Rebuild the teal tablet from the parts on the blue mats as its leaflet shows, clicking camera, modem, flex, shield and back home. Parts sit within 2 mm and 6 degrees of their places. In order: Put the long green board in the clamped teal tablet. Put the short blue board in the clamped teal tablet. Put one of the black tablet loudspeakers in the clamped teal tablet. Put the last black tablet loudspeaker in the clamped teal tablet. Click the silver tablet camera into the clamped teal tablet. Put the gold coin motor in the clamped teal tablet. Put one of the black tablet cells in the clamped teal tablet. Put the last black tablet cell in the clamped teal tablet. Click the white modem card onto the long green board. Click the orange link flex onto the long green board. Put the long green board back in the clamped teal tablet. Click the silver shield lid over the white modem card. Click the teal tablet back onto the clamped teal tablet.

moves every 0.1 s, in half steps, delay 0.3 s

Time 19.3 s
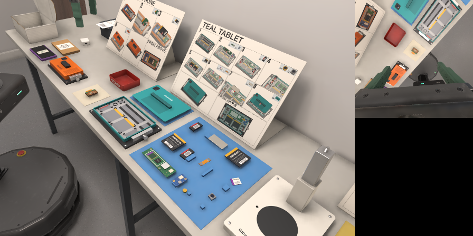C539 R431579466500600500490500401110e344489459

hold
B500498501
B501494504
R499500498 B502487507
B503481511
B505474515
B506468518
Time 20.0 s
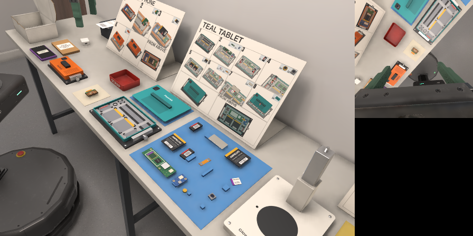C539 R431579465500600500491500400110e344489456

B507463521
B507458524
B509453528
B510449530
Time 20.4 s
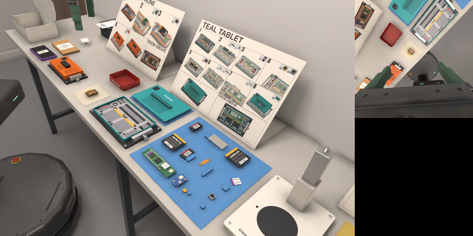C539 R431579457500600500496500400110e345489445

B511445532
B511441534
B512437537
B513435539
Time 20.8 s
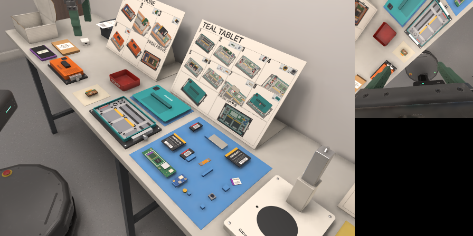C539 R433579446500600500505500400110e349489425

B513433539
B513431540
B514430541
R499498498 B514430541
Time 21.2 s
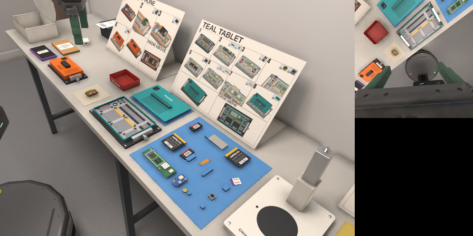C539 R436579431500600500517500401110e355489401

B514430541
B514430541
B514431540
B513433539
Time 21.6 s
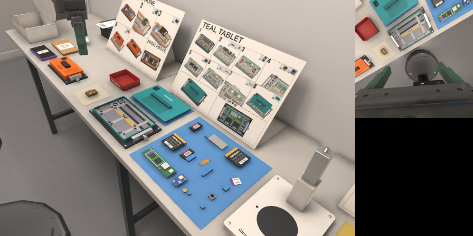C539 R442579416500600500529500404110e365489375

B513436537
B512439536
B511442534
B510446532
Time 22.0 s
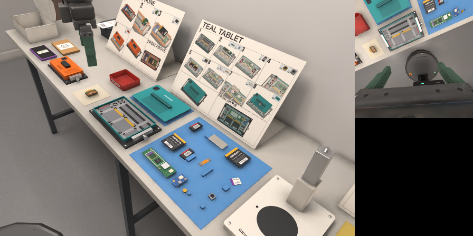C539 R449579402500600500541500409110e378489353

B509450529
B509455526
B508460523
B506465520
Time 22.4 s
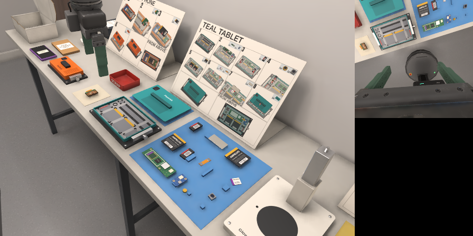C539 R457579391500600500550500413110e390489335

B505471517
B504477514
B503483510
B502489506
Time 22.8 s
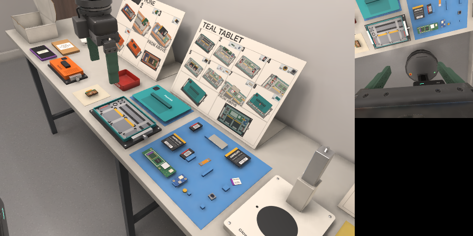C539 R462579385500600500555500416110e399489325

hold
hold
hold
hold
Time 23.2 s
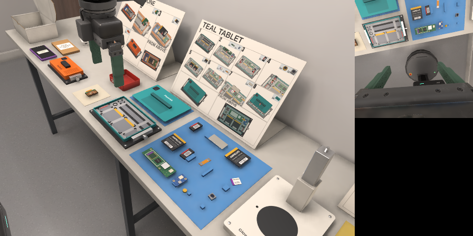C539 R464579383500600500557500418110e402489321

hold
R508504497500496500460
R517510493500490500460
R531524491502478498460
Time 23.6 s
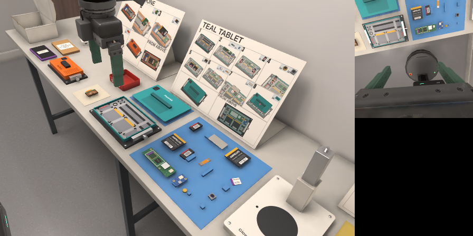C539 R464579383500600500557500418110e402489321

R543536486505466494500
R554550485509456491500
R558558485511448487460
R555564487510442481460
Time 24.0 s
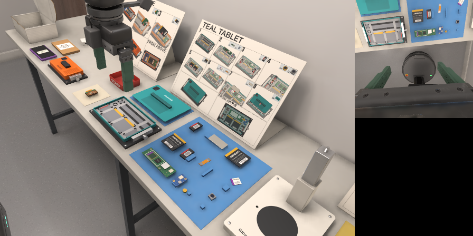C539 R469583382501600501567500425100e404490323

R553566489508440477500
R549566488506440474500
R545566490504438474500
R541568490500438476500
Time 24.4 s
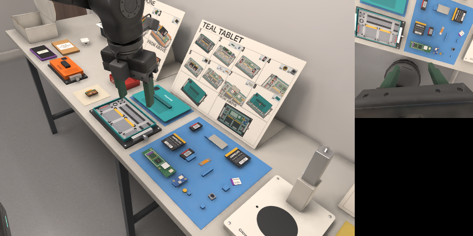C539 R483599379511599511593494463045e412492327

R539572489496440476500
R535576489492440481500
R529576490485440491500
R519576488475446506500
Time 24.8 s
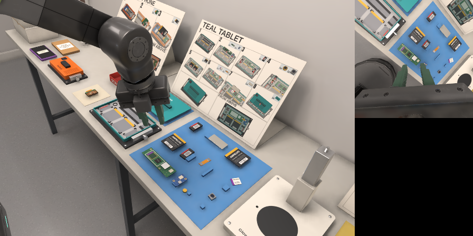C539 R492614376521596520597477509030e421495332

R511574487468450517500
R507566489470458521500
R503556492478468520500
R499540494487478513500
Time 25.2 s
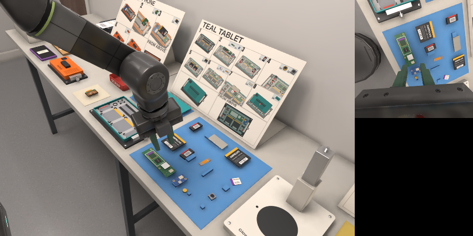C539 R497631374511599510584485551030e435504342

R496524496496486504500
R498510500500494500500
R498502500
R498500500500500500500
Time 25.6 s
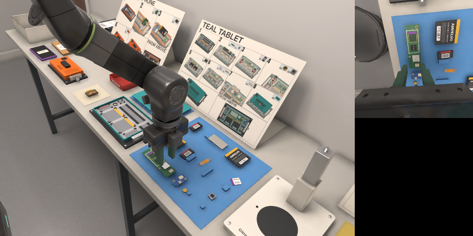C539 R498641373500600500575500566030e443511348

hold
hold
hold
R498496498
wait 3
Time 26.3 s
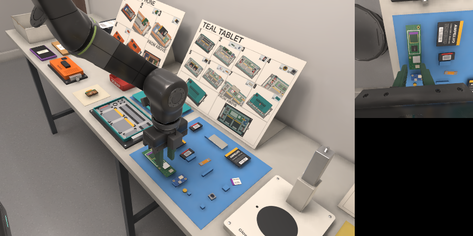C539 R498642373500600500574500568030e443512349

R504502502500504500500
R509506507500506500500
R507514507500504500500
R502522502500502500500
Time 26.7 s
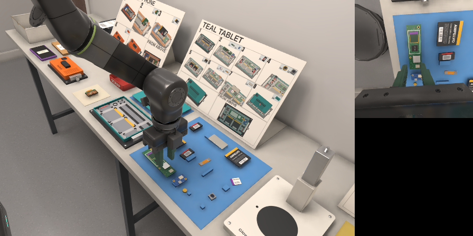C539 R498642373500600500574500567030e444512349

R500526500
R500526500
R500520500
R498514498
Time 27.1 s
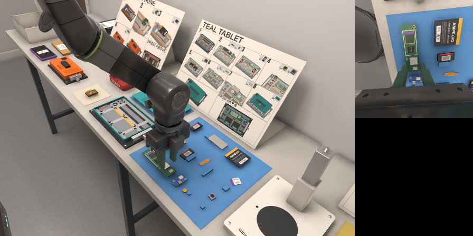C539 R499646374500600500576500565030e446515351

R498508498
hold
R498500500
R498500500500500500485
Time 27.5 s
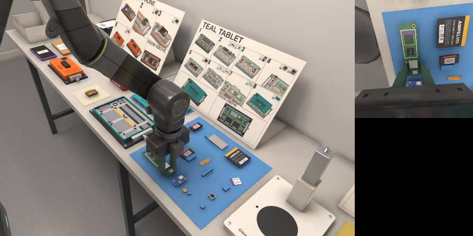C539 R499650374500600500576500565030e448517352

hold
hold
hold
hold
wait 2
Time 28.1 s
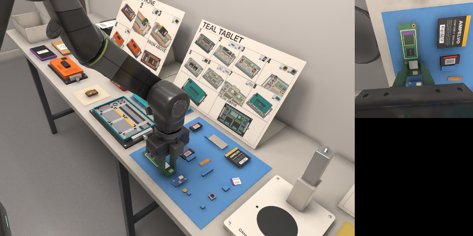C539 R499650374500600500576500565022e448517353

hold
R500488498
R498474502502500498500
R495456514507500493500
R487446531513500485500
R479448558527500472500
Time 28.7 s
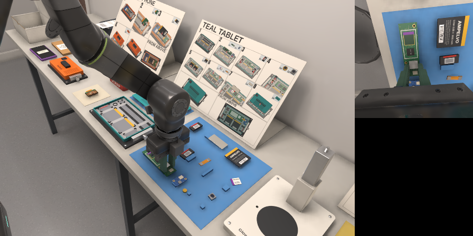C539 R499648375500600501576499565019e447515352

R469458584537500465500
R458470597530498477500
R449482602519498494500
R447494606512498503500
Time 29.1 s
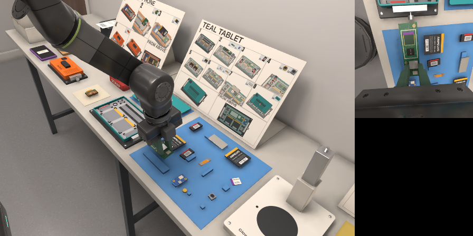C539 R495637387519596519573474563019e434507349

R447500602505498506500
R444508593489498515500
R445516582472498524500
R454522566464498525500
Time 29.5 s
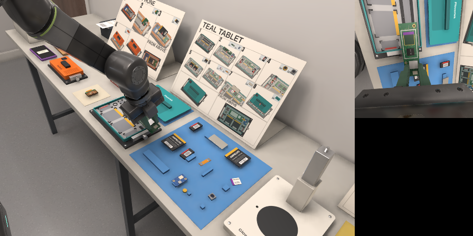C539 R484635410520594528572467561019e427508357

R464526547466500523500
R478526526479500514500
R489520511492500505500
R496510502
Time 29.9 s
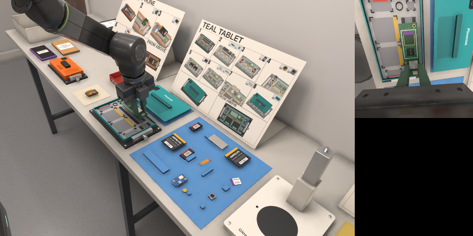C539 R474639424505600507575492566019e426515368

hold
hold
hold
hold
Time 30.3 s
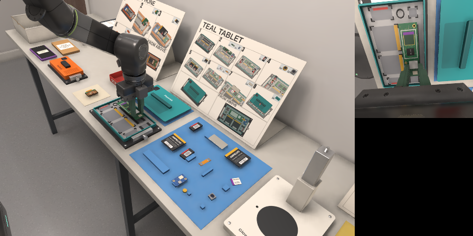C539 R472643427500600500575500566019e427522375

hold
R502498496
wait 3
R502498500
R504500500
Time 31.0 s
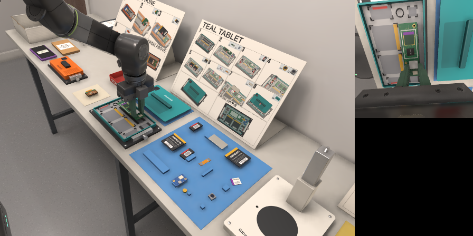C539 R472643427500600500575500566019e427522375

R502504498
R500508498500502500500
R500510498
R500512498
R500510498
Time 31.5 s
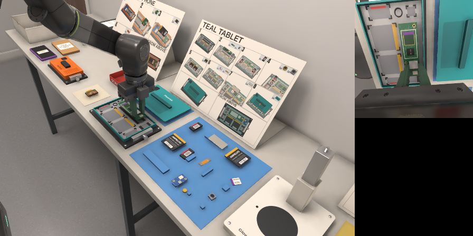C539 R473644427500600500575500566019e428522375

R498508498
R498504498
R500502498
R500500498
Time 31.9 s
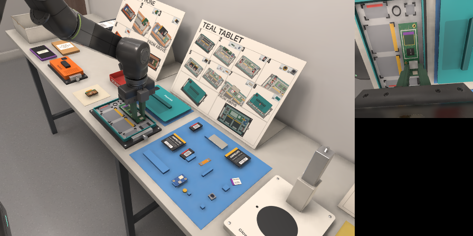C539 R473647427500600500576500565019e428524377

hold
hold
R500498498500500500510
R500498498500500500504
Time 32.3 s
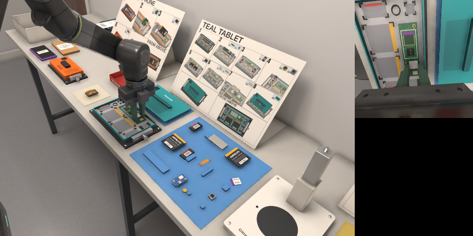C539 R473648427500600500576500565019e429524377

hold
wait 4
R498486498
R500474496502500500500
R510462483510500495500
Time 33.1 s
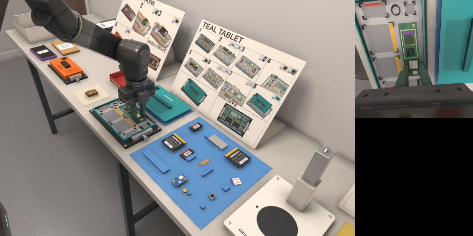C539 R473648427500600500576500565023e429525377

R521458466521500488491
R535460447534502479500
R544470432543502472500
R550478414528502476500
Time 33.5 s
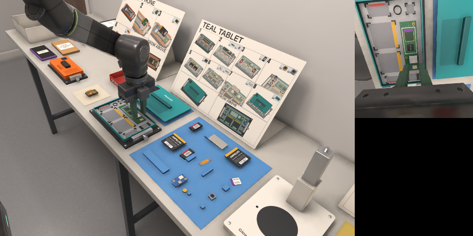C539 R475641424504600508576491565023e427517370

R551486402509502487500
R551496398499504494500
R549504396492504495500
R547510398479504492500
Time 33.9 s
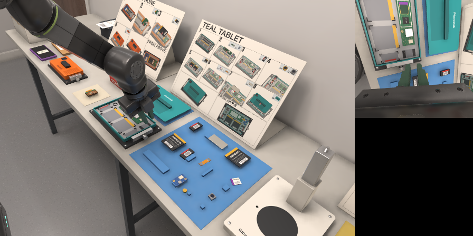C539 R486636406520594528573467560014e429508355

R543516403463506491500
R533520415445510491500
R528520426433512490500
R525520442435510490500
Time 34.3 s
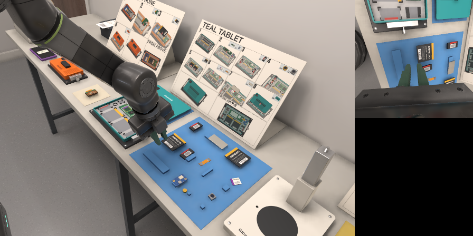C539 R496638384525596513574472562014e434507350

R520522454447508491500
R511524471466506493500
R503520484484502497500
R499512494
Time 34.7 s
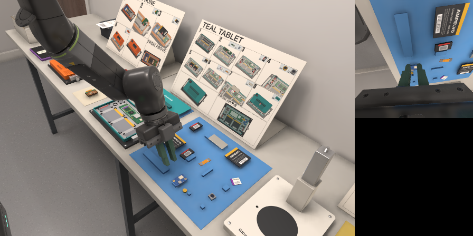C539 R502642371530591472577495564014e439513357

hold
hold
R500498500
R502498496
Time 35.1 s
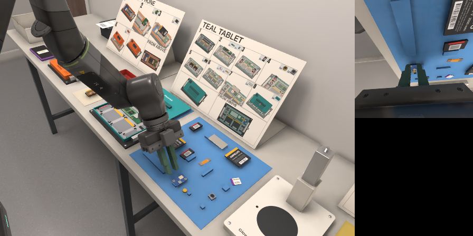C539 R503646368531587461578500563014e442520362

R509498487
R516498475
R521500470
R523502472
R516504477
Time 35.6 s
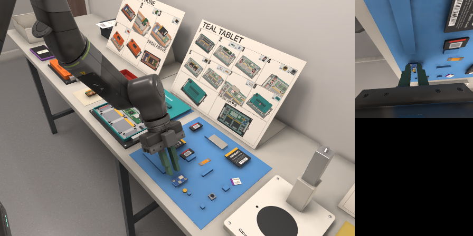C539 R504646367531587461578500563014e443520362

R509506487
R503506492500502498500
R500506496
R498506498500500500500
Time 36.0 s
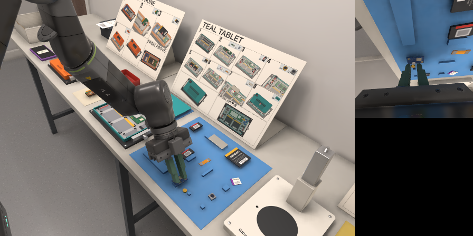C539 R508647361531587461578500563014e446520359

R498504500
hold
R500500500
R500500498500500500493
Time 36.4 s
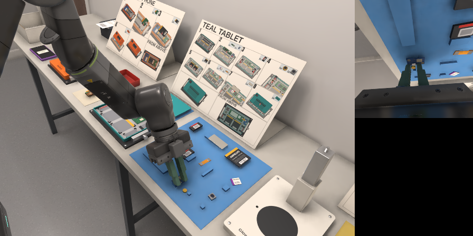C539 R509649361531587461578500562014e448521359

hold
hold
R498498500
hold
hold
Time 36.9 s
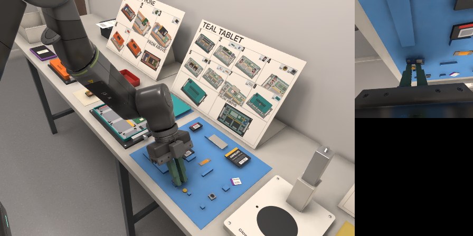C539 R509649361531587461578500562008e448521359

R498498498500500500497
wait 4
R498500500
hold
R498500500
hold
hold
R498490498
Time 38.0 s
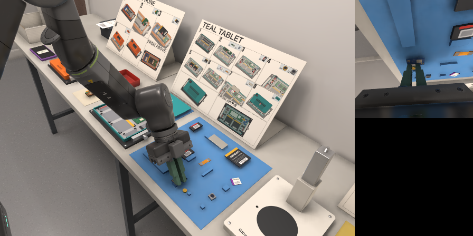C539 R509649361531587461578500562008e448521359

R498478502502500500500
R493464513508498501500
R486454527518496502500
R476460550536494503500
R466470571548492506500
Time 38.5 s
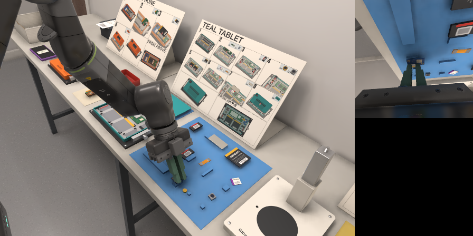C539 R508645362531588463578499563008e445518357

R459478585542492506500
R454484588528494504500
R452492590516498503500
R452496588508498505500
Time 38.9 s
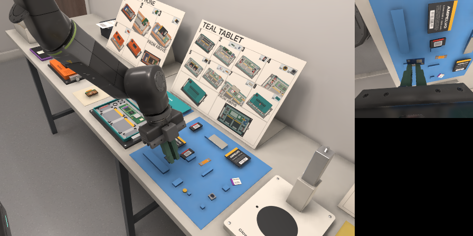C539 R502638374529595489575484564008e438511352

R452500586502498504500
R453504582494498501500
R458510571472502496500
R463514557455506492500
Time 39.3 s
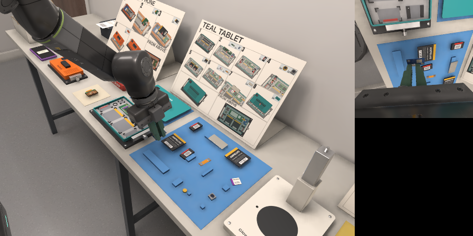C539 R492637394527596499574480564008e431509357

R470518546455506490500
R477520534463504491500
R486518519476502496500
R493516507490500499500
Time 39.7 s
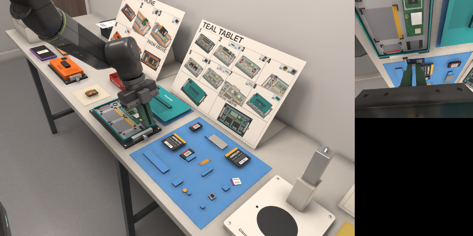C539 R482640411531591472575495565008e425521376

R498510500
hold
hold
hold
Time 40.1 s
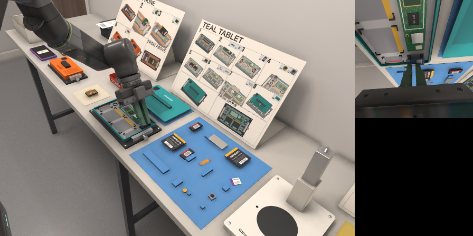C539 R480644414532587462576500565008e424528383

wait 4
R500500496
R502504496
R500508498
R500508498
R500506498
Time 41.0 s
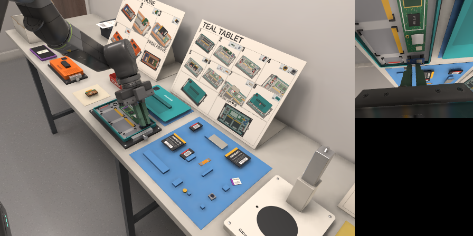C539 R481644414532587462576500565008e424528383

R500504498
hold
R498500498
hold
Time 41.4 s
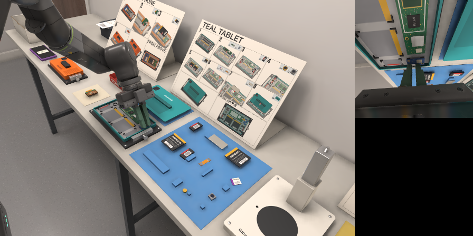C539 R481646414532587462576500565008e424530384

hold
hold
R500498498500500500504
hold
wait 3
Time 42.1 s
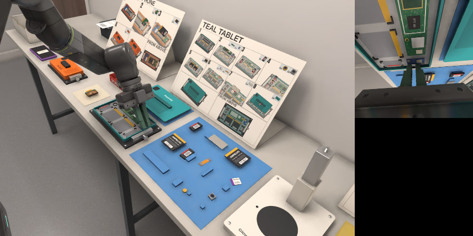C539 R481646414532587462576500565008e424530384

hold
R500488498
R502476498504500500500
R512464501516498503500
R524460506530496507540
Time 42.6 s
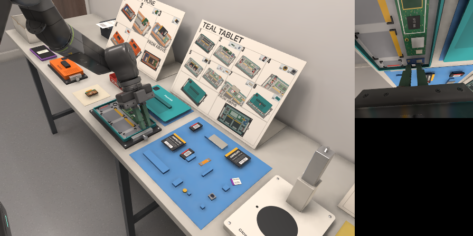C539 R481646414532587462576500565012e424530384

R535468513549494510500
R545480518565492512500
R554482521571490512500
R565484520567490510500
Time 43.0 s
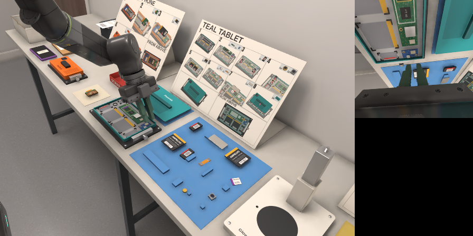C539 R486639416529594483574489566018e426520374

R585490515542494502500
R602498509512500497500
R596514504485500511500
R583524497466500525500
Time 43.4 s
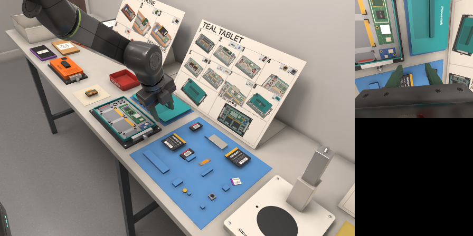C539 R501636420523593528571465560052e436516363

R561532493463500531500
R541536493470500527500
R523532494481500516500
R508524497492500505500
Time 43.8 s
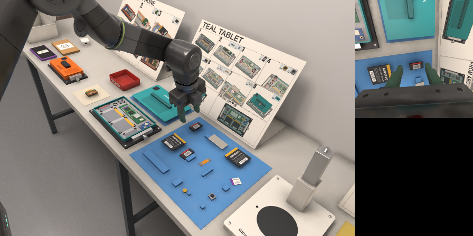C539 R519641420508599509575488565052e451533369

R500510498498500502500
hold
hold
hold
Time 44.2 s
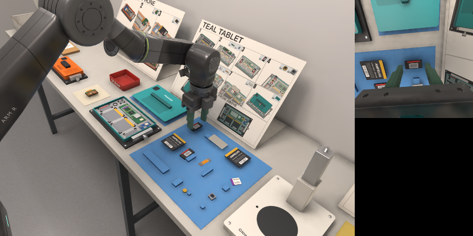C539 R522646420500600500575500566052e456543373

hold
hold
R498498500
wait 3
R498504498
R498508498
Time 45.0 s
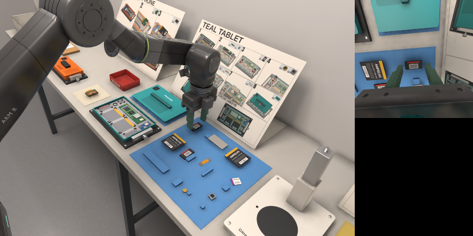C539 R522647420500600500575500566052e456543373

R498510498500502500500
R498508498
R498506498
hold
R500500500
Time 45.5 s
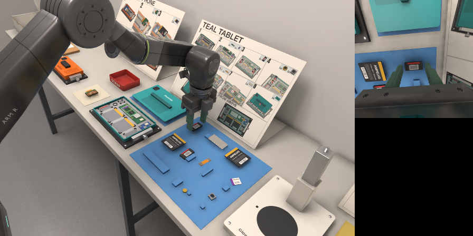C539 R522648420500600500576500565052e456544374

R500500500500500498488
hold
hold
hold
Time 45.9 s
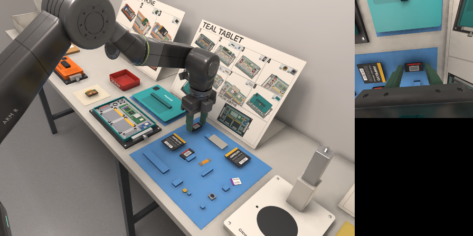C539 R522650420500600500576500565052e456544374

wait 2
R498488498
R496474500502500500500
R484462505509500493500
R465456513517500483500
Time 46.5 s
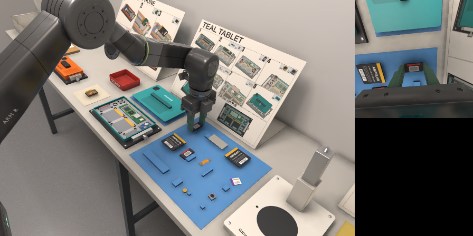C539 R522649420500600500576500565043e456543374

R444458523532500473500
R429468528543500468500
R411476528534498477500
R397482529519498492500
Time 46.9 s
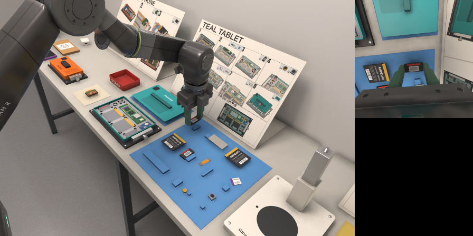C539 R517641423509599510575486564043e447529369

R391490529510498503500
R389492527503498508500
R389496527501498508500
R389500527503498508500
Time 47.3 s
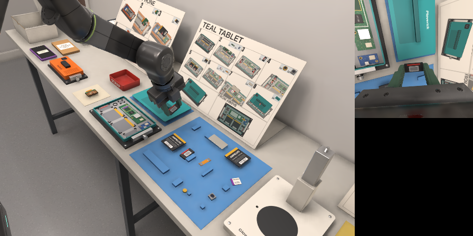C539 R496637429522593531572463559043e432517367

R389502527503498508500
R391506525499500510500
R394512519481500514500
R400518513462498519500
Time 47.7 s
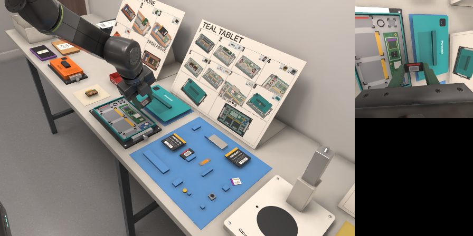C539 R475637434517593533573466560043e423514368

R417522509458498518500
R435522504463500515500
R458520500475500508500
R478518498490500503500
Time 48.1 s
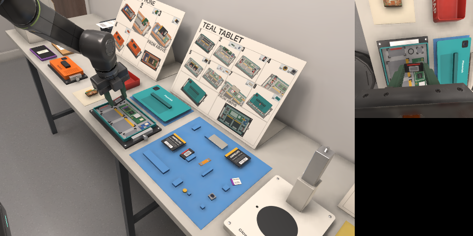C539 R449640439506599515575486564043e412517376

R492510497498500502500
hold
hold
hold
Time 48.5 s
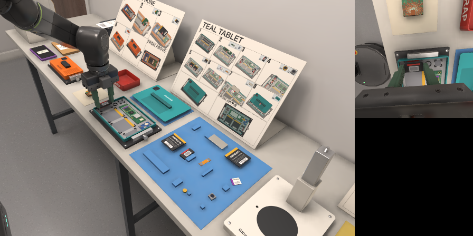C539 R441645440500600500576500565043e410521381

hold
hold
hold
R502498498
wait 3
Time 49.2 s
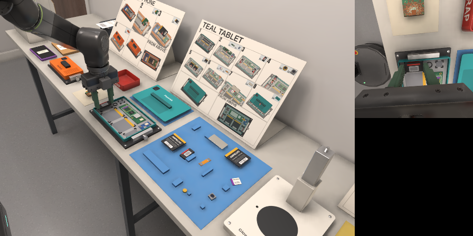C539 R442645440500600500576500565043e410521381

R498502498
R498506496
R498506496
R498506498
R498506498
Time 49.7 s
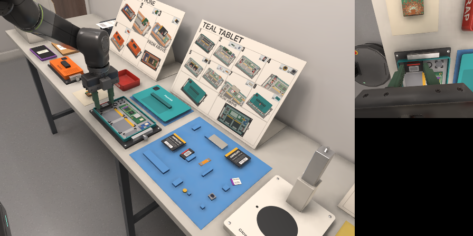C539 R442646440500600500576500565043e410522382

R500504498
R500502498
R500502498
hold
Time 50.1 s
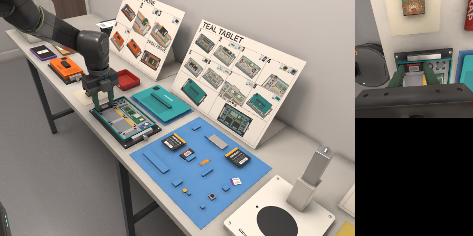C539 R442647440500600500576500565043e410523382

hold
R500498498500500500510
R500498498500500500507
hold
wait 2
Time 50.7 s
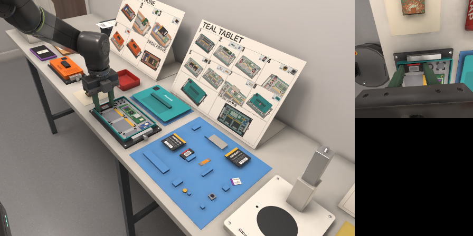C539 R442648440500600500576500565043e410523383

hold
hold
R498498496
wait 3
R500488498
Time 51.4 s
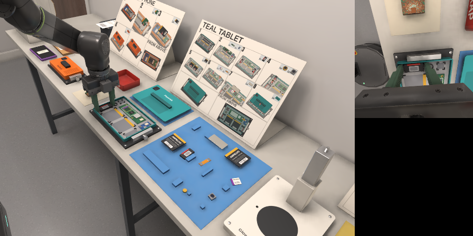C539 R442648440500600500576500565050e410523383

R502478496502500500500
R515466489508500497500
R532458481519500494503
R553462472535498489500
R569472466546498482500
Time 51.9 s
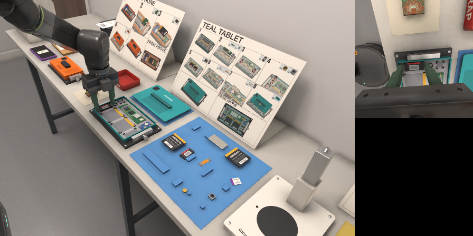C539 R442645440500600501576499565050e410520379

R578480455536500483500
R583484447519500488500
R587488441505500488500
R588492437499500490500
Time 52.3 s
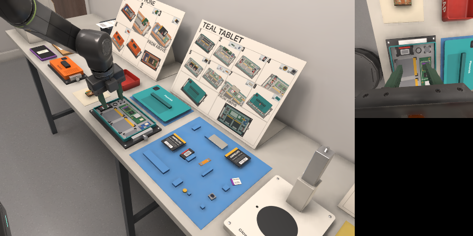C539 R453638435508597524574478563053e413512370

R586496437497500492500
R586500439495500494500
R586502439495500494500
R586504437495500492500
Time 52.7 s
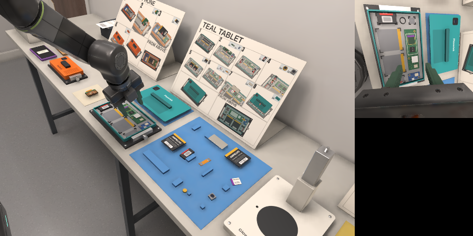C539 R474636421517593531571466561053e424509361

R586508437495500492500
R584512439492500497500
R575518440479500512500
R563524441466500525500
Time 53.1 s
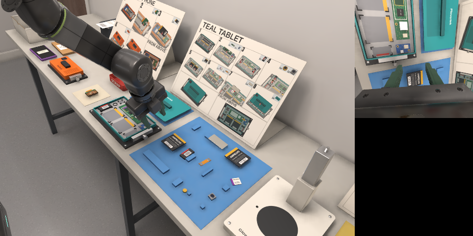C539 R491636409521594528570465563053e431510357

R550530450466500527500
R536530461474500526500
R520526476484500517500
R509520489494500505500
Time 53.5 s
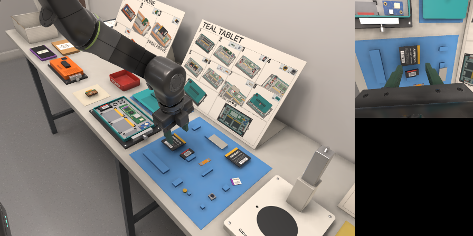C539 R509642395510599510572485568053e447520357

R500510496
R498502498500500500500
hold
hold
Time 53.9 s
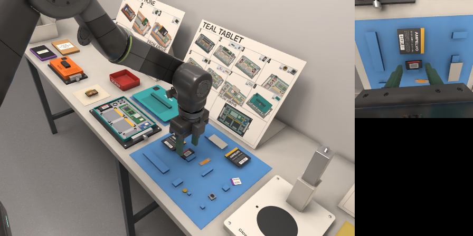C539 R514647390500600500573500569053e453525359

hold
hold
R498498500
R498498502
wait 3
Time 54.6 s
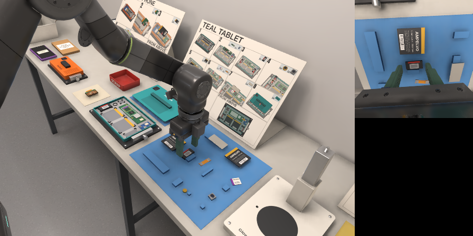C539 R513647390500600500573500569053e453525359

R498506498
R498512498500498500500
R498514498
R500512500
R500508500
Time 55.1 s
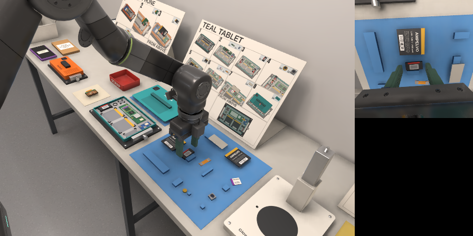C539 R513648390500600500572500569053e453526359

R498504500
R498502498
hold
hold
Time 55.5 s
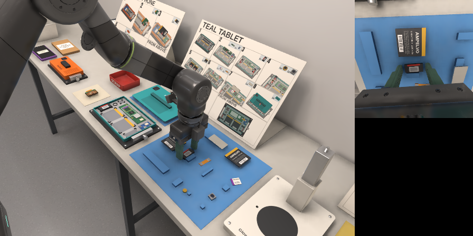C539 R513651390500600500572500569053e454528360

R500498500500500500487
hold
hold
hold
hold
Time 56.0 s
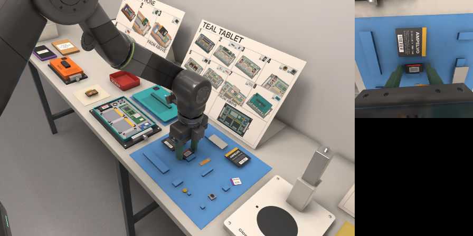C539 R514651391500600500572500569053e454528360

hold
hold
R498500498500500500497
R498500498500500500497
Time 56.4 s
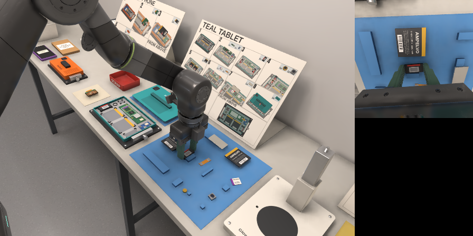C539 R513651390500600500572500569043e454528360

R498500498500500500497
R498500500500500500497
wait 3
R498488498
R498478498500504500500
R496466500502518496500
R492458503506534495500
R483460511513550491500
R475466516519562488500
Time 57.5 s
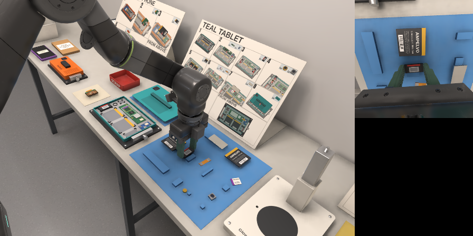C539 R513648390500600500574500567043e453525359

R470474518525568486500
R470480518529568488500
R468484517531568495500
R466486517532570499500
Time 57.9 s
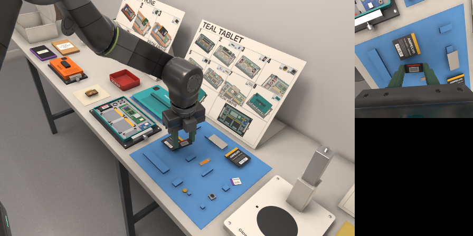C539 R510641393508599508592490538043e447518356

R465490515530570507500
R463492515525570514500
R463494513522570520500
R463494513520570522500
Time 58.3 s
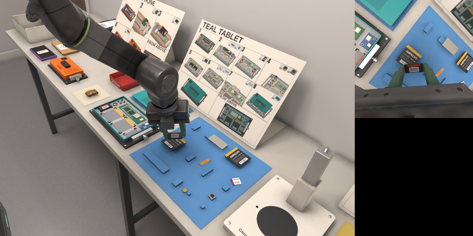C539 R503638397522595522597482483043e438511353

R463498513518570522500
R463498515518570524500
R463500513518570524500
R461500513514570525500
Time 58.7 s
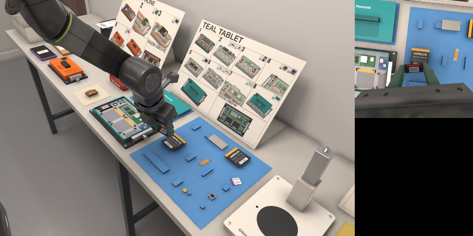C539 R495636400523594527575501434043e433509353

R461502511508570527500
R461506511502570528500
R459508509495570530500
R457508508489570529500
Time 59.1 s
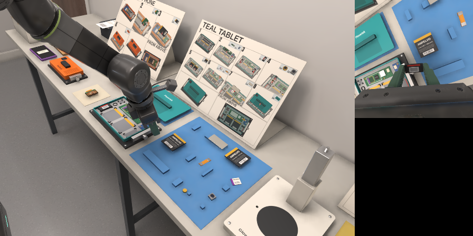C539 R486637404519595526522522405043e429508355

R457512506486570527500
R459516507484568523500
R465520505486560517500
R474520504489550511500
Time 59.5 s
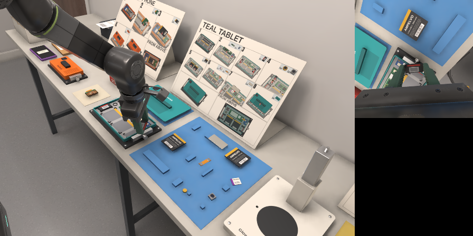C539 R478638406511598515472517406043e427509359

R484518501494536505500
R492512501498522502500
R498506500
R500502498500502500500
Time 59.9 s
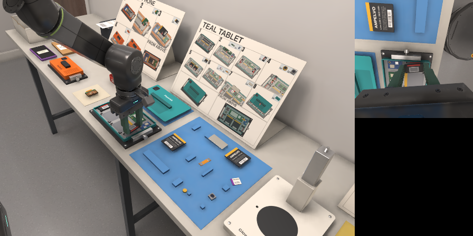C539 R471643407501600501432501427043e427513365

hold
hold
hold
hold
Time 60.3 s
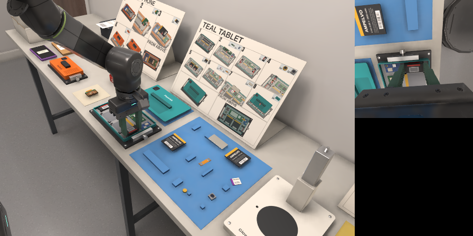C539 R470645407500600500424500434043e427515367

hold
hold
R500498496
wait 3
R498502500
R498504500
R500506500
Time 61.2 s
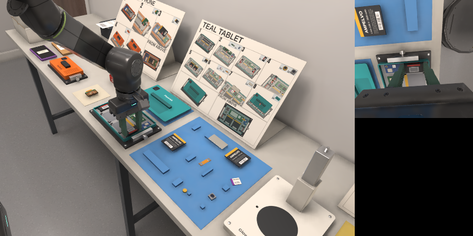C539 R470645407500600500425500434043e427514367

R500506498
R498506498
R498504498
R500504498
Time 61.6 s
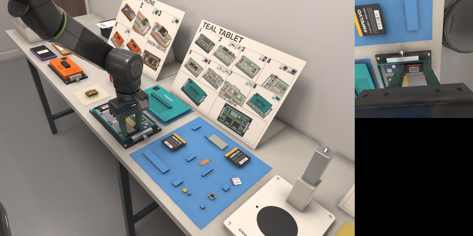C539 R470646407500600500425500434043e428515368

R500502498
hold
hold
R498500498500502500510
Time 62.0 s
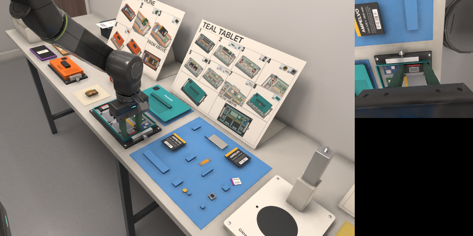C539 R470647407500600500425500434043e428516368

R498500498500502500507
hold
hold
hold
R500498498
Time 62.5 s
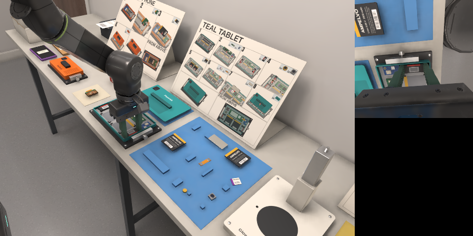C539 R470648407500600500424500435043e428516368

hold
hold
hold
R500488498
R502478496502498500500
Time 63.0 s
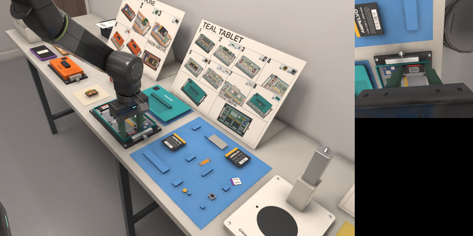C539 R470648407500600500424500435050e428516368

R513466489508492495500
R528460478515484489474
R545464466524476478500
R560472457531470469500
R567478446523464468500
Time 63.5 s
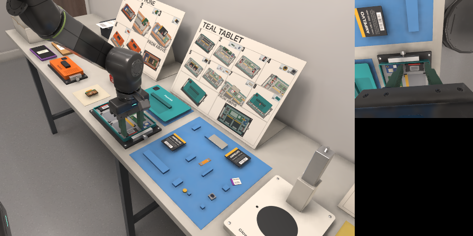C539 R471643407502600502426503433050e427513365

R572484438508460473500
R572490434496458478500
R572494432488458481500
R572496432483456483500
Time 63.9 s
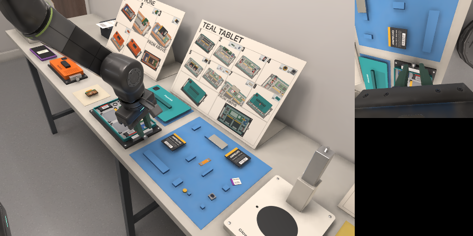C539 R485637396519595524450531419024e430505351

R570500432481456482500
R570502432481456482500
R570504432481456484500
R570508432479456486500
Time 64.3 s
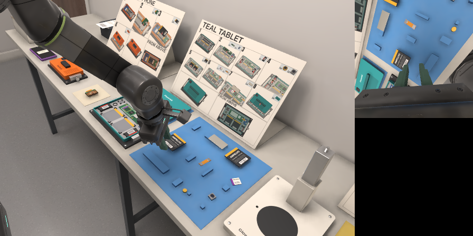C539 R500636383524594524479529407024e436506346

R568514432479458492500
R558520435473462512500
R548524438469466529500
R537528449473472532500
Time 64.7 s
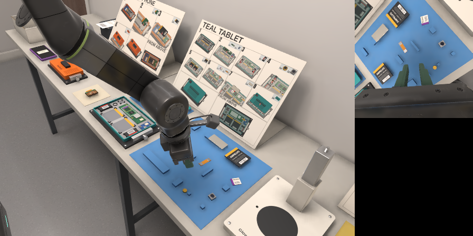C539 R516637368528594519514516402024e445509340

R525530462479478528500
R514526477488486517500
R507522491495492508500
R500510498
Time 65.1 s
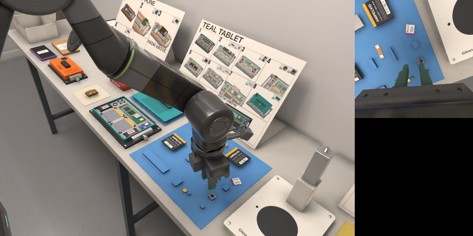C539 R527643355509599505538502408024e458518338

hold
hold
hold
hold
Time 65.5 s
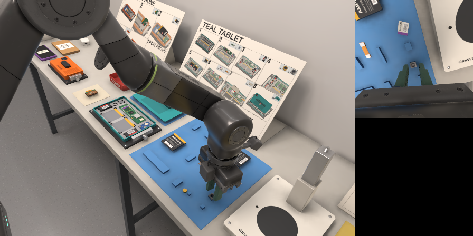C539 R529648352499600500545500411024e464524339

R498500502
hold
R496498502
hold
R498498500
hold
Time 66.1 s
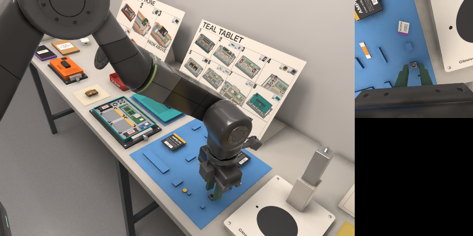C539 R529648352500600500545500411024e464524339

R498500500500494500500
R498500500500484500500
R500504500500482500500
R500508500500488500500
R498510500
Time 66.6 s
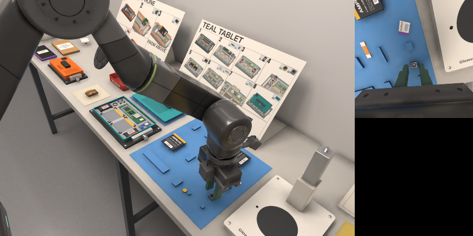C539 R529648352500600500547500412024e464524339

R498510500
R498508500
R498506500
R498504500
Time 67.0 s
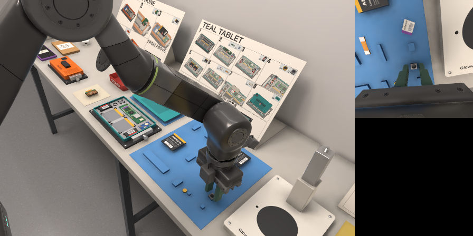C539 R529650352500600500555500416024e465525340

R498502500
hold
R498500500500500498485
hold
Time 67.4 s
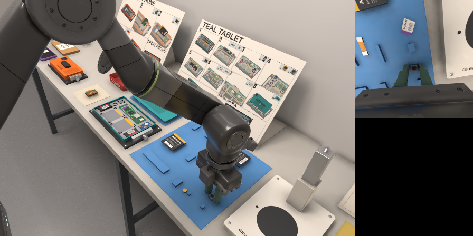C539 R529651352499600500555500416024e466526340

hold
hold
hold
hold
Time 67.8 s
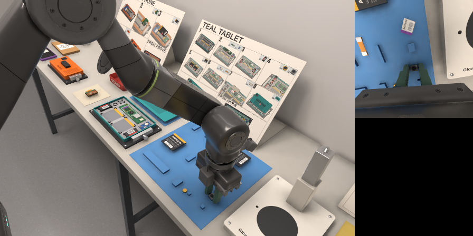C539 R529652353500600500555500416015e466526340

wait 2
R498488498
R496476502500498500500
R491462513505492494500
R483454529507486485500
R472458548515480467500
R462468567522476456500
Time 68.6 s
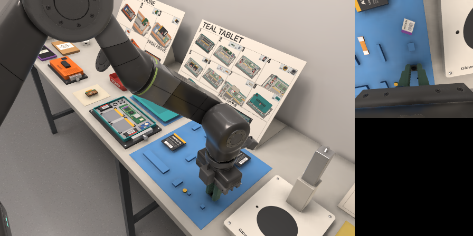C539 R529648353501600500556500417015e463523340

R451474578519470464500
R443480583510464477500
R438486585501462488500
R434488585497460494500
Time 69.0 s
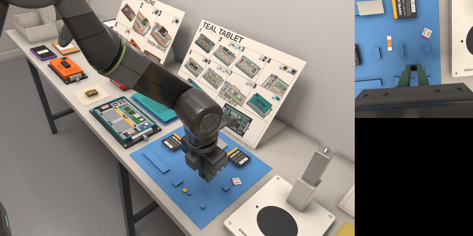C539 R522640365524596514568494427015e449512341

R435490583494458495500
R435494583494456495500
R435496583494456495500
R435496583494456495500
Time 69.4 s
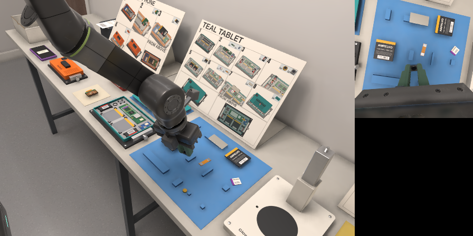C539 R509637384527593523586487450015e440509348

R435496583495456494500
R435498583497456494500
R435500583497456494500
R435502583497458494500
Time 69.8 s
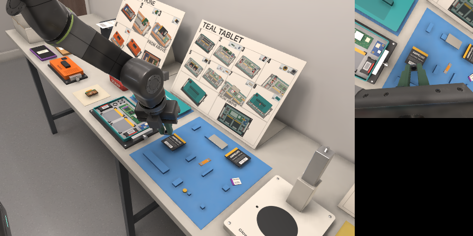C539 R496637400523594526596482478015e434509354

R435502583497458492500
R435502583499458492500
R435504583499460494500
R435508579494462495500
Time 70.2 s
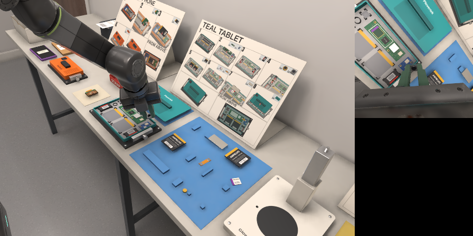C539 R480637421518594530596476516015e425511364

R436512569478466504500
R441516557459470512500
R450518546457476514500
R461518537465480513500
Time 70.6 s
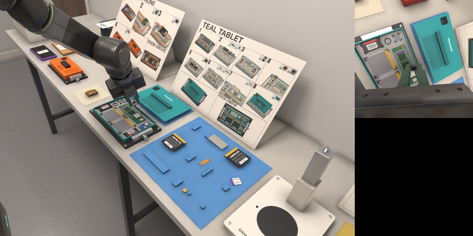C539 R465639439513595530586474545015e419517373

R474516522479486508500
R487514509492492503500
R494508501
hold
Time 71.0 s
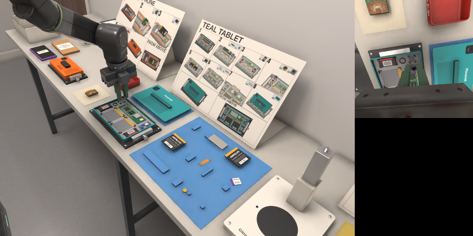C539 R456643449501600504578496562015e417526384

R500498498500500500500
hold
hold
hold
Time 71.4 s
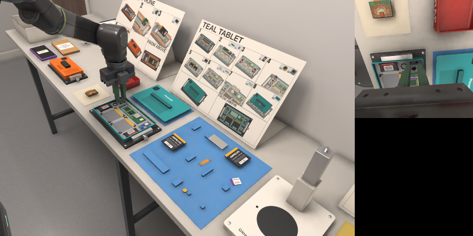C539 R454645450500600500576500565015e417530386

hold
hold
R500498496
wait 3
R500500498
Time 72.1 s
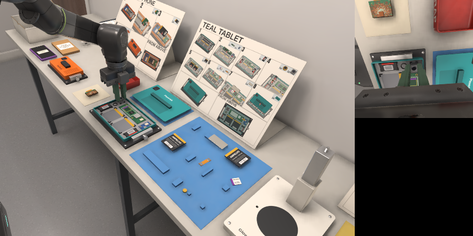C539 R454645450500600500576500565015e417530386

R500504498
R500506498
R500506498
R500504496
R500504496
R500502498
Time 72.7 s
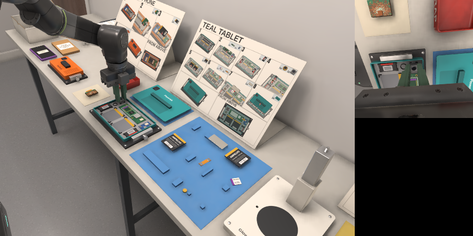C539 R454646450500600500576500565015e417530387

R500502498
hold
hold
R500502498
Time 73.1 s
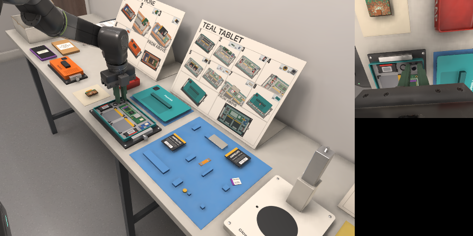C539 R454647450500600500576500565015e417531387

R500506498
R500510496
R500510496
R500512496
hold
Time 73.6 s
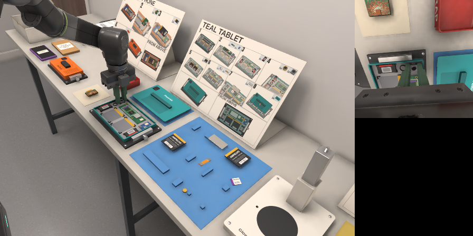C539 R454648450500600500576500565015e418531388

R500510496
R500504496
R500500496
R500498496
R500496496
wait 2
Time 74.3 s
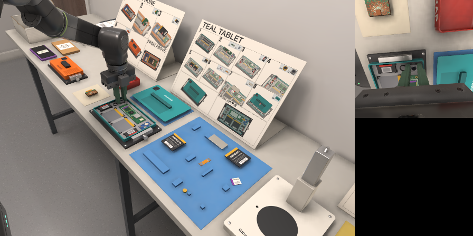C539 R454648450500600500576500565015e417531387

R500498498
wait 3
R500498498500500500510
R500498498500500500503
hold
hold
R502498500
R500498498
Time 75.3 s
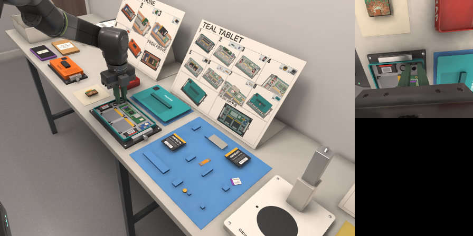C539 R454648450500600500576500565016e417531388

hold
hold
hold
R500486498
R503474494
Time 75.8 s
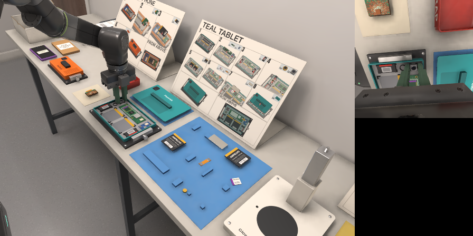C539 R454648450500600500576500565018e417531387

R512464477504500496500
R526460458509500493504
R544464434511500485500
R558472415508500477500
R561480403498502478500
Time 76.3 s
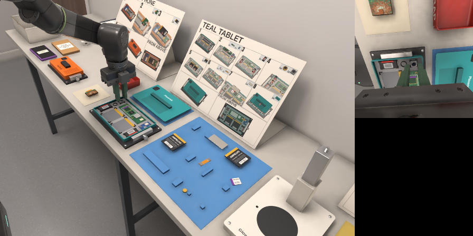C539 R456642447502600502576497565018e417524382

R561486399489502483500
R561492399485502487500
R561494397485502487500
R561496397485502485500
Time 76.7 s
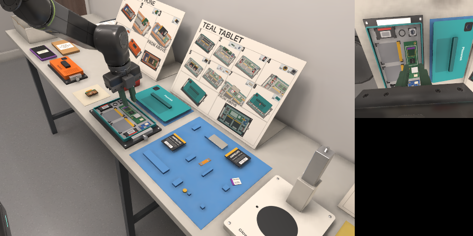C539 R469637428516599504575485565022e420515371

R559496397483502484500
R559500397483502486500
R561504397483502486500
R561506397483502484500
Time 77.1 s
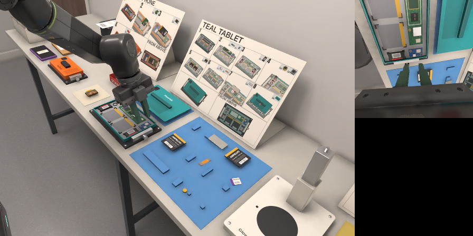C539 R483636406526596493574485566022e425511364

R559510397483500484500
R557514399477502482500
R555516402470504479500
R547514416454506474500
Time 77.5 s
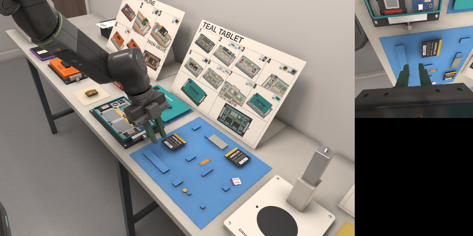C539 R496637384536591481573485567022e433511358

R540512429441508467500
R531518444444508469500
R524522456456508476500
R515522469471506485500
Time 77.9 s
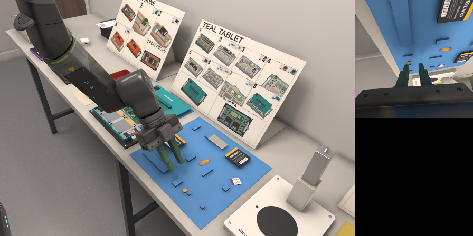C539 R507640365547579460573491568022e441517360

R505520484487502493500
R501512494
hold
hold
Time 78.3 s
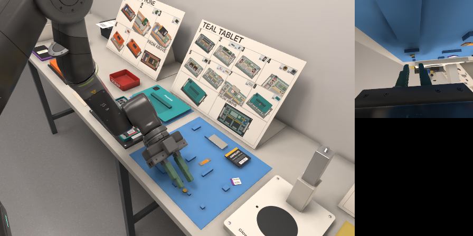C539 R512645355556551435576500565022e451533370

hold
hold
hold
R498500500
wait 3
R498504498
R498510500
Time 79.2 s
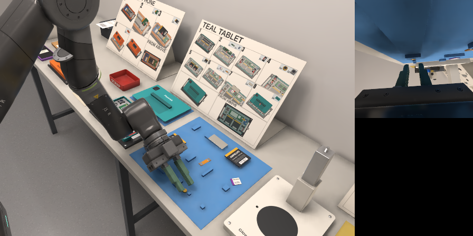C539 R512647355556550435576500565022e451534370

R500512500
R500510498
R498508498
R498506498
hold
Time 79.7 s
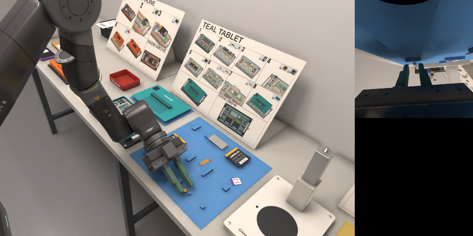C539 R512649355556550434576500565022e452536371

R500502498
R500502500500500500487
hold
hold
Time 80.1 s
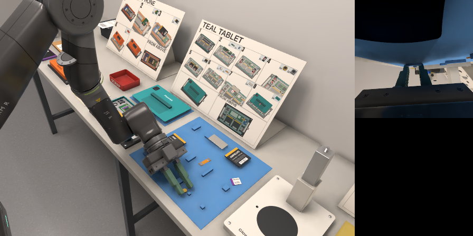C539 R512650355556550434576500565022e452537372

hold
hold
hold
hold
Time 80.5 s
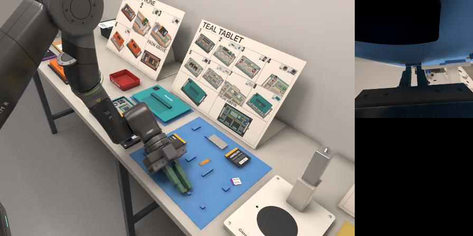C539 R512650355556550434576500565011e452537372

hold
R498496498
R498492498
R500488498
R500486498
R498488498504500502500
R498490498509500507500
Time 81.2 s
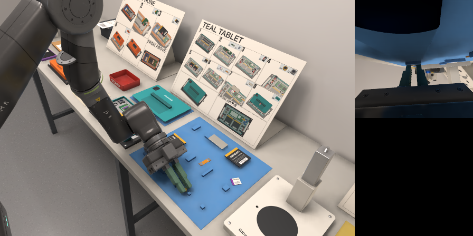C539 R512649355556550434576500565011e452536371

R502492496517500516500
R503494494524500522500
R503496494532500527500
R503496494537500531500
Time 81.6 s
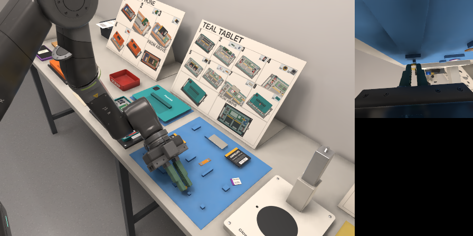C539 R513647355553558438576500565011e451531367

R505498494541500534500
R504500496541500534500
R502502496539500534500
R502502496539500534500
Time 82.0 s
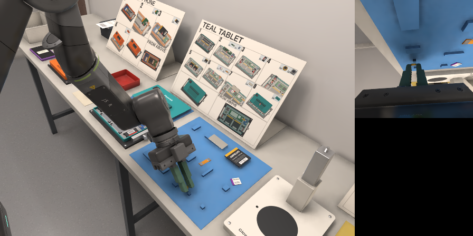C539 R513646354539580454576500565011e450523359

R500504496539500536500
R500504496539500536500
R500506498541500536500
R498506498541500536500
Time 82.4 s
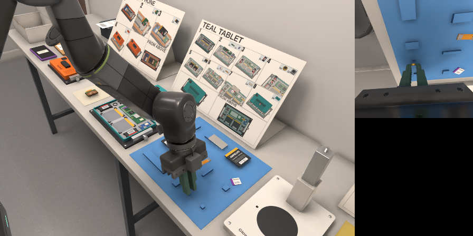C539 R514647353516597481576500565011e452517348

R498504498541500534500
R498504498539500534500
R500504500534498529500
R500504500528498525500
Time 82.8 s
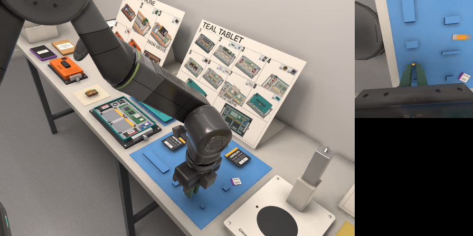C539 R515649353490599512576500565011e460519338

R498500500521500518500
R498498500513500511500
hold
hold
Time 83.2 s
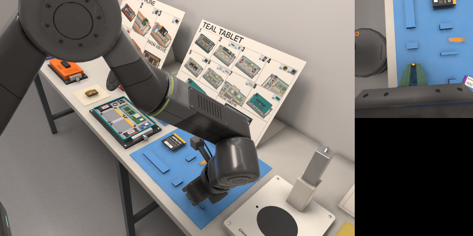C539 R515650353469588536576500565011e472527328

hold
R496500500
hold
R498502500
R498502502498502498500
R498504502
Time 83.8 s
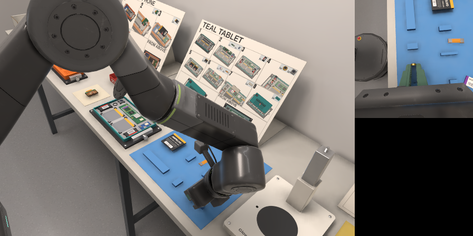C539 R515650352467587538575500566011e473528328

hold
R496502500
hold
hold
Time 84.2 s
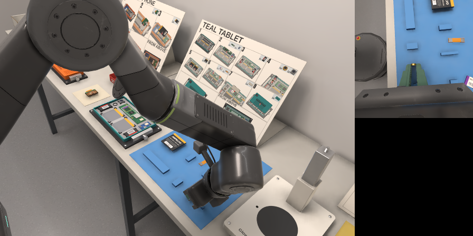C539 R515650353468587537576500565011e473528328

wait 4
R496500502
hold
hold
hold
R498500500498500498505
hold
R498500500500498500500
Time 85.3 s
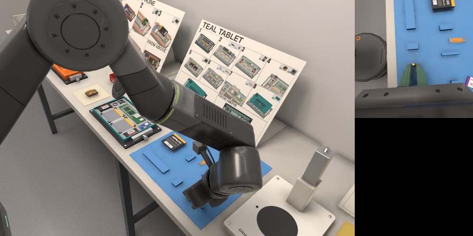C539 R515651353468587537576500565011e472528328

hold
R498500502500500500500
hold
R498498500
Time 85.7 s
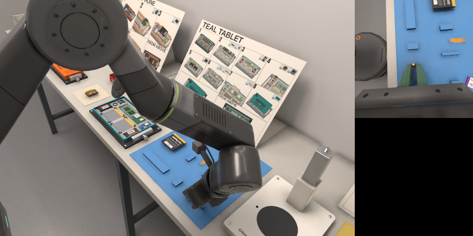C539 R515651353468587537576500565015e472528328

hold
hold
hold
R498498500500500500508
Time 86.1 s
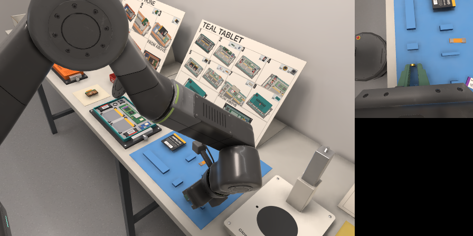C539 R515651353468587537576500565016e472528328

hold
hold
hold
R498498500498500498500
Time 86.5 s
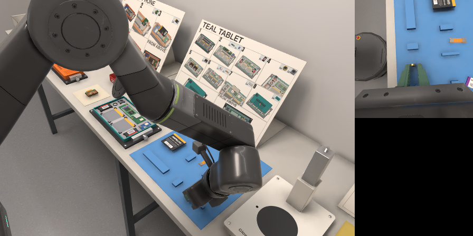C539 R515651353468587537576500565016e472528328

R498498500496500496500
R498498500491500491500
R500498500485500487500
R498496502479500482500
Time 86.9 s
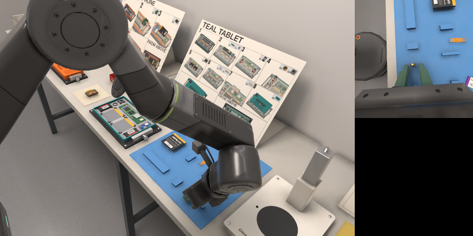C539 R515651353469588536576500565024e472528328

R498496502474500478500
R496494502472500475500
R496496502472500475500
R496496502472500475500
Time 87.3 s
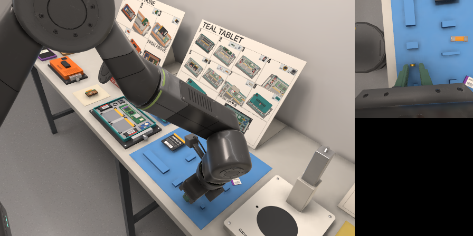C539 R515651353479595524576500565024e468524332

R496498504470500475500
R496498504470500475500
R496498502472500475500
R496500502472500475500
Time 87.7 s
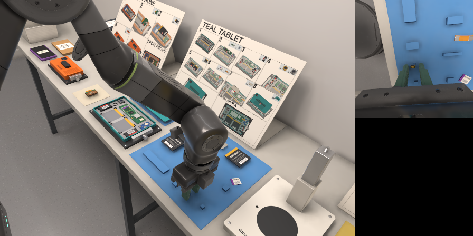C539 R514650353499600500576500565024e458519341

R498500502472500475500
R498500500472500474500
R498500498472500474500
R500498500472500475500
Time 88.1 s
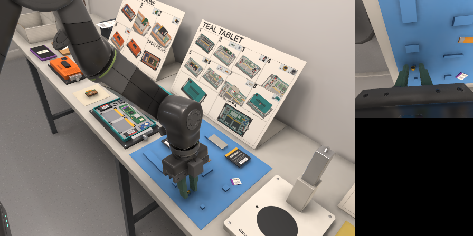C539 R514650354518596479576501565024e453519349

R500498500472500475500
R500498498472500474500
R500498498472500474500
R500498498472502475500
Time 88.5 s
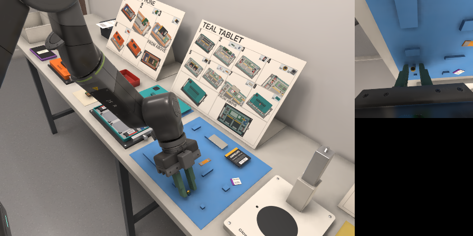C539 R514650354535584459576500565024e452522356

R500498498472502475500
R500498498474500478500
R500498498478500480500
R500498498483500484500
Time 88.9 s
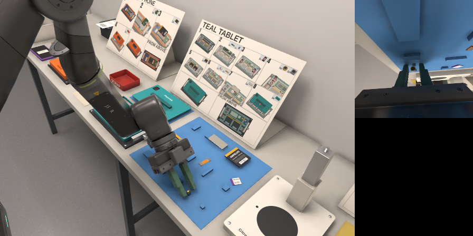C539 R514650354549566443576500565024e452530365

R498498498489500491500
R498500498494500495500
hold
hold
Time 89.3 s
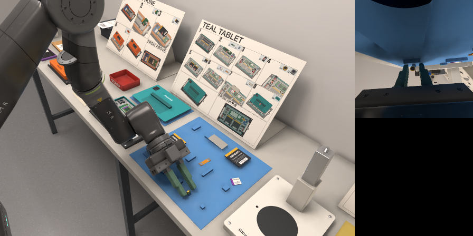C539 R514650354556551435576500565024e453536370

hold
hold
hold
R500498496
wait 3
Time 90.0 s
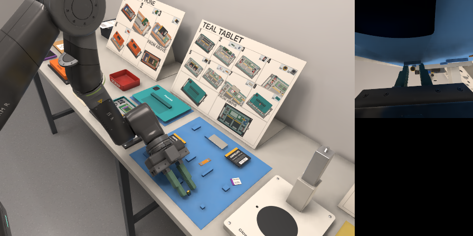C539 R514650354556550434576500565024e454537370

R498500498500500500485
hold
hold
hold
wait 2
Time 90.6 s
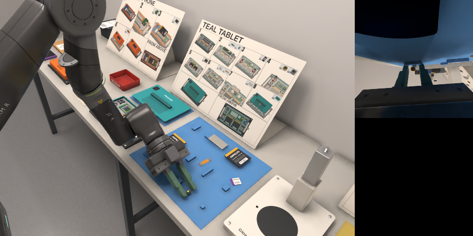C539 R514650353556550434576500565018e454537370

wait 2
R498496498
hold
R498494498
R498490498
R498490498504500502500
R498492498509500507500
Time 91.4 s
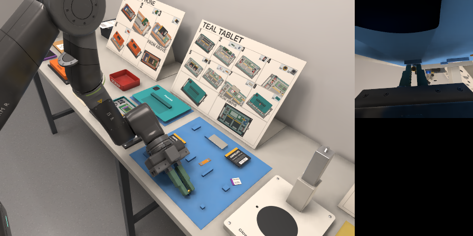C539 R514649353556550435576500565011e453536370

R498494498517500516500
R498496500524500522500
R498496500532500527500
R498498500537500531500
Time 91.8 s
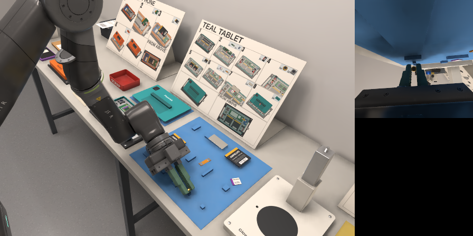C539 R514648353555554436576500565011e453533368

R500498500539500534500
R500498502539500536500
R498500502539500534500
R498500502541500534500
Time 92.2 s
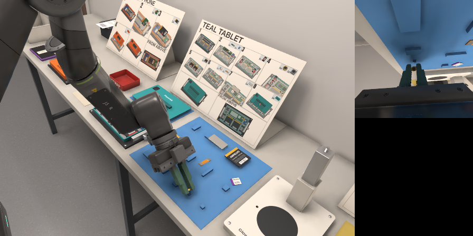C539 R514648353539580454576500565011e451521356

R498500500541500536500
R496502500539500536500
R496502502539500534500
R496502502541500534500
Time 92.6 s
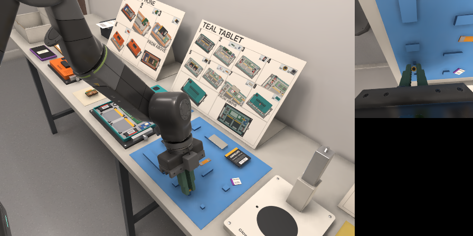C539 R514648354516597482576500565011e453517346

R496502502541500536500
R496502502539498536500
R498500502534498529500
R496500502528500525500
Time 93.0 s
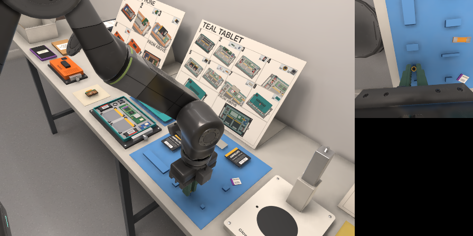C539 R514648354494599508576500565011e459518338

R496500502521500518500
R498500500513500511500
hold
hold
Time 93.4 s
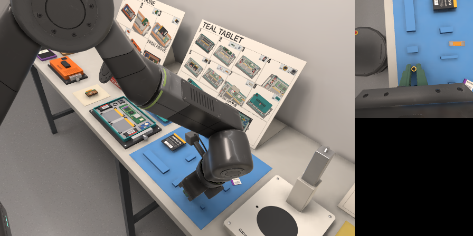C539 R514649354470589534576500565011e470526329

hold
hold
hold
R496498502
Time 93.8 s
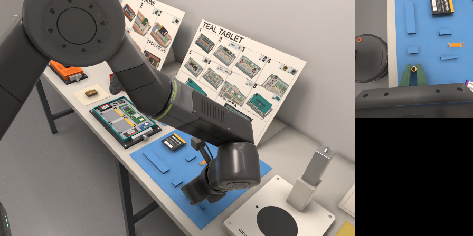C539 R514649354467587538576500565011e471527329

hold
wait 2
R500502500
R500504500
R500504500
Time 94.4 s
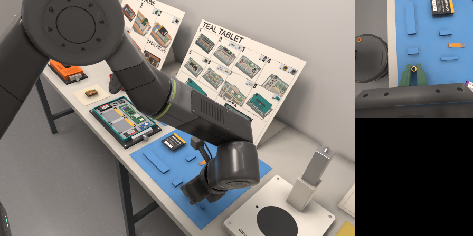C539 R513649355467587538576500565011e471527329

R498504500
R498504500
R498502500
hold
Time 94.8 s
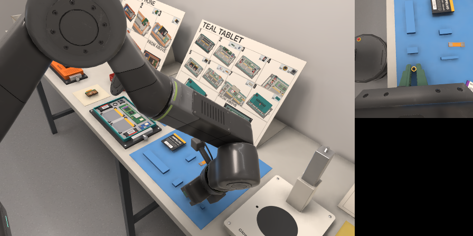C539 R514650355467587538576500565011e472528329

hold
R498500500500500500508
hold
hold
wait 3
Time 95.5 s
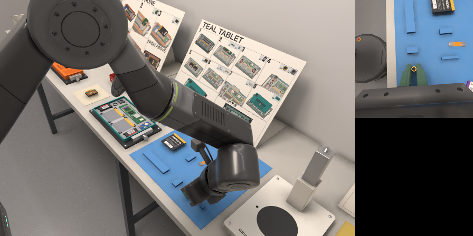C539 R514650355467587538576500565011e472528329

R498498500496500498500
R498498500491500491500
R498498500481500484500
R498498498470500475500
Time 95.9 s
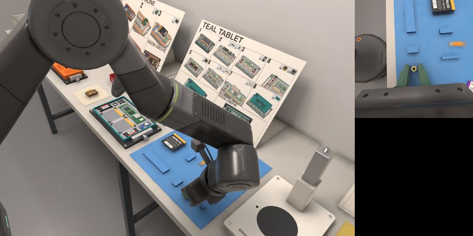C539 R514651355468587537576500565019e472528329

R500496498465500469500
R500494498463500467500
R500496498466500471500
R500498500478500480500
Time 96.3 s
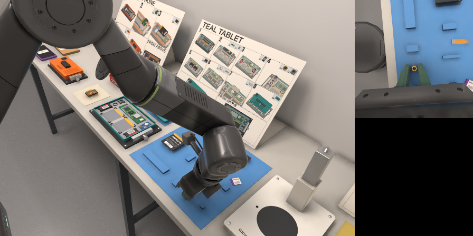C539 R514650354483597518576501565019e464522335

R500498500487500489500
hold
R498498500500500498500
hold
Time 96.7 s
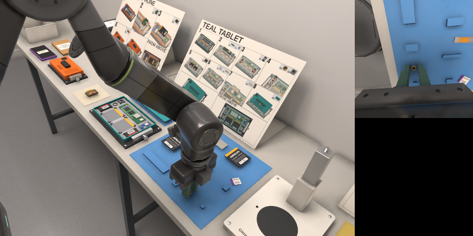C539 R514650354498600501576500565019e459519341

hold
R498500500500500500490
hold
hold
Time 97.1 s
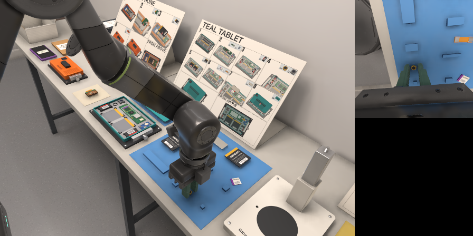C539 R514650354500600500576500565019e458519341

hold
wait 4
R498488500
R496476502500500498500
R489464515505508492500
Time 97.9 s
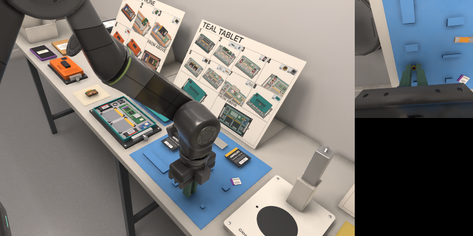C539 R514650354500600500576500565011e458519341

R481460534511516485500
R471464556523522472500
R464472571531526465500
R453478580530532477500
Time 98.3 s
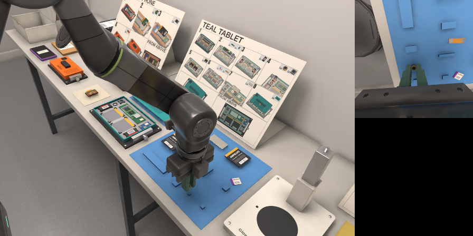C539 R512643358506600504579493560011e451513341

R444482586527536494500
R440488587521538508500
R438490585517538514500
R436492585517540516500
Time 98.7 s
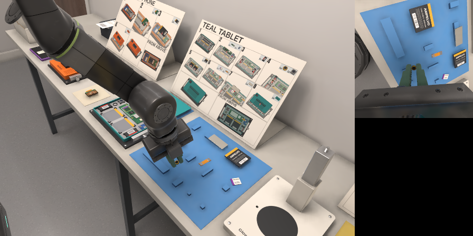C539 R502638375526594521588468536011e439507344

R436494585517540517500
R438496585517542517500
R439498583517542517500
R438498585514542519500
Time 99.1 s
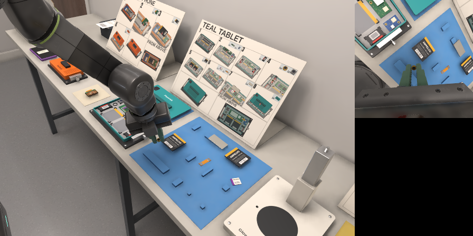C539 R489637394522594525597476504011e430506351

R438500585514542519500
R439502583514540519500
R439504583512540519500
R438504585510538519500
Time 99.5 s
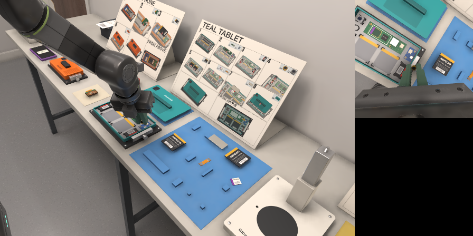C539 R475637414518594529595491470011e423508359

R437508581506536521500
R440512571488534523500
R444516561468532525500
R454518550462526523500
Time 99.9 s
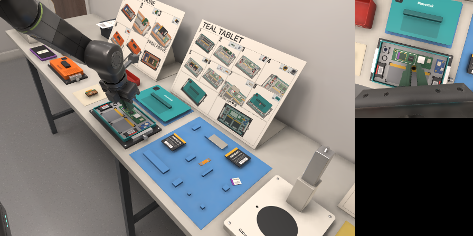C539 R462639432513594531582507444011e417512368

R463518537466520517500
R474518522479512508500
R487516511492508503500
R496508502
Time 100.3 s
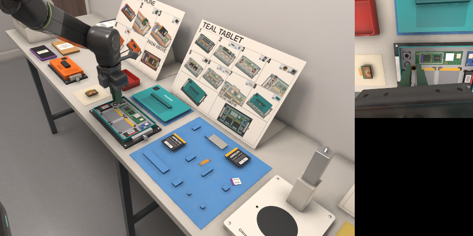C539 R451643444501600504568502427011e415523382

hold
hold
hold
hold
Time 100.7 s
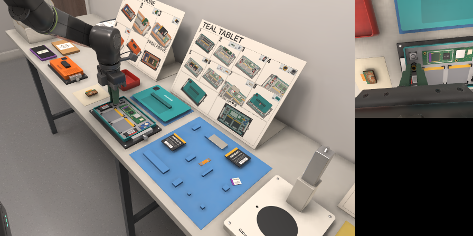C539 R449645446500600500565500424011e414526384

hold
R500496496
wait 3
R500502498
R500506498
R500506498
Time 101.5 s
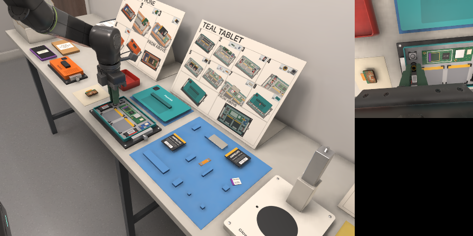C539 R450645446500600500565500424011e414526384

R500506498
R500504498
R500504498
hold
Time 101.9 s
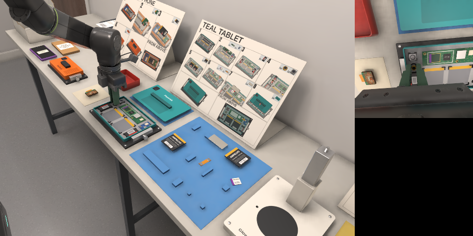C539 R450647446500600500565500424011e415527385

R498500498
R498500498
hold
hold
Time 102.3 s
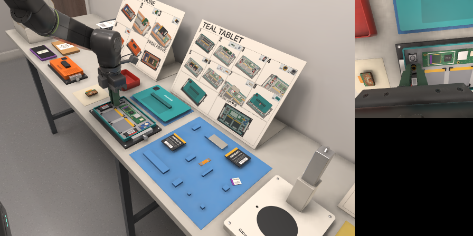C539 R450648446500600500565500424011e415527385

R500498496500500500503
hold
hold
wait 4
R500488498
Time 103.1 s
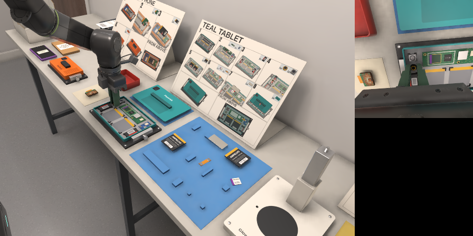C539 R450648446500600500565500424014e415527385

R502476496
R515464489510500497500
R530458479521500492540
R551460466537500485540
R566470456548500480540
R577478442536500481540
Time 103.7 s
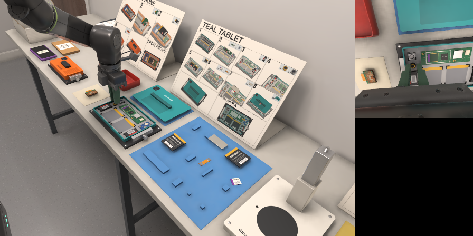C539 R452642444502600505565503424014e415521379

R582484433515502487533
R584492429503502490500
R585498427497502492500
R583502425495502494500
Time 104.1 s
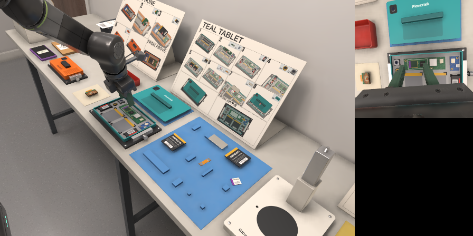C539 R467637434514594532567515427063e421512367

R583506425495502494500
R581514427493502491500
R578522429491502491500
R565528439491502493500
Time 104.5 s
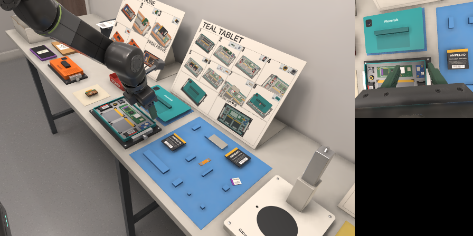C539 R486637418519593530566510426064e430511361

R550532454492502495500
R528530474
R511522489498500498500
R503510494
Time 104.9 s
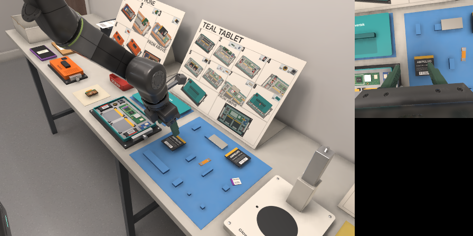C539 R502642404525594524566502425064e440515359

R498502498
hold
hold
hold
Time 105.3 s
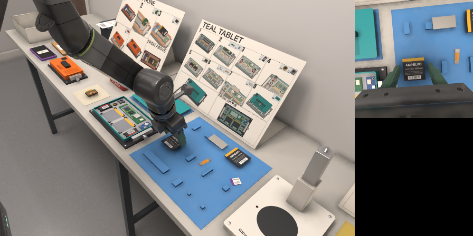C539 R505646402526594522566500425064e442517360

hold
R500504498
R500508498
R498510500
R498508500
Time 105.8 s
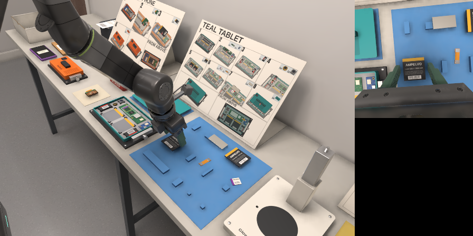C539 R505647402526594522566500424064e441517360

R498506498
R500504498
hold
hold
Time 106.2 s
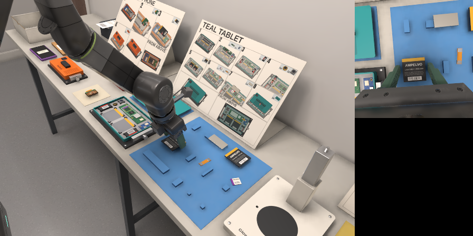C539 R505649402526594522566500424064e442519361

R498498498500502500488
hold
hold
hold
hold
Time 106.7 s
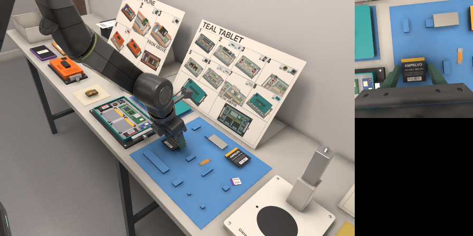C539 R505649402526594522565500424064e443519361

hold
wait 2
R500488500
R496476500
R483460507502498500500
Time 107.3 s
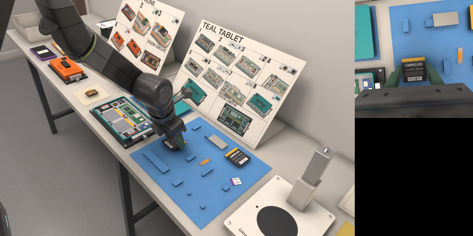C539 R505649402526594522565500424055e443519361

R464452519504498502500
R437456535508498505500
R413466549509498509500
R403478554509498509500
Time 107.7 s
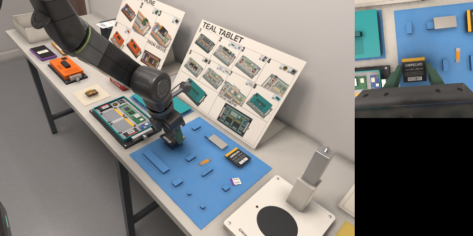C539 R502643403525594523566501424055e440516359

R401488554507498509500
R401494552505498508500
R401500552503498506500
R405508552498500502500
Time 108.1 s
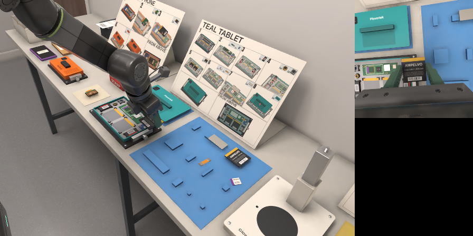C539 R484637414520594529566509425055e429510359

R409514548492502495500
R424522540491502489500
R441526529491502485500
R465524515493502489500
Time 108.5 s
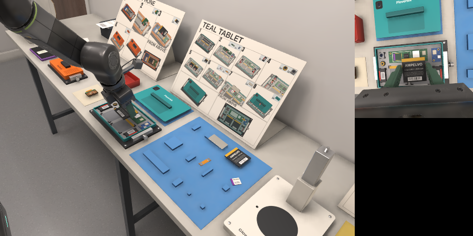C539 R460639427519594527566509425055e415510366

R484520505
R496510500
hold
hold
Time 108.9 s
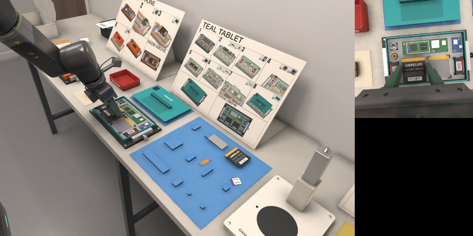C539 R451644431526594522565500424055e409513372

hold
R500502496
R500506496
R500508498
R500506498
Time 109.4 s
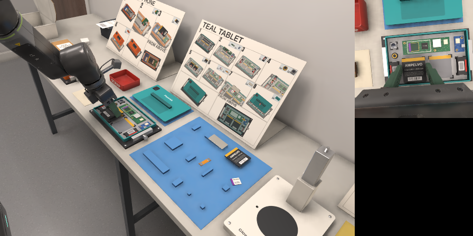C539 R451645431526594522565500424055e409514374

R500504498
R498504496
hold
R500502498
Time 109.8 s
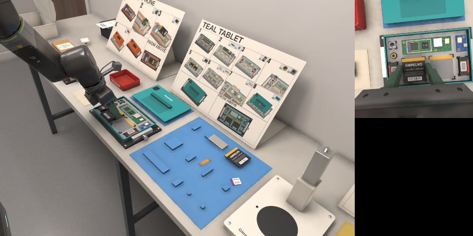C539 R451647431526594522565500424055e410515375

R500500498
hold
hold
R500500498500500500510
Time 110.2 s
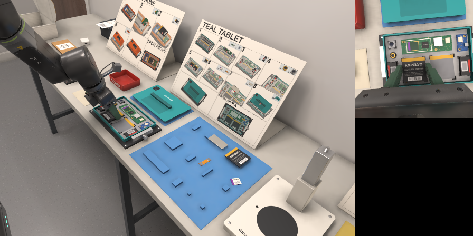C539 R451647431526594522565500424055e410516375

R500500498500500500503
hold
hold
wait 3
R500488498
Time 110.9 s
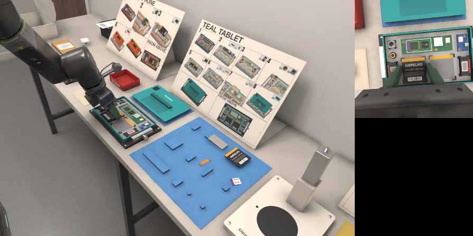C539 R451648431526594522565500424058e410516375

R502476496
R517464489502492502500
R538460483504484504506
R560468475505476506500
R575476468505468506500
R585482463502464498500
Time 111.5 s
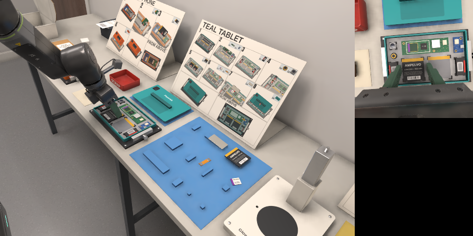C539 R453643431525594523567501426058e410513372

R592486460497462488500
R594490458492462481500
R596492456488460479500
R596492458488460479500
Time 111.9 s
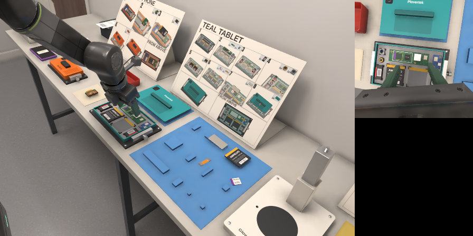C539 R469638424516594531582505443064e420510364

R596494458488460479500
R596498456486458479500
R596500458486458479500
R594500458486460481500
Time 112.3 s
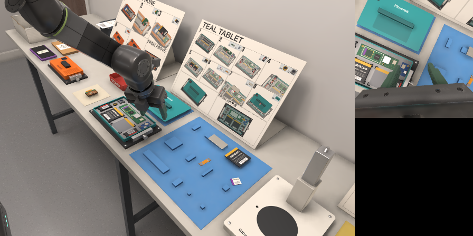C539 R493636415521593529596487473064e433512359

R594502458484460481500
R596504458484460481500
R594506458485460483500
R594508458485462487500
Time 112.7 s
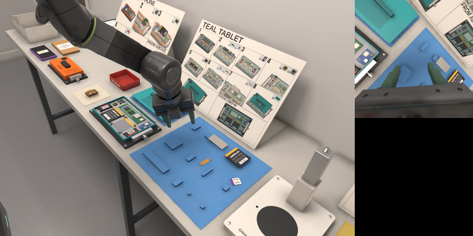C539 R511636407525593527596473502064e441515357

R592512458483464492500
R580518461483466515500
R563520465483468539500
R549522472486472547500
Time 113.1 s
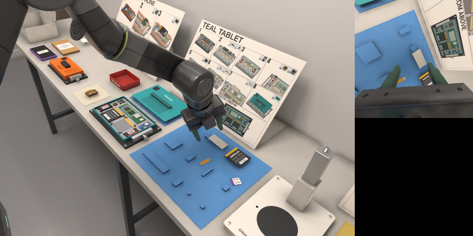C539 R533638398529593524587464534064e453522354

R536524477492476541500
R521520484496482526500
R509516491499490512500
R500510496500496504500
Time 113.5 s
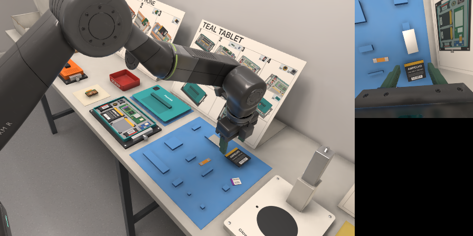C539 R548643390502599517581489558064e470540353

hold
hold
R498498502
hold
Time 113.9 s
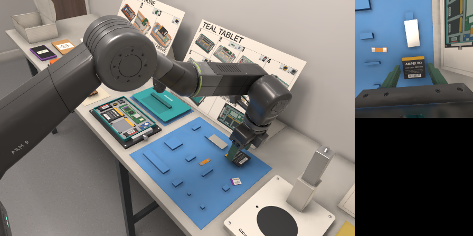C539 R551647388487598514575500566064e477552353

R498502500
R496506500
R496508500
R498508500
R498506500
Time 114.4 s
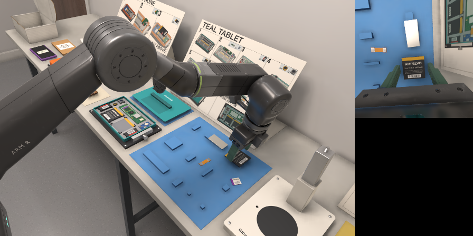C539 R551647388487598514576500565064e477552353

R498504500
hold
R498500500
R498498500500500500488
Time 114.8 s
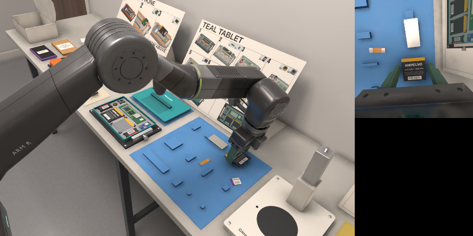C539 R551649388487598514576500565064e478553353

hold
hold
hold
hold
hold
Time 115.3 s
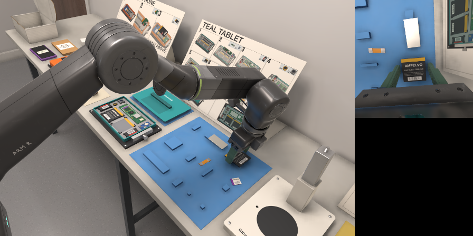C539 R551650388487598514576500565064e478553353

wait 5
R496498500
hold
hold
hold
R498488500
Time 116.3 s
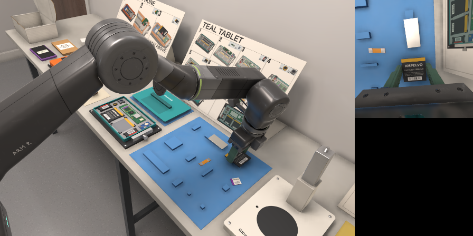C539 R551650388487598514576500565055e478553353

R496476500500502498500
R486464505503510490500
R473460512504518480500
R462462519507526462500
R450472524512530451500
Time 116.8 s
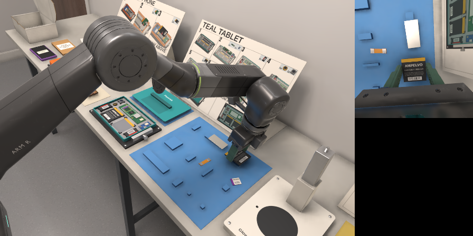C539 R550647388489598515577499564055e475547353

R433476526515536461500
R421480529518540479500
R413488533518542498500
R407490532517542512500
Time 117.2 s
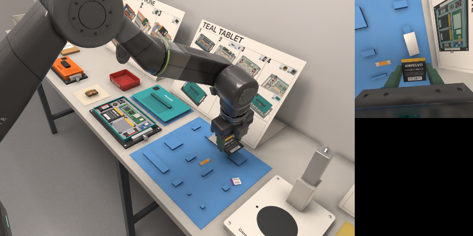C539 R541640393520596521584472546055e458525353

R405492532517544517500
R405494532516546519500
R405498532516546519500
R405500530516546519500
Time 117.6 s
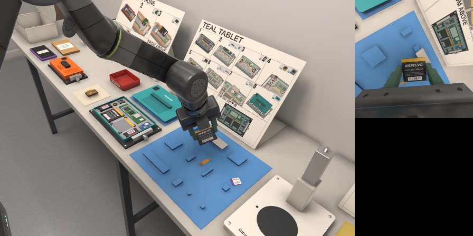C539 R522637400528593525594468513055e445516355

R405500530514546521500
R405502532514544521500
R405504532514544521500
R403506530512542521500
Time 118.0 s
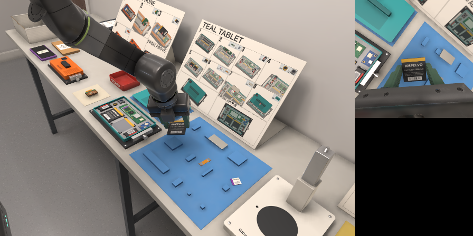C539 R501637407524593527595483476055e435512357

R403510528500542520500
R407516526488540519500
R422522519485534515500
R438522515485526509500
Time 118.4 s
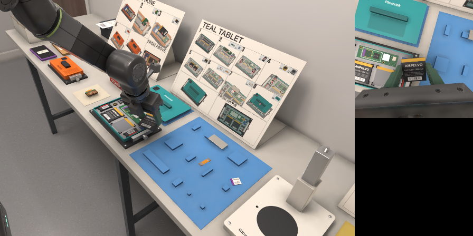C539 R482638413519594529585498448055e427510360

R461520509492518505500
R480518502498510504500
R492508499500504502500
R498500498
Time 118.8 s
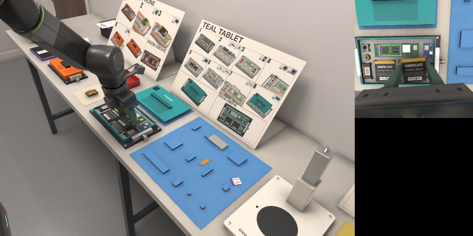C539 R464643419515598513568500427055e418512368

hold
hold
hold
hold
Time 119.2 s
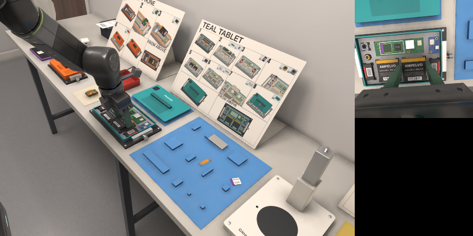C539 R462645419514598512566500425055e418513369

hold
hold
R500498496
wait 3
R498502498
R498506498
R500508498
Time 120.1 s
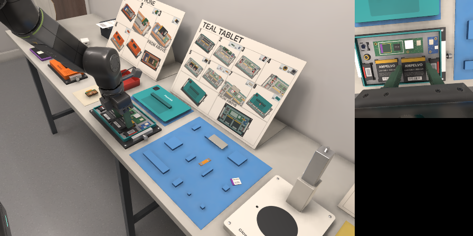C539 R462645418514598512566500425055e419513369

R500506498
R500504498
R498504498
hold
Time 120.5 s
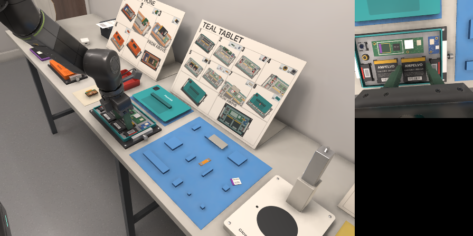C539 R462647418514598512566500425055e419514370

R500502498
R500500498
hold
hold
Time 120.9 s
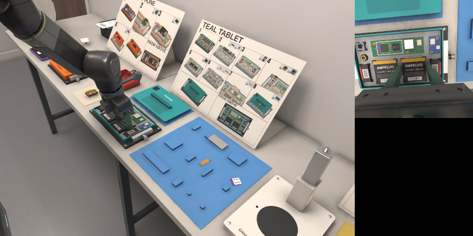C539 R462648419514598512566500425055e419515371

R500500498500502498510
R500500498500502498503
R500500498500500500500
hold
hold
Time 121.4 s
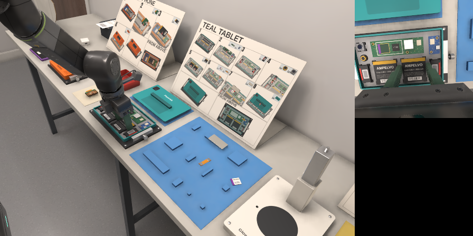C539 R462648419515598512565500424055e419515371

hold
hold
hold
R498488498
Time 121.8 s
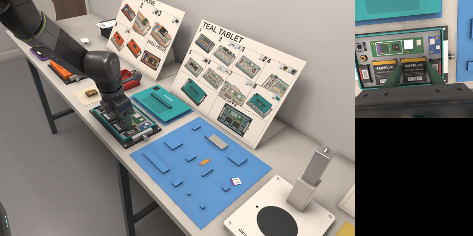C539 R462648419514598512565500424058e419515371

R502476496502500500500
R515466489506502501500
R534462479512506499472
R559464467520508496500
R578472457527510494500
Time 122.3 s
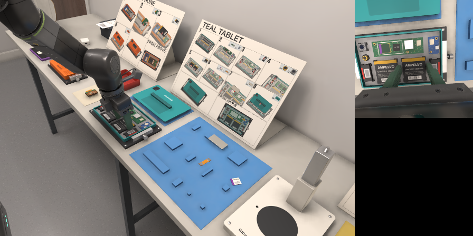C539 R463645418514598513565501424058e419512368

R587480449518512496500
R589486445508514497500
R589490445502516496500
R589492443500516496500
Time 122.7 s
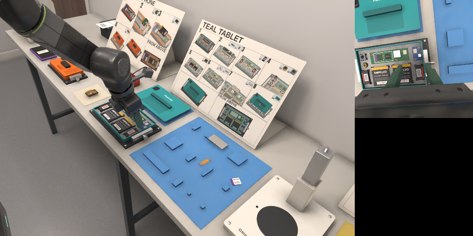C539 R475639412517595526561510422041e424508360

R589494443498516496500
R589496442498518498500
R587500443500518498500
R587502443500518496500
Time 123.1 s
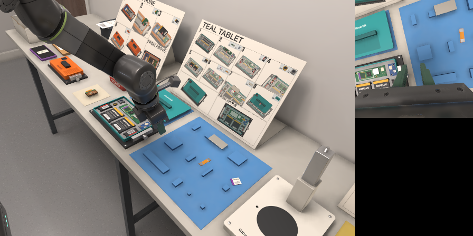C539 R497636399523594527551512415030e436509352

R589502443500518496500
R587506443500516498500
R587510445500516500500
R585512445496516502500
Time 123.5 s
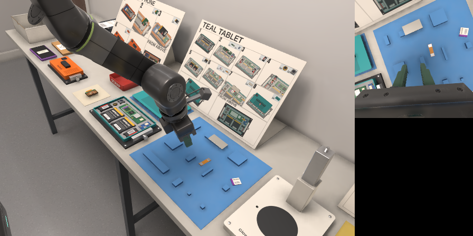C539 R517637387528593523539511409030e446513348

R575518446486514519500
R563522449477512536500
R550526456476510540500
R535526465481508532500
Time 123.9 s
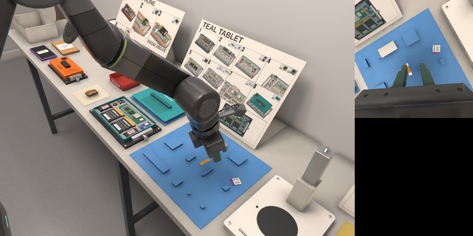C539 R534639376530594519529510405030e455518345

R518524477488504521500
R507520491495502510500
R500510498
R498502500
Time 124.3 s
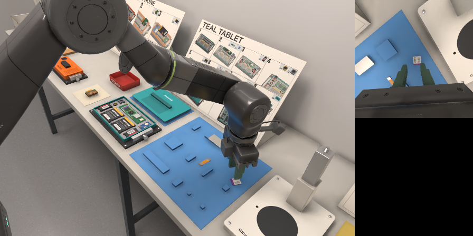C539 R547645366502600501520501402030e471536345

hold
hold
hold
hold
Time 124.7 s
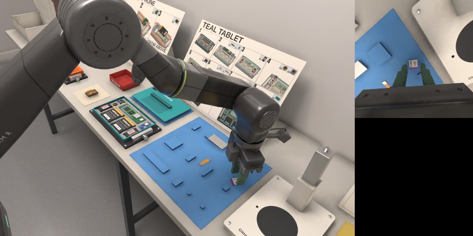C539 R547648365500600500519500402030e472537346

R498498502
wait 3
R498506500
R496514500
R498516500
R498512500
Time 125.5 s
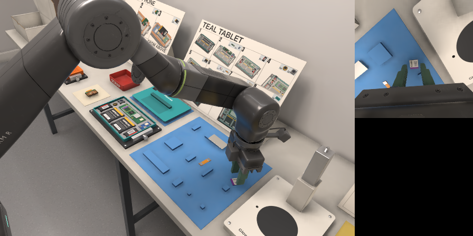C539 R547647365500600500519500402030e472537346

R498510500
R498508500
hold
R498500500
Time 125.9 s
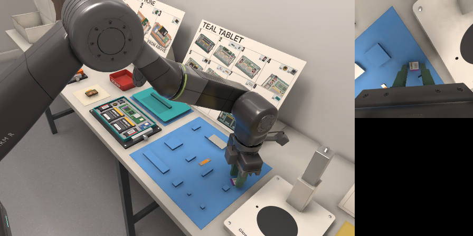C539 R547651366500600500519500402030e473539346

R498500500500500500470
hold
R498498500
hold
hold
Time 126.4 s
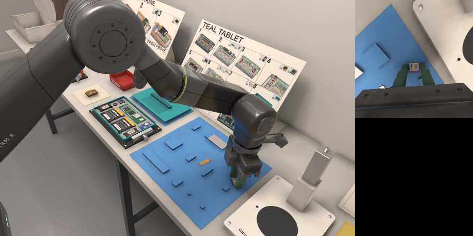C539 R547652366500600500519500402030e474540347

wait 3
R498488500
R496476502500502498500
R489460511505506492500
R480452522510508483500
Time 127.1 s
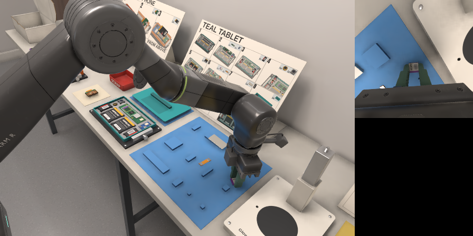C539 R547651366500600500519500402021e473539346

R466456539521512468500
R453466554530518458500
R436472565529522468500
R426478570525522486500
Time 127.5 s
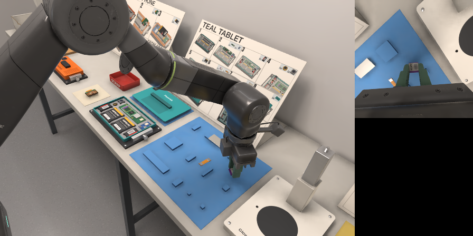C539 R544644369510599505514504401021e468532346

R422484571520524500500
R420488571515524509500
R418490571513524513500
R418492569513526513500
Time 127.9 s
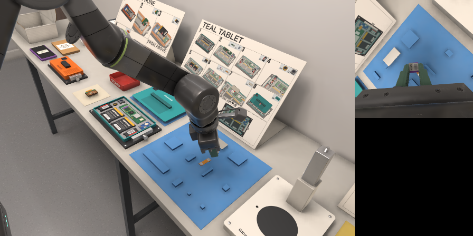C539 R530638384530593521500522403021e453518347

R416494569515528513500
R418496569515528515500
R418498569513528515500
R418500569513526515500
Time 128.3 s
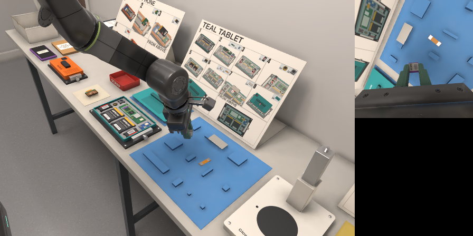C539 R512637399527593525478531407021e443514353

R416502569511526515500
R416504569511526515500
R416506569511526515500
R418508567507524517500
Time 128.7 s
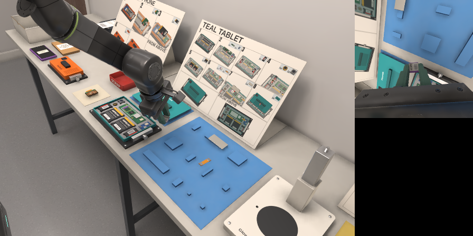C539 R491637417521593529453536419021e431512361

R421512559486522523500
R426516548467520529500
R436518539462516527500
R449520530466512519500
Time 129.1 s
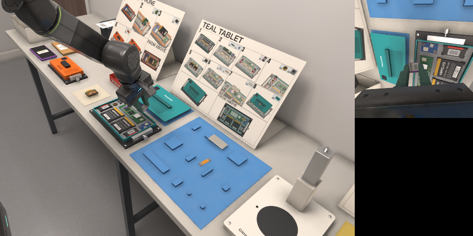C539 R473639432514596525435528430021e423515370

R466518517479510510500
R483516507492506505500
R494508501
hold
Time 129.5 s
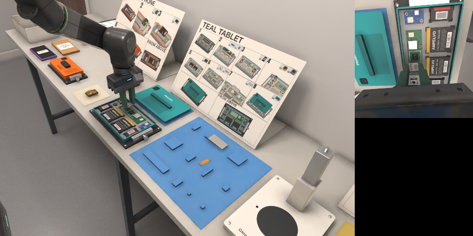C539 R462643439501600502426502433021e421523379

hold
hold
hold
hold
R501498494
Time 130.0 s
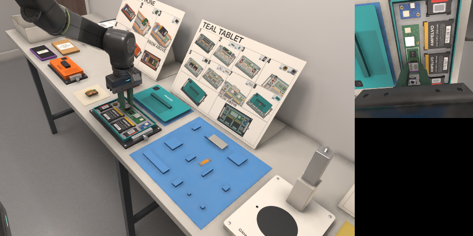C539 R461645440500600500424500434021e421526382

hold
hold
R500498498
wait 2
R500502498
R500504498
R500506500
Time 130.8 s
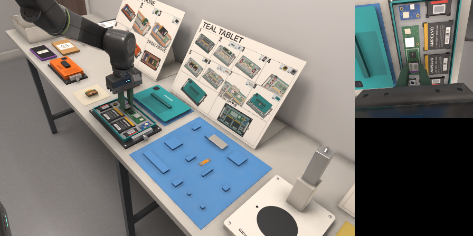C539 R461645439500600500424500434021e421526381

R498506498
R498506498
hold
R500502498
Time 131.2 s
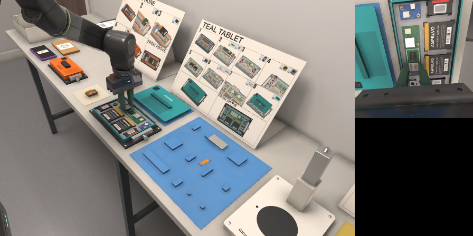C539 R461646439500600500424500434021e421526382

hold
hold
R500506498
R500510498
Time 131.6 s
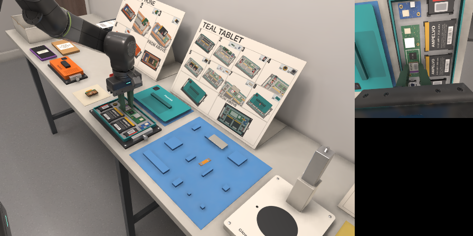C539 R461647439500600500424500434021e422527383

R498514498
R498518498
R498522498
R500524498
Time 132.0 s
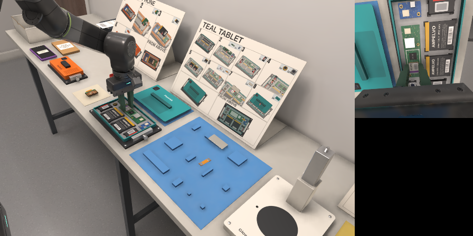C539 R461648439500600500425500434021e422527383

R500528498
R500526498
R500520498
R500512498
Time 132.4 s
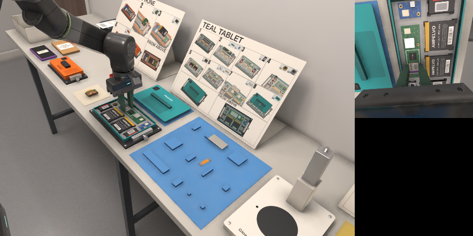C539 R461648439500600500425500434021e422528383

R500506498
R500500498
R500498498
hold
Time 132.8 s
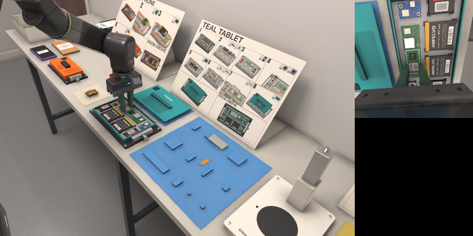C539 R461648439500600500425500434021e422527383

hold
R500498498500500498510
R500498498500500498503
hold
hold
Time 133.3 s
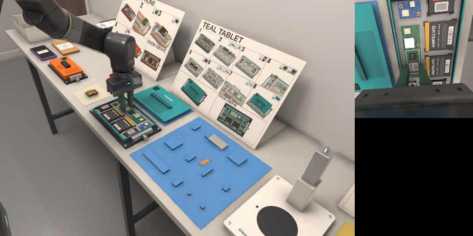C539 R461648439500600500425500434021e422527383

hold
hold
hold
R498488498
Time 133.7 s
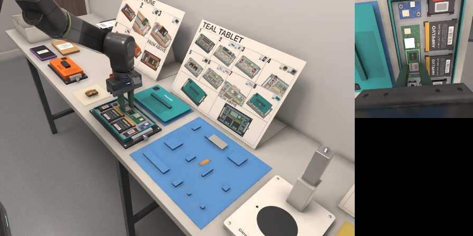C539 R461648439500600500424500434024e421527383

R502476496502500500500
R515464487510492497500
R532460477519482490496
R549464466532474479500
R564474459541468471500
R573480446529460470500
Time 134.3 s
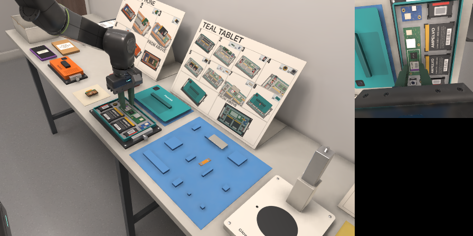C539 R464642438502600505428505431024e421521377

R578484436510456473500
R580488435496456476500
R580492431488454477500
R578496429484452477500
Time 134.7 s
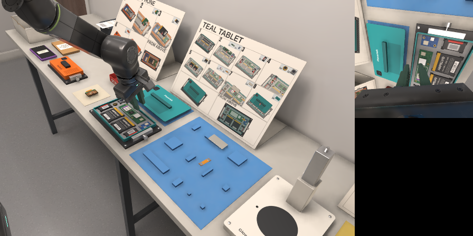C539 R478637428517594530452534419020e426513365

R576500428484450479500
R576502430482452478500
R578506431482452478500
R578508431482452480500
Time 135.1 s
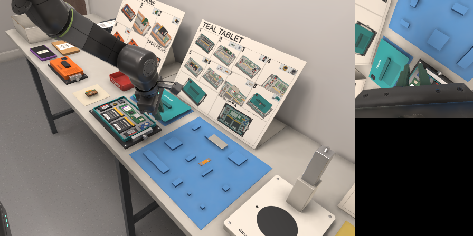C539 R496636413522593529490532406020e435512358

R576512430479454486500
R566518431469458505500
R556524437462464523500
R543530445463470529500
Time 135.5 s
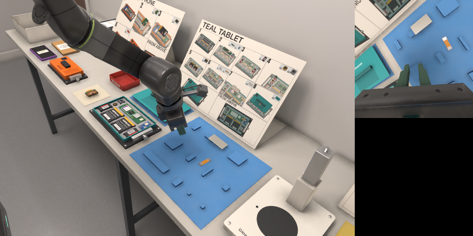C539 R514638398526593525529517406020e444515353

R532530457472476526500
R518526475484484517500
R507520489493490507500
R500510496
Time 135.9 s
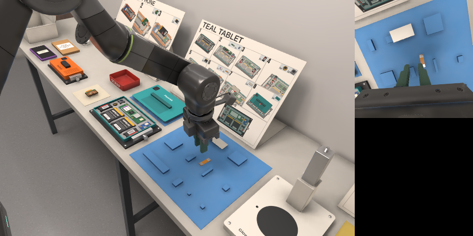C539 R525644385506600505552501415020e458526354

hold
R498500500500500500500
hold
hold
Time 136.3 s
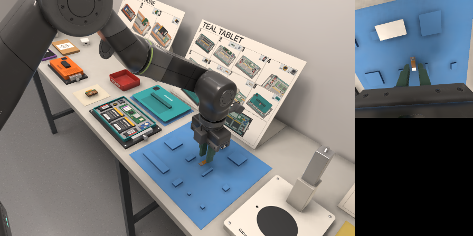C539 R527647382500600500557500418020e461530355

R498504500
R498512500
R498516500500498500500
R498514500
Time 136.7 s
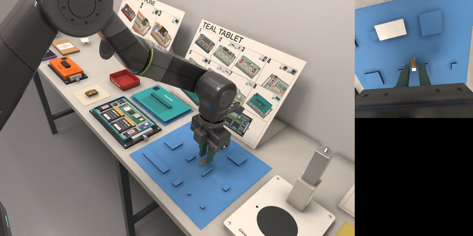C539 R527648383500600500557500418020e461530355

R498512500
R498508500
hold
R500500500
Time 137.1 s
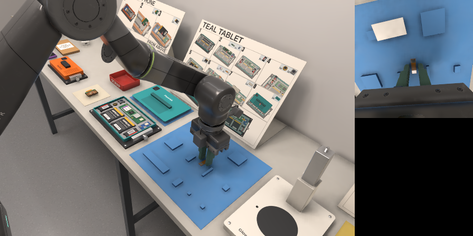C539 R527651383500600500558500419020e462532356

R500500498500500500488
hold
hold
R498498500
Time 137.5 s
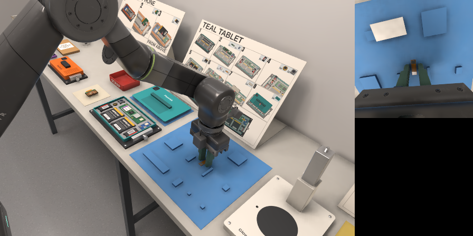C539 R527652383500600500558500419020e462532356

hold
hold
hold
R498498500500500500497
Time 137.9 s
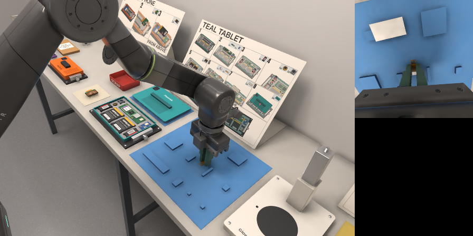C539 R527652383500600500558500419010e462532356

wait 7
R498490500
R496476502502502498500
R491460507505510494500
R485450515511520489500
R473450530524530478500
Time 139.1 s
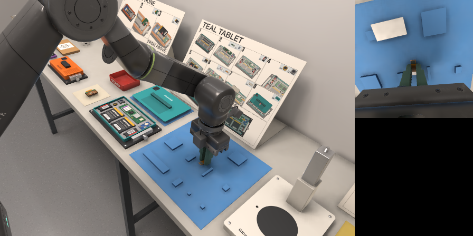C539 R527650383500600500558500418010e461531356

R462458543533540469500
R450468550534546475500
R441478555535548489500
R437484557530552505500
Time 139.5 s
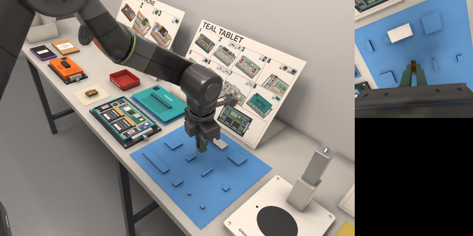C539 R521640389517597514539507408010e450519353

R431490554523556516500
R429496554520556522500
R429498556518556522500
R429502554514556525500
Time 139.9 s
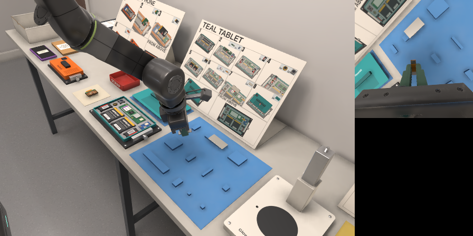C539 R508637402526593526500527404010e439513355

R429506552508554527500
R432512544491550531500
R435518536475544536500
R445522529471538532500
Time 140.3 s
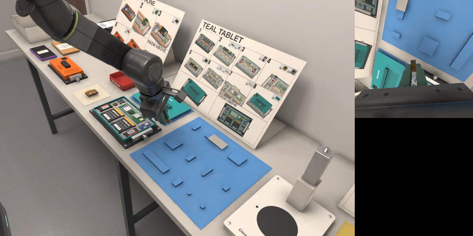C539 R492637414520595526456532416010e432512361

R456524522474530522500
R471520514485520513500
R486518505494512505500
R494510499500506502500
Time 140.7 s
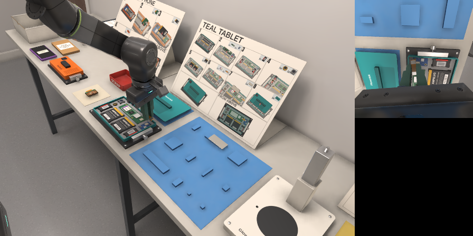C539 R480642421502600503428504430010e431520371

hold
hold
R500498498500500500500
hold
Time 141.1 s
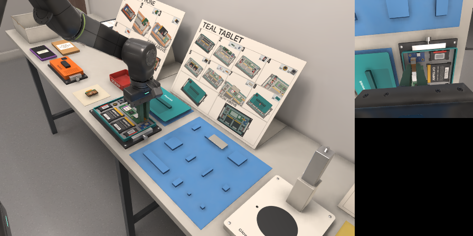C539 R478645422500600500424500435010e431522374

R500500498
R500502498
R500506498
R500506498
R500506498
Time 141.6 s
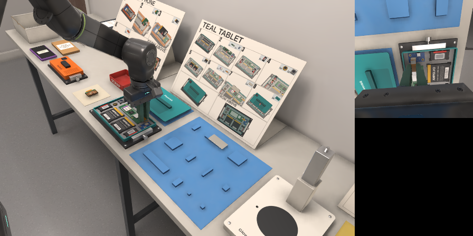C539 R478645422500600500424500435010e431523374

R500504498
R500504498
hold
hold
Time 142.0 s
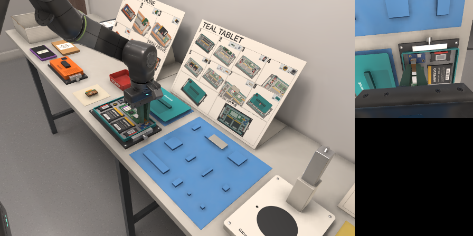C539 R478646422500600500424500435010e431523374

R498500498
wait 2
R500504498
R498508498
R498512498
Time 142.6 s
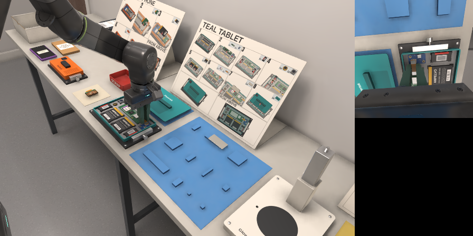C539 R478647422500600500424500435010e432524375

R498514498
R498516498
hold
R498512498
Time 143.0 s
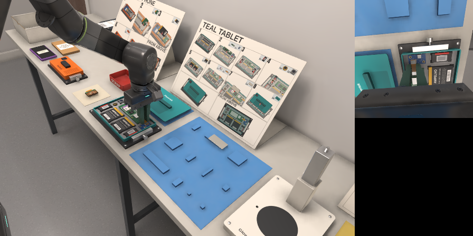C539 R478648422500600501424500435010e432524375

R498506498
R498502498
R498498498
hold
hold
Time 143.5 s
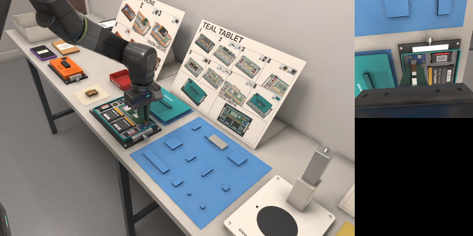C539 R478648422500600500424500435010e432524375

R498498498500500500503
hold
hold
hold
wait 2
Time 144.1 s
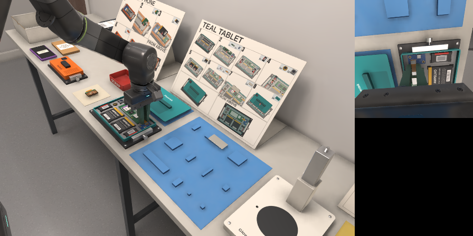C539 R478648422500600500424500435010e432524375

R500488500
R502476498502500498500
R516464495508500495500
R535456493517500489525
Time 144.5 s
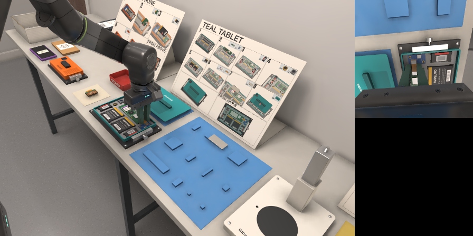C539 R478647422500600500424500435013e432523374

R559460491530500479500
R577470487539500471500
R590478480532498473500
R597484474518498479500
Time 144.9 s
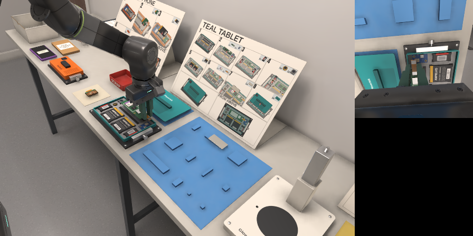C539 R482641422504600506425507435013e431519370

R599492472507500487500
R599498470501500492500
R597506468497500494500
R595510468492500499500
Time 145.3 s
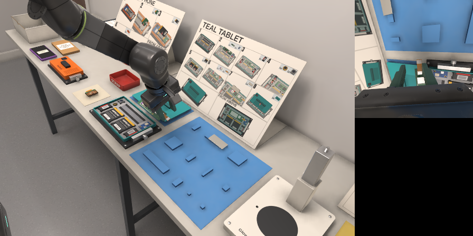C539 R501636418522593528429535439038e436515362

R583520469483498517500
R569526470473498534500
R552532474475498538500
R536534481479498532500
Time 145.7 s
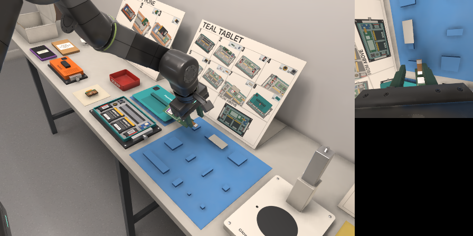C539 R523637412525593526431536438038e448522360

R517528487488498521500
R506520495495498510500
R500510496
hold
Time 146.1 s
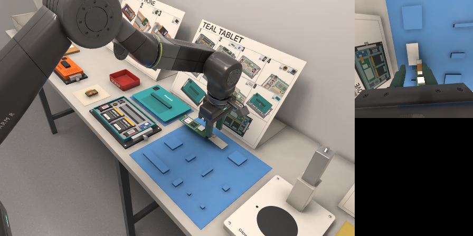C539 R536644406500600508426506433038e463541364

hold
hold
R505500494498500500500
R511502489498500502500
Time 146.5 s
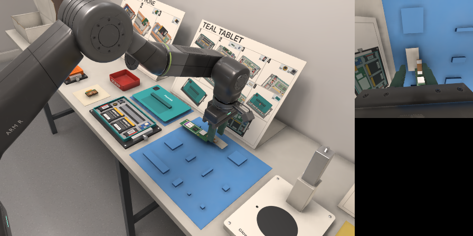C539 R536647406496600506427501432038e466545364

R509504491
R503506494
R498506498498500500500
R498508500
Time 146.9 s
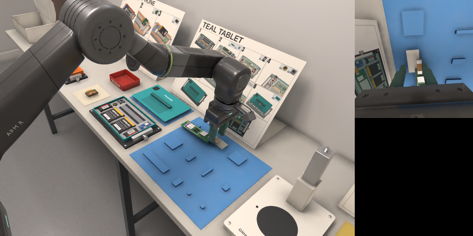C539 R538648404495600505427500432038e467547364

R498508502500500500500
R498506500
hold
hold
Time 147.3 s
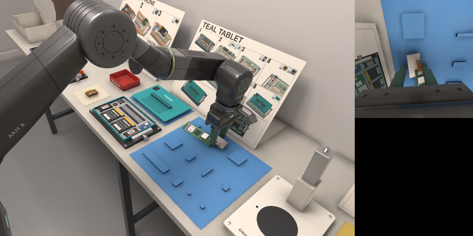C539 R538649404495600504427499432038e467548364

R498500500500500500462
hold
hold
hold
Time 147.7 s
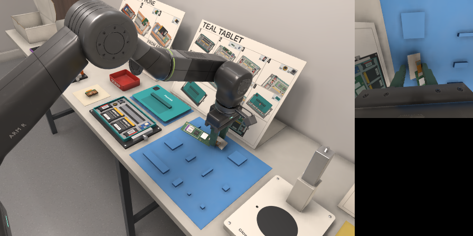C539 R538650404495600504427499432038e468548365

R502508502
hold
hold
hold
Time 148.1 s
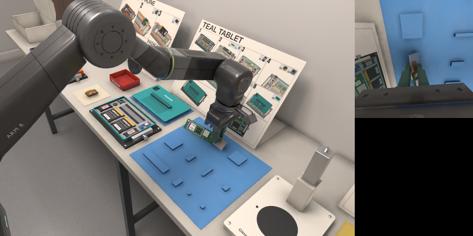C539 R538648403494600504427498432013e468548364

hold
hold
hold
hold
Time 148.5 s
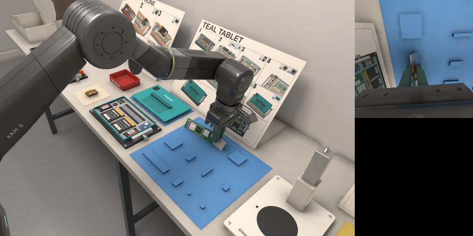C539 R537648403493600503427497431011e468548364

hold
hold
hold
hold
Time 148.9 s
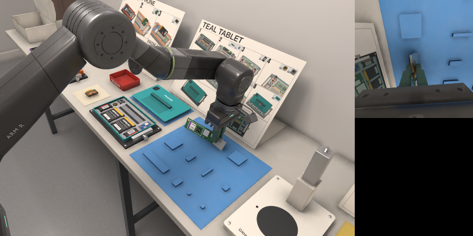C539 R537648403493600503427497431011e468548364

hold
hold
hold
hold
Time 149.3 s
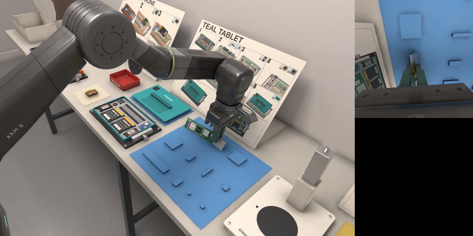C539 R537648403493600503427496431010e468548364

hold
hold
hold
hold
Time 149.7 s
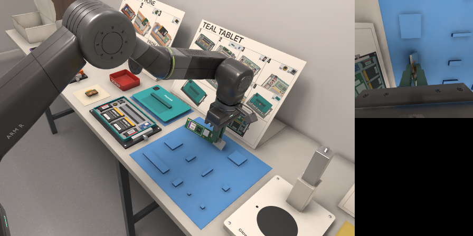C539 R537648403492600503427496431010e468548365

hold
hold
hold
hold
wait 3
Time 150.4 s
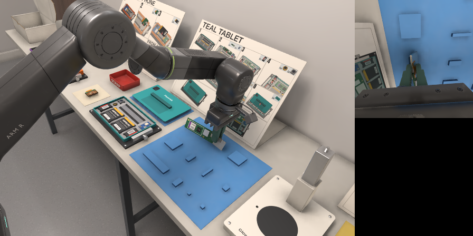C539 R537648403492600503427496431010e468548365

hold
hold
hold
hold
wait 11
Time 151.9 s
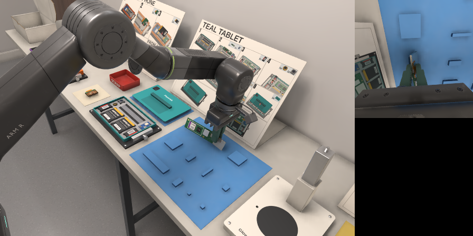C539 R537648403492600502428496431010e468548365

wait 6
R509508509505502494528
R507500509
R509498509
hold
hold
hold
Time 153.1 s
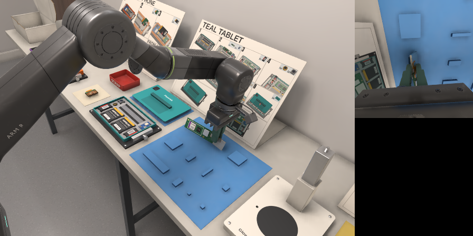C539 R538648404493600503427497431031e468548365

hold
hold
hold
hold
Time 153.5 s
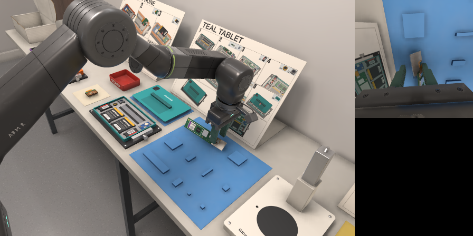C539 R538648404494600504427499432038e467547364

hold
hold
hold
hold
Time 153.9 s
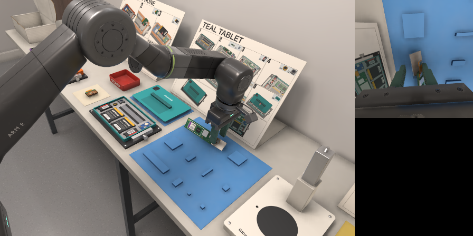C539 R538648404495600504427499432038e467547364

hold
hold
hold
hold
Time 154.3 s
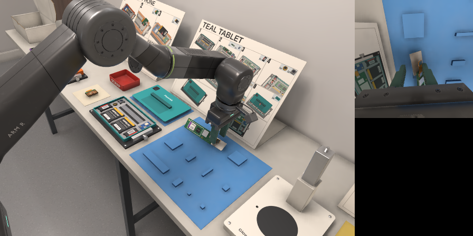C539 R538648404495600504427499432038e467547364

hold
hold
hold
hold
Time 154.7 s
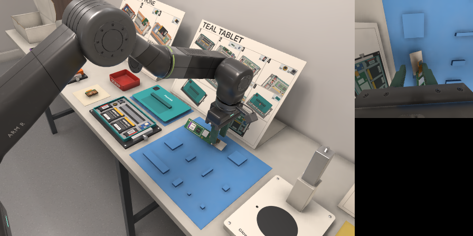C539 R538648404495600504427499432038e467547364

R498490498
R498482498
R498484498
R500492498
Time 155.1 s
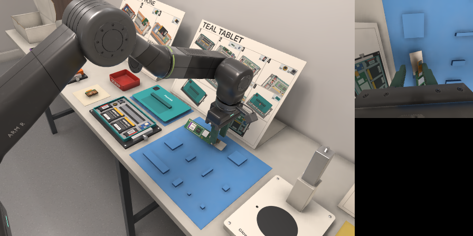C539 R538648404495600504427499432038e467547364

R500504500
R498512500
R498510500
hold
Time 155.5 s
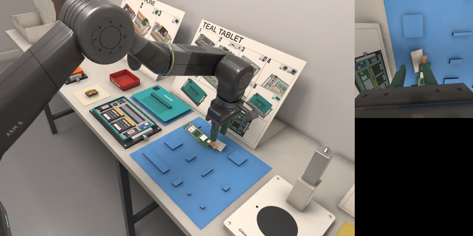C539 R538645404495600505427499432038e467546364

hold
R498498498
hold
R500492498502500498500
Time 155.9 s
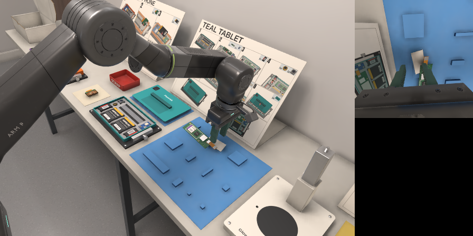C539 R538647404495600504427499432038e467547364

R500486500506498495500
R498480500515496487500
R494478497524494482500
R487482491527494484500
R479492486527494490500
R483502488518494496500
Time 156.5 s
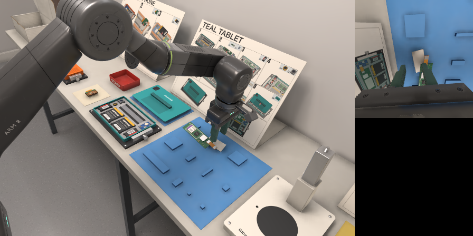C539 R538645404499599510428507431038e465542362

R491508493508496499500
hold
R498502500
hold
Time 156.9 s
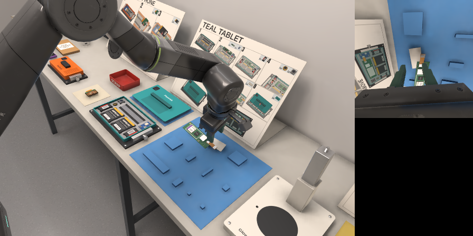C539 R535643402507596528433525431038e462532355

hold
R499502494497498490500
R499506488492498481500
R499510492493498483500
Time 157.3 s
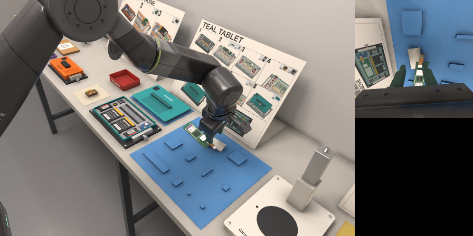C539 R535644402506595529433526430038e462532355

R500514500
R504516502
R504516502500500498500
R502512502
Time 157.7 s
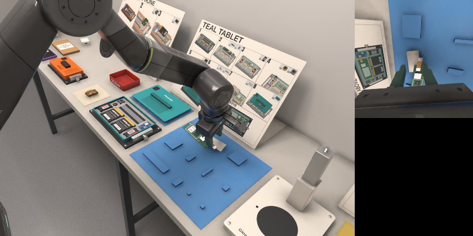C539 R535647401516595526437530428038e460531357

R500508502
hold
R500506502
R500506502500500500462
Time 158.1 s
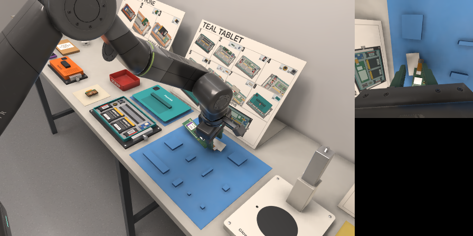C539 R536649401517595526437530428038e461533358

hold
hold
hold
hold
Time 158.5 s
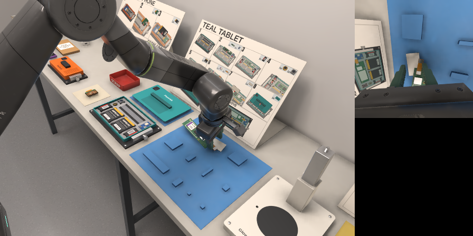C539 R536649401516595525437530428038e461533358

hold
hold
hold
hold
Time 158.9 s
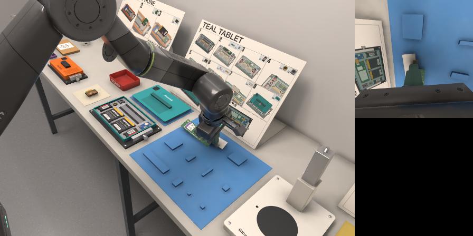C539 R536649401517595525437530428000e461533358

hold
R498502500500500500538
R498500500
hold
R498500500
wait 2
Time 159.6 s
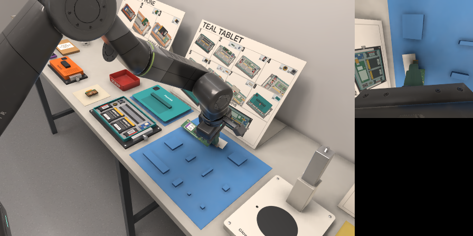C539 R536649402517595525437530428014e461533358

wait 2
R498500500
R498496500
R498492500
R498490500
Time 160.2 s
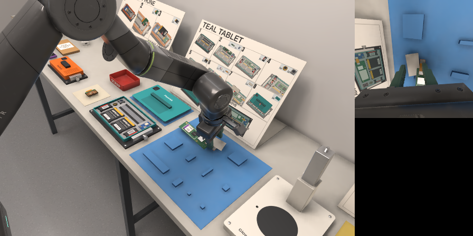C539 R536649402516595525437530428038e461533358

R496486500
R494484499498502502490
R486488501494506503500
R478492502492510503500
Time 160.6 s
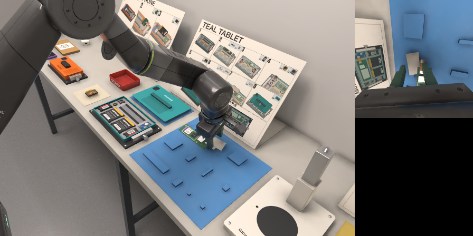C539 R536647402516595525437530428038e461532357

R472494504490512505500
R470496503490512505500
R472502504490510505500
R476504504492508505500
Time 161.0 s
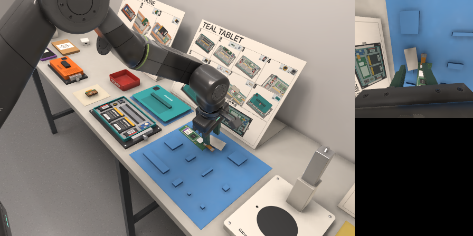C539 R531645402515597519432524431028e458530359

R488502501
R496498500498502500500
R498498498
hold
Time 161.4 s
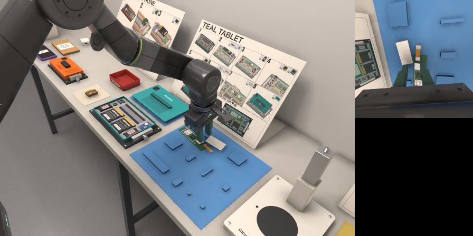C539 R527646403513598512427518434028e456530361

R498498500500498500497
R498496500500492500500
R498494500498482498500
R496492498496468496500
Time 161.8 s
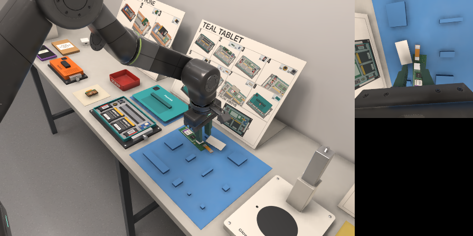C539 R527646403513599511427517434028e455530362

R492490497494452495500
R490490497490436495500
R486494495486426497500
R484500495486422499500
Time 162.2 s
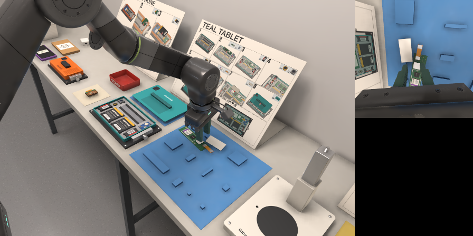C539 R526644403513599512446517418028e455529361

R484504495486422501500
R486508495486422503500
R488510495485424507500
R490510495487432509500
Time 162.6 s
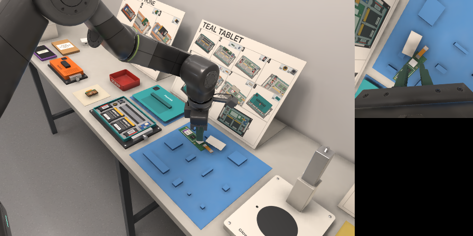C539 R524644402509599508493509401025e454529361

R494510497491444507500
R496508498496462504500
R498504498500476500500
R498500498500488500500
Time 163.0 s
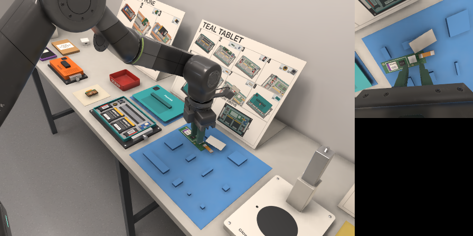C539 R521647402500600501550500413025e456533364

hold
hold
R500506498
R498512498
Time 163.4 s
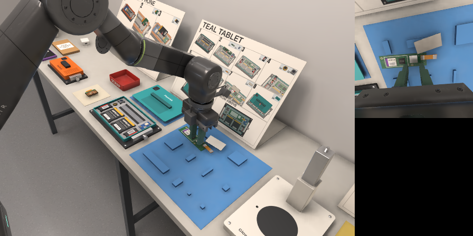C539 R521647401500600500559500419025e456533364

R498514498
R498512500
R500510498
R500506498
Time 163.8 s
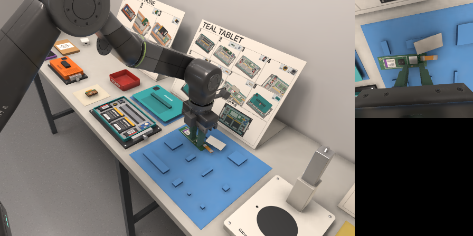C539 R521649401500600500559500419025e457534365

hold
hold
R498498500500500500489
hold
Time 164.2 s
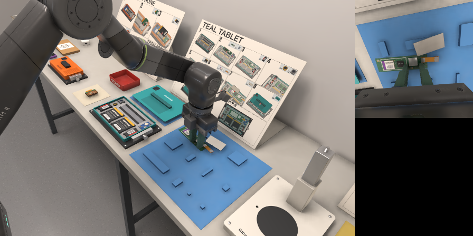C539 R521652401500600500559500419025e458536365

hold
hold
hold
hold
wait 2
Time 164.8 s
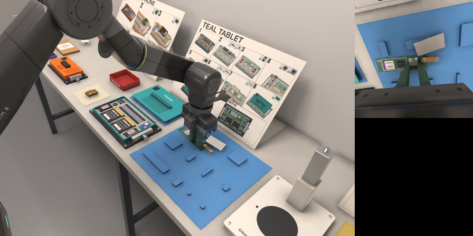C539 R521652401500600500559500419019e458536365

R498498498
R496496496
R494486495
R494476497502500498500
R487458507507500493500
R476446518516498483500
R457448532531498471500
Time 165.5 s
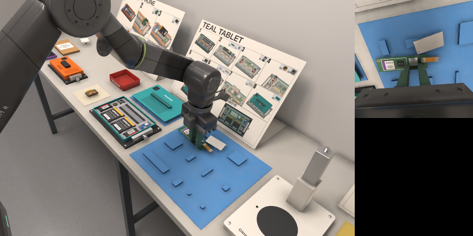C539 R520649401500600501559500419019e456533364

R436458545539496463500
R415468549532496475500
R401480552517494491500
R397492553508494503500
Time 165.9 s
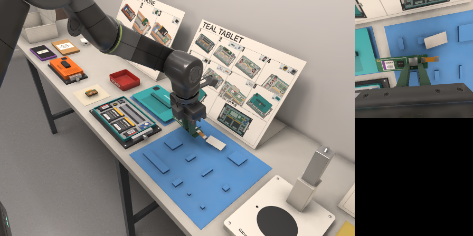C539 R511639408520596521561505421019e443518360

R395500551501494508500
R398510541484494517500
R403516534470494525500
R417524527464496527500
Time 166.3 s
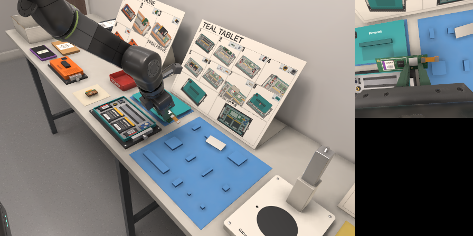C539 R489637419520594529564510424019e430513362

R434528518464498521500
R459524509477498514500
R482520502489498507500
hold
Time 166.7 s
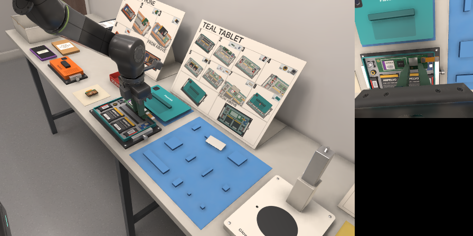C539 R471642426503600505565502424019e425519373

R498504498
R500498498
R500498498
hold
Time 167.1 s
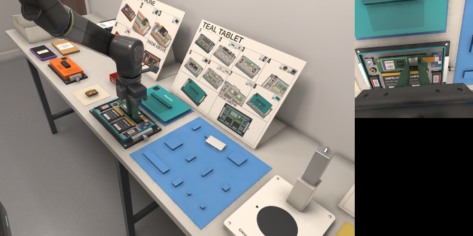C539 R469645426500600500566500425019e426521375

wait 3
R502498496
hold
R500498498
hold
R498500498
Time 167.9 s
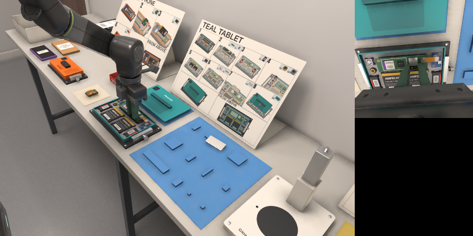C539 R469645426500600500566500425019e426521375

R498504498
R498506498
R498506498
R500506498
R500506498
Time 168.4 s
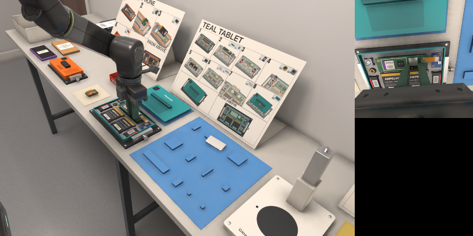C539 R469646426500600500566500425019e426522376

hold
R500502498
hold
hold
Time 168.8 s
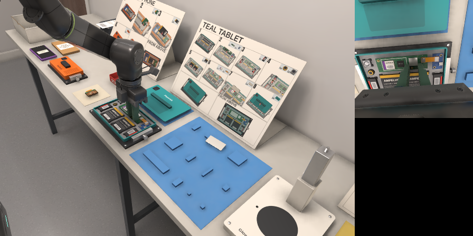C539 R469647426500600500566500425019e426523377

R500500498500500500510
R500500498500500500506
hold
hold
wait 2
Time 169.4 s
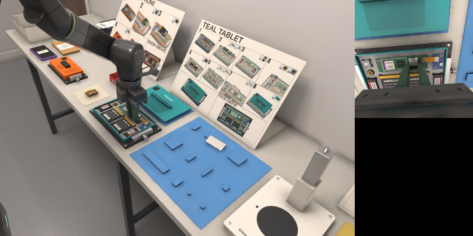C539 R469647426500600500566500425027e426523377

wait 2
R498490498
R500478496502502498500
R517464493508510495500
R535456489517520491513
R554462485531530487500
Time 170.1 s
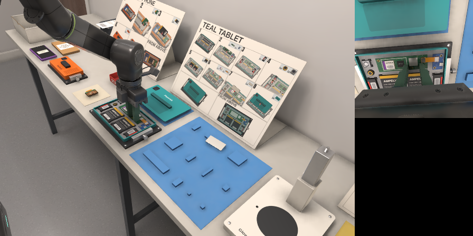C539 R469647426500600500566500425025e426523376

R570472482544536482500
R582480477539542485500
R589484472529548492500
R591490466518552502500
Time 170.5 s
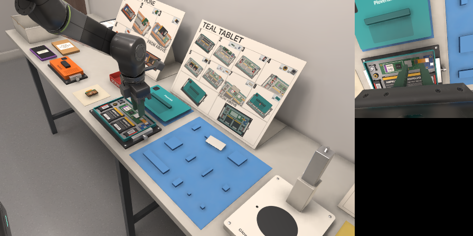C539 R476639425507599513554507416037e426516369

R590492462511552507500
R588496461509554509500
R587500463511554509500
R589504464511554509500
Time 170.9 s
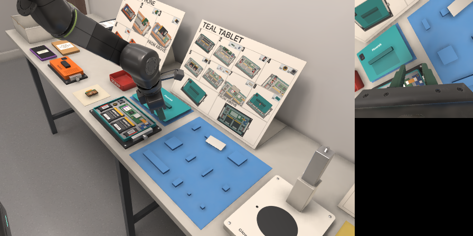C539 R495636419521593530523525406038e433514362

R588510461509552511500
R584516463504548520500
R576520462497544530500
R561526467493536530500
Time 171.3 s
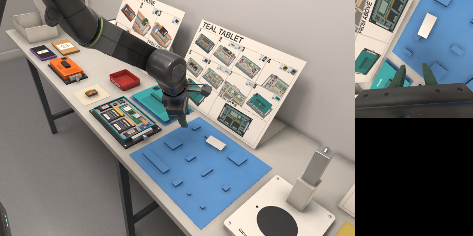C539 R517637410526593527476533409038e446519359

R544530476494528526500
R525528486497520516500
R513520493499512506500
R502510498
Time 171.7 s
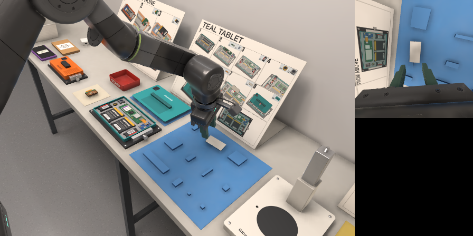C539 R533642403514597518443523421038e459531359

hold
hold
hold
hold
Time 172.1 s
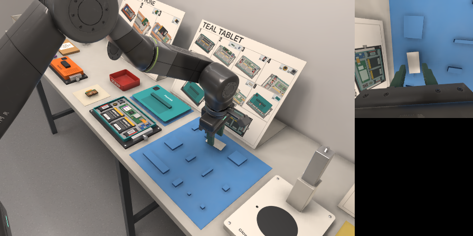C539 R536646401510598517436519425038e462534359

hold
R496498500
hold
R498498500
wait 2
R500506500500500502500
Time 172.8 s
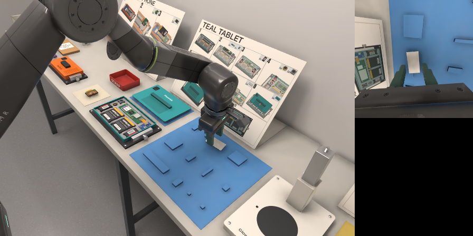C539 R536646402510598517436519425038e461534359

R500512502
R502514502
R500512502
R500510500
R498508500
R498504500
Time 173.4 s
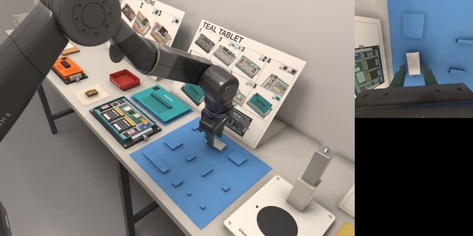C539 R536649402509598516436518425038e463536360

hold
R500498500498500500462
hold
hold
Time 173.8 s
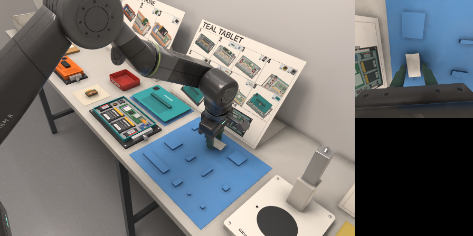C539 R536651402509598516436518425038e463537361

hold
hold
hold
hold
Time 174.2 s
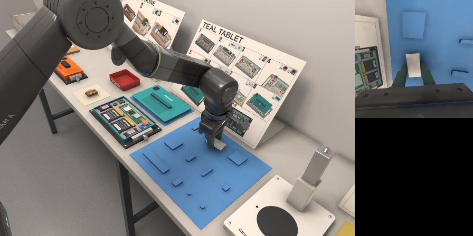C539 R536651402509598515436518425029e463538361

hold
R498488498
R496476500
R485460507505500494500
R470450518507502489500
R447452532514506479500
R426464544518506473500
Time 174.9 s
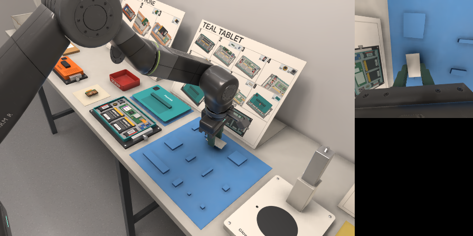C539 R536647403510598516436518425029e461534360

R409474548516506483500
R404482548510506497500
R404490548508504505500
R401494550505504508500
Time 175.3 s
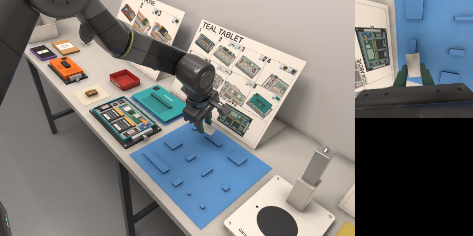C539 R522638411525593526438536430029e446521360

R399498550505504510500
R400498548505504510500
R402502548505504510500
R402508546501504510500
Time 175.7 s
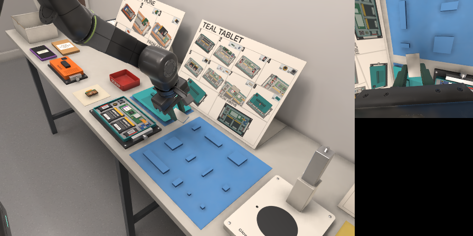C539 R501636422523593529434537435029e434516364

R404512540484504517500
R409516532466504525500
R426522524460504525500
R442524515464504519500
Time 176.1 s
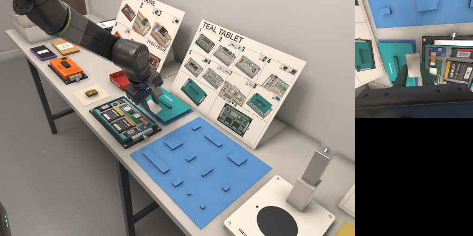C539 R482637431518593531430534438029e427515367

R463520509477502510500
R480516504
R492510499498500502500
hold
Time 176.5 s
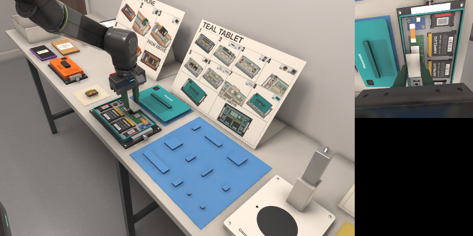C539 R464643437502600502424503435029e421524380

hold
hold
hold
hold
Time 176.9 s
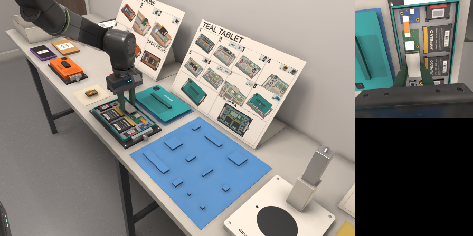C539 R462645438501600500424500435029e421525381

R502498496
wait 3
R498500498
R498504498
R500506498
R500506498
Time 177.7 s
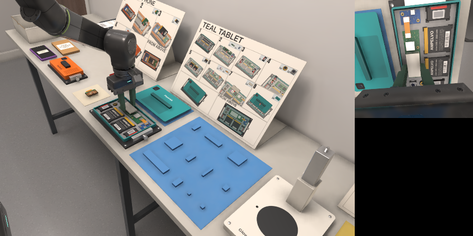C539 R463645438501600500424500435029e422525381

R500506498
R498504498
R498502498
R500502498
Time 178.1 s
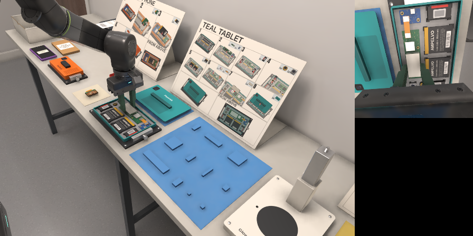C539 R463646438501600500424500435029e422526382

hold
hold
R500506498
R500512498
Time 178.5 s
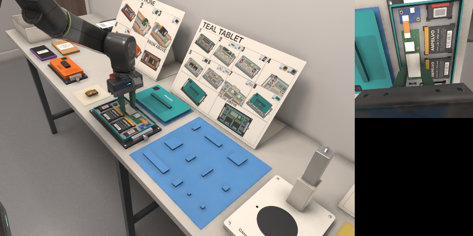C539 R463647438501600500424500435029e422526382

R498516498
R498520496
R498522498
R500524498
R500526498
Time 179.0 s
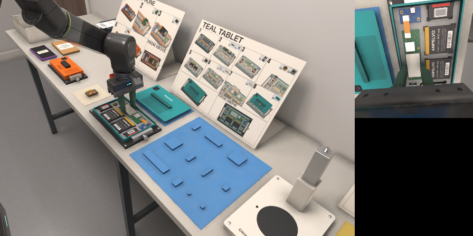C539 R463648438501600500424501435029e422527382

hold
R500518498
R500510498
R500502498
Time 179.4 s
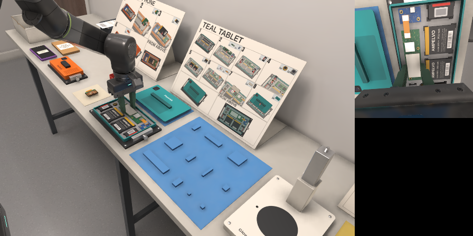C539 R463648438501600500424501435029e422527382

R500498498
R500496498
hold
hold
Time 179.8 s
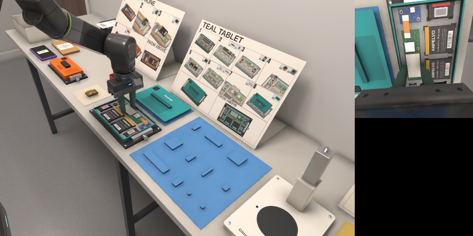C539 R463648438501600500424500435029e422527382

R500496498500500498510
R500496498500500498503
hold
hold
hold
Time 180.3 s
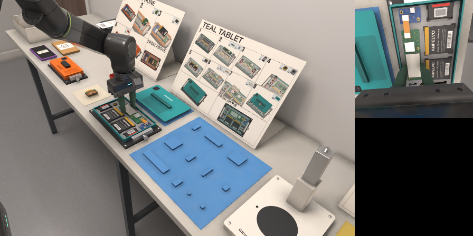C539 R463648438501600499424501435029e422526382

hold
hold
hold
R498488496
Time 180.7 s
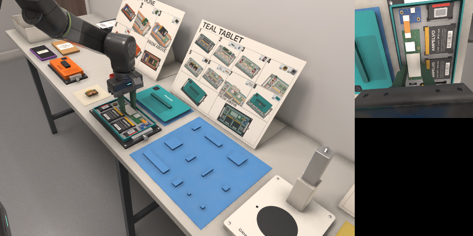C539 R463647438501600500424501435032e422526382

R500474498504500500500
R513458511512500497500
R530450527525500490494
R552456547540500483500
R569470562542500482500
R577492567515500493500
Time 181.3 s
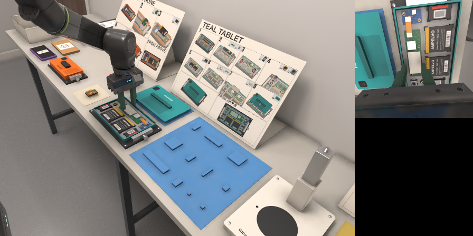C539 R464642439502600504424504435032e421523379

R575510561483500507500
R558526543467500515500
R538532523464500517500
R519530510475500512500
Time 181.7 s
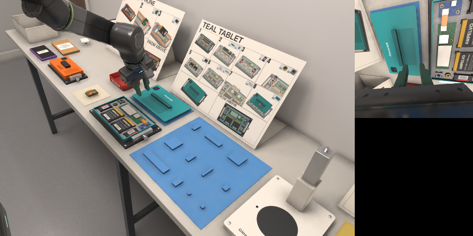C539 R480637453511597523425523438026e428530382

R508522503488500505500
R500510498
hold
hold
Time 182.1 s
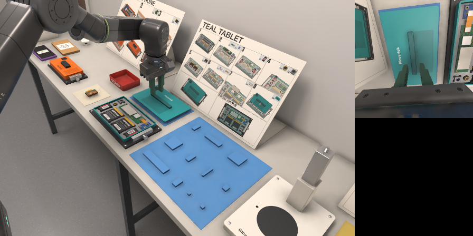C539 R487644459500600501424501435026e435548391

R500498498
R500500498
R500504498
R502510500
R502512500
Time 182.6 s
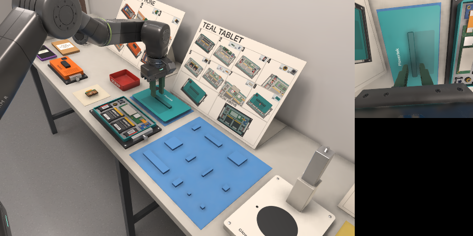C539 R487645459500600500424500435026e435548391

R500512498
R498508498
R498504498
R500502498
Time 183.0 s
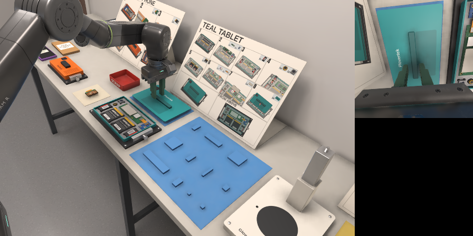C539 R488647459500600500424500435026e435550392

hold
R500498498500500500474
R498498498
hold
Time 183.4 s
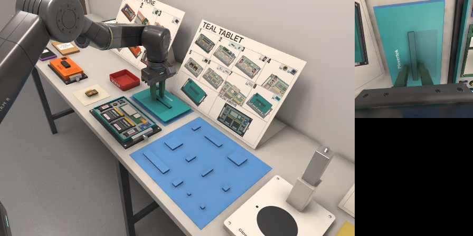C539 R488649459500600500424500435026e435551392

hold
hold
hold
hold
hold
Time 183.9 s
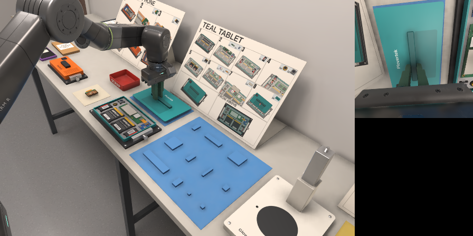C539 R488649459500600500424500435013e435551393

R500486496
R498472496502500500500
R495452494508500497500
R487440489517500491500
R473444482531500485500
R462456473544500480500
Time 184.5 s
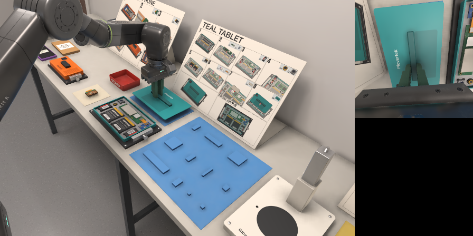C539 R487643459501600502424502435013e434546390

R445466457540500481500
R429478440525498490500
R420496429500498502500
R418512425473500514500
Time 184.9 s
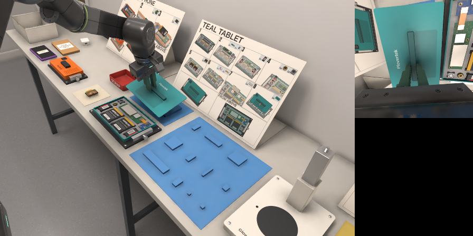C539 R479634453514595529426530439013e425522377

R428526432458500520500
R443534443456500520500
R463534461467500515500
R482530478481500508500
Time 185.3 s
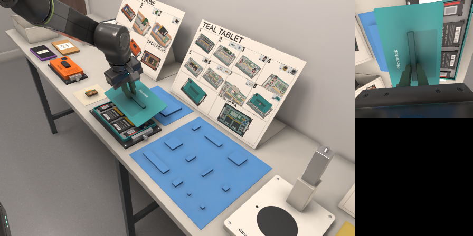C539 R462636437507598517425516436013e418515372

R493518489492500503500
R496508496
R500500498
hold
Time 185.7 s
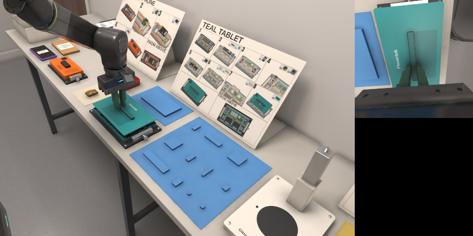C539 R457642432500600500424500435013e418519376

hold
R498500498
R498504498
R500506498
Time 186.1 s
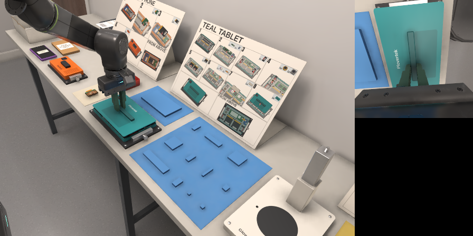C539 R457642432500600500424500434013e418520377

R500506498
R500506498
hold
R500502498
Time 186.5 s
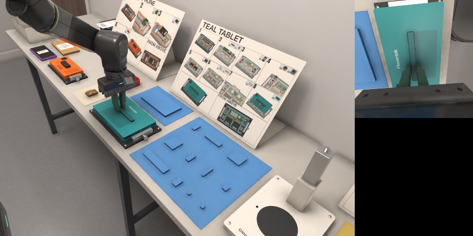C539 R457644432500600500424500434013e419521378

hold
hold
R498506496
R498512496
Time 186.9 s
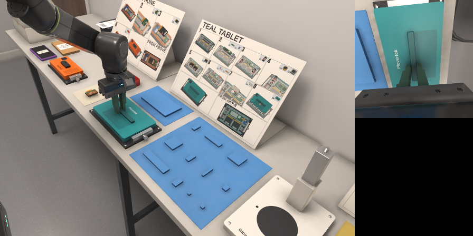C539 R457645432500600500424500435013e419521378

R498516498
R498520498
R500520498
R500524496
R500526496
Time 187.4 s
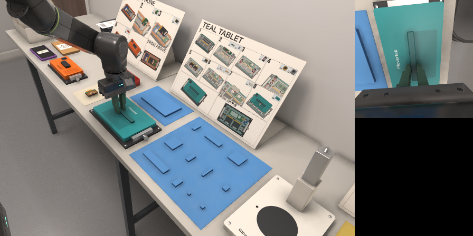C539 R457645432500600500424500435013e419521379

R500528498
R500520498500500500500
R500512496
R500504496
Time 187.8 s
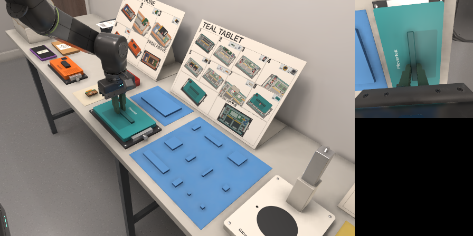C539 R457645432500600500424500435013e419522379

R500496496
hold
hold
R500496498500500500510
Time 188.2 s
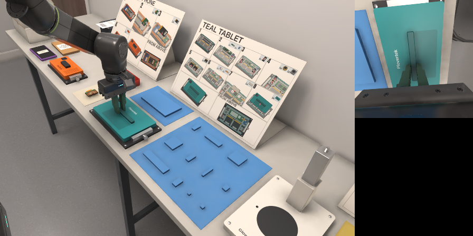C539 R457645432500600500424500435013e419521378

R500496498500500500504
hold
hold
hold
hold
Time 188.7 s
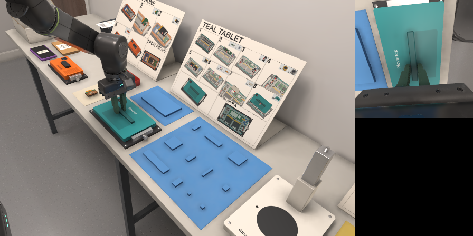C539 R457645432500600500424500435023e419521378

hold
R498486496
R496472496502500500540
R489458489510500497540
R478446480519500494540
R468432471525500490540
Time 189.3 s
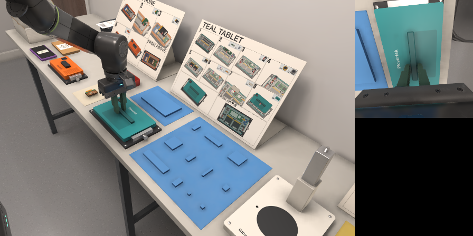C539 R457644432500600500424500435017e419520377

R464426471529500488539
R464428471529500488500
R468434473525500490500
R478450480519500494500
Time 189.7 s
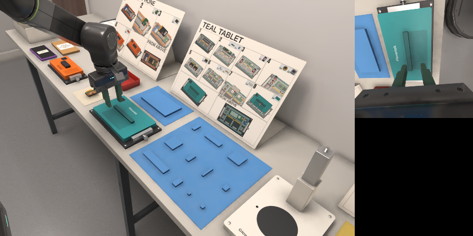C539 R452633429505599513425512435042e413509366

R485468487512500495500
R493484493
hold
hold
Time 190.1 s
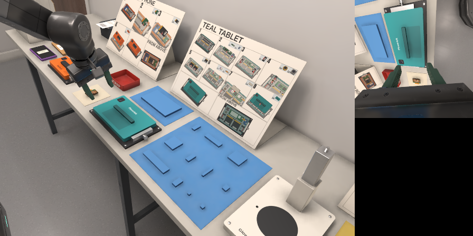C539 R445618423512594532426530440060e404497347

R500500498
hold
hold
hold
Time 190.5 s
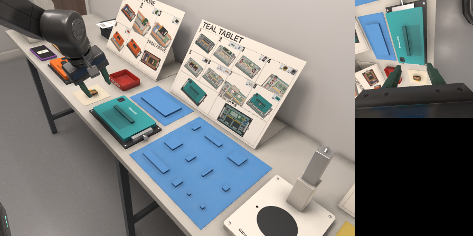C539 R445617423513593533426532440060e403497347

hold
hold
hold
hold
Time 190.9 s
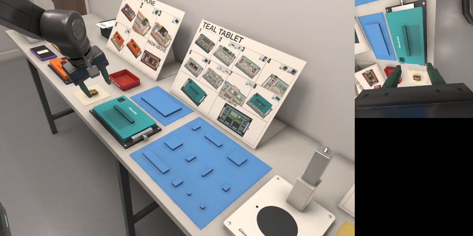C539 R445617423513593533426531440060e403497347

hold
hold
hold
hold
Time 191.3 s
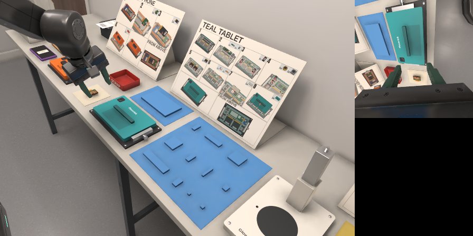C539 R445617423513593533426531440060e403497347

done
